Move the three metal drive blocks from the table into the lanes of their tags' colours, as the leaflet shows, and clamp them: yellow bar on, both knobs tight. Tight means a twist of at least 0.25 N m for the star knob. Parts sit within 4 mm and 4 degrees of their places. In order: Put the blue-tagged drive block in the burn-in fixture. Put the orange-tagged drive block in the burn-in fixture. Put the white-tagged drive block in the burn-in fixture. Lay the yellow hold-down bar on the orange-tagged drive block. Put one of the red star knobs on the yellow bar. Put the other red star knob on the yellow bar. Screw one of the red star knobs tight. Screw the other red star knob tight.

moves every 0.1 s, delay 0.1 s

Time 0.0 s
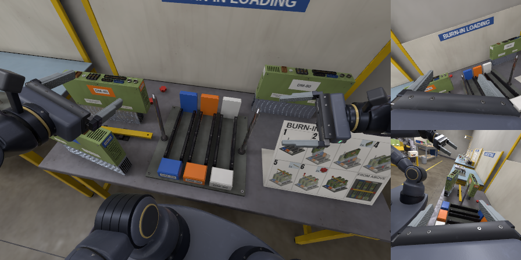C553 R549589322406529519509467594110e585539243 L439567327530526592586534462110e431574199

hold
R500497500 L500498500
R500492500e500492500 L500492500e500492500
R500485500e500484500 L500484500e500484500
R499479500e500479500 L499478499e500479500
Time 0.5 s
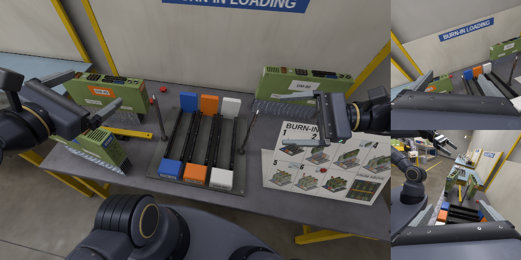C553 R549589322406529519509467594110e585539243 L439567327530526592586534462110e431574199

R499473499e499478498 L499474499e501477501
R500473499e499478498 L500474500e501476501
R500477500e500479499 L500477500e500478501
R500480500e500480501 L500479500e500480500
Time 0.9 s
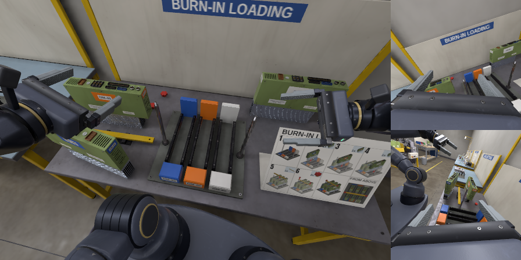C553 R549587322406529519509467594110e585539242 L439565327530526592586534462110e432573200

R500480500e500479500 L500480500e500480500
R500479500e500479500 L500480499e500480500
R500479500e500479500 L500479499e500480500
R499480499e500480500 L500480500e500480500
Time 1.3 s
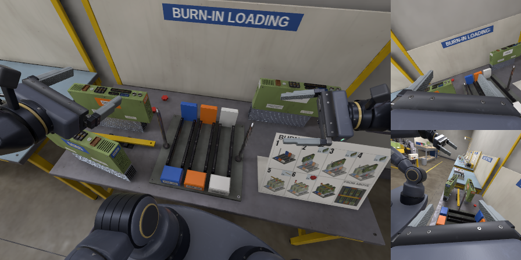C553 R549587322406529519509467594110e585539242 L439565327530526592586534462110e432574200

R499480499e500480500 L499480500e499480500
R500483500e501480501 L499483500e499481499
R500491500e502485503 L500491499e499487498
L500497500
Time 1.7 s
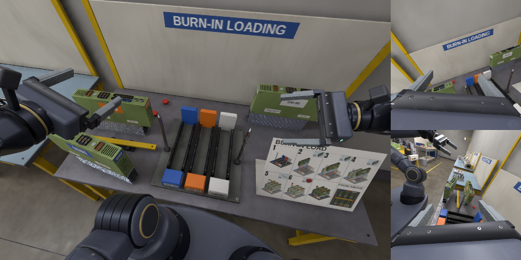C553 R549589322406529519509467594110e585539243 L439567327530526592586534462110e431574199

hold
R500499500
hold
hold
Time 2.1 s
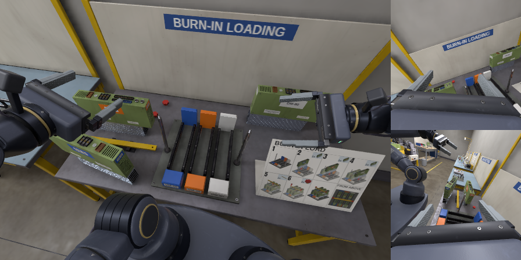C553 R549589322406529519509467594110e585539243 L439567327530526592586534462110e431574199

R501501498499503496500 L505503503496508502500
R503504497498505492500 L511507507491516503500
R503506496497507489500 L514510510488522505500
R504507496496508487500 L517512511488526508500
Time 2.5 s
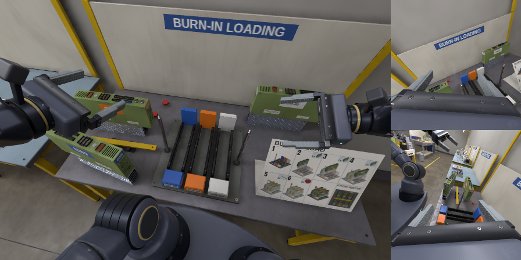C553 R550591321411538524512468594110e583538238 L443570330546537581575533442110e421569208

R506507496496508487500 L517512510488527509500
R506507495496508487500 L516511510489527510500
R506507495495508487500 L515511510491527512500e476476553
R506506494495508486500 L515512509492527514500e483476555
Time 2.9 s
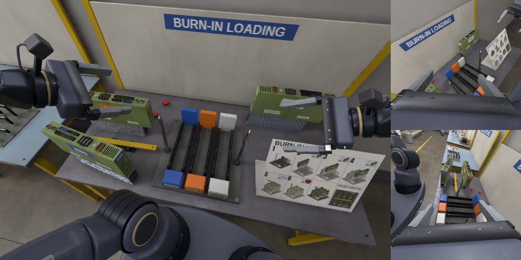C553 R553594319423556531518472594110e579536229 L450575334566556550540530414110e408558229

R506507494495508486500 L514512509493527515500e493476554
R507507494495508487500 L513511509495527514500
R507506494495507488500 L512510510497526514500
R507506493494507487500 L511510510499527515500
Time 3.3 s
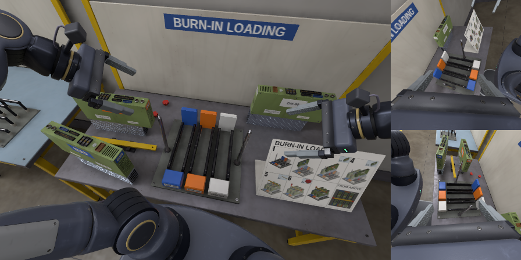C553 R556597317440572534523475594110e577536222 L455580338565574518496527404110e408548251

R506506493494507487500 L510510510501527516500
R506506494494507487500 L510511510502527516500
R507506495495507488500 L510511510504526514500
R507506495494507488500 L511511510505528513500
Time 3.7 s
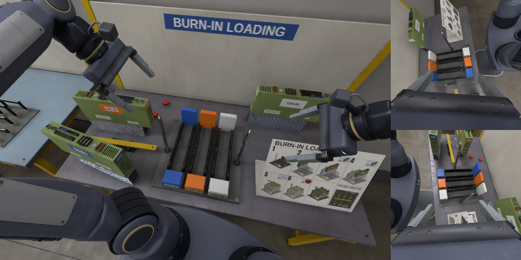C553 R558600315458585533529478593110e575536219 L459585343550587497454523414110e417540268

R507507495494506488500 L510511510507528513500
R506507496494505488500 L510512510508528512500
R506507497494505488500 L510512509509527510500
R506507498494505488497 L511512509510528509497
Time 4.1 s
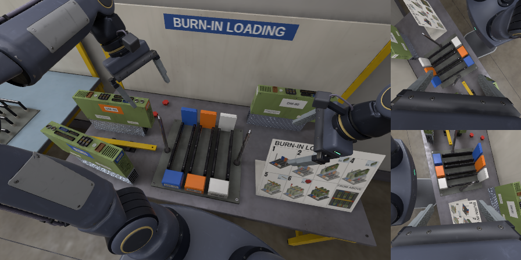C553 R561603314477593528533481592110e576536220 L464590348531595490420520444110e426536278

R506508498494504489500 L512512509511528508500
R505508499493504489496 L513513509512528507496
R506509500493504489500 L513513508512528505500
R505509501493503489500 L514514507512529504496
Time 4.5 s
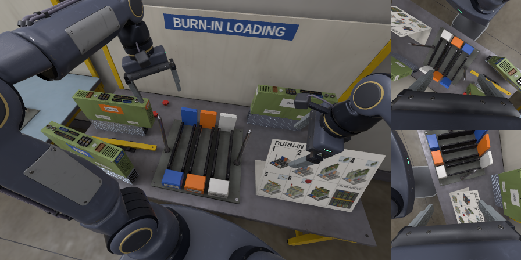C553 R564607314494598519536484592106e577536226 L469596352517598496403517485106e431535281

R505509501494503490500 L514514507512529502500
R505509502494503490497 L515514506512529501500
R505510503494502490500 L516514505512529500500
R506510504493502490500 L516515504512528499496
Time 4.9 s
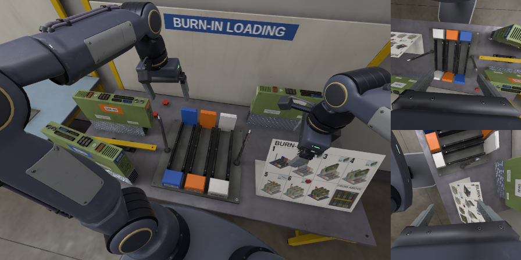C553 R566611315509599510537487592103e578536235 L475602355516599506405513529105e432535282

R505510505493502490500 L517515503511529497500
R505510505494501490496 L518515502510529496500
R505511506494500490500 L519516501510529495500
R505511506494501490500 L519516500509529494496
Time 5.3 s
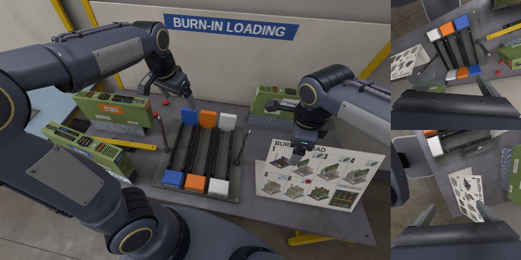C553 R568615318523597500537491592099e578537246 L483609356525596513427510568101e432535282

R505512508493501490500 L519516499509530494500
R505511508494500490496 L519516499508529493500
R505511508494500490500 L520517498507529492500
R505510508494500491500 L519517497506529491496
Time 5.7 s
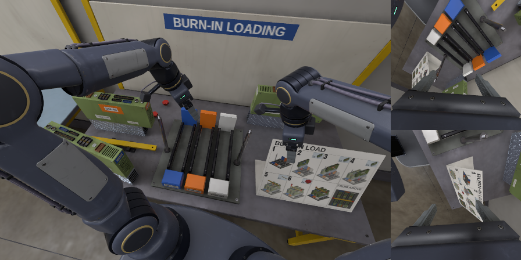C554 R570620322538592491537494593095e575539259 L492617356539591509464506593097e435535286

R505511508494500491500 L519516497505530491500
R505511508494499490496 L519516497504530491500e521502525
R505510508494499490500 L519515496503530490500
R504510508494500491500 L519515495502530490497
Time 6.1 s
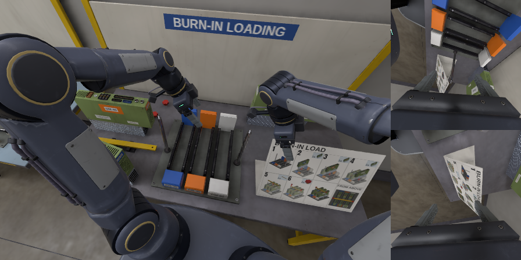C554 R572625326550585483536498593091e572543270 L500624355552585494508503600093e443536295

R504509507495500492500 L514513496501525491500
R503506505496499494500 L511510496500519493500
L506505496500510496500
R500500499500500499500 L502501497500503499500
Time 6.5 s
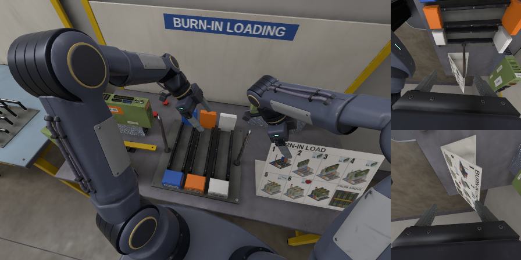C554 R574628328557579478535500594091e569546277 L505629354557579479535500594090e447539305

R500500498
L500499499
hold
hold
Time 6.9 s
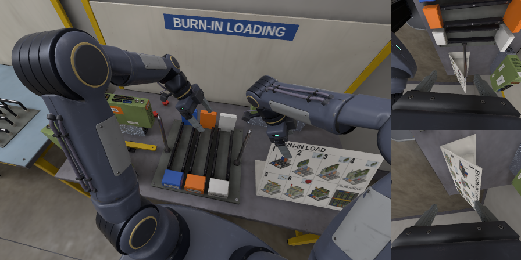C554 R574628328557579478535500594091e569546277 L505629354557579478535500594090e447540305

R500499498 L500499498
hold
R500499498
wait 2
B500501500
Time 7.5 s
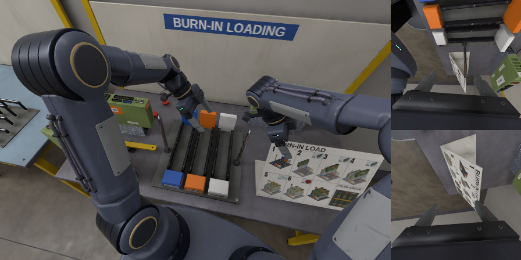C554 R574628328557579478535500594091e569546277 L505628354557579478535500594090e447539305

B498506500
B496513500
B494519500
L498499499 B493526501
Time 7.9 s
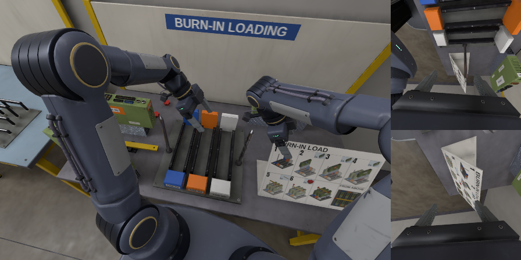C554 R574628328557579478535500594091e568546277 L504628354557580478535500594090e447539305

R499499499 B491532501
B489538501
B487543501
B486549501
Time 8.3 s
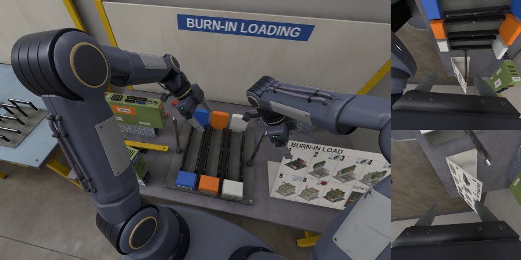C554 R574628328557579478535500594091e568546277 L505628354557580478535500594090e447539305

B485553501
B483557501
B482562501
B481565501
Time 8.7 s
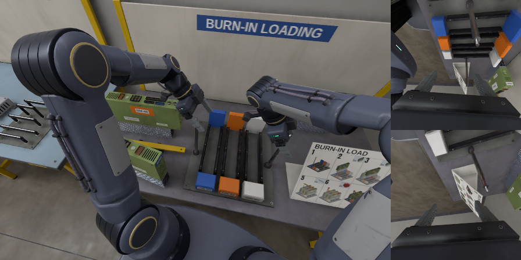C554 R574628328557579478535500594091e568546277 L505628354557580478535500594090e447539305

B481567502
B480569502
B479571501
B479570501
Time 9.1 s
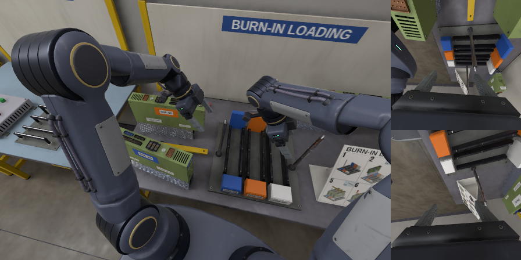C554 R574628328557579478535500594091e569546277 L505628354557579478535500594090e448539305

B479572502
B479571502
B480569501
B481567501
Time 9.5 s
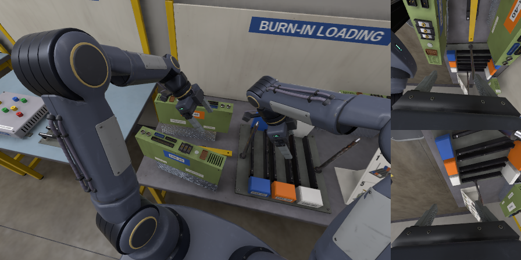C554 R574628328558579478535500594091e569546277 L505628354557579478535500594090e448539305

B481566501
B482562501
B482559501
B484555502
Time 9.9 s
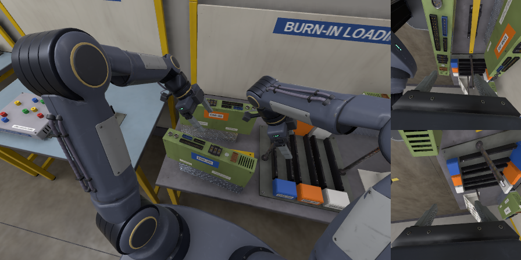C554 R574628328557579478535500594091e569546277 L505628354557579478535500594090e448539305

B486549501
B487544501
B489538501
B491532501
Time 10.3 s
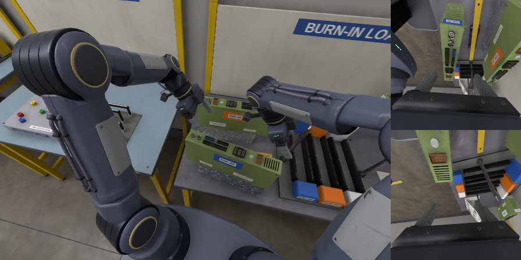C554 R574628328558579478535500594091e569546277 L505628354557579478535500594090e448539305

B492527500
B494520500
B496514500
B498507500
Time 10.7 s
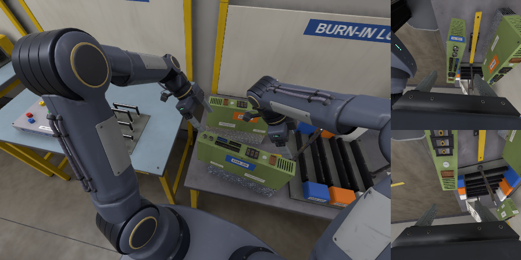C554 R574628328558579478535500594091e570546277 L505628354557579478535500594090e448539305

hold
hold
hold
hold
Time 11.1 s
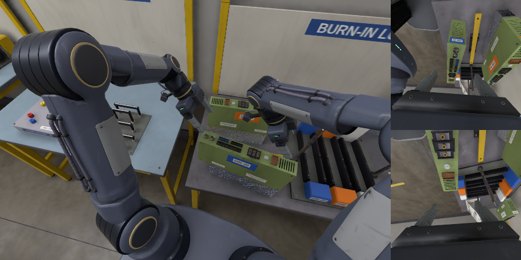C554 R574628328557579478535500594091e569546277 L505628354557579478535500594090e447539305

hold
hold
R500501498 L501501498
R501508493500502500500 L503508497500502500500
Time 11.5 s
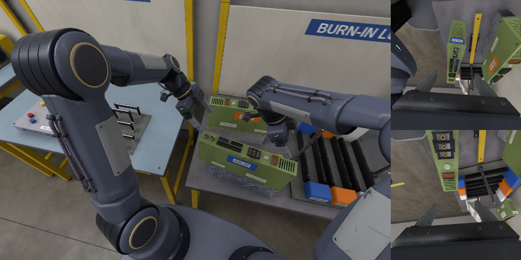C554 R574628328557579478535500594091e569546277 L505629354557579478535500594090e447539305

R502517488500503500500 L504516495500503500500
R501527489500503500500 L503526496501503500500
R499532492 L501532497501502500500
R498529495 L499529498
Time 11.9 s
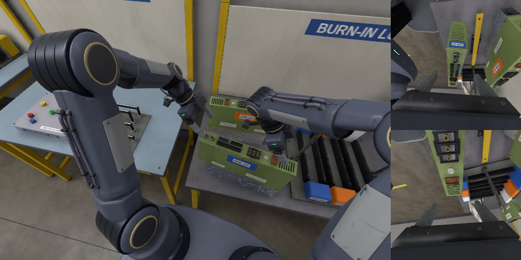C554 R574639324557579476539500592091e569548280 L506639353556580477539500592090e450542311

R499521497 L499521498
R499511498 L499511498
R499503499501501501500
hold
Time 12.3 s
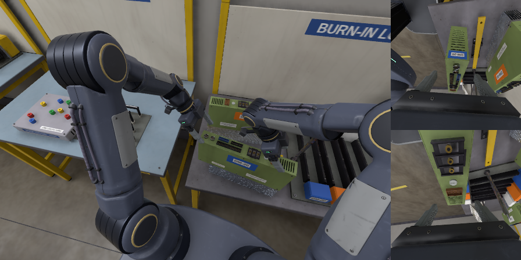C554 R574645323556579476539500592091e568550283 L506645352556580476539500592090e451544314

R500499499500500500500
R501500498 L501500498
R506507496 L506507496
R512515494 L511515494
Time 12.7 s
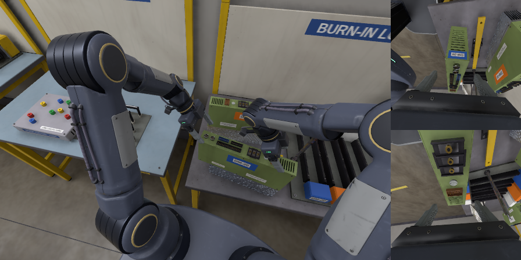C554 R575646323556579476539500592091e569550283 L507646352556580477539499592090e452544314

R516520493 L515521493
R517522492 L516522492
R516522491e510508506 L516522492500501500500
R515520492e510509506 L515521492
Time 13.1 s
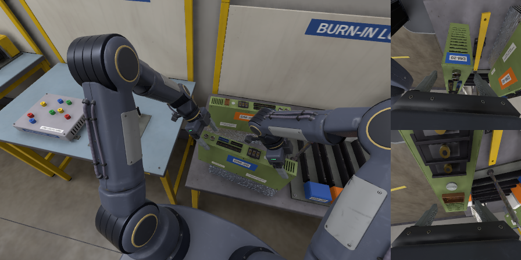C554 R581655320556579476539500592091e572553285 L513656349556580476540500592090e456548320

R514519493 L514519493
R512516494 L512516494e513508509
R507509495 L507509496e510505505
Le504502502
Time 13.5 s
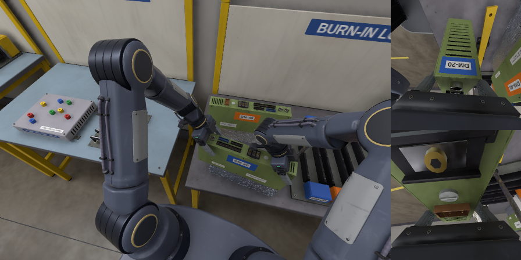C554 R586662318556579476539500592091e574555287 L518663347555580476540500592090e460552324

hold
R499499499500500500460 L499499499500500500460
R500500499500500500460 L500500499500500500460
R500500500500500500460 L500500499500500500460
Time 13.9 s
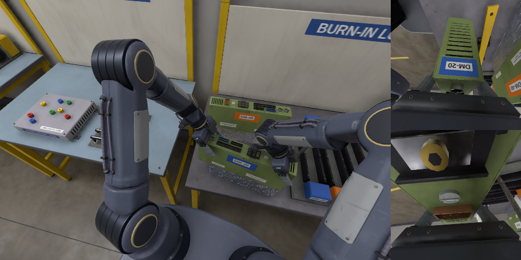C554 R586662318556579476539500592087e574555287 L518663347556580476540500592086e460552324

R500499499500500500460 L500499499500500500460
R500499499500500500460 L499499499500500500460
R500499499500500500460 L500499499500500500460
R500497499500500500490 L500497499500500500490
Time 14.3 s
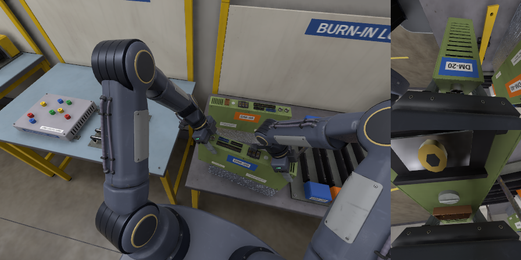C554 R586662318556579476539500592060e574555287 L518663347556580476540500592060e460552324

R500490499500500500490 L500490499500500500490
R500480499500500500490 L500480499500500500490
R500466499 L499466499
R497455500 L497454499
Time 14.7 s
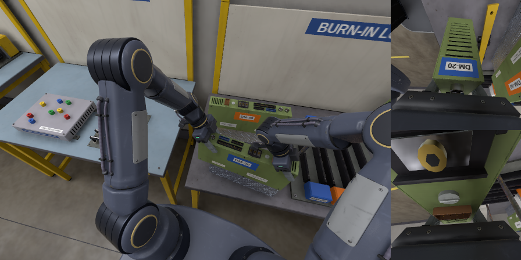C554 R586656317556579475539501592060e574552282 L518657346555580475540501592060e458548319

R497459500 L497458500
R499470500 L499470500
R500483500 L500484500
hold
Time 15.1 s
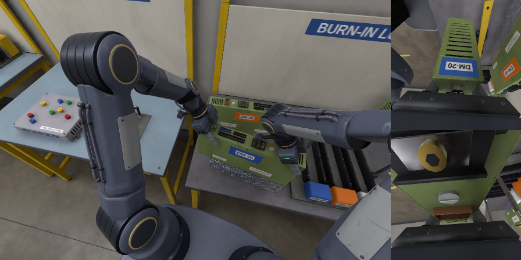C554 R586645318556579475539500592060e573547276 L518645347555580476540500592060e455543313

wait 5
R498495499
hold
hold
R499488500500499500500 L499487498500499500500
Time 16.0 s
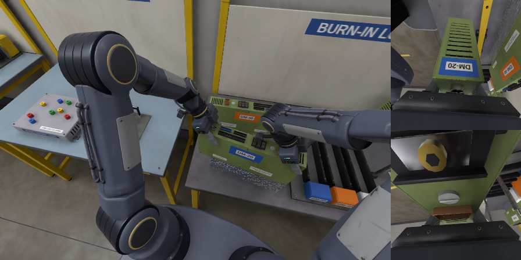C554 R586645317556579475539500592060e573547275 L518645347556580476540500592060e455543312

R501479503500497500500 L499478495500497500500
R505468508501492500500 L499468489501493500500
R508463512501488499500 L499462483501488500500
R509457516501485499500 L500457479501485500500
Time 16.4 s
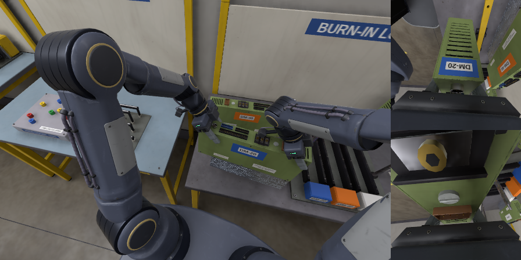C554 R589635321558579482530500596060e574544269 L518635343557580482530500596060e450538302

R508454518500484499500e506493482 L500454478500484500500
R506452520500483499500e505494483 L501453477500484499500
R505452521500483499500 L502452477501484499500
R502456519501484499500 L502456478501485498500
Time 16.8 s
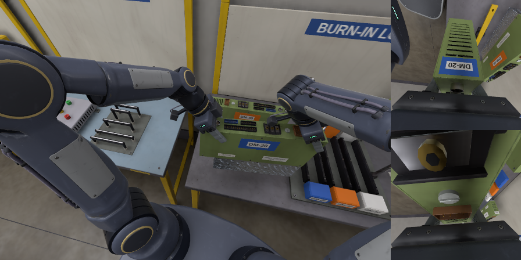C554 R593617329561579496505501600060e576541261 L518617333559580497505501600060e435535284

R500461516501486500500 L502461481501487499500
R499469513501489500500 L502469486501490499500
R498477508500493499500 L501476491501494498500
R497486504500496500500 L501485495500497498500
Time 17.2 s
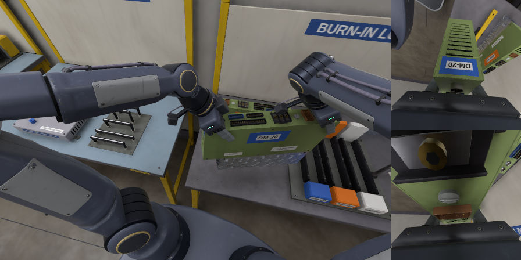C554 R593605335561579507489500599060e576539258 L519606327559580507489500599060e425537277

hold
hold
hold
hold
B501495501
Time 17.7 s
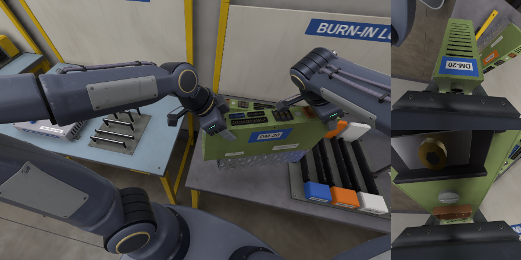C554 R593605336561579507488501599060e576539257 L520605327559580507488501599060e424537276

B502486503
B504476505
L504493498 B506467507
B508457509
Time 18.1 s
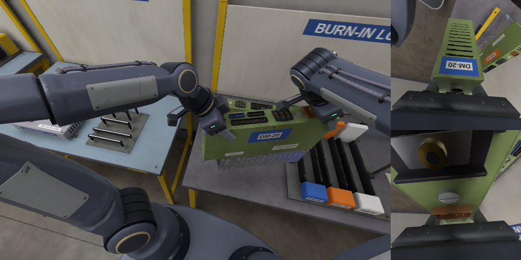C554 R594605336561579507488501599060e577539257 L520605327559580507488500599060e425537276

B509449511
B510443512
B511438513
B512434514
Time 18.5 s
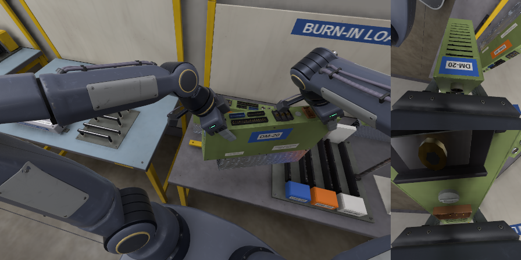C554 R593605336561579507488501599060e577539257 L520605327559580507488500599060e425537276

B512433514
B512432514
B513431515
B512436514
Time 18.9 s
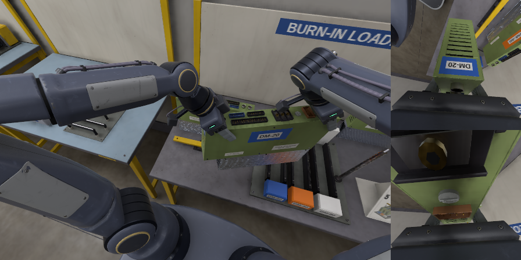C554 R593605336561579507488500599060e576539258 L519605327559580507488500599060e424537277

B511437513
B510444511
B509452510
B507459509
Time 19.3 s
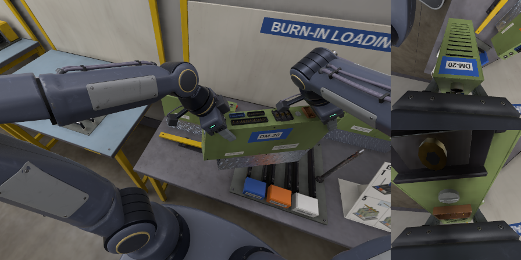C554 R593605336561579507488500599060e575539258 L519605327559580507488500599060e423537277

B505467507
B504477505
B502487503
hold
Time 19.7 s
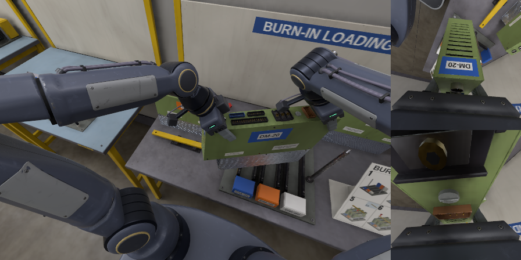C554 R593605336561579507488500599060e575539258 L519605327559580507488500599060e423537276

hold
hold
hold
hold
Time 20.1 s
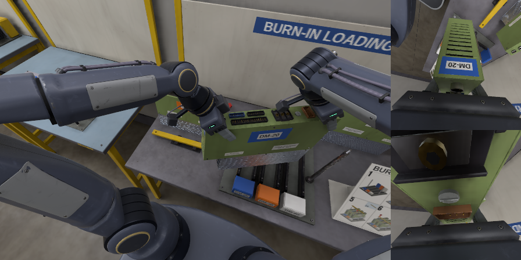C554 R593605336561579507488500599060e576539257 L520605327559580507488500599060e425537276

R499496506500496500500 L502495497501497499500
R499498514500493500500 L504497496501493499500
R499500524500488499500 L507500496501489499500
R499501531500485500500 L510501495500486499500
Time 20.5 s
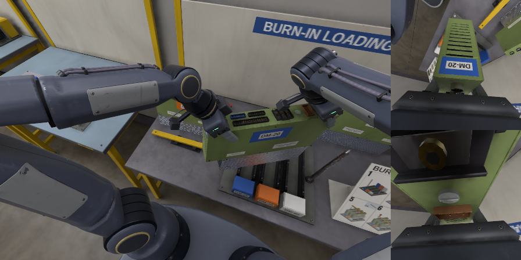C554 R594606342560579514478500598060e577540260 L522606326558580513478500598060e424537276

R497502536500483500500 L513501495500483499500
R496502538500482500500 L515501494500482499500
R493503537499481499500 L516501494500482499500
R492502537499481499500 L518501495500482499500
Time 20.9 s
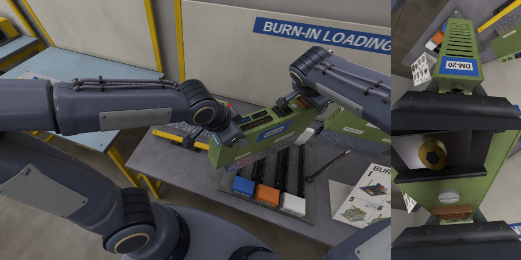C554 R593609359554579529453499588060e578544267 L528609324552580529453499588059e428536279

R490503536499481499500 L519502496500482499500
R489503534500481499500 L520502497500482499500
R487503533500481499500 L521502497500482499500
R486502531500481499500 L522502498500482499500
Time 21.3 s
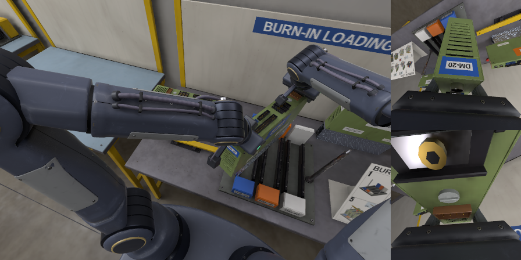C554 R589613375543580543430500571060e579549274 L536613323543580542430500571060e441533283

R484502531500481499500 L523502500500482500500
R483503529501481499500 L523504501500482500500e549499499
R482508527501482499500e508519519 L523509502500483500500
R481515525501482500500e508521520 L523516503500483501500
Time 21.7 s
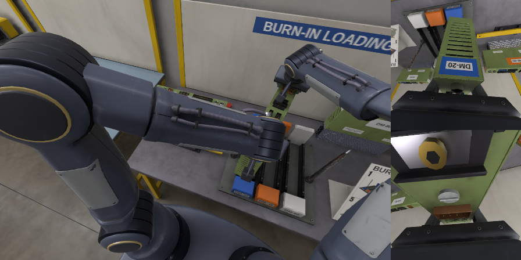C554 R583617388530580553413500548060e582555282 L547617324529580553412500548060e462532282

R485526519501487500500 L518527504500487501500
R490532512501492499500 L511533504500492500500
R493528504500496499500 L504528501
R495518500 L500518499
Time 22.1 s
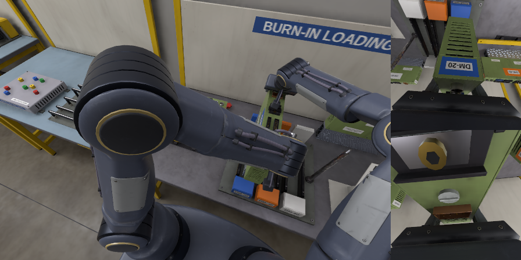C554 R579632395522580557406500535060e583562288 L553632326521579557406500535060e480536281

R496505498 L498506498
hold
hold
L498494498500501501500
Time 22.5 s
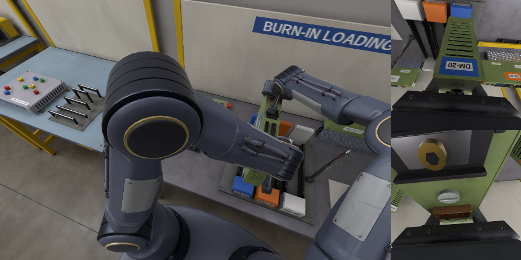C554 R579635395521580557406500535060e584563289 L553635326521580557406500535060e482536281

R498494499 L499496499
R499498504501500500500 L500501504
R500503509 L501506509
R500507510 L501510510
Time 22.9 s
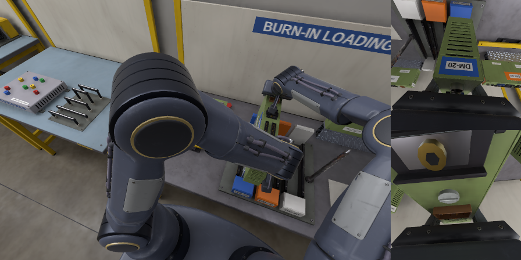C554 R580637398521579557406500535060e583566291 L554637329521579557406500535060e485537282

R500509507501500500500 L500512507500501501500
R499510502 L500512503
R498510500 L499511500
R497509499 L498511499
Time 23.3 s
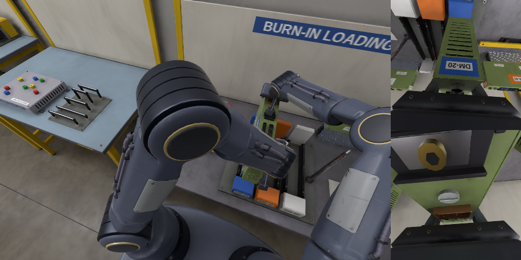C554 R581644401521579558406500535060e583570294 L555644331521579557406500535060e491540282

R497509498 L498511498
R497508497 L498510498
R498509497e502509507 L498510497
R497510497 L498511498
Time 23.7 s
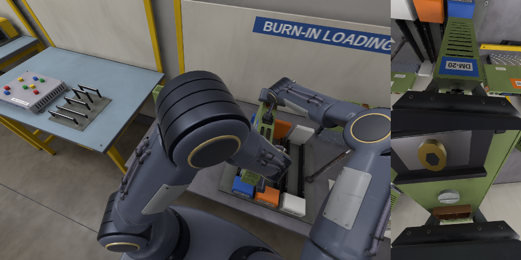C554 R581651401522579558406500535059e583572296 L555651332521579557406500535059e496543281

R497515498 L498512498
R496510497 L497511498
R497506497 L497509497
R497500496 L497503497
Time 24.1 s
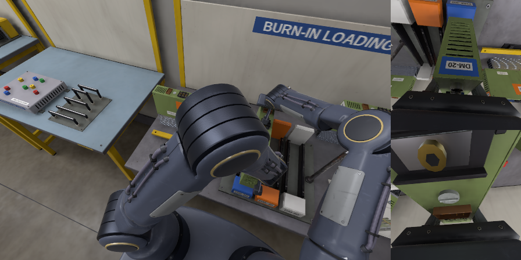C554 R581658401521579558406500535060e582575298 L554658332521579557406500535060e502546279

hold
R497496497
hold
R497500499500500500524 L498502499500500501524
hold
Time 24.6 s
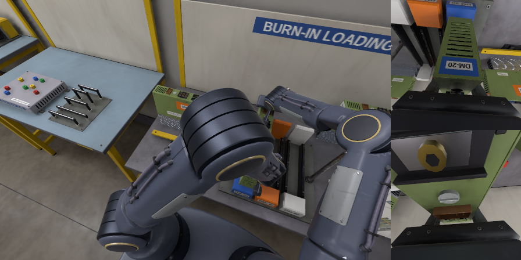C554 R581658401522579558406500535060e583576299 L555658332521579557406500535060e503547279

L499502499
R498500498
hold
hold
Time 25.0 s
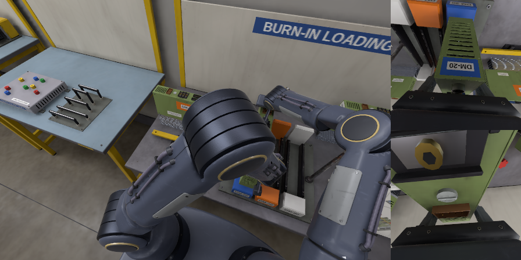C554 R581658402522578558406500535084e582576299 L555659332521579557406499535084e503547280

R499499497 L497498498500500500500
R496489490 L495487490
R492476481 L492475482
R489464474 L489465474
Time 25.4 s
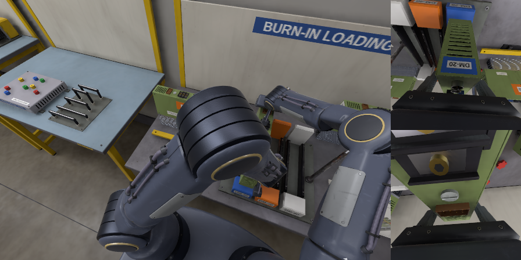C554 R579654398522579558406500535084e582571296 L554654328521579557406499535084e498544278

R488459471499499500500 L486461473500499500500
R484459477498494500500 L478463485499494500500
R481464486497489501500 L469471502499489501500
R481476499496485501500 L464486521498485501500
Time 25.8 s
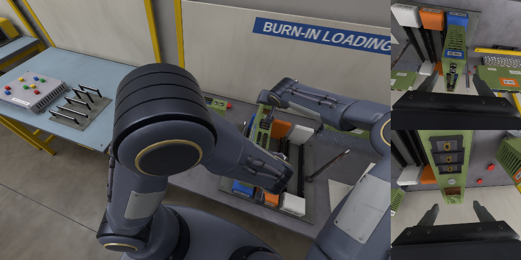C553 R573637389516580558404500527084e584559286 L545639323516580558404500528084e482536278

R483486509496483501500 L462498534498482501500
R483491515496481501500e513520510 L462504540498481500500
R483491514496481500500e511522513 L462505539498481500500
R483491512496482500500 L462504538498482500500
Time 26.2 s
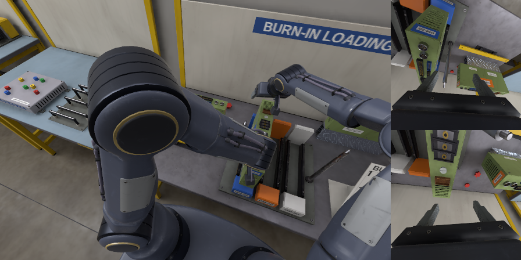C554 R566632394501583555400500501084e589566288 L529640338500582557400500501084e478536284

R482492512497482500500 L462503539498482500500
R483495511498482500500 L464503538498482500500
R483496509498482499500 L464503539499482500500
R483498507499482499500 L464502539500482500500
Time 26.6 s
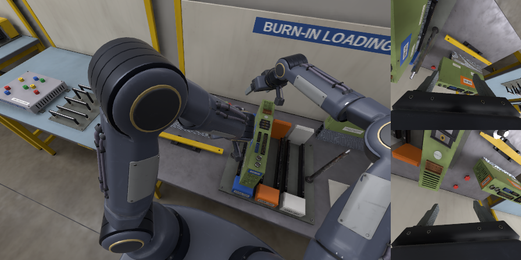C554 R559630399487586550403500474084e589574294 L513642355486584553403500475084e477537291

R482499506499482500500 L464502539500483500500
R483502504500483500500 L465502539500483500500
R483504502501483500503 L466502540501483500503
R483506501501483500500 L465501541501483500500
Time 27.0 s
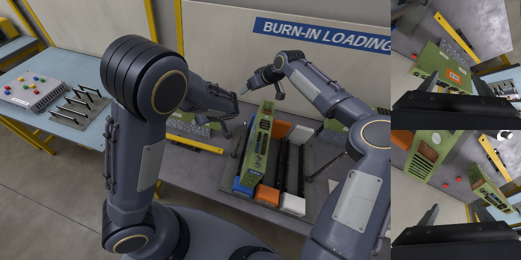C554 R551631401474586544413500450084e588580299 L498643373473584547413499451084e478541300

R483506500501483501500 L466501540501483501500
R482508498502484501500 L466500540502483501500
R482510496502484502500 L467500541502484501500
R482511495502484502500 L467500541502484501500
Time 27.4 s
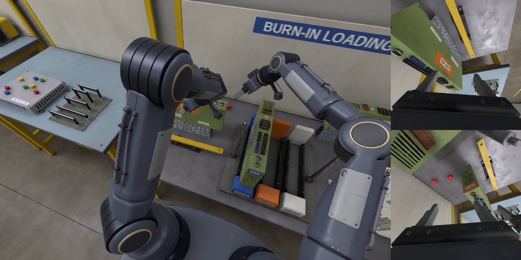C554 R544635400463585538428500430087e587586302 L484644391461583540428500430087e480547311

R483511495502484502500 L467500540502484501500
R482511495502483502503 L467500540502484501500e498526533
R482511495502483503500 L467500540501484502503e497530535
R482512495501484503500 L467500540501484502500
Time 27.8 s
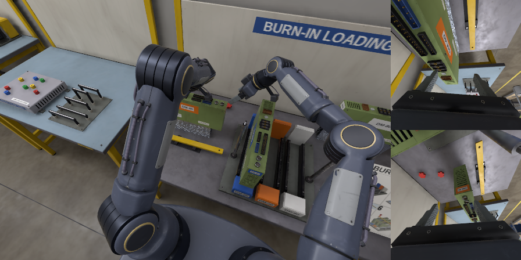C554 R537640399452582530448500415087e586593305 L470644408450581531447499415087e479557325

R483511495501485503500 L469500539501484501500
R485509495501487502500 L474500533502487501500
R490506496501490501500 L481499524502490501500
R494503496501494501500 L490498512
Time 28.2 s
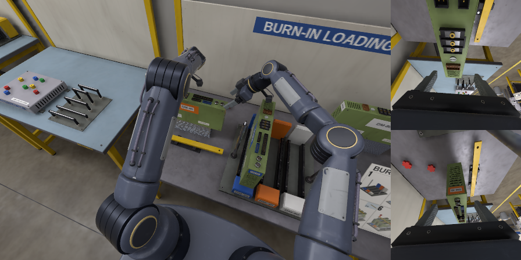C554 R531645397444580521465500406090e582599308 L459645422444580521465500406090e478571337

L497499503
hold
hold
L500499499500500500500
hold
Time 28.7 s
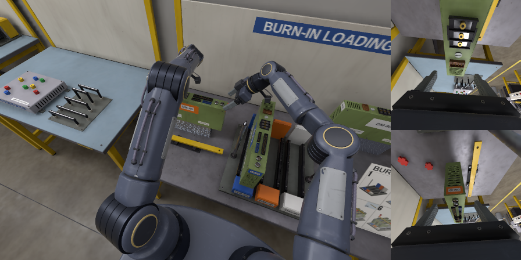C554 R530645397443580520466500406090e582599308 L458645423443580521466500406090e477573338

R497503500 L497503499
R491511502 L491511501
R486518504 L485518504
R484521505 L483522505
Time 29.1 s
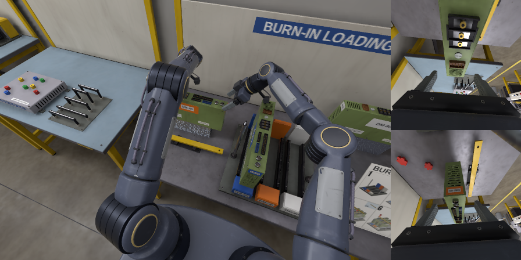C554 R528648398443580520467500406090e579602310 L455648424443580520466500406090e476575339

R484522505 L483522504
R484522504500500500500 L483522503
R485520504 L484520504500499500500
R486518504 L486518504
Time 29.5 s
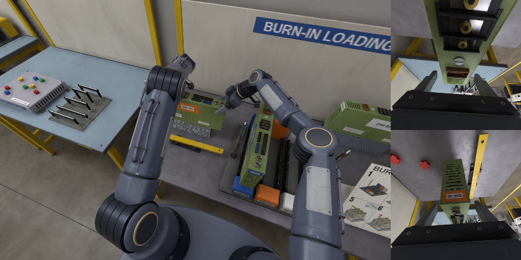C554 R521658401443580520467500406090e573607313 L448658426443580520467500406090e473581343

R491513503 L490512502
R495506500 L495506500
hold
hold
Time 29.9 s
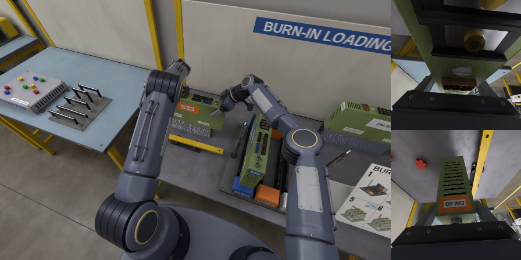C554 R518663402443580520467500406090e570610314 L444663428443580519467500406090e472583344

R501499498500500500460 L501498498500500500460
R501499498500500500460 L501498498500500500460
R500499498500500500460 L501498499500500500460
R501499498500500500460 L500499499500500501460
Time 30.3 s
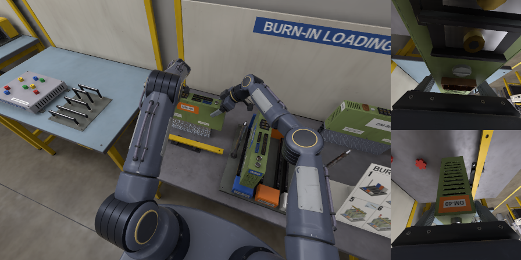C554 R518663402443580520467500406077e570610314 L445663428443580519467500406077e472583344

R500499498500500500460 L500499498500500501460
R501499498500500500490 L500499498500500500490
R501494499500500500490 L500494498500500500490
R501486499500500500490 L500486498500500500490
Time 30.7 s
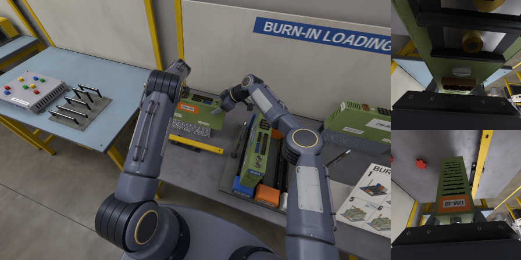C554 R518663402444580520466500406060e570609314 L445662428443580520466500406060e473583344

R500473498e496493501 L500473498
R500458497 L500457498500500500500
R501455497 L501452498
R503459496 L504458497
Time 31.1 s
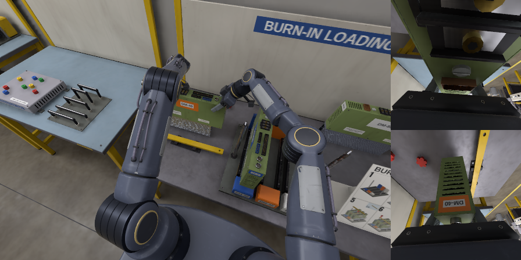C554 R517653401444580519467499406060e569604312 L444653427443580519467499406060e472577340

R503472497 L503471498
R502484498 L502483498
hold
hold
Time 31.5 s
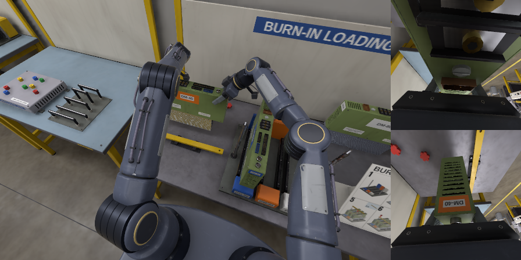C554 R518645401444580520467500406060e568601312 L445645427443580520467500406060e471575339

hold
hold
L502493497
R502493495 L502492496
L502492495
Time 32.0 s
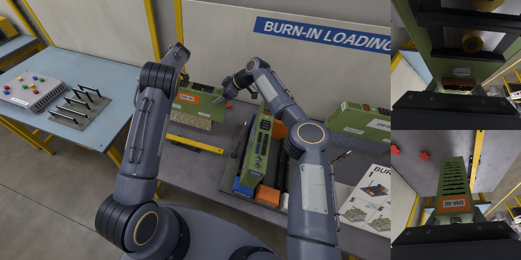C554 R518645401444580520467500406060e569601312 L445645427443580520467499406060e471574339

hold
R502494496
hold
hold
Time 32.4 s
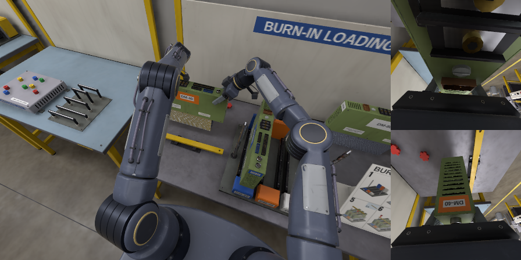C554 R518645401444580520467499406060e570601312 L445645426443580520467499406060e471574339

R503489495 L502488497
R503481494501501501500 L504480497500501500500
R505470488501504501500 L509470498500503500500
R508462481501507501500 L515462499500507500500
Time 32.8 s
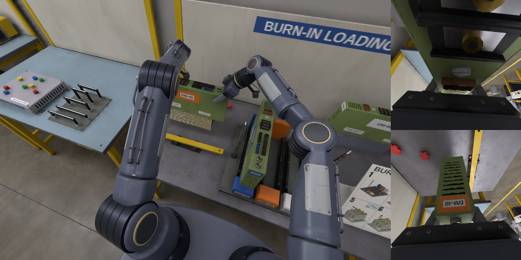C554 R518640399444580521464499407060e573597310 L446640427443580521464499407060e471572337

R510456475501510500500 L520456499500509500500
R510452472501511500500 L523452499500510500500
R509450471501512500500e524467475 L524450499500511500500
R508451471501512500500e519468474 L525451498500511500500
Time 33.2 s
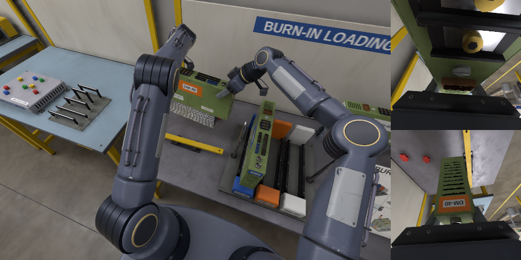C554 R522622389448580530449499414060e585582300 L455622428448580530449499414060e472565333

R507452470501512500500e514465472 L526452497500511500500
R506452467501513500500e510462468 L528453496500512499500
R504454465501514500500e506463466 L528454494500513500500
R502456464501514500500e502464465 L529456492500513500500
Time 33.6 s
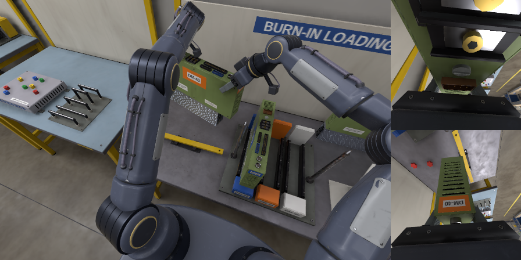C554 R523605376456580540433499426060e590565286 L466605428455580540433499426060e472559328

R501457463501515500500e498464464 L531458491500514500500
R500459462501515500500e494465462 L533460489500515500500
R499460461501516500500 L534460487501515500500
R497461461501516500500 L535461485501515500500
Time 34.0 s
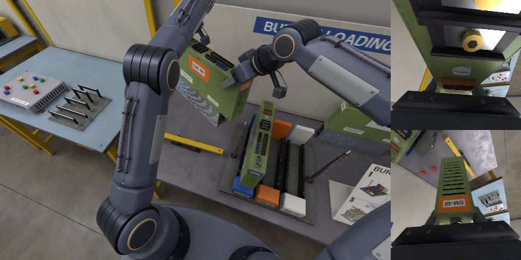C554 R523590361466580549417499445060e588550268 L480590426466580549417499444060e473554322

R496462463501516500500 L534462485500515500500
R495463465501515500500 L533464484500514500500
R496470472501512500500 L526470486501511500500
R498477479501508500500 L520478489500508500500
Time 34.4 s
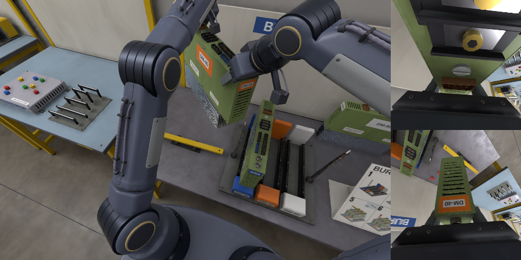C554 R521577348479580556406500465060e582541255 L493577421479580556406500465060e474550319

R499485488501504500500 L511486493500504500500
L505492496
R499494496501500500500 L500495497
hold
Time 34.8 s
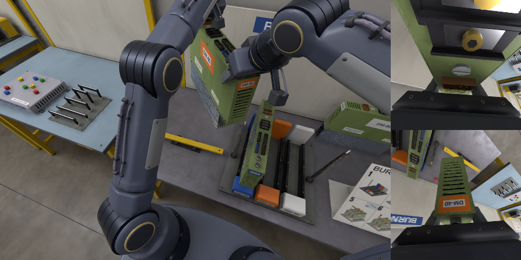C554 R520574346481580557405500470060e581540253 L496574420481580557405499469060e474550318

hold
hold
B500498495
B501493483
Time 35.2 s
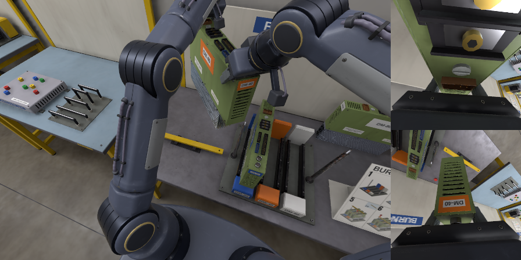C554 R520574346481580557405500470060e582540253 L496574419481580557405499470060e475550318

B503487467
B504481452
B504476439
B504474433
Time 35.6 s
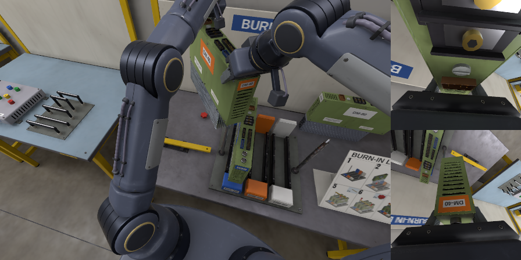C554 R521575346481580557405499470060e582540252 L497574419481580557405499469060e475550318

B504473430
B504474433
B504475437
B504480449
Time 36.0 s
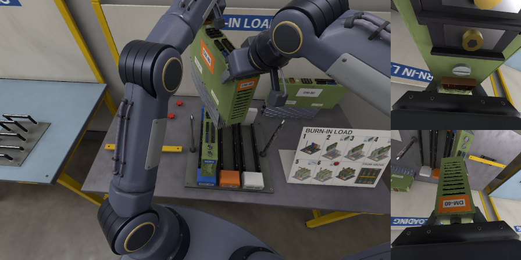C554 R520574346482580557405500470060e580540253 L496574419482580557405500470060e474550318

B503485462
B501492479
hold
R495494497
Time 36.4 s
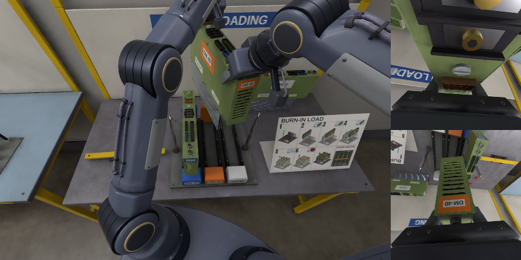C554 R520574346482580557405500470060e580540253 L497574419482580557405500470060e473550318

hold
hold
hold
hold
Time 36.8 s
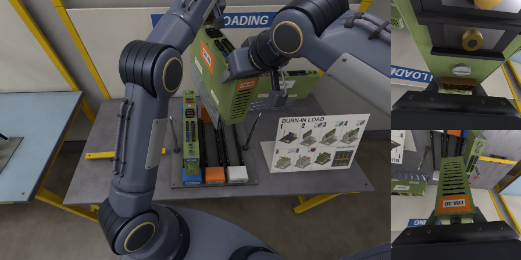C554 R520574346482580557405500470060e581540253 L496574420481580557405500469060e474550318

hold
hold
R500498492500503500500 L507498494500502500500
R499503487500506500500 L514503491500505500500
R498510481500510500500 L522510486500509499500
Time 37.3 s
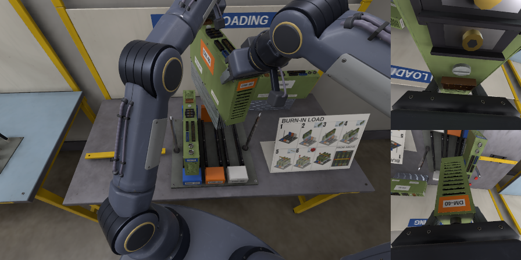C554 R520576345483580558404500473060e581539251 L499576419483580557404499472060e474549316

R496516478500512500500 L526517483500511499500
R496525478500512500500 L528526483499511500500
R497533481500511500500 L526534484499510500500
R498539486499508500500 L519539487499507500500
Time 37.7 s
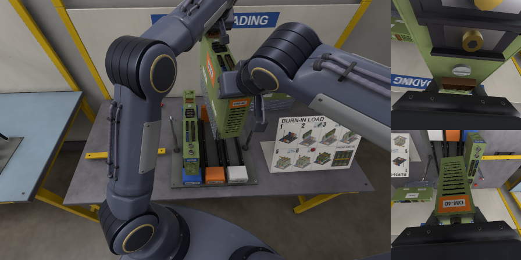C554 R518587338494579560401500489060e578537247 L510586414494580560401500489060e471545312

R498541490499505500500 L511541490499504500500
R498543494499503501500 L505542493499502500500
R499543496 L502543495
R500543497e499507526 L500544496
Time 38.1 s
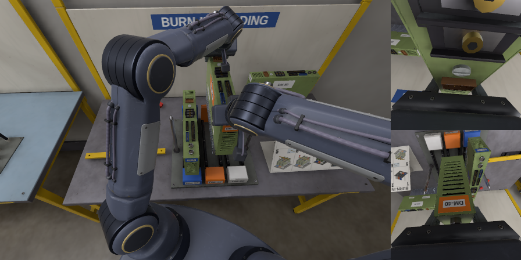C554 R518607335497579561400500496060e576538252 L514607412497580561400500495060e473545312

R500543497e498509528 L500543496
R500540497e495509526 L500539496
R500536496e493509525 L500534495
R500527496e494508521 L500525495
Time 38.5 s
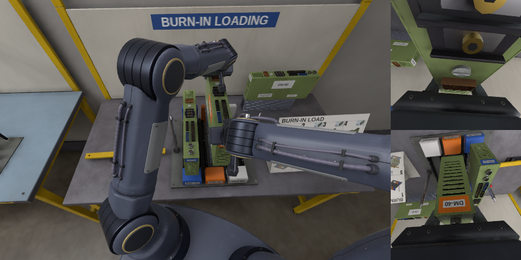C554 R517627335497579561400500496060e574541262 L514627412497580560400500495060e477549315

R500516497e496506515 L500515496
R501505497e498504508 L500503496
Re500502504
hold
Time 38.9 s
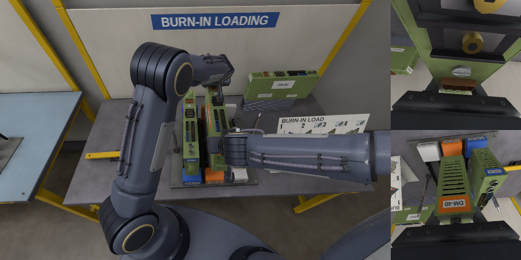C554 R517635335497579561400500495060e573542266 L514636412497580560400500495060e479551317

R501496497
R501497498 L501493498
R501502504 L501497504
R501508511500500500500 L501502510
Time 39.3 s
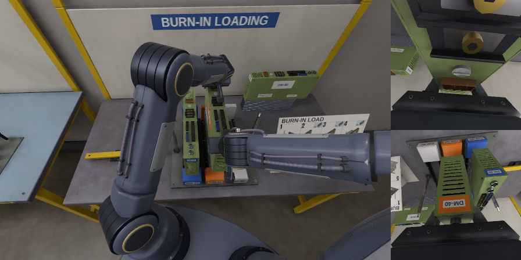C554 R517635335497579561400500496060e573542268 L514636412497580560400500495060e480552318

R500513512 L500507511500499500500
R500514509 L500510508
R500513504 L500510503
R500513501498500499500 L500510500
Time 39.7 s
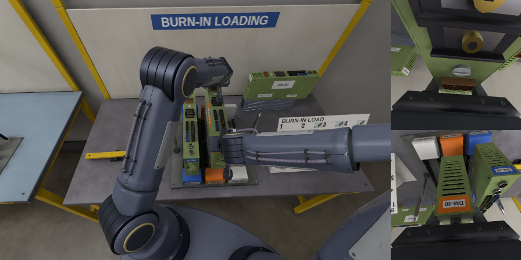C554 R518642341497579562400500495060e572546275 L514642418497580560400500495060e482557322

R500513498 L500510497
R500512497 L500509496
R500512496 L500508496500499500500
R500513496 L501509495
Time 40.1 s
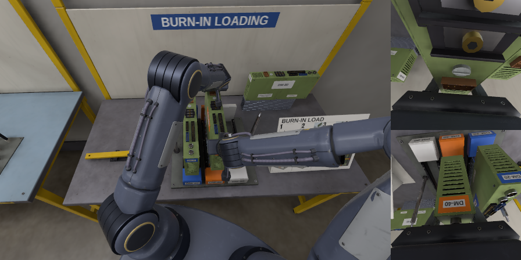C554 R517649342497579562400500495060e570549280 L514649419497580560400500495060e485560324

R500513496 L500510495
R501514497 L501510496
R501513497 L500509496
R501511497 L501508496
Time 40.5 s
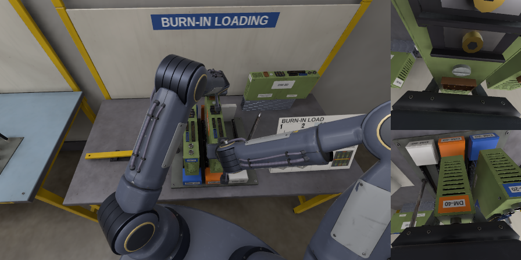C554 R517656341497579562400500495060e569554286 L514656419497580561400500495060e488563325

R501505496 L501502495
hold
hold
R500504498499500500524 L500500497500500500524
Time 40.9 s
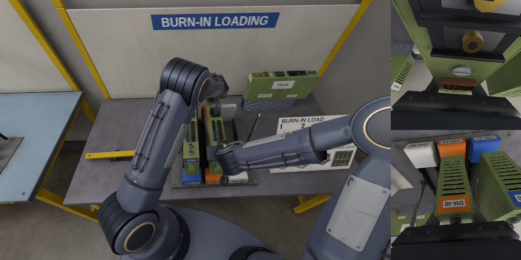C554 R517659342497579561400500495060e569555287 L514659419497580560400500495060e489564326

hold
hold
hold
hold
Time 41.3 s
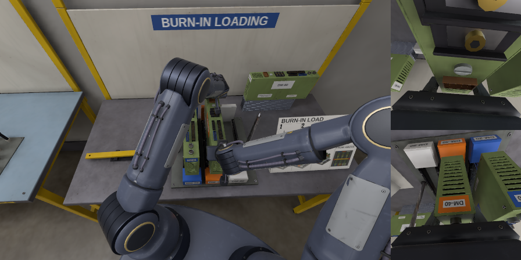C554 R517659342497579561400500495071e569555289 L514658419498579561400500496081e489564327

hold
hold
hold
R500497497 L499498497
R501487490 L500488490
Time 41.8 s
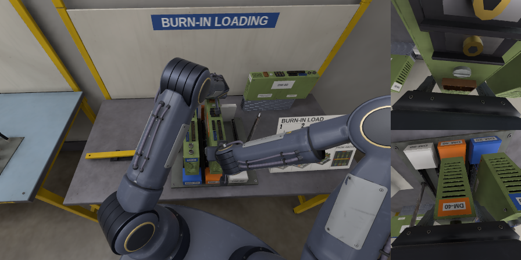C554 R518660342497579561400500496084e569555289 L514659419497580560400500495083e489564327

R501476481 L501476481
R501466473 L501464473
R502460471 L501460470
R510459479499498500500 L501459473499497500500
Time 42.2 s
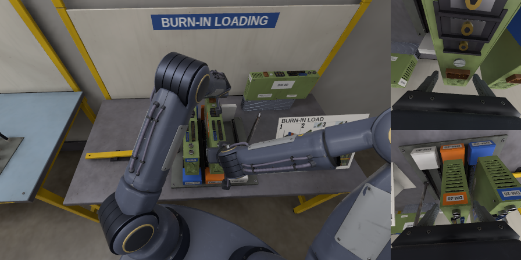C554 R518649334497579561400500495084e571545274 L514648411497579561400500496083e486553317

R519463492498496500500 L500465480498493500500
R528473511497495500500 L500476492498489500500
R534483526497494499500 L500486502498487500500
R537488534497493499500 L500492508498486500500
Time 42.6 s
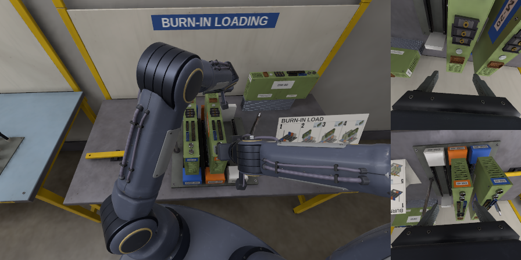C553 R527635334494581558401500490084e580541260 L515635405491581558401500484083e485550313

R536489533497492499500 L500492508498486500500
R536489532497491499500 L500492507498486499500
R537490532497491499500e530521507 L500493507498486499500
R537491531498489499500e532525509 L500494507498486500500
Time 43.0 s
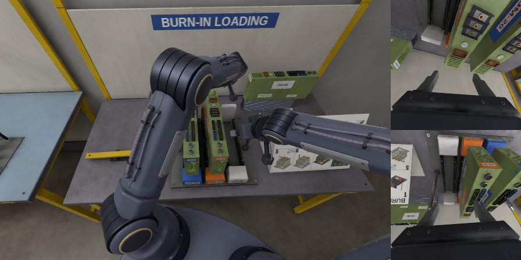C554 R543631348488584553402500478084e591547260 L515633408480583553407500464083e490554316

R538492530498487500500e533528510 L501494505499485500500
R539494528500484500500e533531511 L502495503500483500500
R540496526501481500503e534537512 L502496502501482500503
R540500522502478500500e534543511 L503498500501481501500
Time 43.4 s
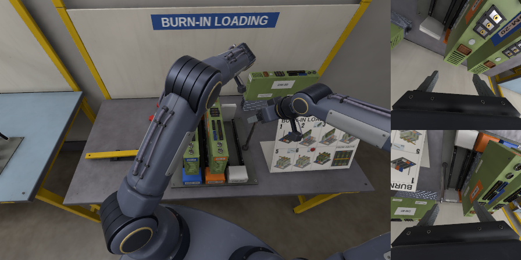C554 R560628361478585548409499459084e605560264 L516631410468583545418500443083e496561319

R539503517503474501505 L505500497502480502505
R537506512504472502500 L505502495502481503500
R533507509504472503506 L505502493502482503500
R525506506503477503500 L504502494502485502500
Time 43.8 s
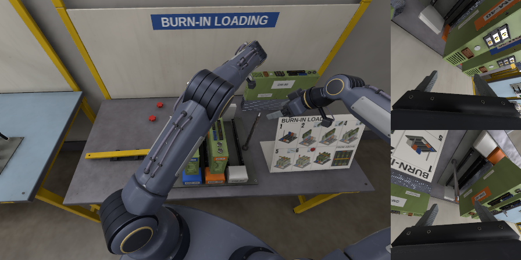C554 R576630368459582539431499428090e616580269 L518631409454581536437499422088e503573323

R519504504502482502500 L503501495502489502500
R510502502502490501500 L500500497501494501500
R502500500501496500500
hold
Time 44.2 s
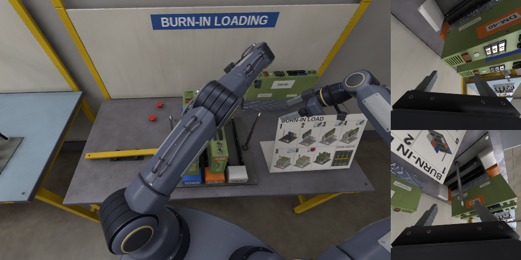C554 R583632370448580531448499414090e617587273 L519631408448580531449500414088e506578324

hold
hold
hold
R498499500 L498500499
R497499502 L497501501
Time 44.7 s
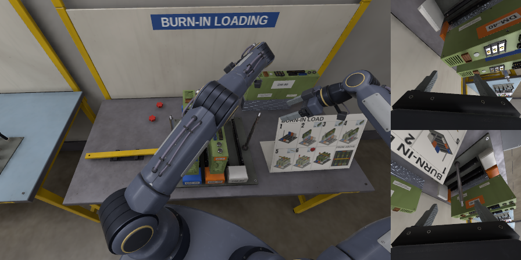C554 R583632370448580530449500414090e617587273 L519631408448580531449500414088e506578325

hold
hold
L498499499
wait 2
B502498501
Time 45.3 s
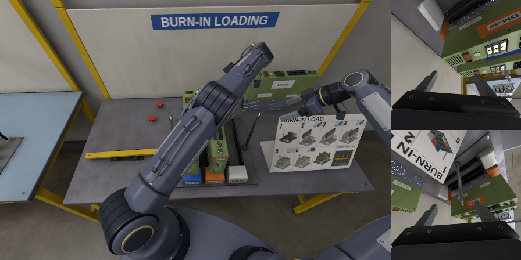C554 R583632371448580531449500414090e617587274 L519632409448580531448500414088e506579325

B505493503
R499500500 B510487506
B516480509
B521474511
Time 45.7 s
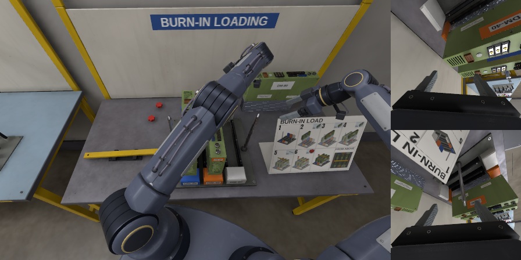C554 R583632371449580531449500414090e618587275 L519632409448580531448500414088e506579326

B525469514
B529463517
B533459519
B537455521
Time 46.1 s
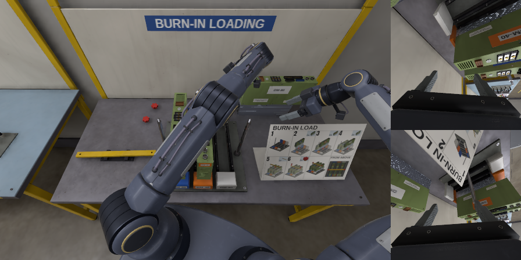C554 R583632371449580531449500414090e617587275 L519632409448580531448500414088e506579326

B539452522
B541449523
B544446525
B546443526
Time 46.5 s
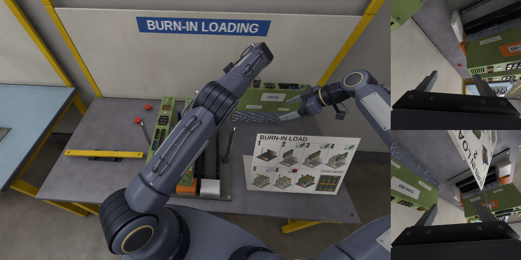C554 R583632371449580531449500414090e617587275 L519632409448580531448500414088e506579325

B547443526
B547443526
B546444526
B545445526
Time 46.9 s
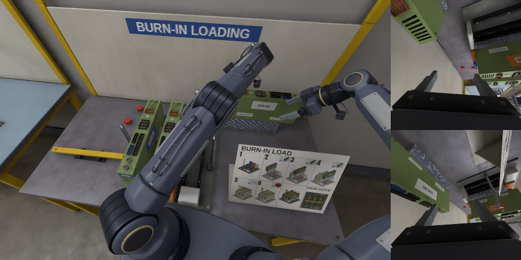C554 R583632371448580531449500414090e617587274 L519632409448580531448500414088e506579325

B542448524
B540450523
B537454521
L499500499 B533460518
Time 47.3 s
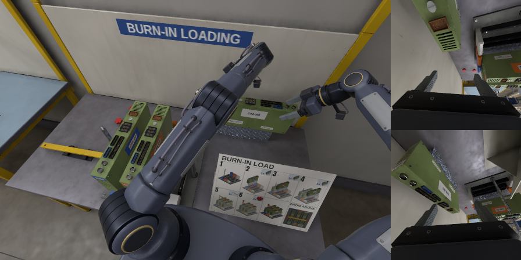C554 R582632371448580530449499414090e616587274 L518632408448579531448499414088e505579325

B530463517
B525468514
B520474512
B516480509
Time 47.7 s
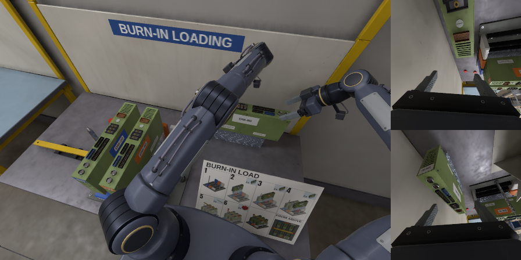C554 R582632370448580530449500414090e616587274 L518632408448580531449499414088e505578325

B511486506
B506493503
hold
hold
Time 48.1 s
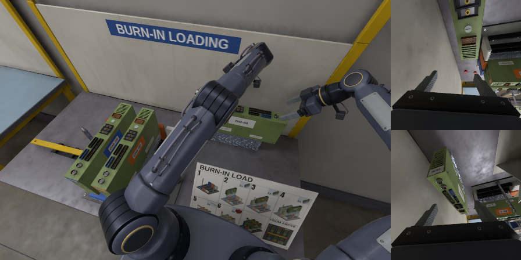C554 R582632370448580530449500414090e616587274 L518632408448580531449499414088e505578325

hold
hold
hold
hold
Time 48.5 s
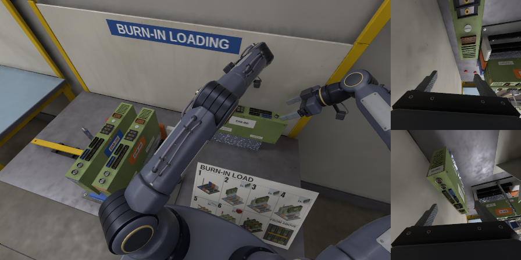C554 R583632371448580530449500414090e617587274 L519632409448580531449500414088e506579325

hold
R506502505500494500500 L500503490500494500500
R514507512500487500500 L501508482500487500500
R518518515500484500500 L502518479501485500500
R517525514501485499500 L501525480501485500500
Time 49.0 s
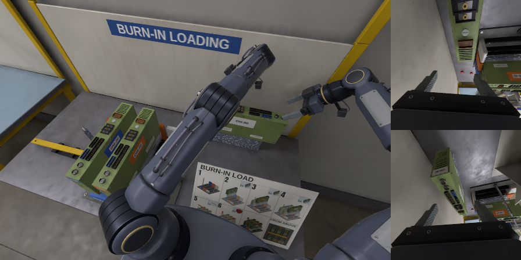C554 R587634374445580524459499409090e613594284 L520634404445579525459500409088e508581325

R511525509501490499500 L501525484500489500500
R506521505500494499500 L500521490500493500500
R502512502 L499512495
R499504500500499500500
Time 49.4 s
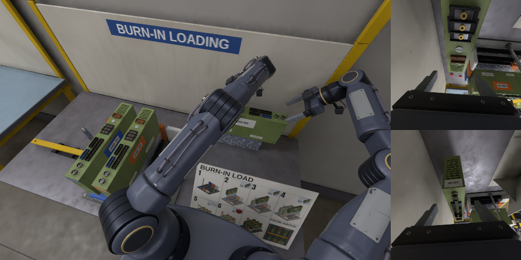C554 R592644378442580516472500404090e607601292 L521644398441579517472500404088e510585325

hold
hold
R493507501 L492508501
R487515503 L486516503
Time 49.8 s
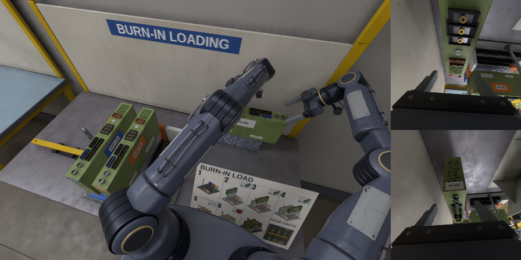C554 R592645378442580516473500404090e607602292 L520645399442579517472500404088e509585325

R483520504 L483520504
R482521504 L482521504
R482522503 L482522503499500499500
R483521503 L482522503
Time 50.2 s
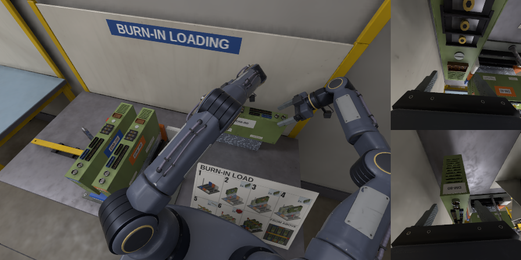C554 R585654380442580516473500404090e607606293 L514654400441579517472500404088e508585326

R484520503 L483520503
R486516503 L486516503
R491509501 L492509501
L496503500
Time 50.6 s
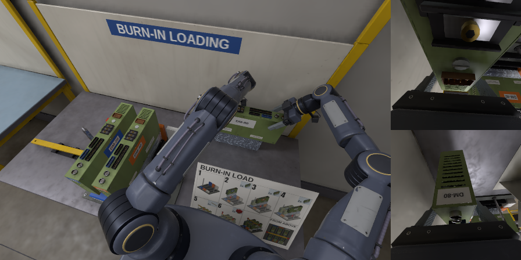C554 R579662382442580516473500404090e606609294 L508662402442580516472499404088e507586328

hold
R500499499500501499460 L499499499500500500460
R499499499500501499460 L499499499500500500460
R499499499500500500460 L499499499500500500460
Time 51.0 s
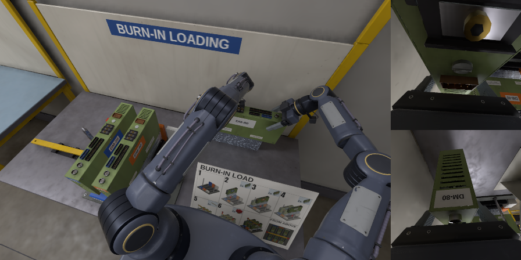C554 R579662382443580517472500404090e607608294 L507662402442580516472499404088e507586328

L499499499500500500460
L499500499500500500460
R498499499500500500460 L499500499500499500460
R499499499500500500460 L499500499500499500490
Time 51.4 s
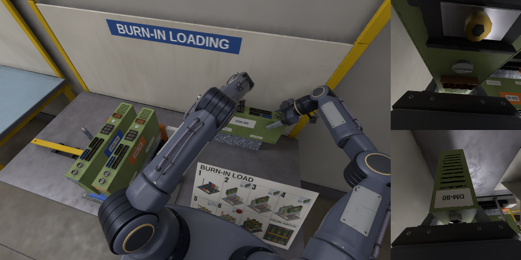C554 R579662382443580516472500404060e606609294 L507662402442580516472499404060e507586328

R499499500501500500490 L499500499500500500490
R499497499501500500490 L499498499500500500490
R499490499500500500490 L499491499
R499480499e498495500 L499480499
R498465499 L498466499
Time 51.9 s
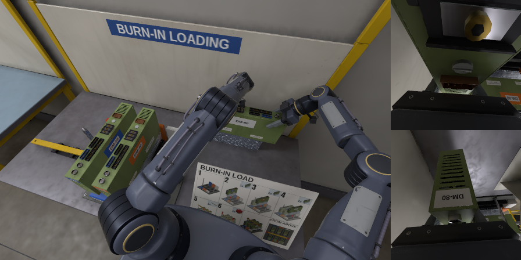C554 R579662381442580516472499404060e606608293 L507662401442580516472499404060e506585327

R498455498 L498455498
R500454497 L500455497
R501465498 L501466498501500500500
R501480499 L501481499
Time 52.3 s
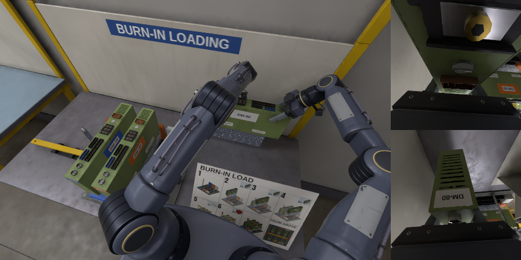C554 R579647381442580516472499404060e605601293 L507647401442580516473499404060e504578325

hold
R499494498501500500500
hold
hold
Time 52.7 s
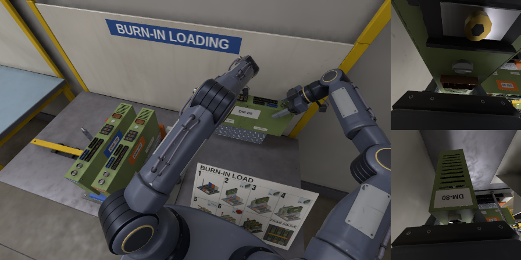C554 R579645381443580516473500404060e605600292 L507645402442580516473500404060e504577324

hold
R499494497
R499494496
hold
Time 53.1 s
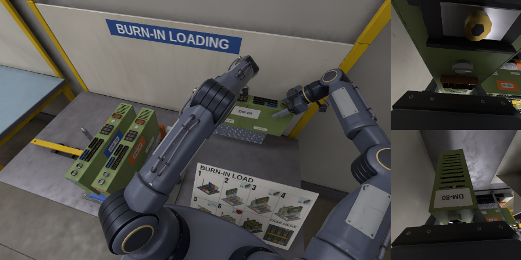C554 R579645381443580517472500404060e605600292 L507645402442580517472500404060e504577324

hold
hold
hold
R495488493501501500500 L496489496500501501500
R490481486501503500500 L493482494500502501500
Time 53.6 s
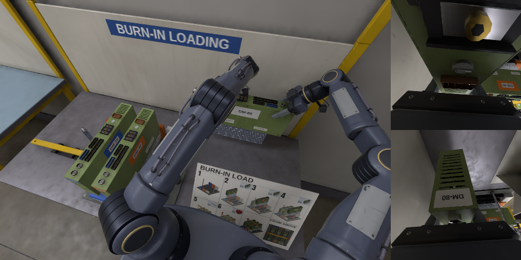C554 R578645380443580517471500404060e606599290 L507645401442580517471500404060e504576323

R484472478501505500500 L489473491500505501500
R480467472500507500500e516479474 L487468489500506501500
R476463469500508500500e514475470 L484464488500507501500
R475462468500508500500e509471469 L484463488500508501500
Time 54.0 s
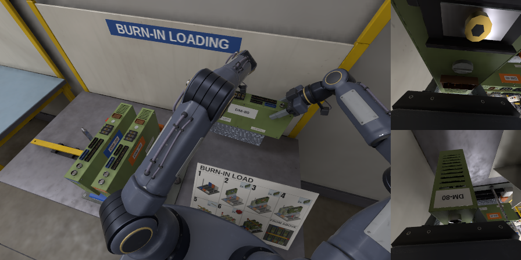C554 R570634370445581523462500408060e614589278 L501634399445580523462500408060e499564317

R474460468500509501500e504466470 L485461490500509501500
R475459470500510500500e498464471 L487459493500509501500
R475457473501511500500e493463473 L490458498500510500500
R475456475501512500500e489462474 L493456503500512500500
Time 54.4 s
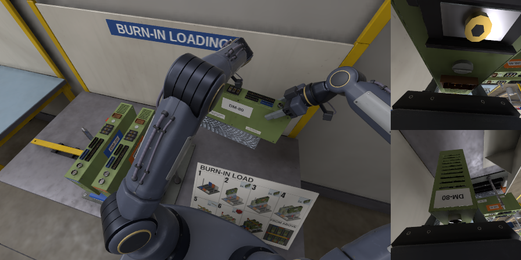C554 R559619358449580531447500415060e614573264 L496619397449580532447500415060e491552310

R475454478501513500500e484463477 L496455507500513500500
R475453481501515500500e479463477 L499453512500514500500
R474451485501516500500e474463480 L503451517501515500500
R475450489501516500500e471466484 L506450520501516500500
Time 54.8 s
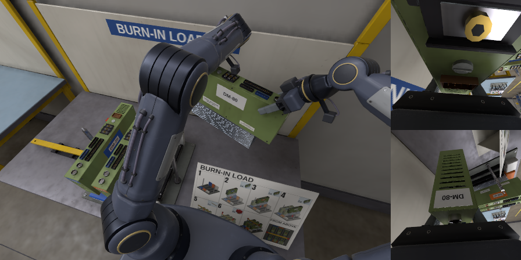C554 R548602350458580542429499429060e606557254 L496602403457580542429499429060e484547308

R475450491501517499500 L509451521501516500500
R474451492501517499500 L511451520501516500500
R475454493501515500500 L510454516501515500500
R477457494501514500500 L510457514501513500500
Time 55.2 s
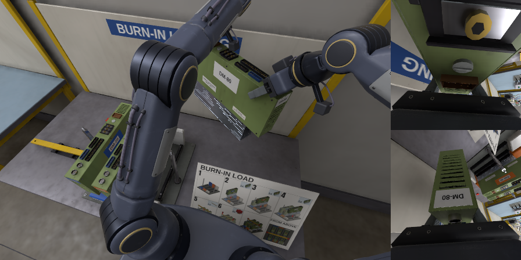C554 R538583348470581551414500450059e593545249 L500584412470581551414500450059e481549313

R483466495502511500500 L508466510501510501500
R488475496502507500500 L505474506502506501500
R495485496 L502485501502502501500
hold
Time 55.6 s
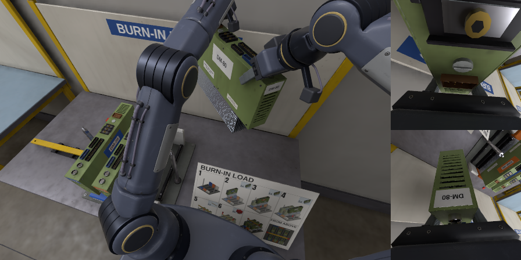C554 R532574347477581555408500461060e587542250 L503575416477581554408500461060e482552317

hold
hold
hold
B497503498
B492508494
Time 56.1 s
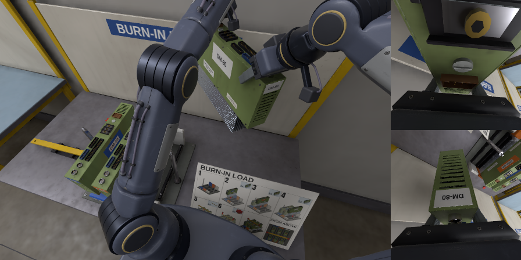C554 R532575347477580555408500461060e587542249 L503575416477580555408500461060e481552317

L498494497 B486514489
B481519485
B475524481
R499494496501499500500 B470530477
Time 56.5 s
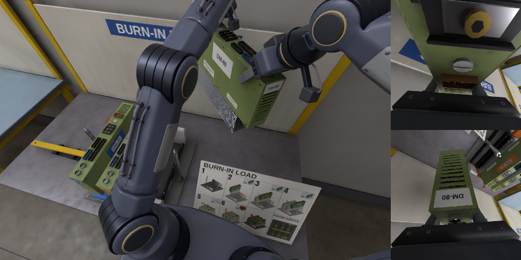C554 R532574347477580555408500461060e585542248 L503574415477580555408500461060e480552316

B465535473
B462539470
B458542467
B454547464
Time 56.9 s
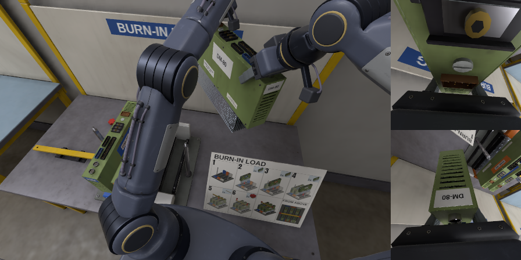C554 R532574347477580555408500461060e584542246 L503574415477580555408500461060e479552315

B453549462
B451551461
B449552460
B448553459
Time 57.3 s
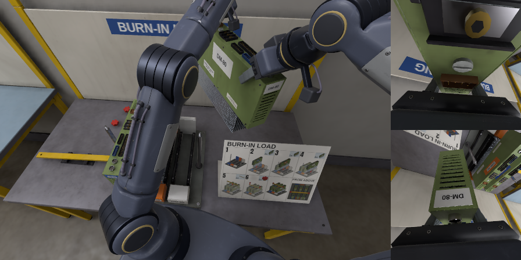C554 R532574347477580555408500461060e583542246 L503574416477580555408500461060e479552315

B450552460
R501494498 B450552460
B452550462
B453548463
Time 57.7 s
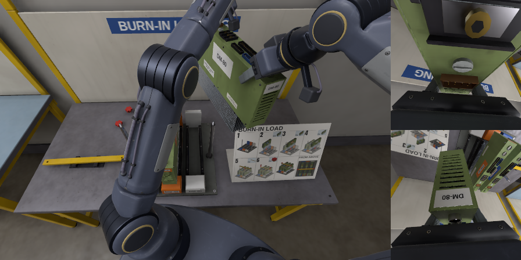C554 R532574347477580555408500461060e584542247 L503574416477580555408500461060e479552316

B456544466
B459542468
B465536472
B468533474
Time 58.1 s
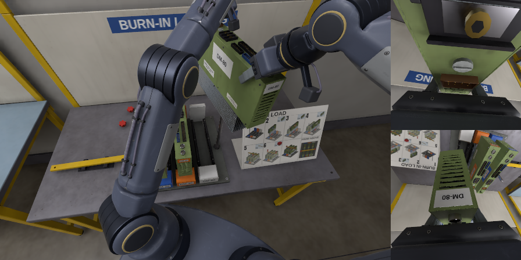C554 R532574347477580555408500461060e585542248 L503574416477580555408500461060e481552317

B472527479
B478522483
B483517486
B489511491
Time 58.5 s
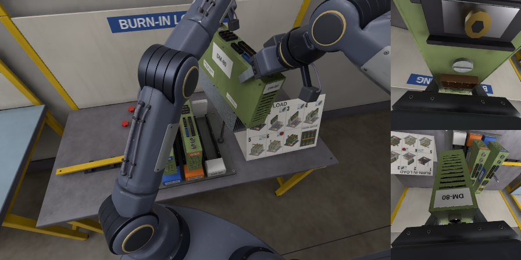C554 R532574347477580555408500461060e587542250 L503574416477580555408500461060e482552317

B494506496
hold
hold
hold
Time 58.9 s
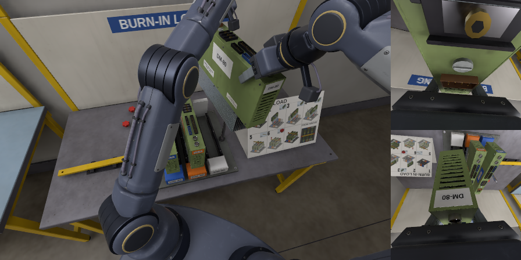C554 R532575347477580555408500461060e588542250 L503575416477580555408500461060e482552317

hold
hold
hold
hold
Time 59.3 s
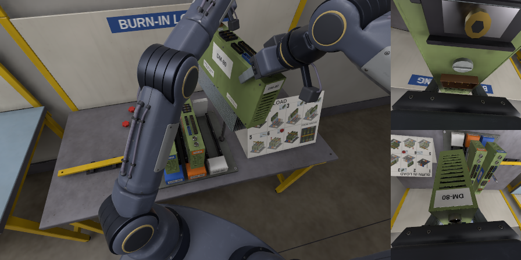C554 R532574347477580555408500461060e587542250 L503574416477580555408500461060e482552317

R494500495500503500500 L501500498500503500500
R486507494500507500500 L502507500500507500500
R479519494500509500500 L501519501500509500500
R477529495500510500500 L501529502500510500500
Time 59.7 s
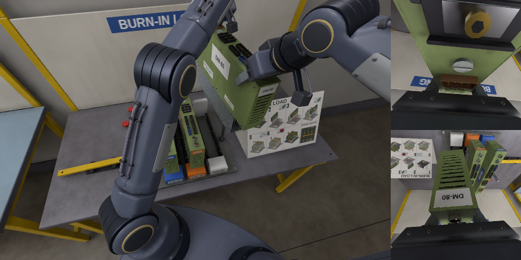C554 R528578346481580557405500468060e584541250 L504578417481580557405500468060e479549315

R482539498500508500500 L501541503500508500500
R490545502500504500500 L500546503499504500500
R496548504 L500549503
R499547504499501500500e502509524 L501548502
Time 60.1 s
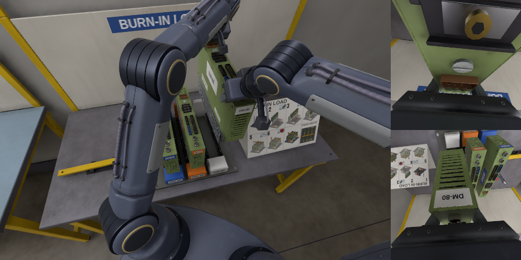C554 R521598348486580559403500477060e582541256 L504598420486580559403500477059e477549315

R499548503e501511528 L500549501499500500500
R499548504e498511528 L499548502
R499546504 L499546502
R499541503 L499542501
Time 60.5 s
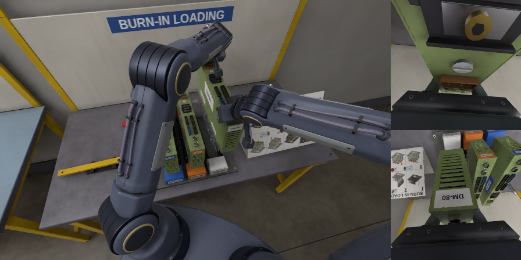C554 R520621351486579559403500477060e581545267 L503621423486580559403501477060e480553319

R500529501 L500530499
R500519500 L500519497
R500507498 L501506496
R501499497
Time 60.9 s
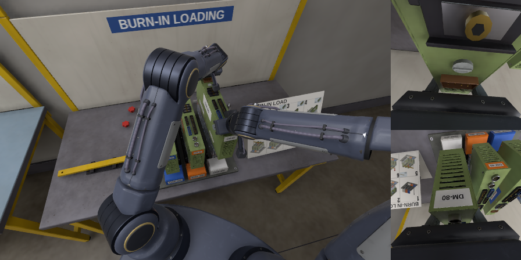C554 R520635352486580559403500477060e579548273 L503635424486580558403500477060e483557322

hold
hold
R500500506 L501496504
R499506513500501499500 L500501511
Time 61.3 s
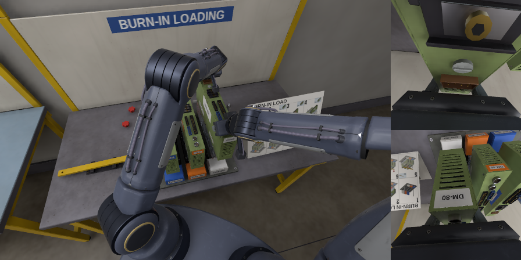C554 R520635352486580559403500477060e579548274 L503636425486580558403500477060e483558324

R498511515 L499506513501500500500
R498513510 L499509508
R499512504 L500509502
R500512501 L501509498
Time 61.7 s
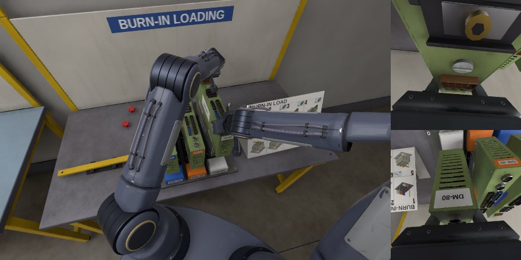C554 R519642358486579560403500477060e577552280 L502641431486580559403500477060e484564328

R501511499 L502509496
R501511498 L502509495
R501511497 L502509495500500500500
R501511497e501512511 L502509495
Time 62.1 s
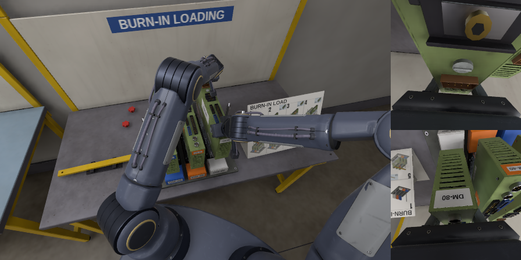C554 R519649359486579560403500477060e575555284 L502648431487580559403500477060e485567330

R501512497499500500500e502513511 L502510494
R502513497e499512511 L503511495
R502511498e498510510 L503509495
R502509498e498510509 L502507495
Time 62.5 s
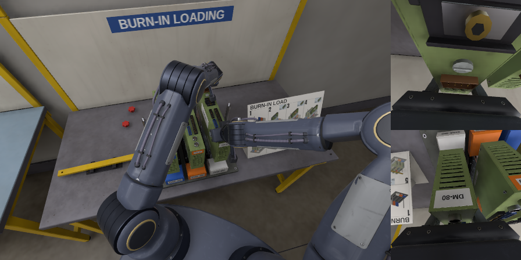C554 R519656359486579560403500477060e576559289 L502656431486580559403500477060e487570331

R501504497e498507506 L502502494
R501498497e498503503
Re498503503
hold
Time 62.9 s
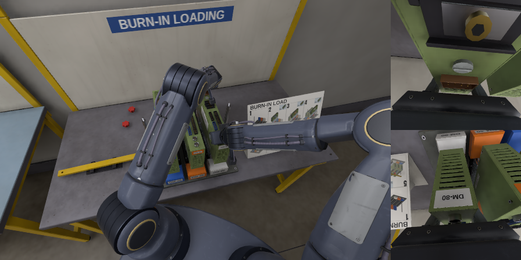C554 R519658359486579559403500477060e576560290 L502658431486580559403500477060e488571332

R501502499500501499524 L502499496500500499524
hold
hold
hold
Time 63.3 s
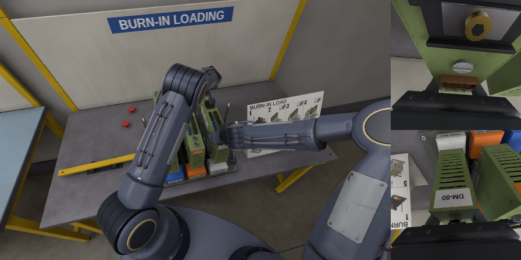C554 R519658360486579560403500477067e576561291 L502658432486580559403500477061e488572333

R502502497499500500500
R501501498
R501498497 L500498497
R502487489 L502487489
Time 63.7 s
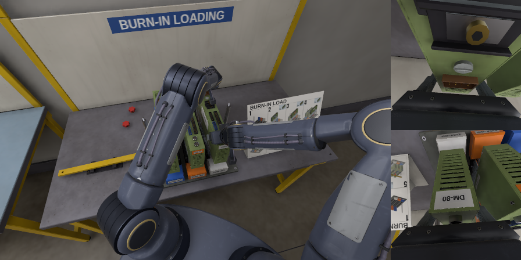C554 R519659360486580559403500477084e576561291 L502658431487580559403501477084e488571332

R504474479 L504473480
R506463471 L506461471
R508460468 L505458469500502500500
R514461466499501499500 L501466479498511500500
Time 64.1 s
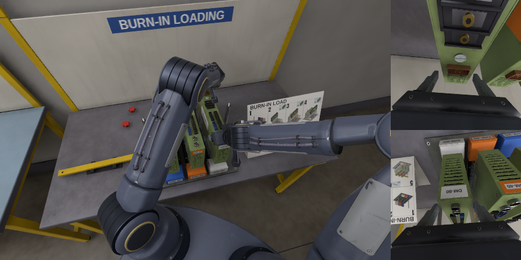C554 R521647351486579559403500477084e578550278 L504646423487580559403501478084e486559323

R521464464498503498500 L496475493497520500489
R529472465496504497500 L490490507498526500500
R536479465495505496500 L488499516499529500478
R540482464495506496500 L489502517500527500500
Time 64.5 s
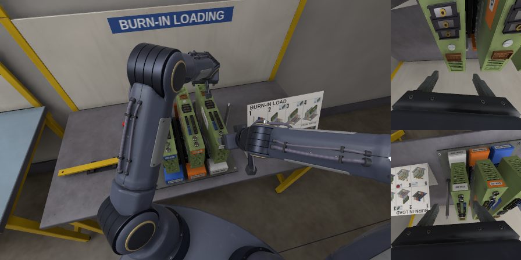C554 R532634337492582557402503482084e583541255 L502639422505581558400500508069e467554326

R540483464495506496500 L491500513502521499500
R541483463495506496500 L495500506502512499500
R541483464495506496500
R541483464495505497500
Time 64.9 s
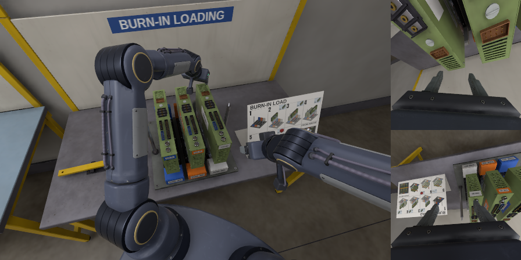C554 R549627322501585552401507490084e580536229 L499639426520580556406501533062e457557330

R542484464496504498500
R541484464497503499500
R540484464499503499500
R540484464500502500500
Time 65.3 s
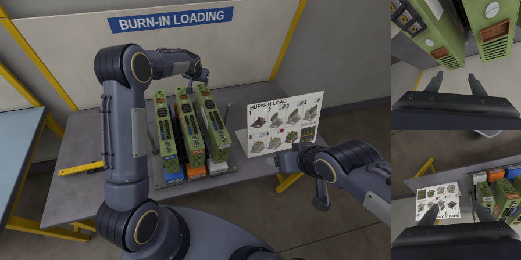C554 R566620307506588548401509495084e565537205 L499639426520580556406501533062e457557330

R540485464501501501500
R540486464501500502500
R539487464502500502500
R541486464503499503500
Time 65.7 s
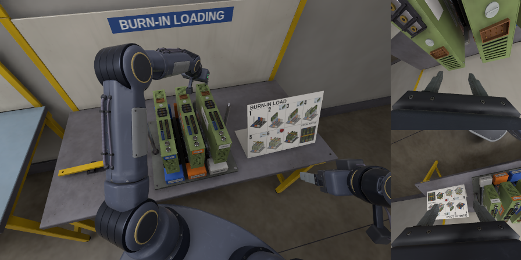C553 R582614293504587550400507496084e557543190 L499639427520580556405501533062e457557330

R541486464504499503500
R539487465503499503500
R539488465503499503500
R532490471503499502500 L499499499
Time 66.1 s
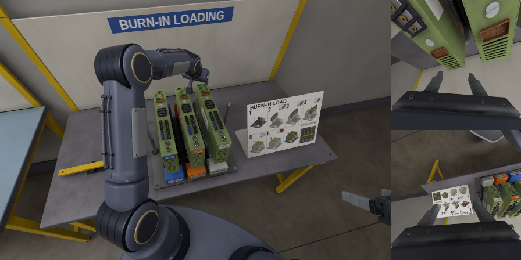C553 R599608278499584555400502495084e555548183 L499639427520580556405501533062e457557330

R525492477502500501500
R514495486500500501500
hold
hold
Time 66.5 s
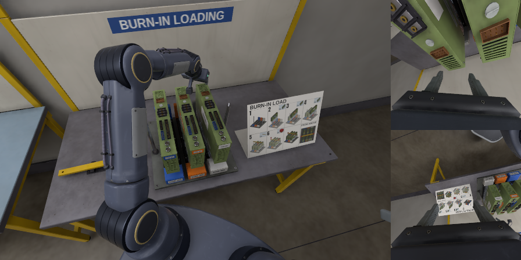C553 R608606270496582557400500494084e556548182 L499639427520580556405501533062e457557330

hold
hold
hold
R500500500 L500499499
R501500500
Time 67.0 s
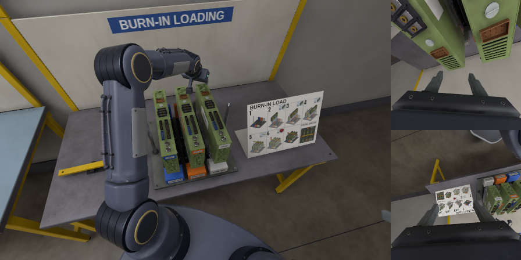C553 R608606271497582557400500494084e556548182 L499639427520580556405501533062e457557330

L500499499
hold
hold
B500501500
B498506504
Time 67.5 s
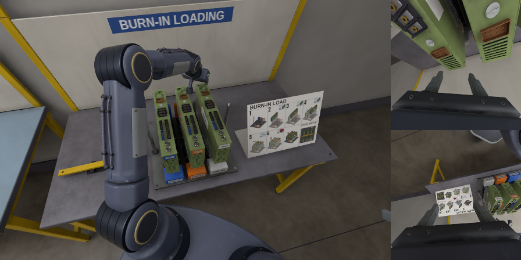C553 R608606271497582557400500494084e556548182 L499639427520580556405501533062e457557330

L499499499 B494516510
B489528517
B485538523
B481547529
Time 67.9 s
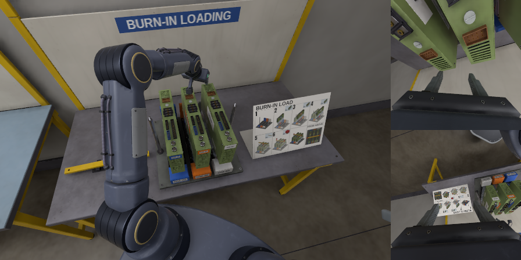C553 R608606271496582557400500494084e552548182 L499639426520580556405500533062e452557330

B478554533
B476559536
B475562538
L499499499 B475562538
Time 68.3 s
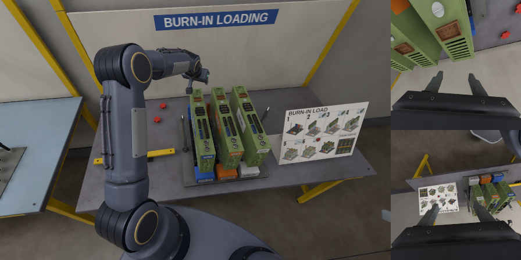C554 R608606270496582557400500494084e553548183 L499639426520580556405501533062e451557329

B476559536
B479552532
B482547529
B486537523
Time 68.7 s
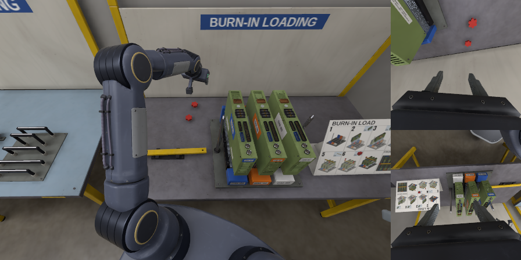C553 R609606271497582557400500494084e555548183 L500639426520580556405501533062e454557330

B489528518
B493516510
hold
hold
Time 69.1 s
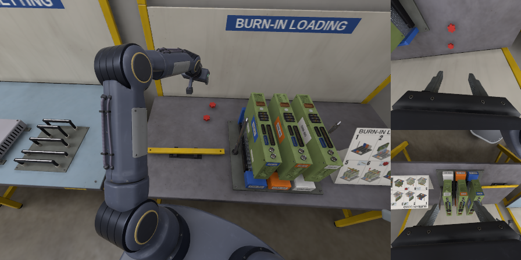C553 R609606271497582557400500494084e557548182 L500639426520580556406501533062e458557330

hold
hold
hold
hold
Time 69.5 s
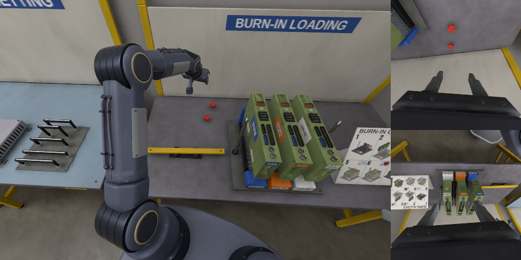C553 R608606271497582557400500494084e556548182 L499639426520580556405501533062e457557330

hold
L494503487500508500500
L488508473500517500500
L482511461500524500500
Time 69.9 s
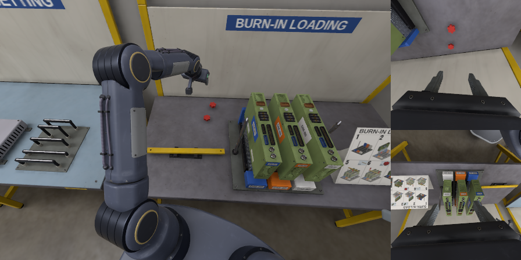C554 R608606271496582557400500494084e555548182 L498640423524580554408500540062e449556329

L480513456500528500500
L479516453500530500500
L480518454500530499500
L481525455500529499500
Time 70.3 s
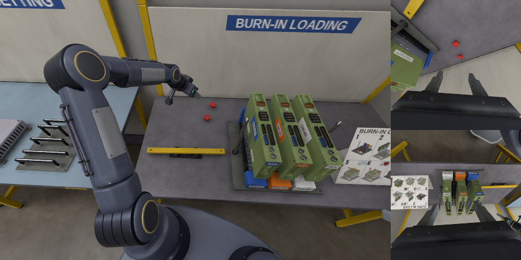C553 R609606271496582557400500494084e556548182 L490646405543580541431500572062e425560325

L482530459501526499500
L484535462500523499500
L485538466500521500500
L486543469500520500500
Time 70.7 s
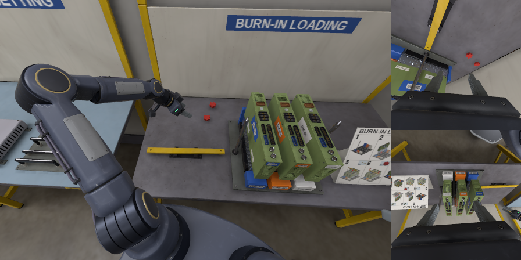C553 R609606271496582557400500494084e556548182 L483660388556580523462500592062e408572324

L487543472500517500500
L488545475500514500500
L490547477500513500500
L491547481500512500500
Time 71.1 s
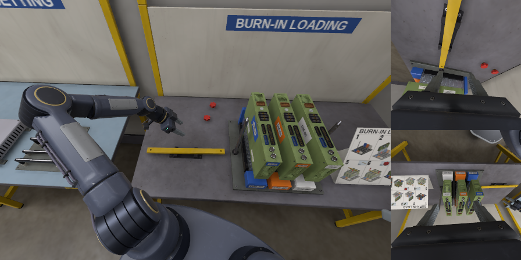C553 R609606271497582557400500494084e556548182 L478679377560579509485499599062e400587326

L492547483500511500500
L493540486500508500500
L495530489500506501500
L497515494
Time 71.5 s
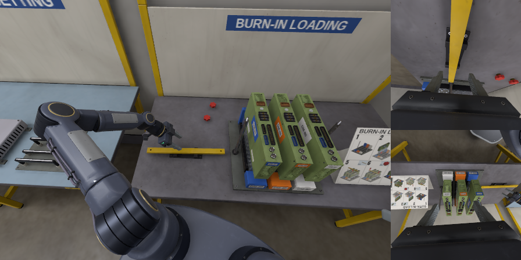C553 R609606271497582557400500494084e556548182 L475698370561579501500500600062e397601328

hold
L500500499500500500500
hold
L501500500
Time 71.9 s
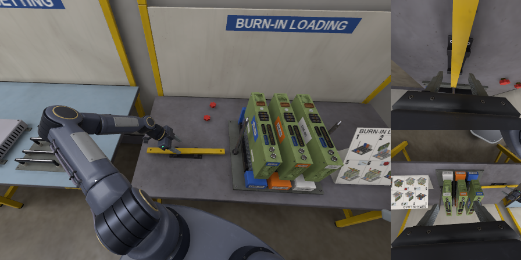C553 R609606271497582557400500494084e556548182 L474700370560580500501499600062e397602328

L505505500
L511512499
L514517499
L514517500499500500500
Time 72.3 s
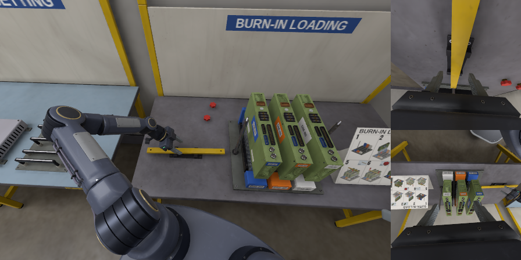C553 R609606271497582557400500494084e556548182 L477704370561580499502500600062e399606331

L513516500
L511513500
L506507499
L503502499
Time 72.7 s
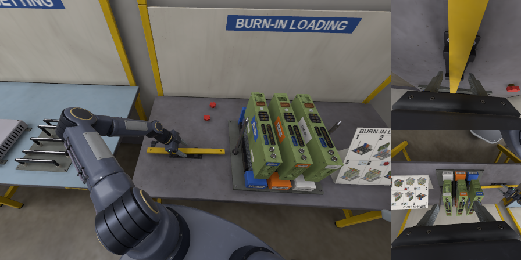C553 R609606271497582557400500494084e556548182 L482710370561580499501501600062e402610334

hold
L500499499500500500460
L499499499500500500460
L499499499500500500460
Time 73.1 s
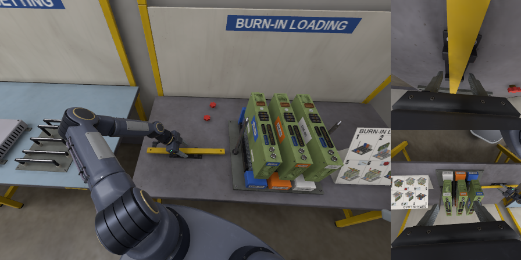C553 R609606271497582557400500494084e556548182 L482711370560580499502501600062e403610335

L500499500501500500460
L500499500501500500460
L500499500500500500470
L500498499
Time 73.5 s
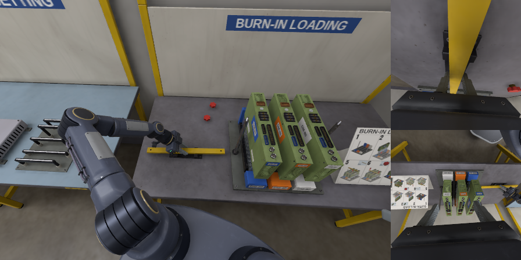C553 R609606271497582557400500494084e556548182 L482711370560580499502500600029e403610335

L500488499
L500477499
L500469500
L500466499
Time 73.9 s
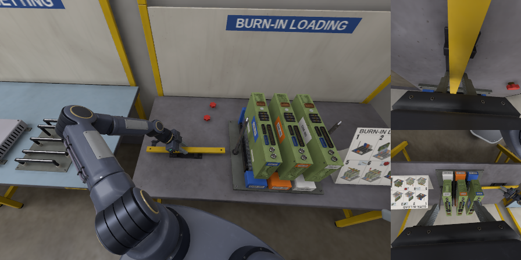C553 R609606271497582557400500494084e556548182 L482705370560580499501500600029e402604333

L500469499
L500474499
L500485499
hold
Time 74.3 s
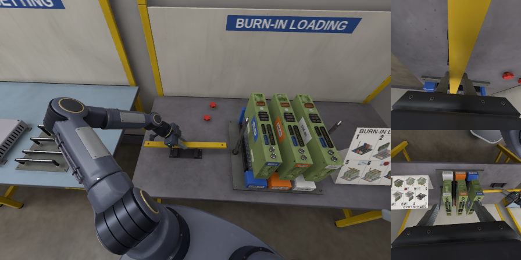C553 R609606271497582557400500494084e556548182 L482693370560580499501500600029e402596331

hold
hold
hold
L500489500
L500478500
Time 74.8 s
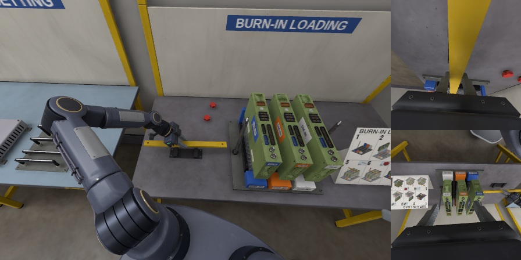C553 R609606271497582557400500494084e556548182 L482693370560580499502501600029e402595331

L500464499e497478489
L500455498
L499448499
L500446499
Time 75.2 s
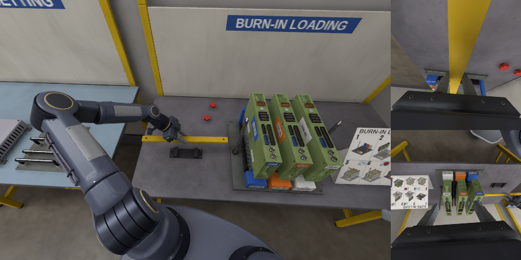C553 R609606271497582557400500494084e556548182 L482677370560580499501500600029e401583325

L500444499
L500444499
L500444499
L501445499501500499500
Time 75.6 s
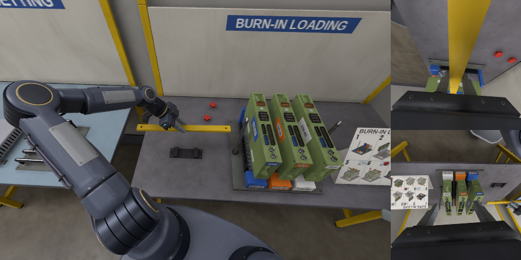C553 R609606271497582557400500494084e556548182 L482654370560580499501500600029e403569316

L507445499
L515448499
L527454500
L538464500
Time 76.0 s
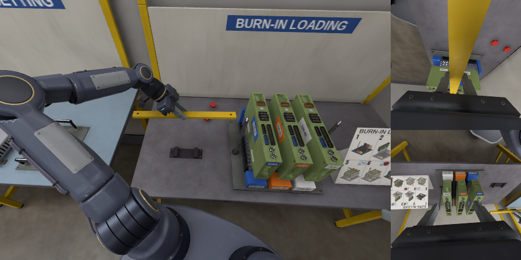C553 R609606271497582557400500494084e556548182 L486632370561580500501500600029e408559310

L547478499
L551488500
L554495500500501500500
L554498500
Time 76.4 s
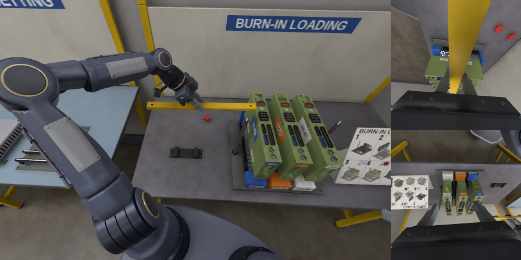C553 R609606271497582557400500494084e556548182 L507624370560580499501500600029e419558319

L554499499e529509527
L554499498e532509526
L553499498500501499500e536508522
L553498498e539507520
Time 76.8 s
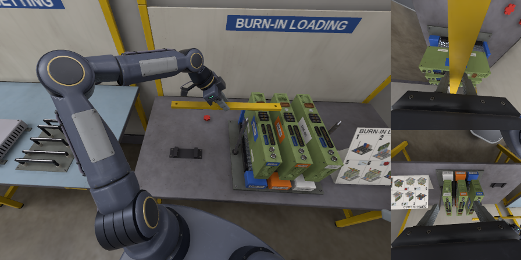C553 R608606271497582557400500494084e556548182 L530625370560580498502500600029e433562330

L554498498
L554498498501500499500
L554498498501501499500
L553498498
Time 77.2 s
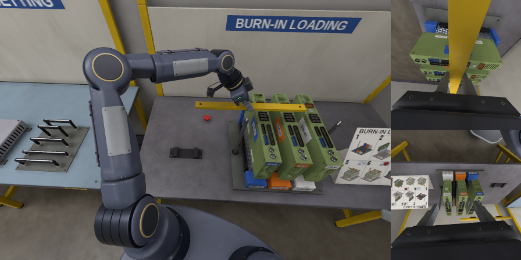C553 R608606271497582557400500494084e556548182 L553625369560580498503500600029e451565336

L554499498
L552500498
L552501497
L551504498
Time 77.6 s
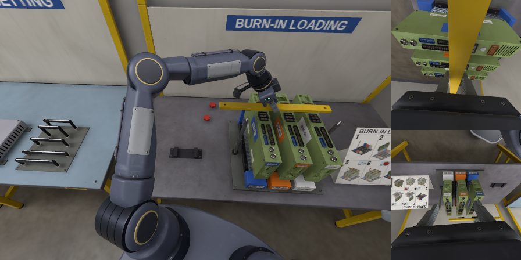C553 R608606271497582557400500494084e555548182 L577625368560580498504500600029e473571338

L546511498
L538516498
L523518499
L508517501
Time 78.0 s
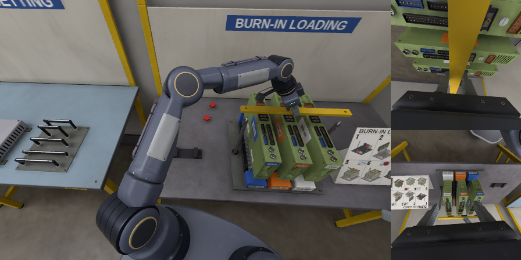C553 R608606271497582557400500494084e555548182 L596631367560580498504500600029e489579337

L499510502500501499500
hold
L498498500500500500500
hold
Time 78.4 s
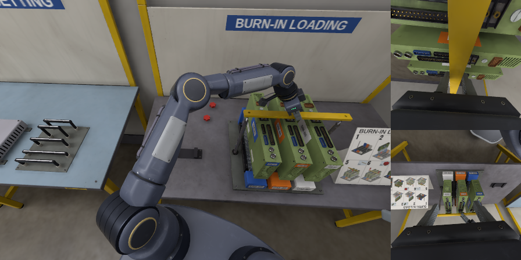C554 R608606271497582557400500494084e555548182 L597635367560580497505500600029e490581338

hold
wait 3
L497498500
hold
hold
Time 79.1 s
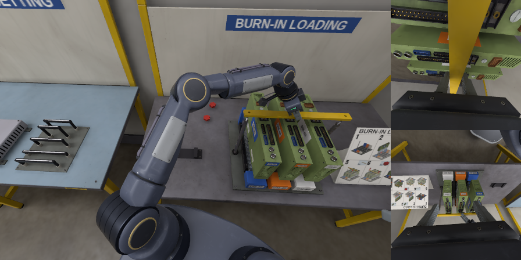C553 R608606271496582557400500494084e555548182 L596635368560580497504500600029e489581338

L499498499
hold
L499500499
L499503499
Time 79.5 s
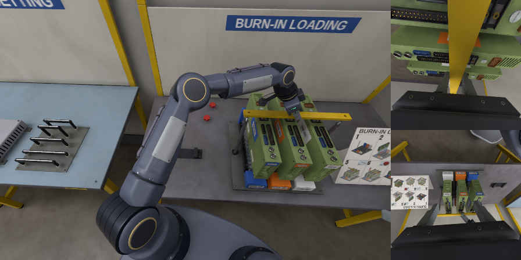C553 R608606271496582557400500494084e555548182 L597635368560580497505500600029e490581338

L499505498
L499506498
L499504498
L499502499
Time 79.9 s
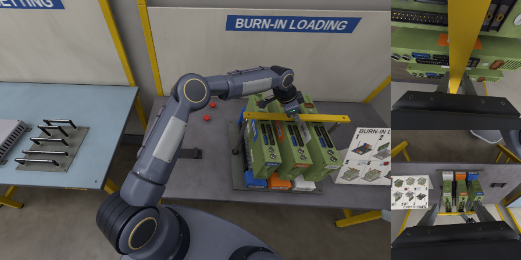C553 R608606271496582557400500494084e555548182 L597639367560580497505500600029e490582338

L499500500
L498500501
L497499501
L496499500500500499500
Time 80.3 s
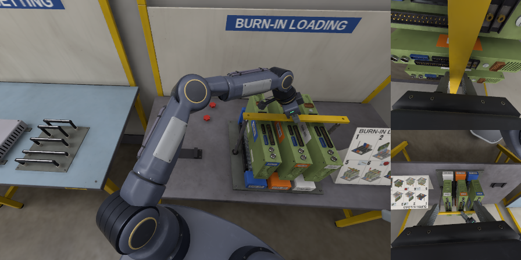C553 R608606271496582557400500494084e555548182 L597639368560580497505500600029e490583338

L496499499
L497499498
L498499497
L499499497
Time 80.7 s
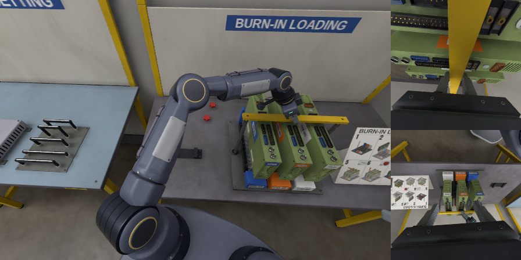C553 R608606271496582557400500494084e555548182 L596640367561579497505500600029e489582339

L501499498500499500500
L502499499
L501500501500500500500
L499500502
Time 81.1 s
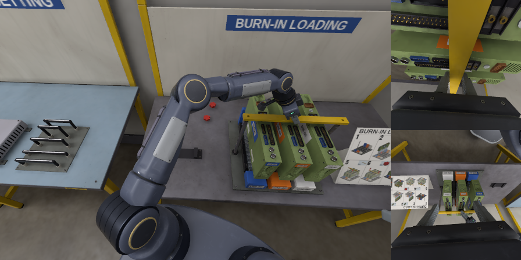C553 R608606271496582557400500494084e555548182 L597641367560580497505500600029e490583338

L498501501
L498501499500500499500
hold
L498498498
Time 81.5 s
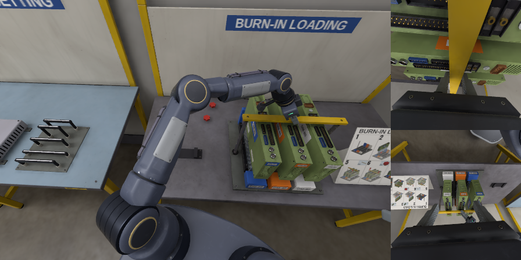C553 R608606271496582557400500494084e555548182 L597642367561580497505500600029e490583339

hold
L498498499
hold
L498501500
L498507500
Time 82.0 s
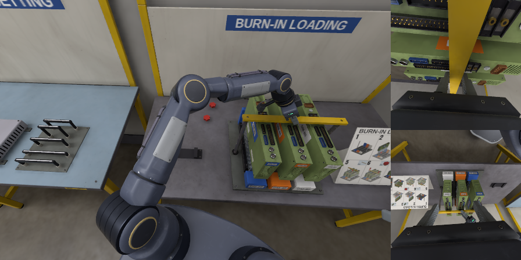C553 R608606271496582557400500494084e555548182 L597642367561580497505500600029e490583339

L499510499500500500526e499508503
hold
hold
hold
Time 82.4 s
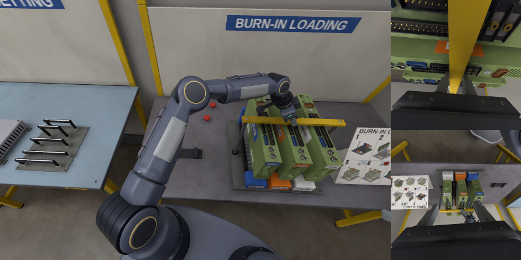C553 R608606271496582557400500494084e555548182 L597644367561580497505500600029e490585340

hold
hold
hold
hold
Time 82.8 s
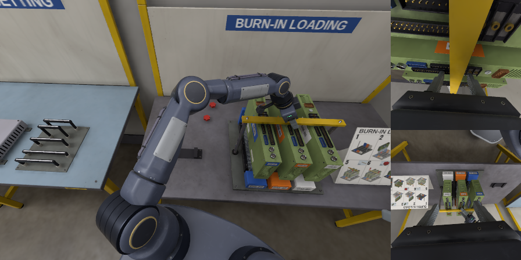C553 R608606271496582557400500494084e555548182 L597645367561580497505500600055e490585340

L494493500
L486483500
L477473503500500501500
L469469506500500505500
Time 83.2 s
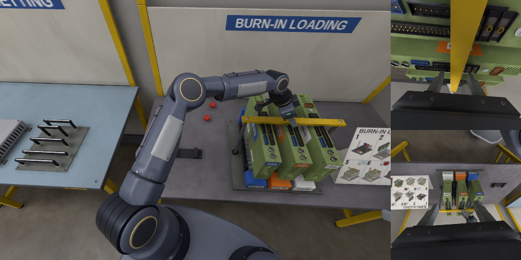C553 R608606271496582557400500494084e555548182 L592638368560580497505500600055e485580340

L468479510500499507510
L473495512500498506500
L481504511500497504500
L490503506
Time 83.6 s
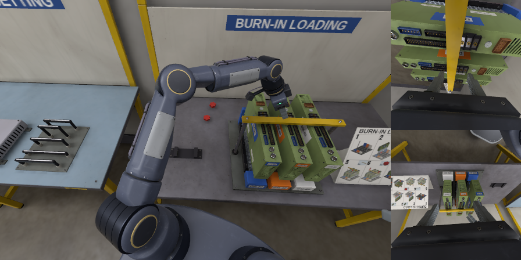C553 R608606271496582557400500494084e556548182 L581634373553585499502500600061e480576339

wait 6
L499499499
hold
L500499499
hold
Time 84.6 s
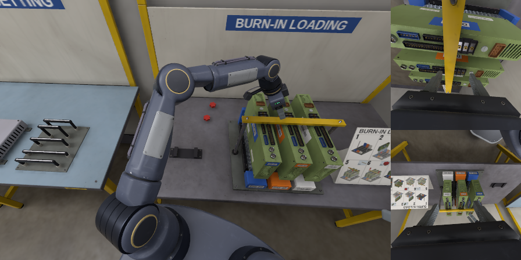C553 R608606271496582557400500494084e556548182 L581635373553585499501500600065e480576339

L499499499
hold
B500500501
B505500509
B513500523
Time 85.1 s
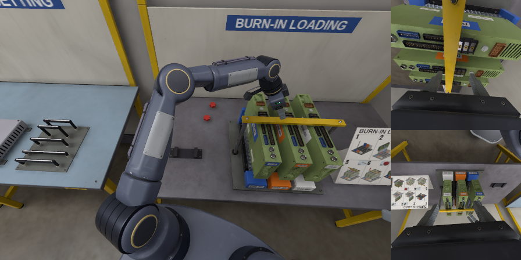C553 R608606271496582557400500494084e556548183 L581635373553585499501500600065e479576340

B521501539
B529502553
B534502563
B537502570
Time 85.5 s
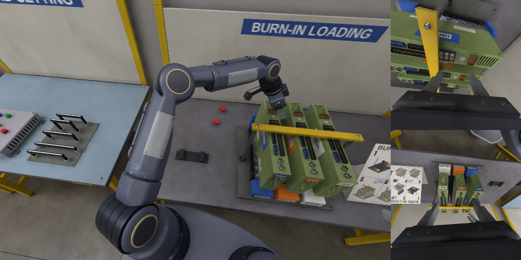C553 R608606271496582557400500494084e558548186 L581634373553585500501500600065e478576341

B537503570
B536503567
B532502558
B525501546
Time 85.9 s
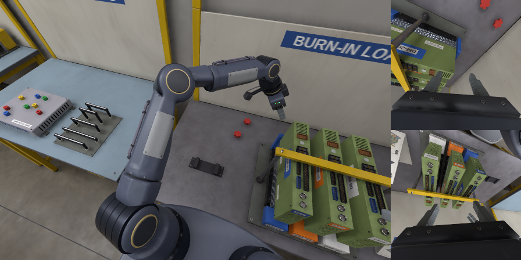C554 R608606271496583556400500494084e557548184 L581635373553585499501500600065e478576340

B517501532
B508500516
hold
hold
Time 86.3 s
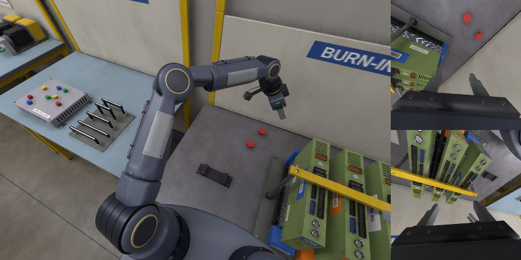C554 R608606270497582556400500494084e555548181 L581634372553585499502500600065e479575338

hold
hold
hold
hold
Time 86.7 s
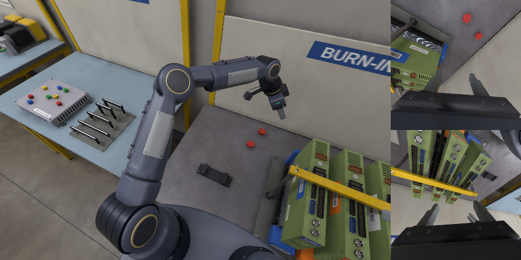C553 R608606271496582557400500494084e556548182 L581635373553585499502500600065e480576339

hold
L490510505
L480523511
L475535514500501500500
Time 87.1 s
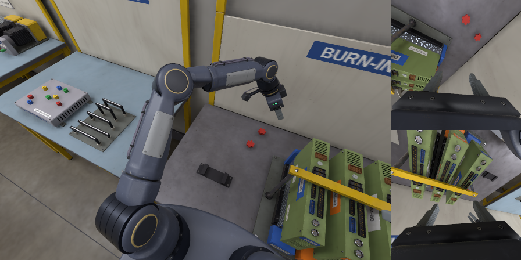C553 R608606271496582557400500494084e555548182 L577640375553585499501500600065e477577341

L476542514
L480547511
L483551509
L488553506
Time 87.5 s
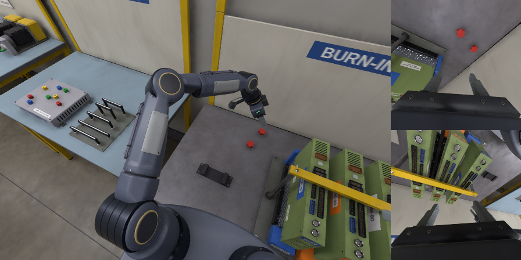C553 R608606271496582557400500494084e556548182 L569659380553585499502500600065e472586346

L493552503
L495553502
L496552502
L495553502
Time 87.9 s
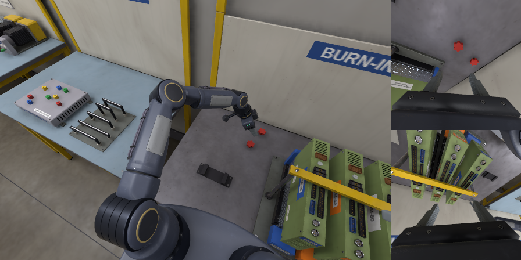C553 R608606271497582557400500494084e556548182 L567682382553585499502500600065e473599350

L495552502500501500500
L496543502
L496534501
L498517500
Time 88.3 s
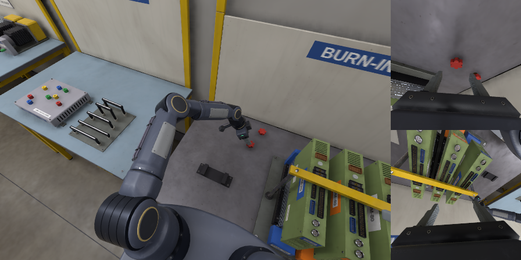C554 R608606271497582557400500494084e556548182 L565701383553585498504500600065e475612351

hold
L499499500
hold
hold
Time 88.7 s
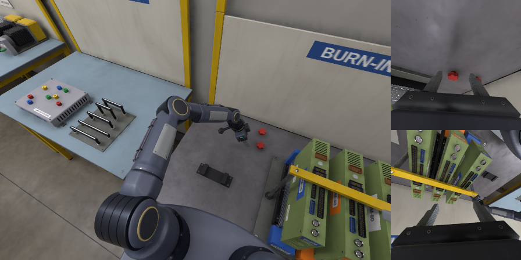C553 R608606271497582557400500494084e556548182 L565703383553585498503500600065e475614351

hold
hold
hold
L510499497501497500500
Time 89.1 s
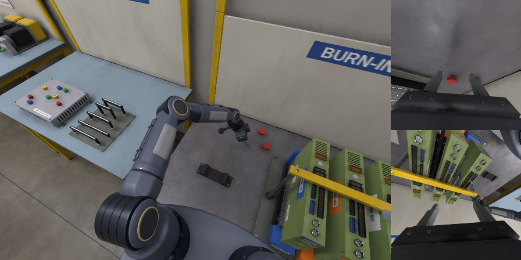C553 R608606271496582557400500494084e556548182 L565703383553585498503500600065e475613351

L520499495501493500500e518498495
L530499492500491500500
L532499493500490500500
L529498493500491500500
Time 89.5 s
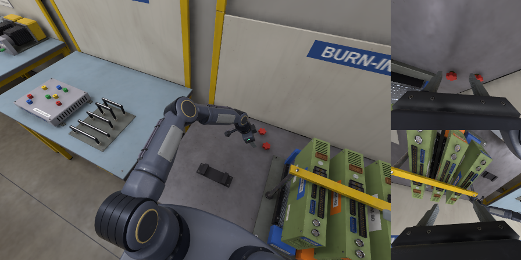C553 R608605271497582557400500494084e555548182 L576702380553585505491500600065e485612348

L520499495500493500500
L510499497
hold
hold
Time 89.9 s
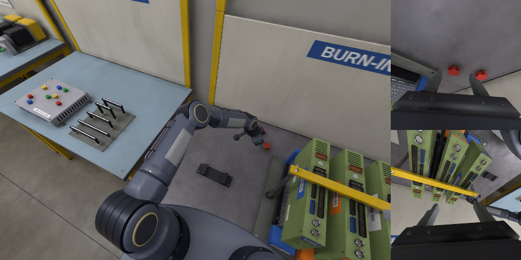C553 R608605271497582557400500494084e555548182 L582702379552585508485500599065e491612345

L510505499
L521512499
L523518498
L520520500
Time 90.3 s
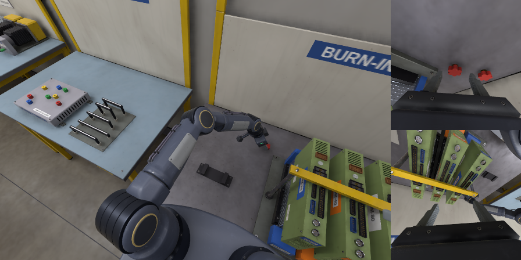C553 R608605271496582557400500494084e555548182 L589707379552585508485500599065e498620341

L516520501
L512518501
L505510501
L501504500
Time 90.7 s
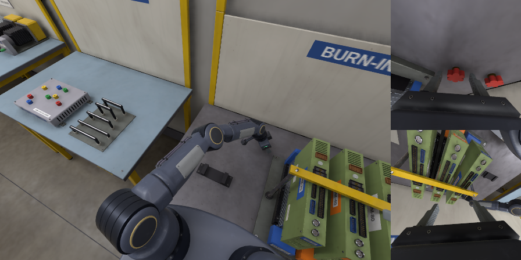C553 R608605271496582557400500494084e555548182 L594715379552585508485500599065e505632335

hold
L499499499501500500460
L499498499501500500460
L499498500500500500460
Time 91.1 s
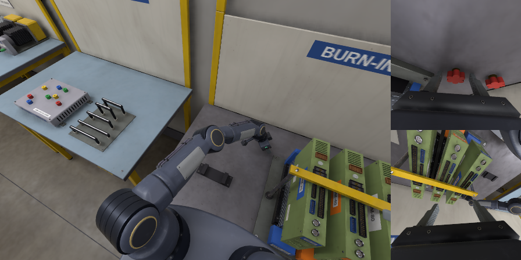C553 R608605271496582557400500494084e555548182 L594715379552585508485499599065e505631335

L499499500
L499500499500500499460
L499499499500500499460
L499499500500500500490
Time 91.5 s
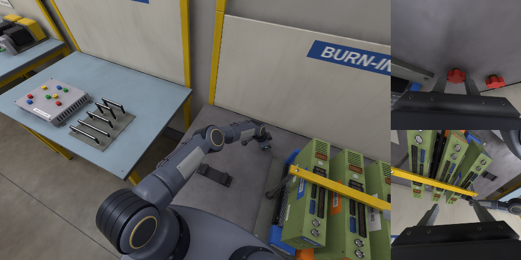C553 R608605271496582557400500494084e555548182 L594715380552585508485500599039e505631335

L499499500500500500490
L499497499500500500490
L499488499
L499477500
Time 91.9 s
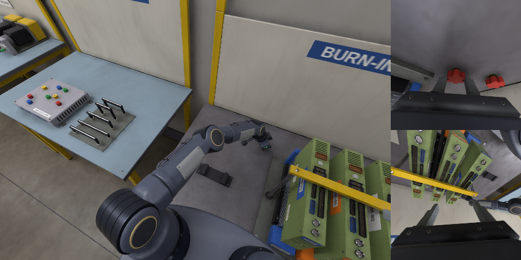C553 R608605271496582557400500494084e555548182 L595713379552585508485500599039e504630336

L498469500
L498467499
L499470499
L499476499
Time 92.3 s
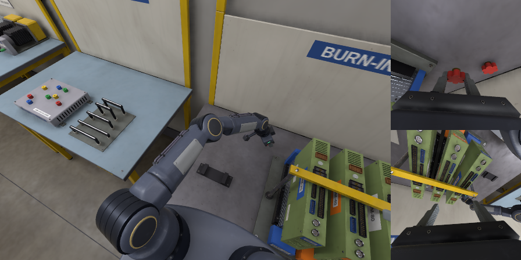C553 R608605271496582557400500494084e555548182 L594701380552585508485499599039e502618339

L499486499
hold
hold
hold
R498505513499501500500 L493486504500496500500
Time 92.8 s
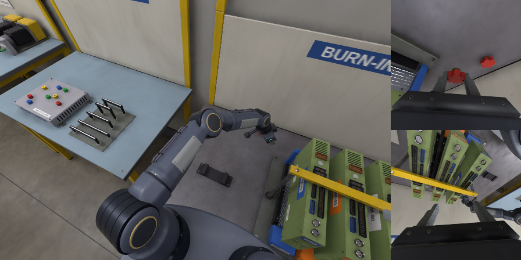C553 R608605271496582557400500494084e555548182 L594697379552585508485500599039e501615339

R499511528498502500500 L486471509500491500500
R498515539496502500500 L480460514500487500500
R498517545496502499500 L477456514500486500500
R499518547496503499500 L476454514500485500500
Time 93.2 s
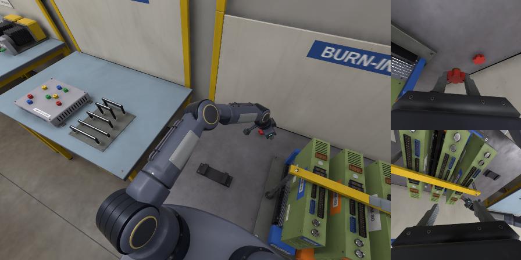C553 R608611283498585553400499496084e564541194 L589685384551585516471499596039e496598341

R499518548497503500500 L476452515500484500500e485457496
R499518548497503500500 L476453515499484500500e486461493
R498519548496503499500 L476453515499484500500e488463490
R498518547496503499500 L477454514500485500500
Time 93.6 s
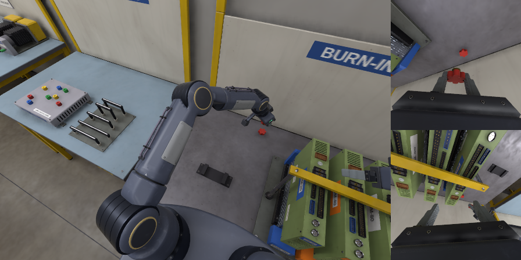C554 R608620304500588548400500500084e574536216 L578666390546585527450500586039e490581337

R499517547497503500500 L477453515500485500500
R499519547497503500500 L474453514500484500500
R498519548497503500500 L473454513500484500500
R498519547497503499500 L471456511500485500500
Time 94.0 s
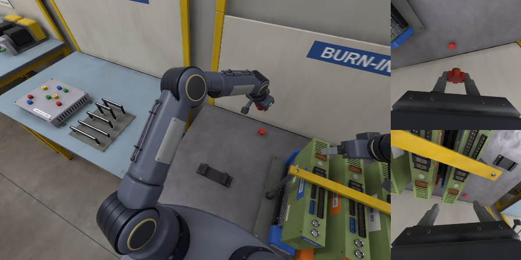C554 R608628324502591542400500505084e580537239 L568646396539585537431500572039e485567331

R497520546497503500500 L468457509500485501500
R496522545498504500500 L465459507500484501500
R496525545499505500497 L462460505500484500500
R495526543499506499500 L458466504500484500500
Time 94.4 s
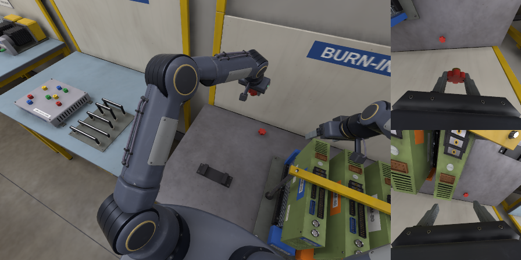C554 R607638344503592538400500510084e582543261 L555628400529585544416500554039e479556324

R494527542500507499500 L454472504500482500500
R493529541501507500500 L450483504500480500500
R492532540501508500500 L446494504499479500500
R491533537502508499500 L446507504499479500500
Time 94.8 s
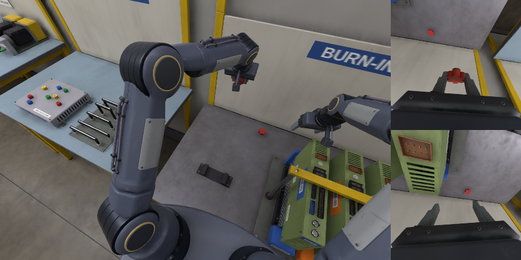C554 R605650362507593537402500520081e579553281 L535619402516585551404501530039e472548317

R490535537502509499496 L447513503500479501500
R490536534503510499500 L457514502500483501500
R489537532504510498497 L469511501500488500500e495499501
R488539530504511498500 L482506500500493500500
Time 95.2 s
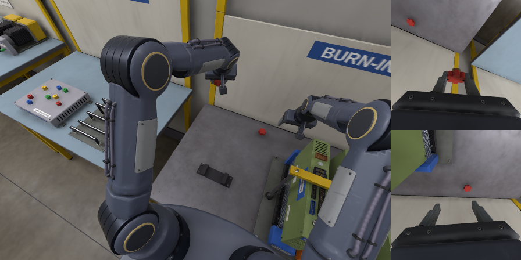C554 R601666378513591538406500533074e572567298 L515624404502585553400501503039e468546314

R487539528505511498497 L494501499
R486542526505512497500
R486542524506512497497
R485543522506513497500
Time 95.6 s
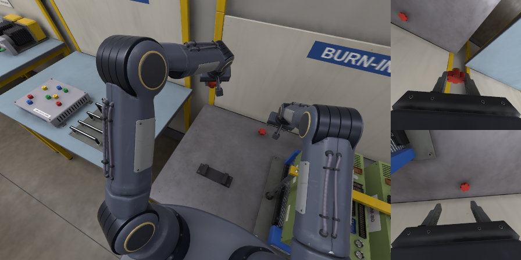C554 R595684390523589540412501548068e559584310 L512625404500585553400501499039e468546314

R486541519506513496500
R487536515505511496500 L500499499
R490525510504508497500
R494514505
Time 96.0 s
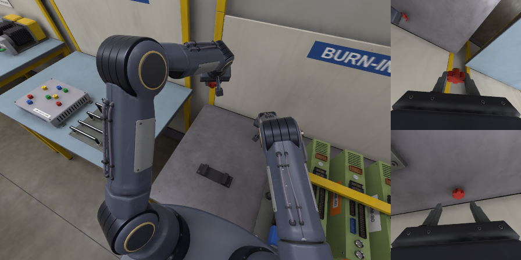C554 R589701397534584542422500562068e546604316 L512625404500585553400501499039e468546314

R499504501502501499497
R501499499501500499497
R500499499500500500497
hold
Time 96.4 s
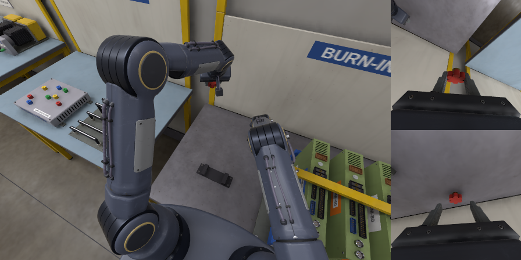C554 R588703398536583543423500564065e544606316 L512625404500585553400501499039e468546314

hold
hold
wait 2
R502498499 L501499498
hold
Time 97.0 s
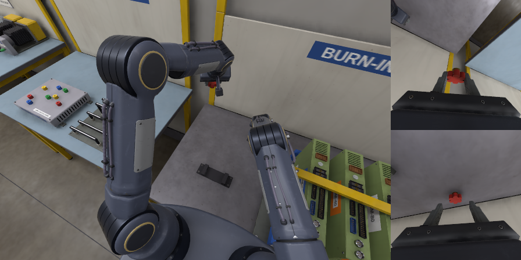C554 R589703399536583542423500564065e545605316 L512625404500585553400501499039e468546314

hold
hold
R504508504500503500500
R507516508500506500500
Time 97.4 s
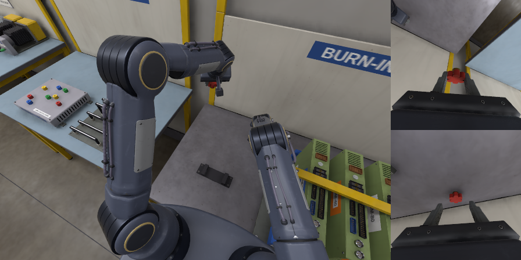C554 R590704400536583542424500565065e545608316 L512625404500585553400501499039e468546314

R509521509500505500500
R509520510
R509519508501501500500
R508515507
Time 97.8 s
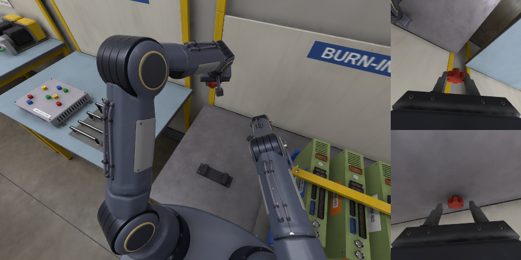C554 R593713404538583540428500569065e551623316 L512625404500585553400501499039e468546314

R504508504
R501502500
hold
R500498499500500500460
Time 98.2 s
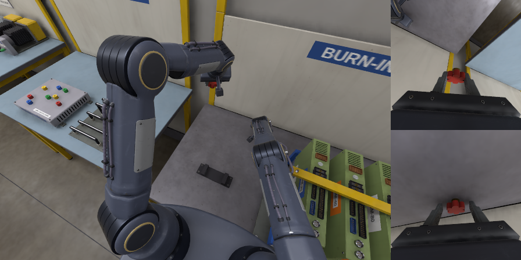C554 R594716405539583540428500569065e553628316 L512625404500585553400501499039e468546314

R500499499500500500460
R500499498500500500460
hold
R500498499500500500460
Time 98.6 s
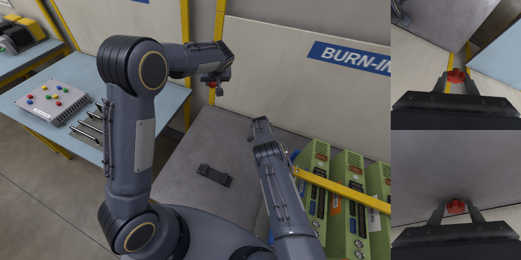C554 R594715405539583540428500569042e553627316 L512625404500585553400501499039e468546314

R500499499500500500460
R500497499500500500490
R500488498500500500490
R499477498500500500490
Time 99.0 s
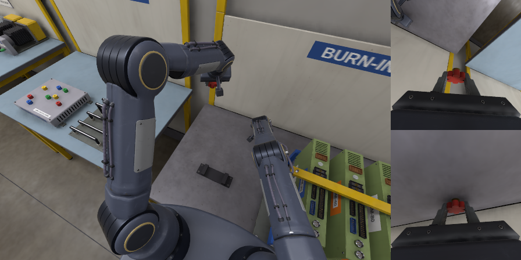C554 R595714405539583540428500569039e553626316 L512625404500585553400501499039e468546314

R499469499
R500466499
R500470498
R500477498
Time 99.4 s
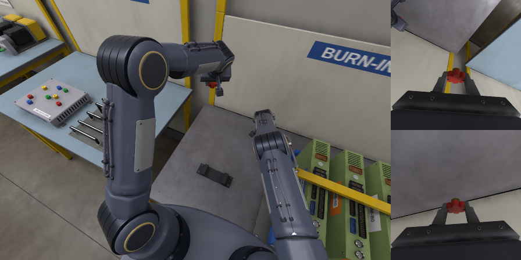C554 R594701405538583540428500569039e550613317 L512625404500585553400501499039e468546314

R500487499
R500494499
hold
hold
R501485496501498500500
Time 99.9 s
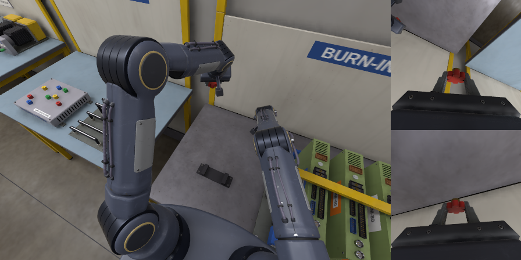C554 R594698405539583540428500569039e550610317 L512625404500585553400501499039e468546314

R502469493501496500500e496469497
R503456491500494500500
R504452489500494499500
R504449489500494499500
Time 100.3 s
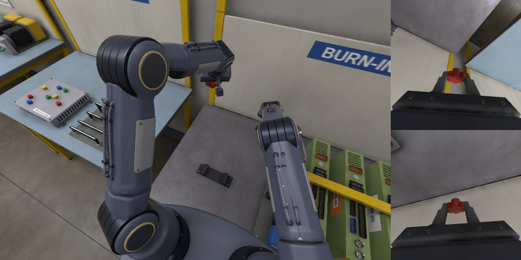C554 R596682402536583543423500564039e549593314 L512625404500585553400501499039e468546314

R503448489500494500500
R504448489500493500500
R504449488500493500500
R504448489500493500500
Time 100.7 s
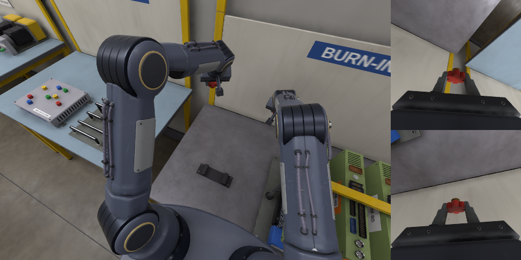C554 R597660398532582547417500555039e553574306 L512625404500585553400501499039e468546314

R503449489499494500500
R504449489500493500500
R504451487500493500500
R505455479500491500500
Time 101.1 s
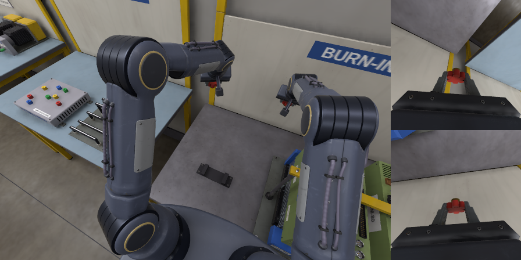C554 R599639393527583550412500547039e558560295 L512625404500585553400501499039e468546314

R504459472500487500500
R505467462500484500500
R505477457499483500500
R505489460499484500500
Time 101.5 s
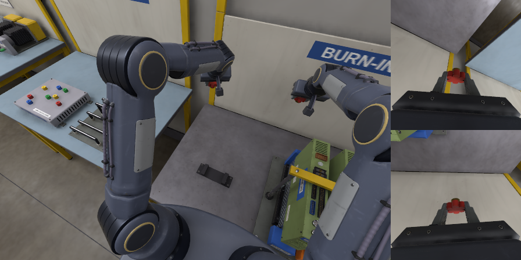C554 R601625378516582554404501526039e568546277 L512625404500585553400501499039e468546314

R503498470500488501500
R501502484500493501500
R500500494
hold
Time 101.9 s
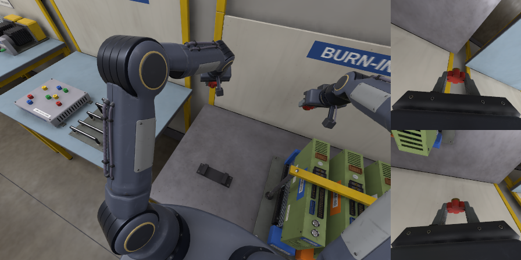C554 R602625371508583556401500514039e574544270 L512625404500585553400501499039e468546315

R499499499
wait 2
R499500499
R498500499
hold
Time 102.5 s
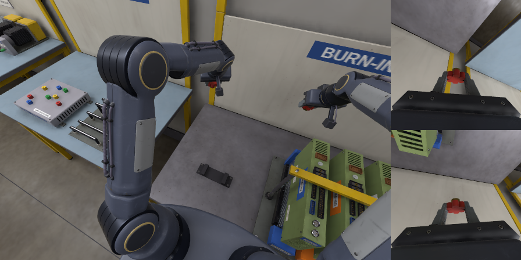C554 R602625371508583555401500515039e574544270 L512625404500585553400501499039e468546314

hold
hold
B499498500
B495493499
B489485498
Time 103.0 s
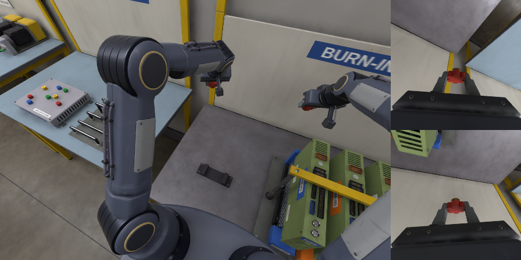C554 R602625370509583555401500515039e575544268 L512625404500585552400501499039e469546313

B483478496
B477470494
B472463493
B467457493
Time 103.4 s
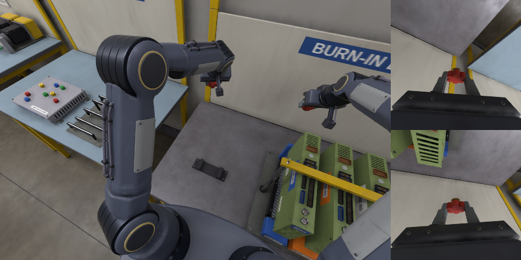C554 R602625370509583555401500515039e576544266 L512625403500585553400501499039e470546311

B464454492
B461450491
B458446490
B458445490
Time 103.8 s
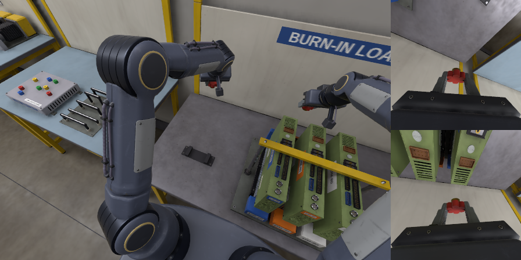C554 R601625370508583555401500515039e576544266 L512625404500585552400501499039e470546311

B457443490
B458445490
B460448490
B462452491
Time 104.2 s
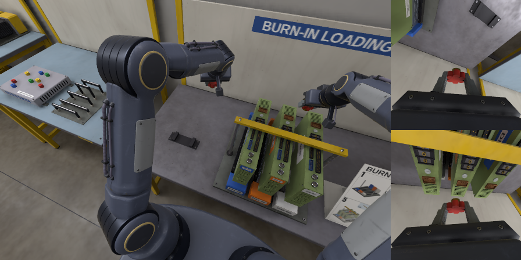C554 R601625371508583556401500515039e576544267 L512625404500585553400501499039e470546312

B465455492
B469460493
B474465494
B480473495
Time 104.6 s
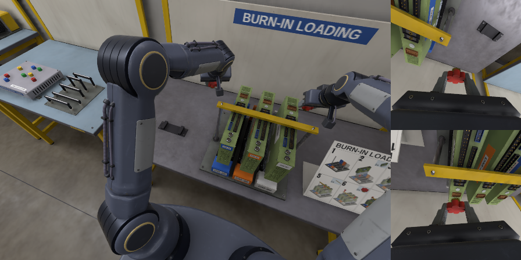C553 R601625371508583556401500515039e575544269 L512625404500585553400500499039e469546314

B484479496
B490488498
hold
hold
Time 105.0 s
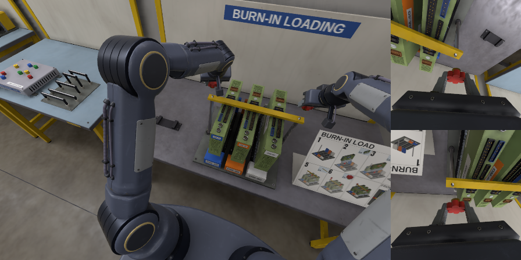C553 R601625371508583556401500515039e574544271 L512625404500585553400501499039e468546315

hold
hold
hold
hold
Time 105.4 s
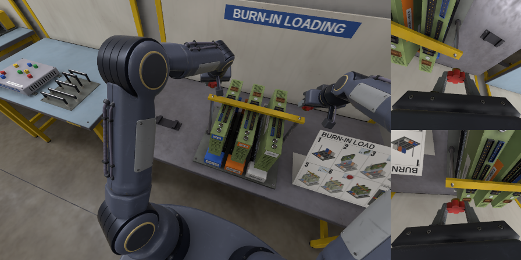C554 R602625371508583555401500515039e574544270 L512625404500585553400501499039e468546314

hold
R500501499 L500502499
R502513500 L502513500
R503526500 L503525501
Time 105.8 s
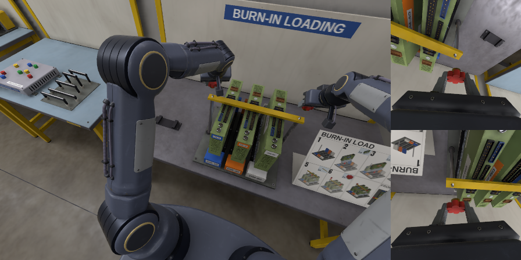C554 R602625371508583556401500515039e575544271 L513626404500585553400501499039e469546315

R503528501 L503528501
R503521500 L502522500501500501500
R500515499500500500500 L501516499
R500512498 L500512498500500500500
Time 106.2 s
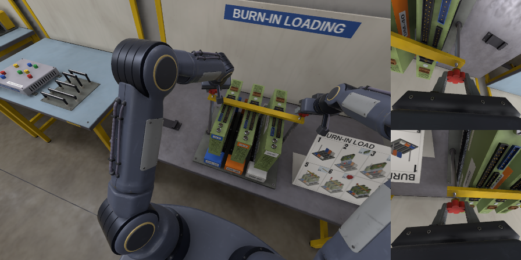C554 R603636371508583555401500515039e577548274 L514637404499585553400500499039e474549318

R499507499 L499507499
hold
hold
R499500499500508500500 L500501498500508500500
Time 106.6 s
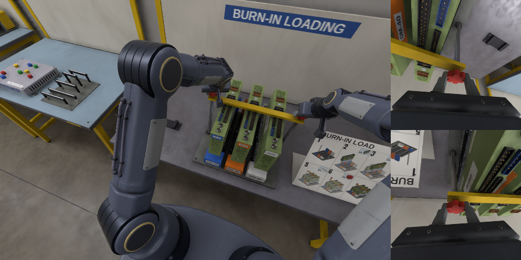C554 R603639371509583555401500515039e578548275 L514639405499585553400500499039e474550318

R500501499500517500500 L501501498500518500500
R500501499500526500500 L501501498500527500500
R500501499500533501500 L501501498500533500500
R500501499500538501500 L501501497500537500500
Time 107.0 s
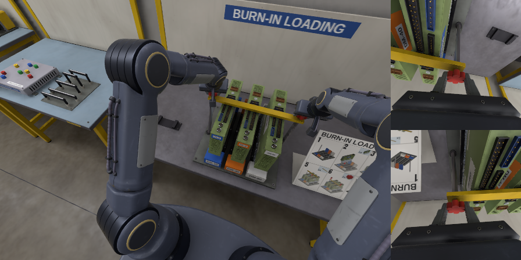C554 R604639371524583550410500543039e560548282 L514639405515585551404500528039e461550322

R500500498500539500500 L501501497500539500500
R500499498501537500500 L500501497500538501500
R500499498501534500500 L500500497500534500500
R499499499501526500500 L500500497500525500500
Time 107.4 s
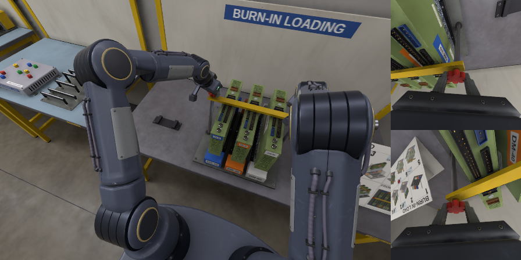C554 R604639370547583531445500583039e537558293 L515639404539585536433500574039e443559329

R499499499501516500523 L499500498500516500523
R499499500501507500500 L499500498500508500500
hold
hold
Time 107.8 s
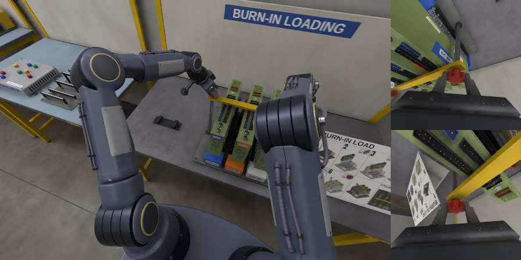C554 R605639370552583520463500593039e534562296 L515639404545585527449500586055e439562332

hold
R499499499500500500500
R500500498499497501500 L500499499500497501500
R500500499497480505500 L500499499496481504500
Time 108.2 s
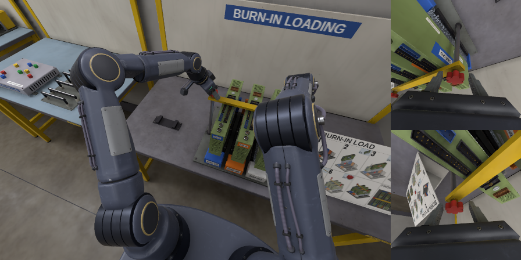C554 R604639370552583521463500593062e534562296 L515639404545585527448500586062e440562332

R500501499494462509500 L499500499493462508500
R501500498491450511500 L500498499490450509500
R500499499488446510500e573489482 L499499499488446508500e554496495
R498498500486443508500 L497500500486443505500
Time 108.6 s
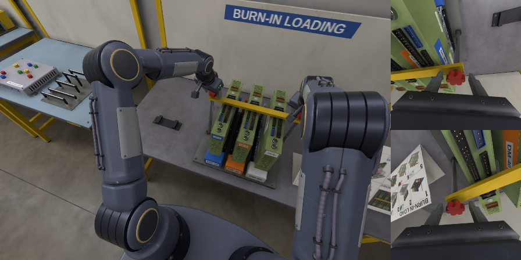C554 R604640370525591533419501558062e560552288 L514639404519592534411501545062e460555328

R497499500485443505500 L497501499485443503500
R497500498485444501500 L498500498485444499500
R498500497484443498500 L499500497485443496500
R499501497484444495500 L499501497487444492500
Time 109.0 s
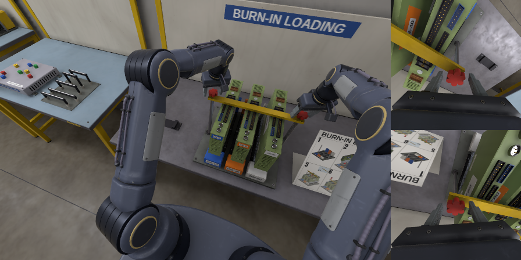C554 R603640370497598519402501478062e576560290 L513640404494598517407501463062e475563332

R500501497486444492460 L500501497489444490460
R499501497491461493460 L499500498493461493460
R499499498496483496460 L499500498497483497460
R499499498
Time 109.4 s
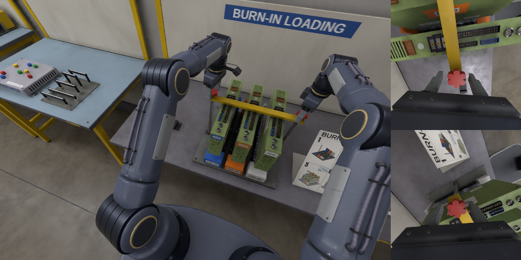C554 R603640369500600500437500423062e577568296 L514640403499600500450500414058e477568334

L500499499500500499460
R500500499501500500460 L500499500500501499490
R500500500501500500490 L500499500500501500490
R500500500500500500490 L500499500500500500490
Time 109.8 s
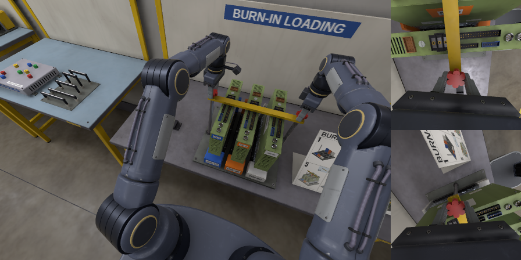C554 R603640369500600500437500422039e577567296 L514640403500600500450500413039e477568335

R500500500501501500490 L500499500500501500500
R500500500501515500500 L500499500501517500500
R500500500501536500500 L500499500501539499500
R500500500501549500500e490502506 L500499500500552500500
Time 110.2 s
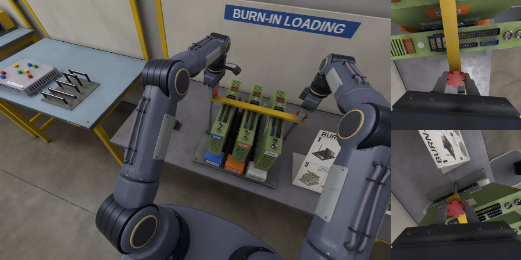C554 R603640369500600500426500433039e576567297 L514640403500600500436500423039e476568336

R500500500501552500500 L500499500500554500500
R500500500501552500500 L500499499500555499500
R500500500501553500500 L499499499500557499500
R499500500501552500500 L499499499500556500500
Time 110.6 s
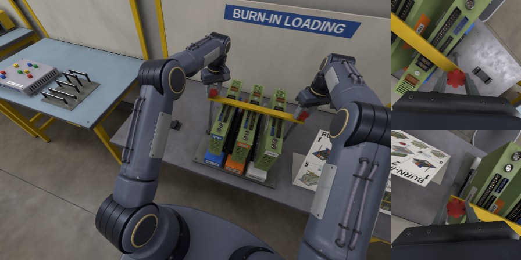C554 R603640369500600500400500503039e573568298 L514640403500600500400500494039e473569337

R499500500501552500500 L499499499500555500500
R500500500501553500500 L499499499500556499500e491507507
R499500500501553500500 L499499499500556500500
R499500500501553499500 L499499499500557500500
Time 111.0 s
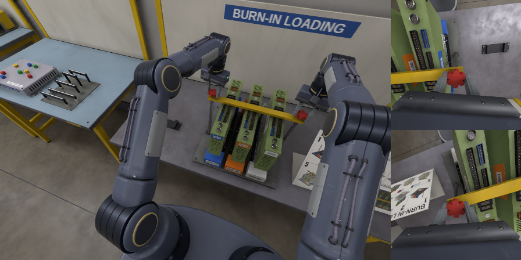C554 R603640369500600500429500571039e569568299 L514640403500600500427500568039e469571339

R499500500501553499500 L499499500500556500500
R499500500501553499500 L499499500500556500500
R499500500500553499500 L499499500500556500500
R499500501500552499500 L499499500500555500500
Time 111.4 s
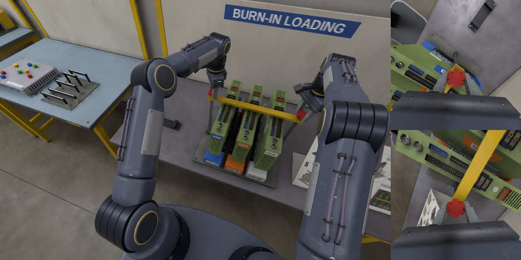C554 R603640369500600500499500600039e567569301 L514640403500600500501500600039e467572340

R499500501500552499500e490506507 L499499500500556500500
R499500501500551499500 L499499500500555500500
R499500501500553499500 L499499500500557500500
R499500501500553499500 L499499500500557500500
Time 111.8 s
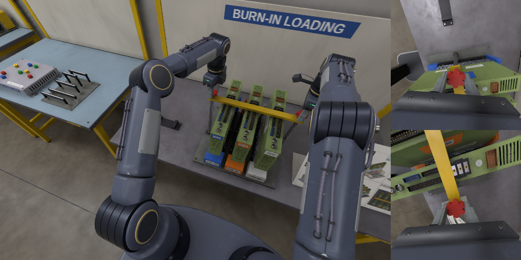C554 R603640369500600500568500573039e563570303 L514641403500600500573500568039e465574342

R499500501500553500500 L499499500500557500500
R499500501500553500500 L499499500500557500500e496509505
R499500501500552499500 L499499500500555500500
R499500501500538500500 L499499500500540500500
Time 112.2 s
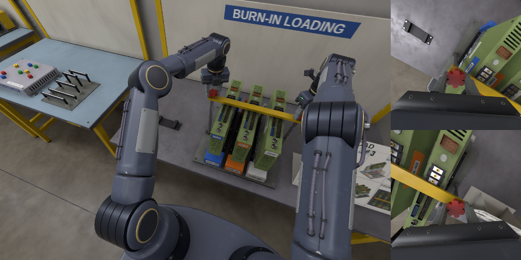C554 R603640369500600500600500504039e561572304 L514641403500600500600500491039e463577343

R499500501500516500500 L499499500500517500500
hold
hold
R500500501500500500515 L499499500500499500515
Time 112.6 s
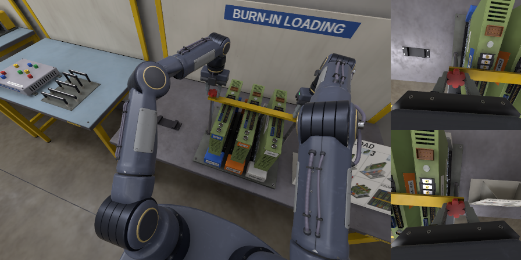C554 R603640369500600500598500480039e560572304 L514641403500600500594500466039e463577344

hold
hold
hold
L500500499500500500500
R500499498
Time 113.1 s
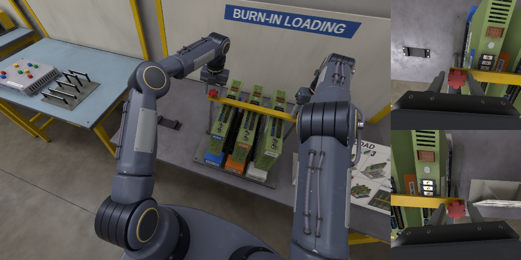C554 R603641370500600500598500480054e560572304 L514641403500600500594500467054e463577343

R500498497500499499500 L500498498500499500500
R500498498500482499500 L500498498500482500500
R499499499500459500500 L500499499500459500500
R500499498500445500500e506499499 L500499499500445500500
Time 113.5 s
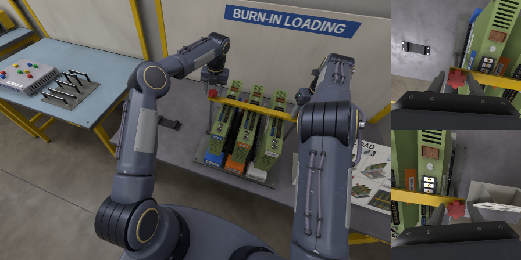C554 R603640370501600500600500509054e561571303 L514640403500600500600500495054e463576342

R500499498500442500500 L500499498500442500500
R499499499500441500500 L500499498500442500500
R500500499500441500500 L500499499500441500500
R500499499500440500500 L500500499500440500500
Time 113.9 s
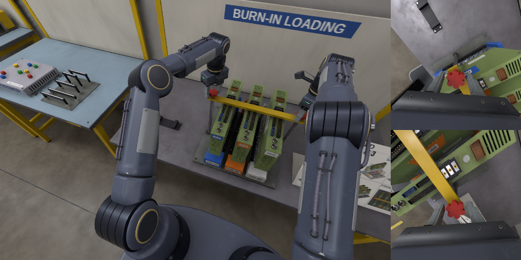C554 R603640370501600500557500582054e564570302 L514640403500600500569500573054e466574341

R500499498500442500500 L500500498500442500500e505500499
R499499498500441500500 L500499498500441500500
R499499498500440500500 L499499499500440500500
R500499499500440500500 L499499499500440500500
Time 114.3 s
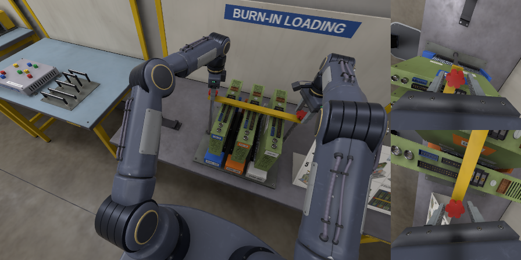C554 R603640369500600500474500597054e568568300 L514640403500600500489500599054e467572340

R500500499499441500500 L500499499500441500500
R500500499500440500500e507502500 L500499499500440500500
R500499498500441500500 L500499499500441500500
R499499498500441500500 L500499498500440500500
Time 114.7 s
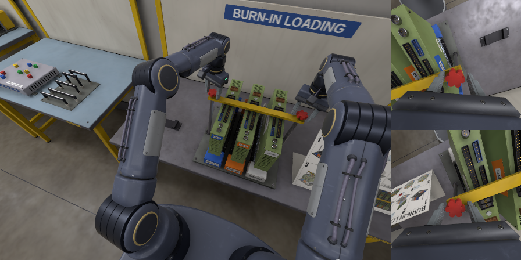C554 R603640369500600500410500543054e571568298 L514641403500600500417500556054e470570338

R499499499500441500500 L499499498500440500500
R500499499500441500500 L499499498500441500500
R500499499500440500500 L499500499500440500500
R500499499500440500500 L500500499500441499500
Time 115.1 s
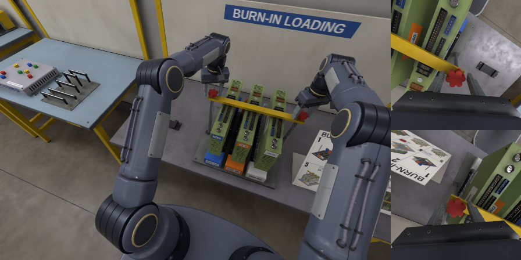C554 R603640369500600500409500458054e575568297 L514641403500600500404500471054e474569336

R499499499500441500500 L500499499500442499500
R499499498500442499500 L500499499500442500500e506502499
R500499498501440500500 L500499499500440500500
R500500499500442500500 L499499498500441500500
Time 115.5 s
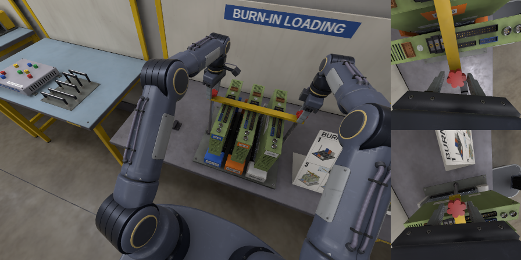C554 R603640369500600500474500403054e579568295 L514641403500600500460500408054e476568335

R500500499500443500460 L499499498500442500460
R499499499500457500460 L499499499500457500460
R500499498500481500460 L499500499500481500460
L500499499500497500460
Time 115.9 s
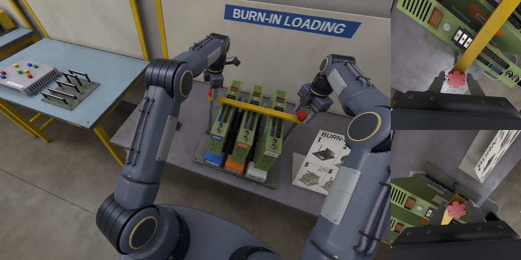C554 R603640369500600500532500405044e582569295 L514641403500600499518499402040e479568334

R499499499500500500460 L499499500501500500490
R498499500501500500490 L499499500501500500490
R498499500501501500490 L499499500501501500490
R498499500500517500490 L499499500501518500500
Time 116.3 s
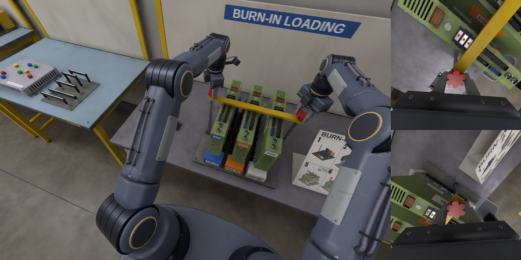C554 R603640369500600500532500405039e582568295 L514641403500600500518500402039e479567334

R498499500501541500500e491500505 L499499500501541500500
R498500500501556500500 L499499500501555500500
R498500500500560500500 L499499500501559500500
R498500501501559500500 L499499500501559500500
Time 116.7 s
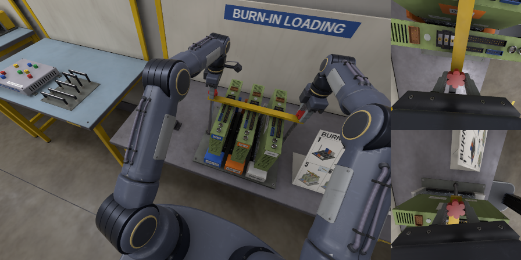C554 R603640369500600500463500407039e578568296 L514641403500600500450500414039e476568335

R498500501501560500500 L499499500500559500500
R499500501501561500500 L500499500500560499500
R499500501501559500500 L500499500500559499500
R499500501500559500500 L499499500500559499500
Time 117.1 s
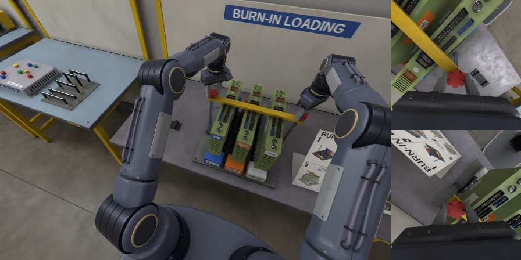C554 R603640369500600500405500469039e575567297 L514641403500600500401500484039e473569337

R499499502500559500500 L499499500500558499500
R499499502500559499500 L499499500500558499500
R500499502500560499500e488505507 L499499500500559499500
R500499502501561499500 L499499500500559500500
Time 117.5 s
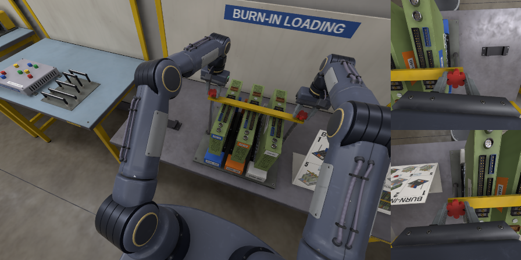C554 R603640369500600500415500553039e571568299 L514641403500600500424500565039e470571339

R500499501500560499500 L499499500500558500500
R500500501500561499500 L499499500500560500500e492508507
R500500501500560499500 L499499500500559500500
R500500501500559499500 L499499500500559500500
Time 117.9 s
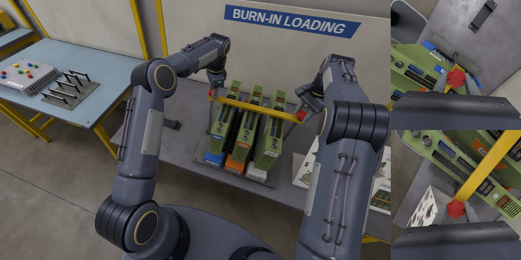C554 R603640369500600500485500599039e567569301 L514641403500600500500500600039e467573340

R501500501500560499500 L499499500500560500500
R501500500500561500500 L499499500500560500500
R501500500500560500500 L499499500500559500500
R500499500500561499500e490507507 L499499500500560500500
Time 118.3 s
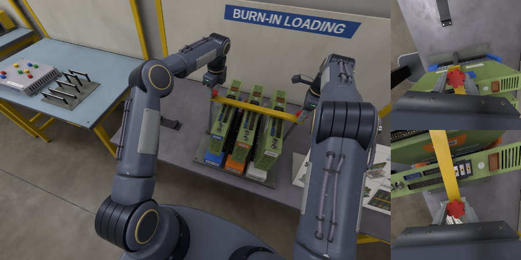C554 R603641370500600500567500574039e564570302 L514641403500600500577500563039e465574342

R500499500500560500500 L499499500500558500500
R500499500500561500500 L499499500500560500500
R500499500500560500500 L499499500500559500500
R500499500500543500500 L499499500500542500500
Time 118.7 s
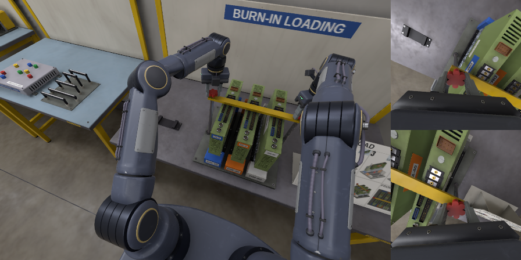C554 R603641370500600500600500496039e561572304 L514641403500600500598500482039e463576343

R499499499500518500500 L499499500500518500500
hold
hold
R499499499500500500515 L499499500500500500515
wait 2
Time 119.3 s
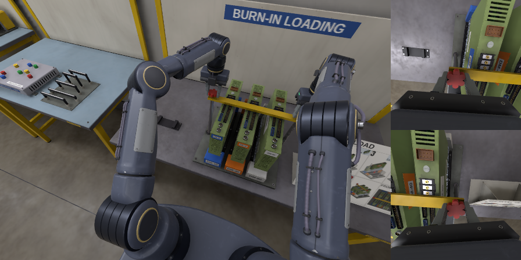C554 R603641370500600500598500481039e560572304 L514641403500600500594499466039e463577343

hold
hold
hold
L500499498500499500500
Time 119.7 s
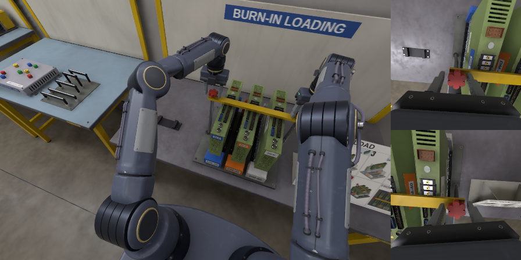C554 R603641369500600500598500481054e560572304 L514641403500600500594499466054e463577343

R500499499500483500500 L500499498500482500500
R500500499500459500500 L500499498500459500500
R501500499500445500500e506501499 L500499498500445500500
R500499498500441500500 L500499499500441500500e505499499
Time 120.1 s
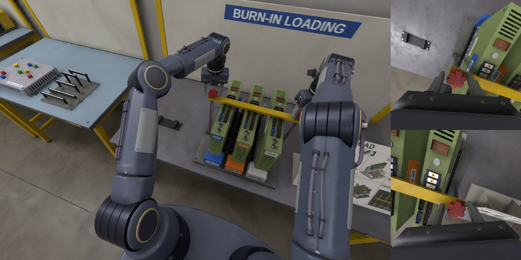C554 R603641370500600500596500529054e561571303 L514641403501600500599500516054e464575342

R499499498500441500500 L500500499500441501500
R499499499500441500500 L500500498500441500500
R500499499500441500500 L500499498500441500500
R500499499500441500500 L499499499500441500500
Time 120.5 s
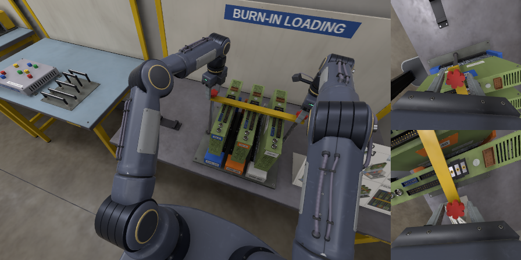C554 R603641370500600500539500592054e565569301 L514641403500600500552500586054e466573341

R500499498500441500500 L500499499500441500500
R500499498500441500500 L500499499500441500500
R500499498500441500500 L499499499500441500500
R500500499500440500500 L500499498500440500500e506500499
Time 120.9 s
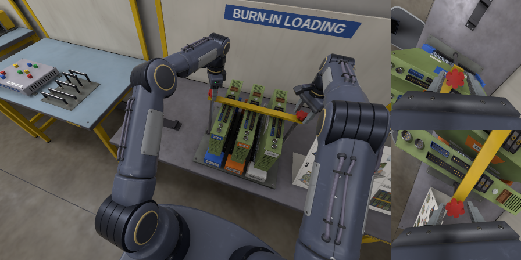C554 R603641369500600500455500589054e569568299 L514641403500600500468500595054e469571339

R500500499500441500500 L500499498500441500500
R500499499500440500500 L500499499500440500500
R499499499500441500500e506502499 L500499499500441500500
R499499498500442500500 L499499499500441500500
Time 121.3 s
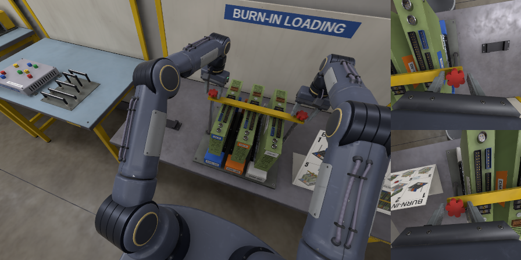C554 R603641370500600500403500523054e572568298 L514641403500600500407500536054e471570338

R499499499500440500500 L499499499500440500500
R500499499500440500500 L499499498500440500500
R500499499500442500500 L500500498500442500500
R500499499500441500500 L500499499500442500500
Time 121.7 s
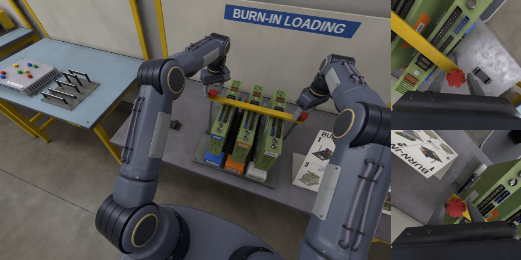C554 R603641370500600500421500439054e576568297 L514641403500600500413500451054e474569336

R500499498500442500500 L499499499500442500500
R499499498500440499500 L499499499500440500500
R499499499501442500500 L500499498501442500500
R499500499500443500460 L500499499501443500460
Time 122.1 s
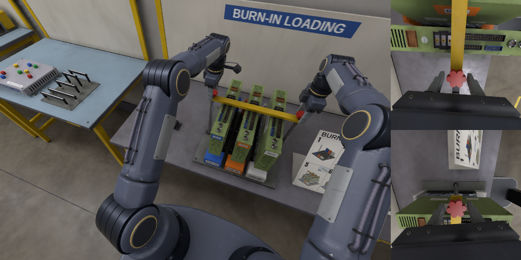C554 R603640369500600500495500400054e580568295 L514641403500600500481500402054e478568334

R500500499500458500460 L499499499500458499460
R499499499500482500460 L499499499500482499460
R499499499 L499499499
L500499498500500500460
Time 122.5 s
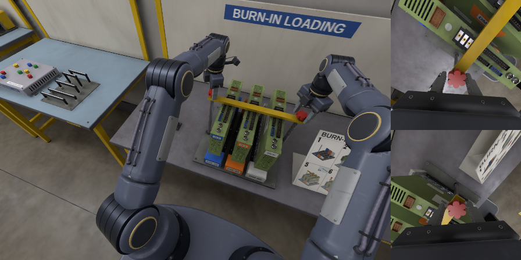C554 R603641370500600500532500405044e582569295 L514641403501600500518500402039e479567333

R499500499500500500460 L499499500500500500490
R499500500501501500490 L499499500501501500490
R499500500501517500490 L499499500501517500490
R499500500500541500490e491501505 L499499500501541500500
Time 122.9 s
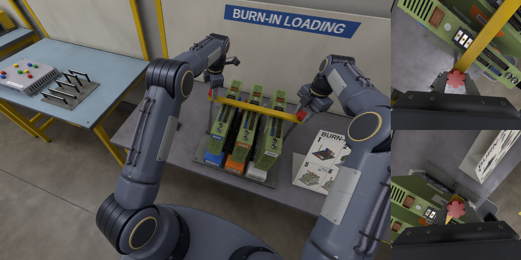C554 R603641369500600500524500403039e581568295 L514641403500600500510499400039e479567334

R499500500501556500500 L499500500501556500500
R499500500501560500500 L499500500501560500500e490505507
R499500501501560500500 L499500500501559500500
R499500501501559500500 L499500500501558500500
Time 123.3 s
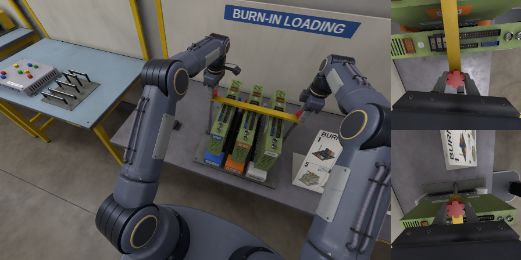C554 R603641369500600500443500418039e577568296 L514641403500600499432500427039e475569336

R499500501501559500500 L499500500501559500500
R499500501501560500500 L500500500501560500500
R499500501501560499500 L500500500501559500500
R499500501500560499500 L499499500500559499500
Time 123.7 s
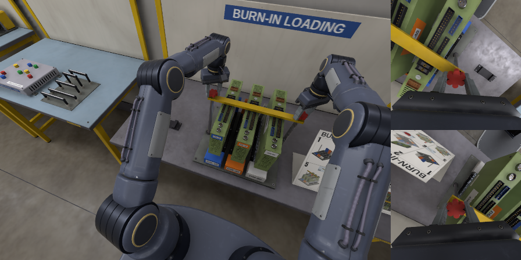C554 R603641369500600500400500491039e574567298 L514641403500600500400500506039e472570338

R500500501500559500500 L499499500500558499500
R500500501500560499500e488504507 L499499500500560499500
R500500501500560499500 L499499500500560499500
R500500501500559499500 L499499500500558499500
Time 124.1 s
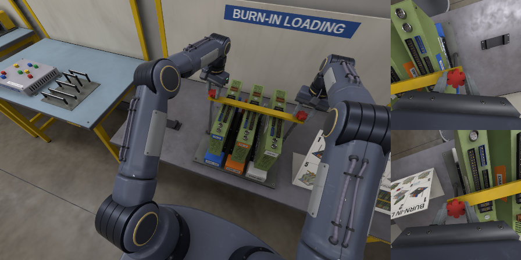C554 R603641369500600500428500570039e570568300 L514641403499600500439500580039e470571339

R500500501500560499500 L499499500500559499500
R500500501500559499500 L499499500500559499500
R500500501500560499500 L499499500500559499500
R500500501500561500500 L499499500500560500500e493509506
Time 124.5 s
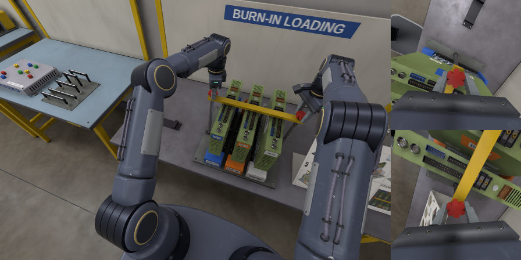C554 R603641370500600500508500600039e566569301 L514641403500600500522500597039e467573341

R500500500500559500500 L499499500500559500500
R500500500500561500500 L499499500499560500500
R500500500500560500500 L499499500499559500500
R500500500500560500500e490508508 L499499500500560500500
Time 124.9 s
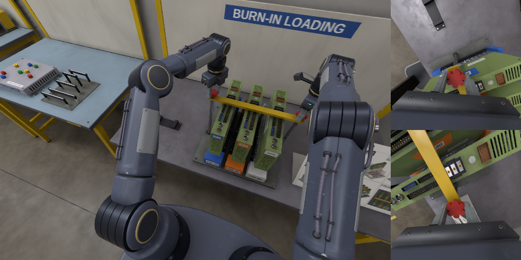C554 R603641370500600500581500558039e563570303 L514641403500600500589500546039e464575342

R500500500500560500500 L499499500500559500500
R499500500500559500500 L499499500500558500500
R499500500500542500500 L499499500500542500500
R499500500500518500500 L499499500500518500500
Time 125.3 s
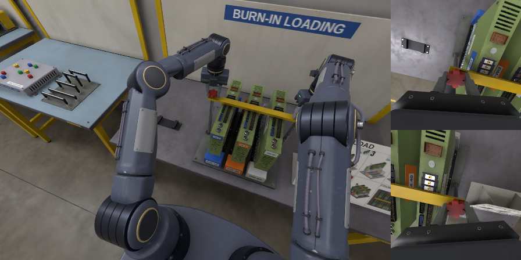C554 R603641369500600500599500484039e559572305 L514641403500600500595500470039e462577343

hold
R499499500500501500500
hold
R499499500500500500515 L499499500500499500515
hold
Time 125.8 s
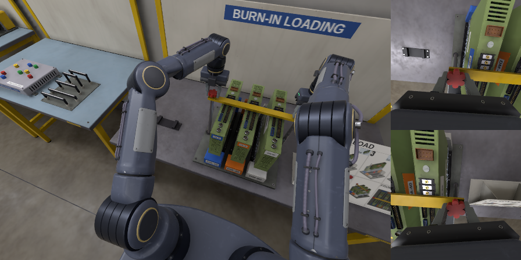C554 R603641370500600500598500480039e559572305 L514641403501600500594500466039e462577343

hold
hold
R500500499
hold
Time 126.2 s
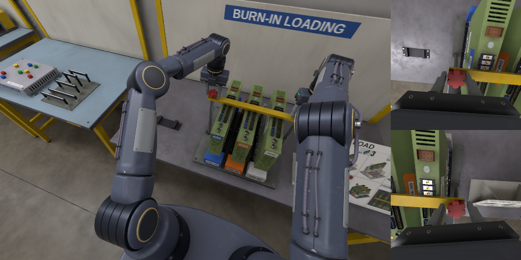C554 R603641370500600500598500480054e559572304 L514641403501600500594500467054e462577343

R500499498500499500500
R500499498500483500500 L500499498500483500500
R500499498500460500500 L500499499500459500500
R500499498500445500500 L500499499500445500500
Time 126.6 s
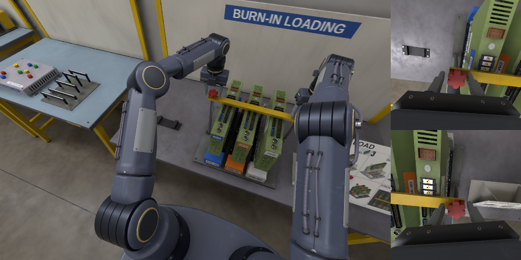C554 R603641370500600500600500498054e560572304 L514641403500600500599500483054e463576342

R500499498500440500500 L500499498500441500500e506499499
R500499499500441500500 L500500498500441500500
R500500499500441500500 L500500498500440500500
R500499499500440500500 L500499499500440500500
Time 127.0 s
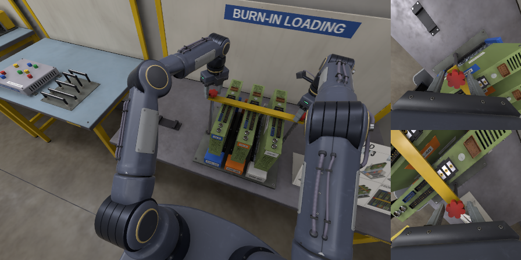C554 R603641370500600500566500575054e564570302 L514641403500600500576500565054e465574341

R500499498500441500500 L500499499500442500500
R499499499500441500500e506500499 L500499499500441500500
R500499499500441500500 L500499498500441500500
R499499499500440500500 L499499498500440500500
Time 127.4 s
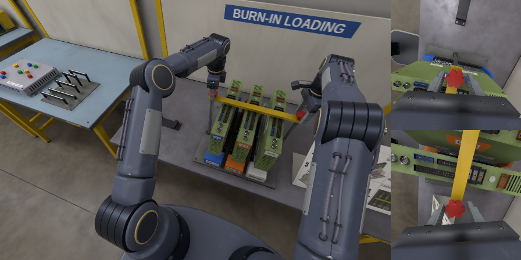C554 R603641370500600500485500599054e567569300 L514641403500600500499500600054e468572340

R500499498500442500500 L500499498500442500500
R499499498500441500500 L500499499500440500500e506502499
R500500498500441500500 L500499499500441499500
R500499499500440500500 L499499499500440499500
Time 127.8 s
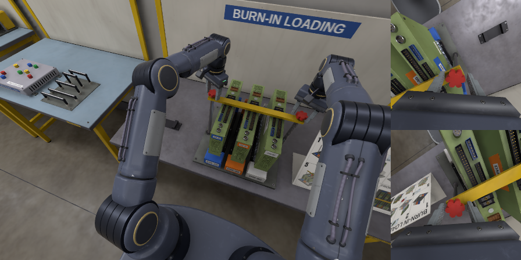C554 R603641369500600500415500553054e571568298 L514641403500600500423500564054e470571338

R500499499500441500500 L499499499500441500500
R500499499500441500500 L499499499500440500500
R499500499500442500500 L500500498500442500500
R499499498500441499500 L499499499500441500500
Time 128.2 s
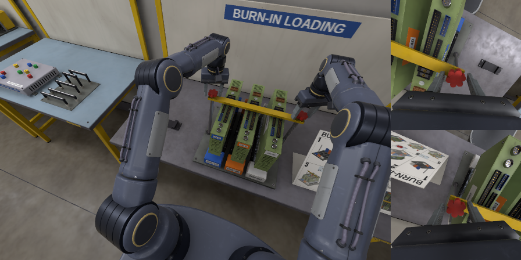C554 R603641370500600500405500468054e576568297 L514641403500600500402500482054e473569336

R499499498500441499500e505502499 L500499499500442500500
R500499499500442500500 L499499499500442500500
R500500499500441500500 L500500498500441500500
R500499499500441500500 L500499499500441500500
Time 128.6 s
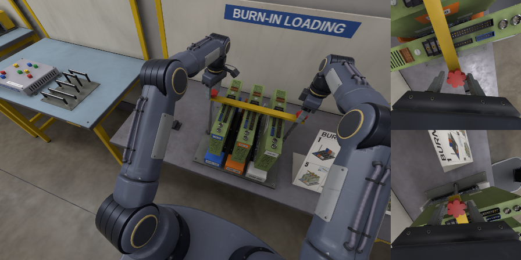C554 R603641370500600500463500407054e579568296 L514641403500600500450500413054e477568335

R499499499500442500460 L500499499500442500460
R499499499500458500460 L499499499500458500460
R500499499500482500460 L499499499501481500460
R499499499500496500460
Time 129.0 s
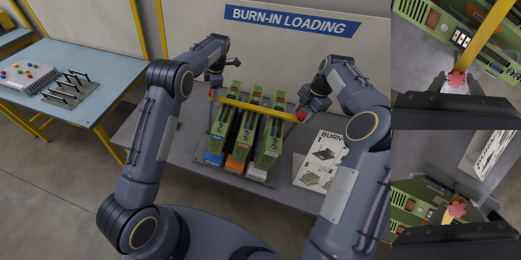C554 R603641369500600500531500405043e581569295 L514641403500600500518500402054e479568333

R499499500501500500490
R499499500501500500490
R499499500501501500490
L499499500500500500460
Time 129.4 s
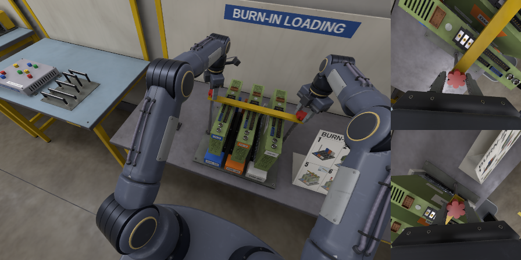C554 R603641369500600499533499405039e581569295 L514641403500600500519500402039e479568334

L499499500500501500500
R499499500501517500500 L499499500500518500500
R499499500501541500500 L499499500500541500500
R499499500501556500500 L499499500500556500500
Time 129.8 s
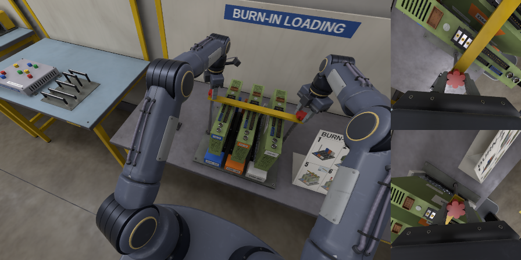C554 R603641369500600499516499401039e580568295 L514641403500600500501500400039e478568334

R499499501501560500500 L499499500500560500500
R499499501501559499500e488499506 L499499500500559500500
R499499501501560499500 L499499500500561500500e489505508
R499499501501560499500 L499500500500561500500
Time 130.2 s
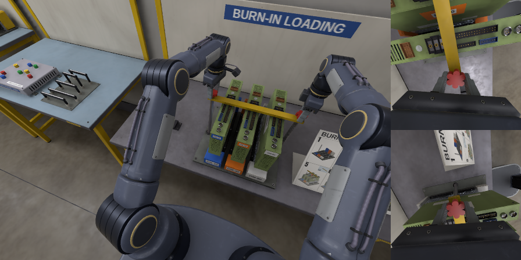C554 R603641369500600500435499424039e576568297 L514641403500600500425500434039e474569336

R499499501500559499500 L499500500500560500500
R499499501500559499500 L499499500500560500500
R499499501500560499500 L499499500500560500500
R500499501500559499500 L499499500500559500500
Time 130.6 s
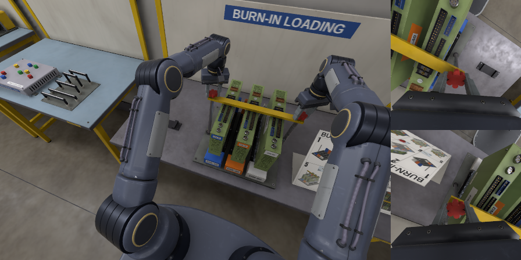C554 R603641369499600500400499501039e573568298 L514641403500600500401500515039e471570338

R500499501500560499500 L499499500500560500500
R500499501500560499500 L500499500500560500500
R500499501500560499500 L500499500500561500500
R500499501500560500500e489507508 L500499500500560500500
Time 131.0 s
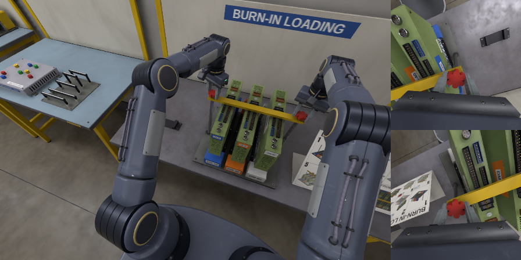C554 R603641369500600501437499577039e569568300 L514641403500600500448500585039e468572340

R500499501500560500500 L500499500500559500500
R500499501499559500500 L499499500500559500500
R500499501499560500500 L499499500500560500500
R500499500500559500500 L500499500500559500500
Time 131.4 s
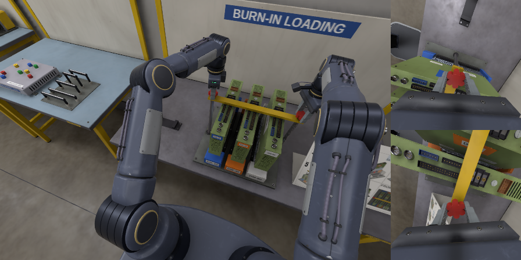C554 R603641370500600501518499598039e565569302 L514641403500600500532500595039e466574341

R500499500500560500500 L500499500500560500500
R500499500500560500500 L500499500500560500500
R500499500500560500500 L499499500500559500500
R500499500500561501500 L499499500500560500500e495509505
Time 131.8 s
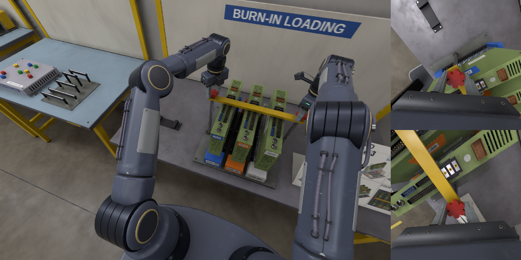C554 R603641370501600500587499549039e562571303 L514641403500600500593500536039e464576342

R500499500500559501500 L499499500500558500500
R500499500500543500500 L499499500500543500500
R499499500500519500500 L499499500501519500500
L499499500500504500500
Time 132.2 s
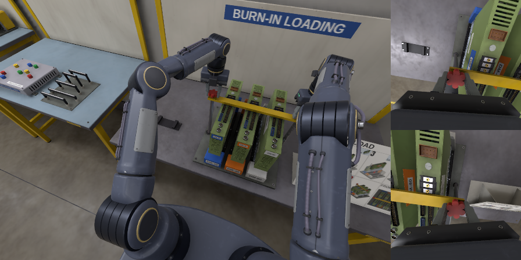C554 R603641370501600500598499482039e560572304 L514641403500600500595500468039e463577344

hold
hold
R499499500500500501515 L499499500500499500515
hold
hold
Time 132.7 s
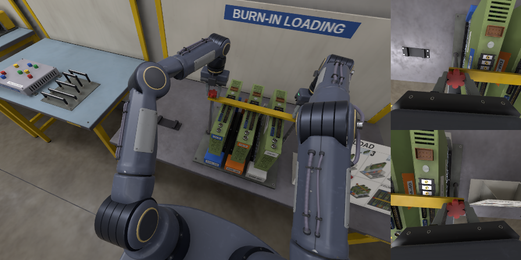C554 R603641370501600500598499481043e560572304 L514641403500600500594500466039e463578344

hold
L500499498500500500500
hold
L500499498500499500500
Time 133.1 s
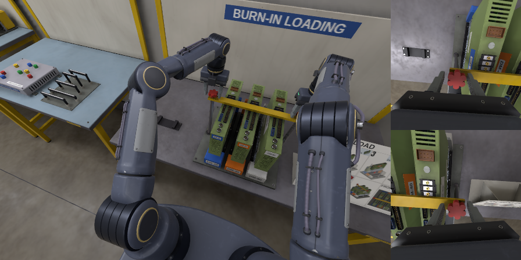C554 R603641370500600500598500481054e560572304 L514641403500600500594500466054e463577343

R500499498501483500500e500502501 L500500498500482500500
R500500498500459500500 L500500499500459500500
R500499498500446499500 L500499499500446500500
R500499499500442500500 L500498499500442500500
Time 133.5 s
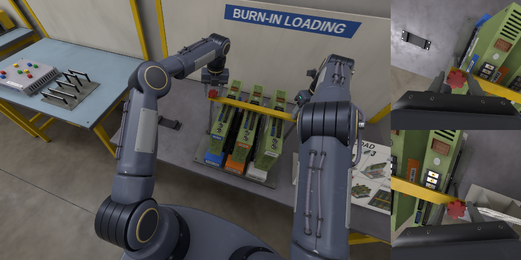C554 R603641369500600500596500530054e561571303 L514641403500600500599500516054e464576342

R500499499500441500500 L499498498500442500500
R500500499500440500500 L500499498501440500500
R500499498500441500500 L500500498500441500500
R500499498500440500500 L499499499500440500500e506499499
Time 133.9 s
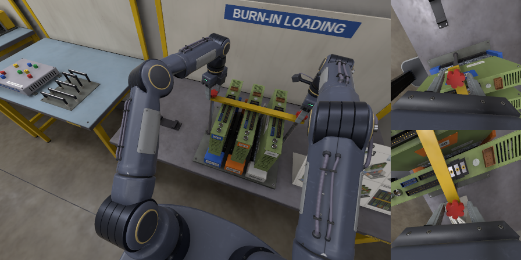C554 R603641369500600500539500592054e565569301 L514641403500600500552500585054e466573341

R499499499500440500500 L500499499500440500500
R499499499500441500500 L500499499500440500500
R500499498500441500500e507501499 L499499499500441500500
R500499498500440500500 L499499499500441500500
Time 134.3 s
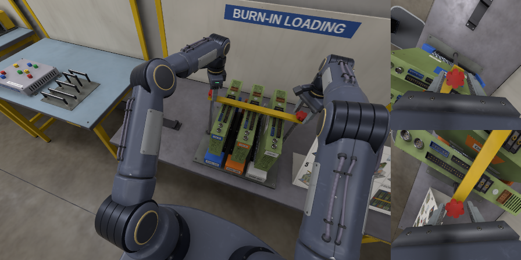C554 R603641369500600500454500589054e568568300 L514641403500600500467500594054e468572339

R499499499500442500500 L500499498500442500500
R500499499500441500500 L500499499500440500500
R500499499500441500500 L500499498500441500500
R500499499500440500500 L499500499500440500500
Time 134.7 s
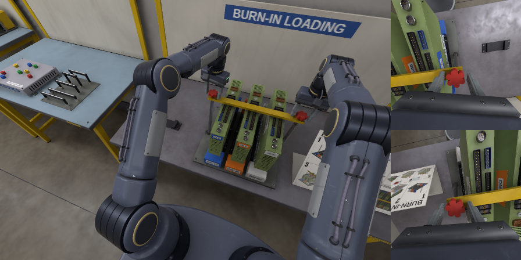C554 R603641370500600500402500522054e572568298 L514641403500600500407500536054e471570337

R500500498500441500500 L500499499500441500500e506501499
R499500498500441500500 L500499499500441500500
R499499499500440500500 L499499498500440500500
R499499499500441500500 L499499498500441499500
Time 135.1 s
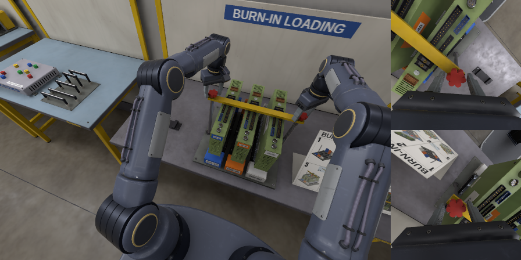C554 R603641369500600500420500440054e576568297 L514641403500600500412500452054e474569336

R500499499500440499500 L499499499500440499500
R500499499501442499500 L500500499500442500500
R500499499500442500500e506504499 L500500499500442500500
R500499498500442500460 L500499499500442500460
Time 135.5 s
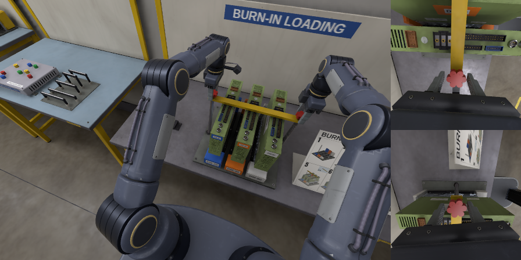C554 R603641370501600500495500400054e580568295 L514641403500600500481500402054e477568335

R498500499500458500460 L499499499500458500460
R499499499500481500460 L499499498500481500460
R499499499500496500460 L499499498500496500460
R499499500501500500490 L499499500501500500490
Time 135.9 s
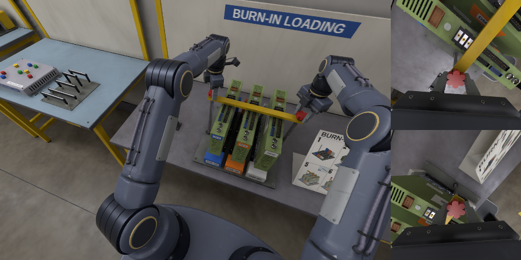C554 R603641369500600500533500405039e581568295 L514641403500600499519499402039e479568334

R499499500501501500490 L499499500501501500490
R499499500501501500490 L499499500501501500490
R499499500501517500500 L499499500501516500500
R499499500501541500500 L499499500501538500500
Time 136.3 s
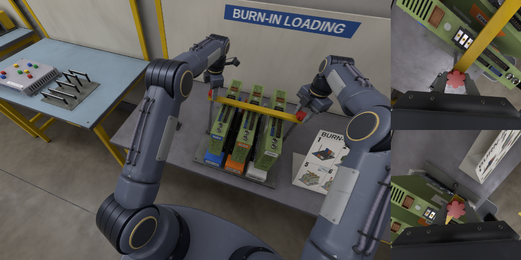C554 R603641369500600500524500403039e581568295 L514641403500600499510499400039e478568334

R499499500501555500500 L499499500501552500500
R499499501501558500500 L499499500501555500500
R499499501501560500500 L499499500501556500500
R499499501501559500500 L499499500501555500500
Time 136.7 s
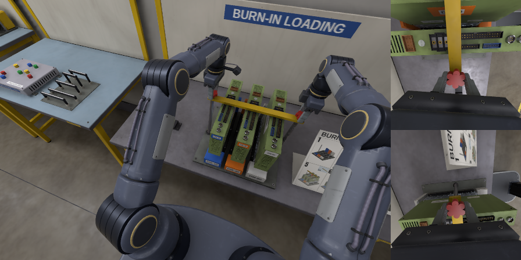C554 R603641369500600500444500417039e578568296 L514641403500600499437499423039e476569336

R499499501501559500500 L499499500501555499500
R499499501501559499500e488502506 L499499500501555499500
R499499501500559499500 L499499500500555499500
R499499501500560499500 L499499500500556499500
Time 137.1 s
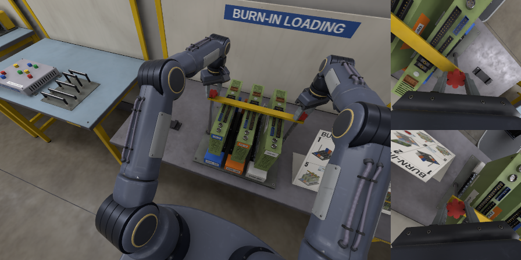C554 R603641369500600500401500489039e574568298 L514641403499600500400499494039e473570337

R500499501500558499500 L500499500500554499500
R500499501500559499500 L499499500500555499500e491506506
R500499501500561499500 L499499500500556499500
R500499501500560499500 L499499500500556499500
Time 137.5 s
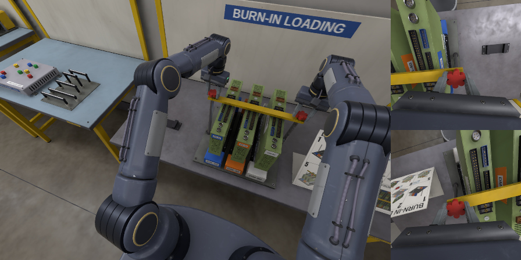C554 R603641369500600500427500568039e570568299 L514641403499600500427499568039e470571339

R500499501500559499500 L499499500500555499500
R500499501500559499500e489505507 L499499500500555499500
R500499501500560500500 L499499500499556500500
R500499501500560500500 L499499500499556500500
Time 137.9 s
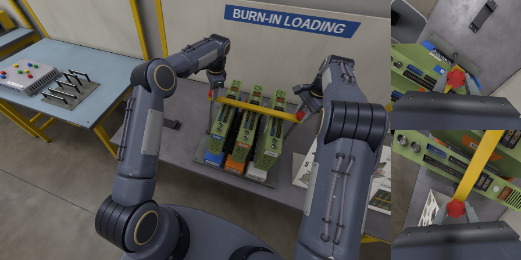C554 R603641370500600500505500600039e566569301 L514642403500600501500499600039e467573341

R500499500500558500500 L499499500499554500500
R500499500500559500500 L499499500499555500500
R500499500500559500500 L499499500500556500500
R500499500500559500500 L499499500500555500500
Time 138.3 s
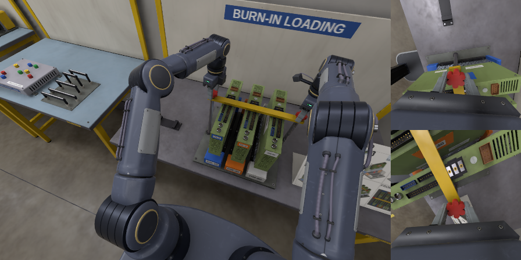C554 R603641369500600500579500562039e563570303 L514642403500600501573499569039e465574342

R500499500500560500500e491510507 L499499500500555500500e496510506
R500499500500560500500 L499499500500556501500
R499499500500543500500 L499499500500540501500
R499499500500520500500 L499499500500518501500
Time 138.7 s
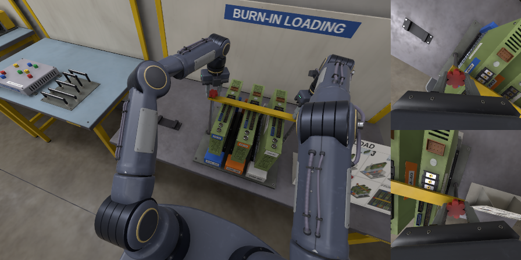C554 R603641369500600500600500491039e560572304 L514641403501600500600499505039e463576343

hold
hold
R499499500500502500523 L499499500500502500523
hold
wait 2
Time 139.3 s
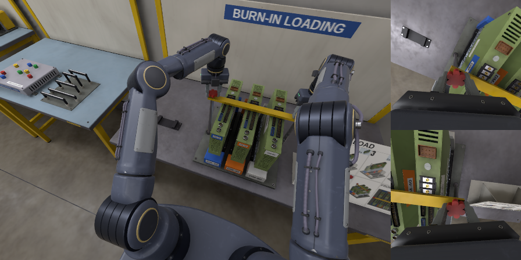C554 R603641369500600500599500487039e559572305 L514641403501600500600499502039e463577343

hold
hold
hold
hold
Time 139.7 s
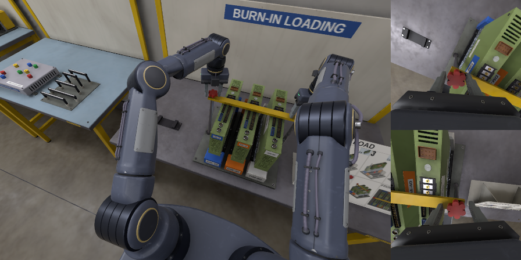C554 R603641370500600500599500485062e560573304 L514641403500600500600500501061e463577343

R500498498501500500506 L501499497500500500506
R500491498501499500500 L500490498500498500500
R500479499500496500516 L500479498500496500510
R501467497500492500500 L497467498500493500500
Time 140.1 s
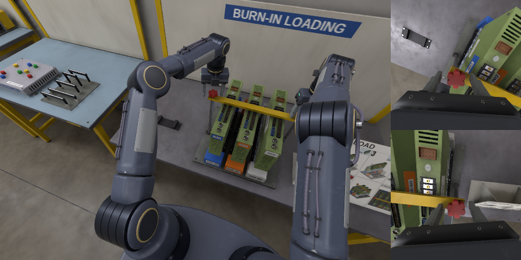C554 R603639369500600500599500486062e560571303 L514639403501600500600499502075e463575342

R504459494500489500529 L494459498500489500514
R510460487500485500500 L485460497500484500500
R517466480500481500513 L475467496500481501512
R523475474500479500500 L465475495500479501500
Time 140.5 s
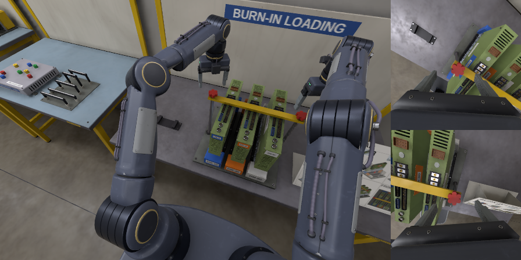C554 R606623366500600500600500506098e564565299 L509623402500600500598499521099e461569338

R526482470500478500507 L461481495500478500506
R524487472500481500500 L464487495500481500500
R518490478500485500500 L472491496500485500500
R511494487499491500500 L484494497500491500500
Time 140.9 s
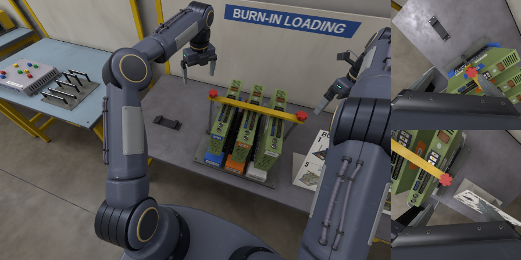C554 R616616355500600501594500534110e568559292 L494616401500600500588500548110e452562334

L494497498
hold
hold
hold
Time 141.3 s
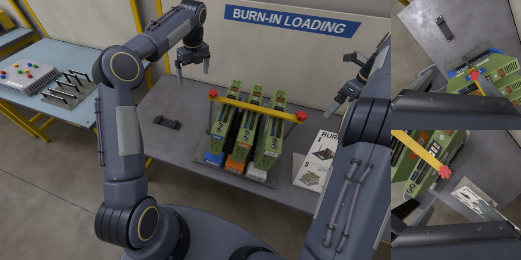C554 R618615353500600500592500539110e569559292 L492615401500600500585500553110e450562333

hold
R500499498
hold
R500499498
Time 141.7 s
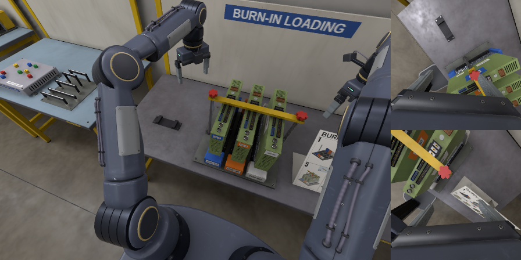C554 R618615353500600500592500539110e569559292 L492615401500600500585500553110e451562333

R500499498
hold
hold
hold
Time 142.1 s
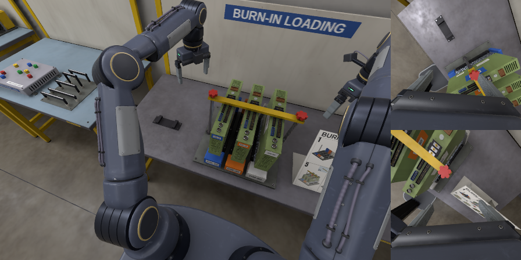C554 R618615353500600500592500539110e569559292 L492615401500600500585500553110e451562333

done
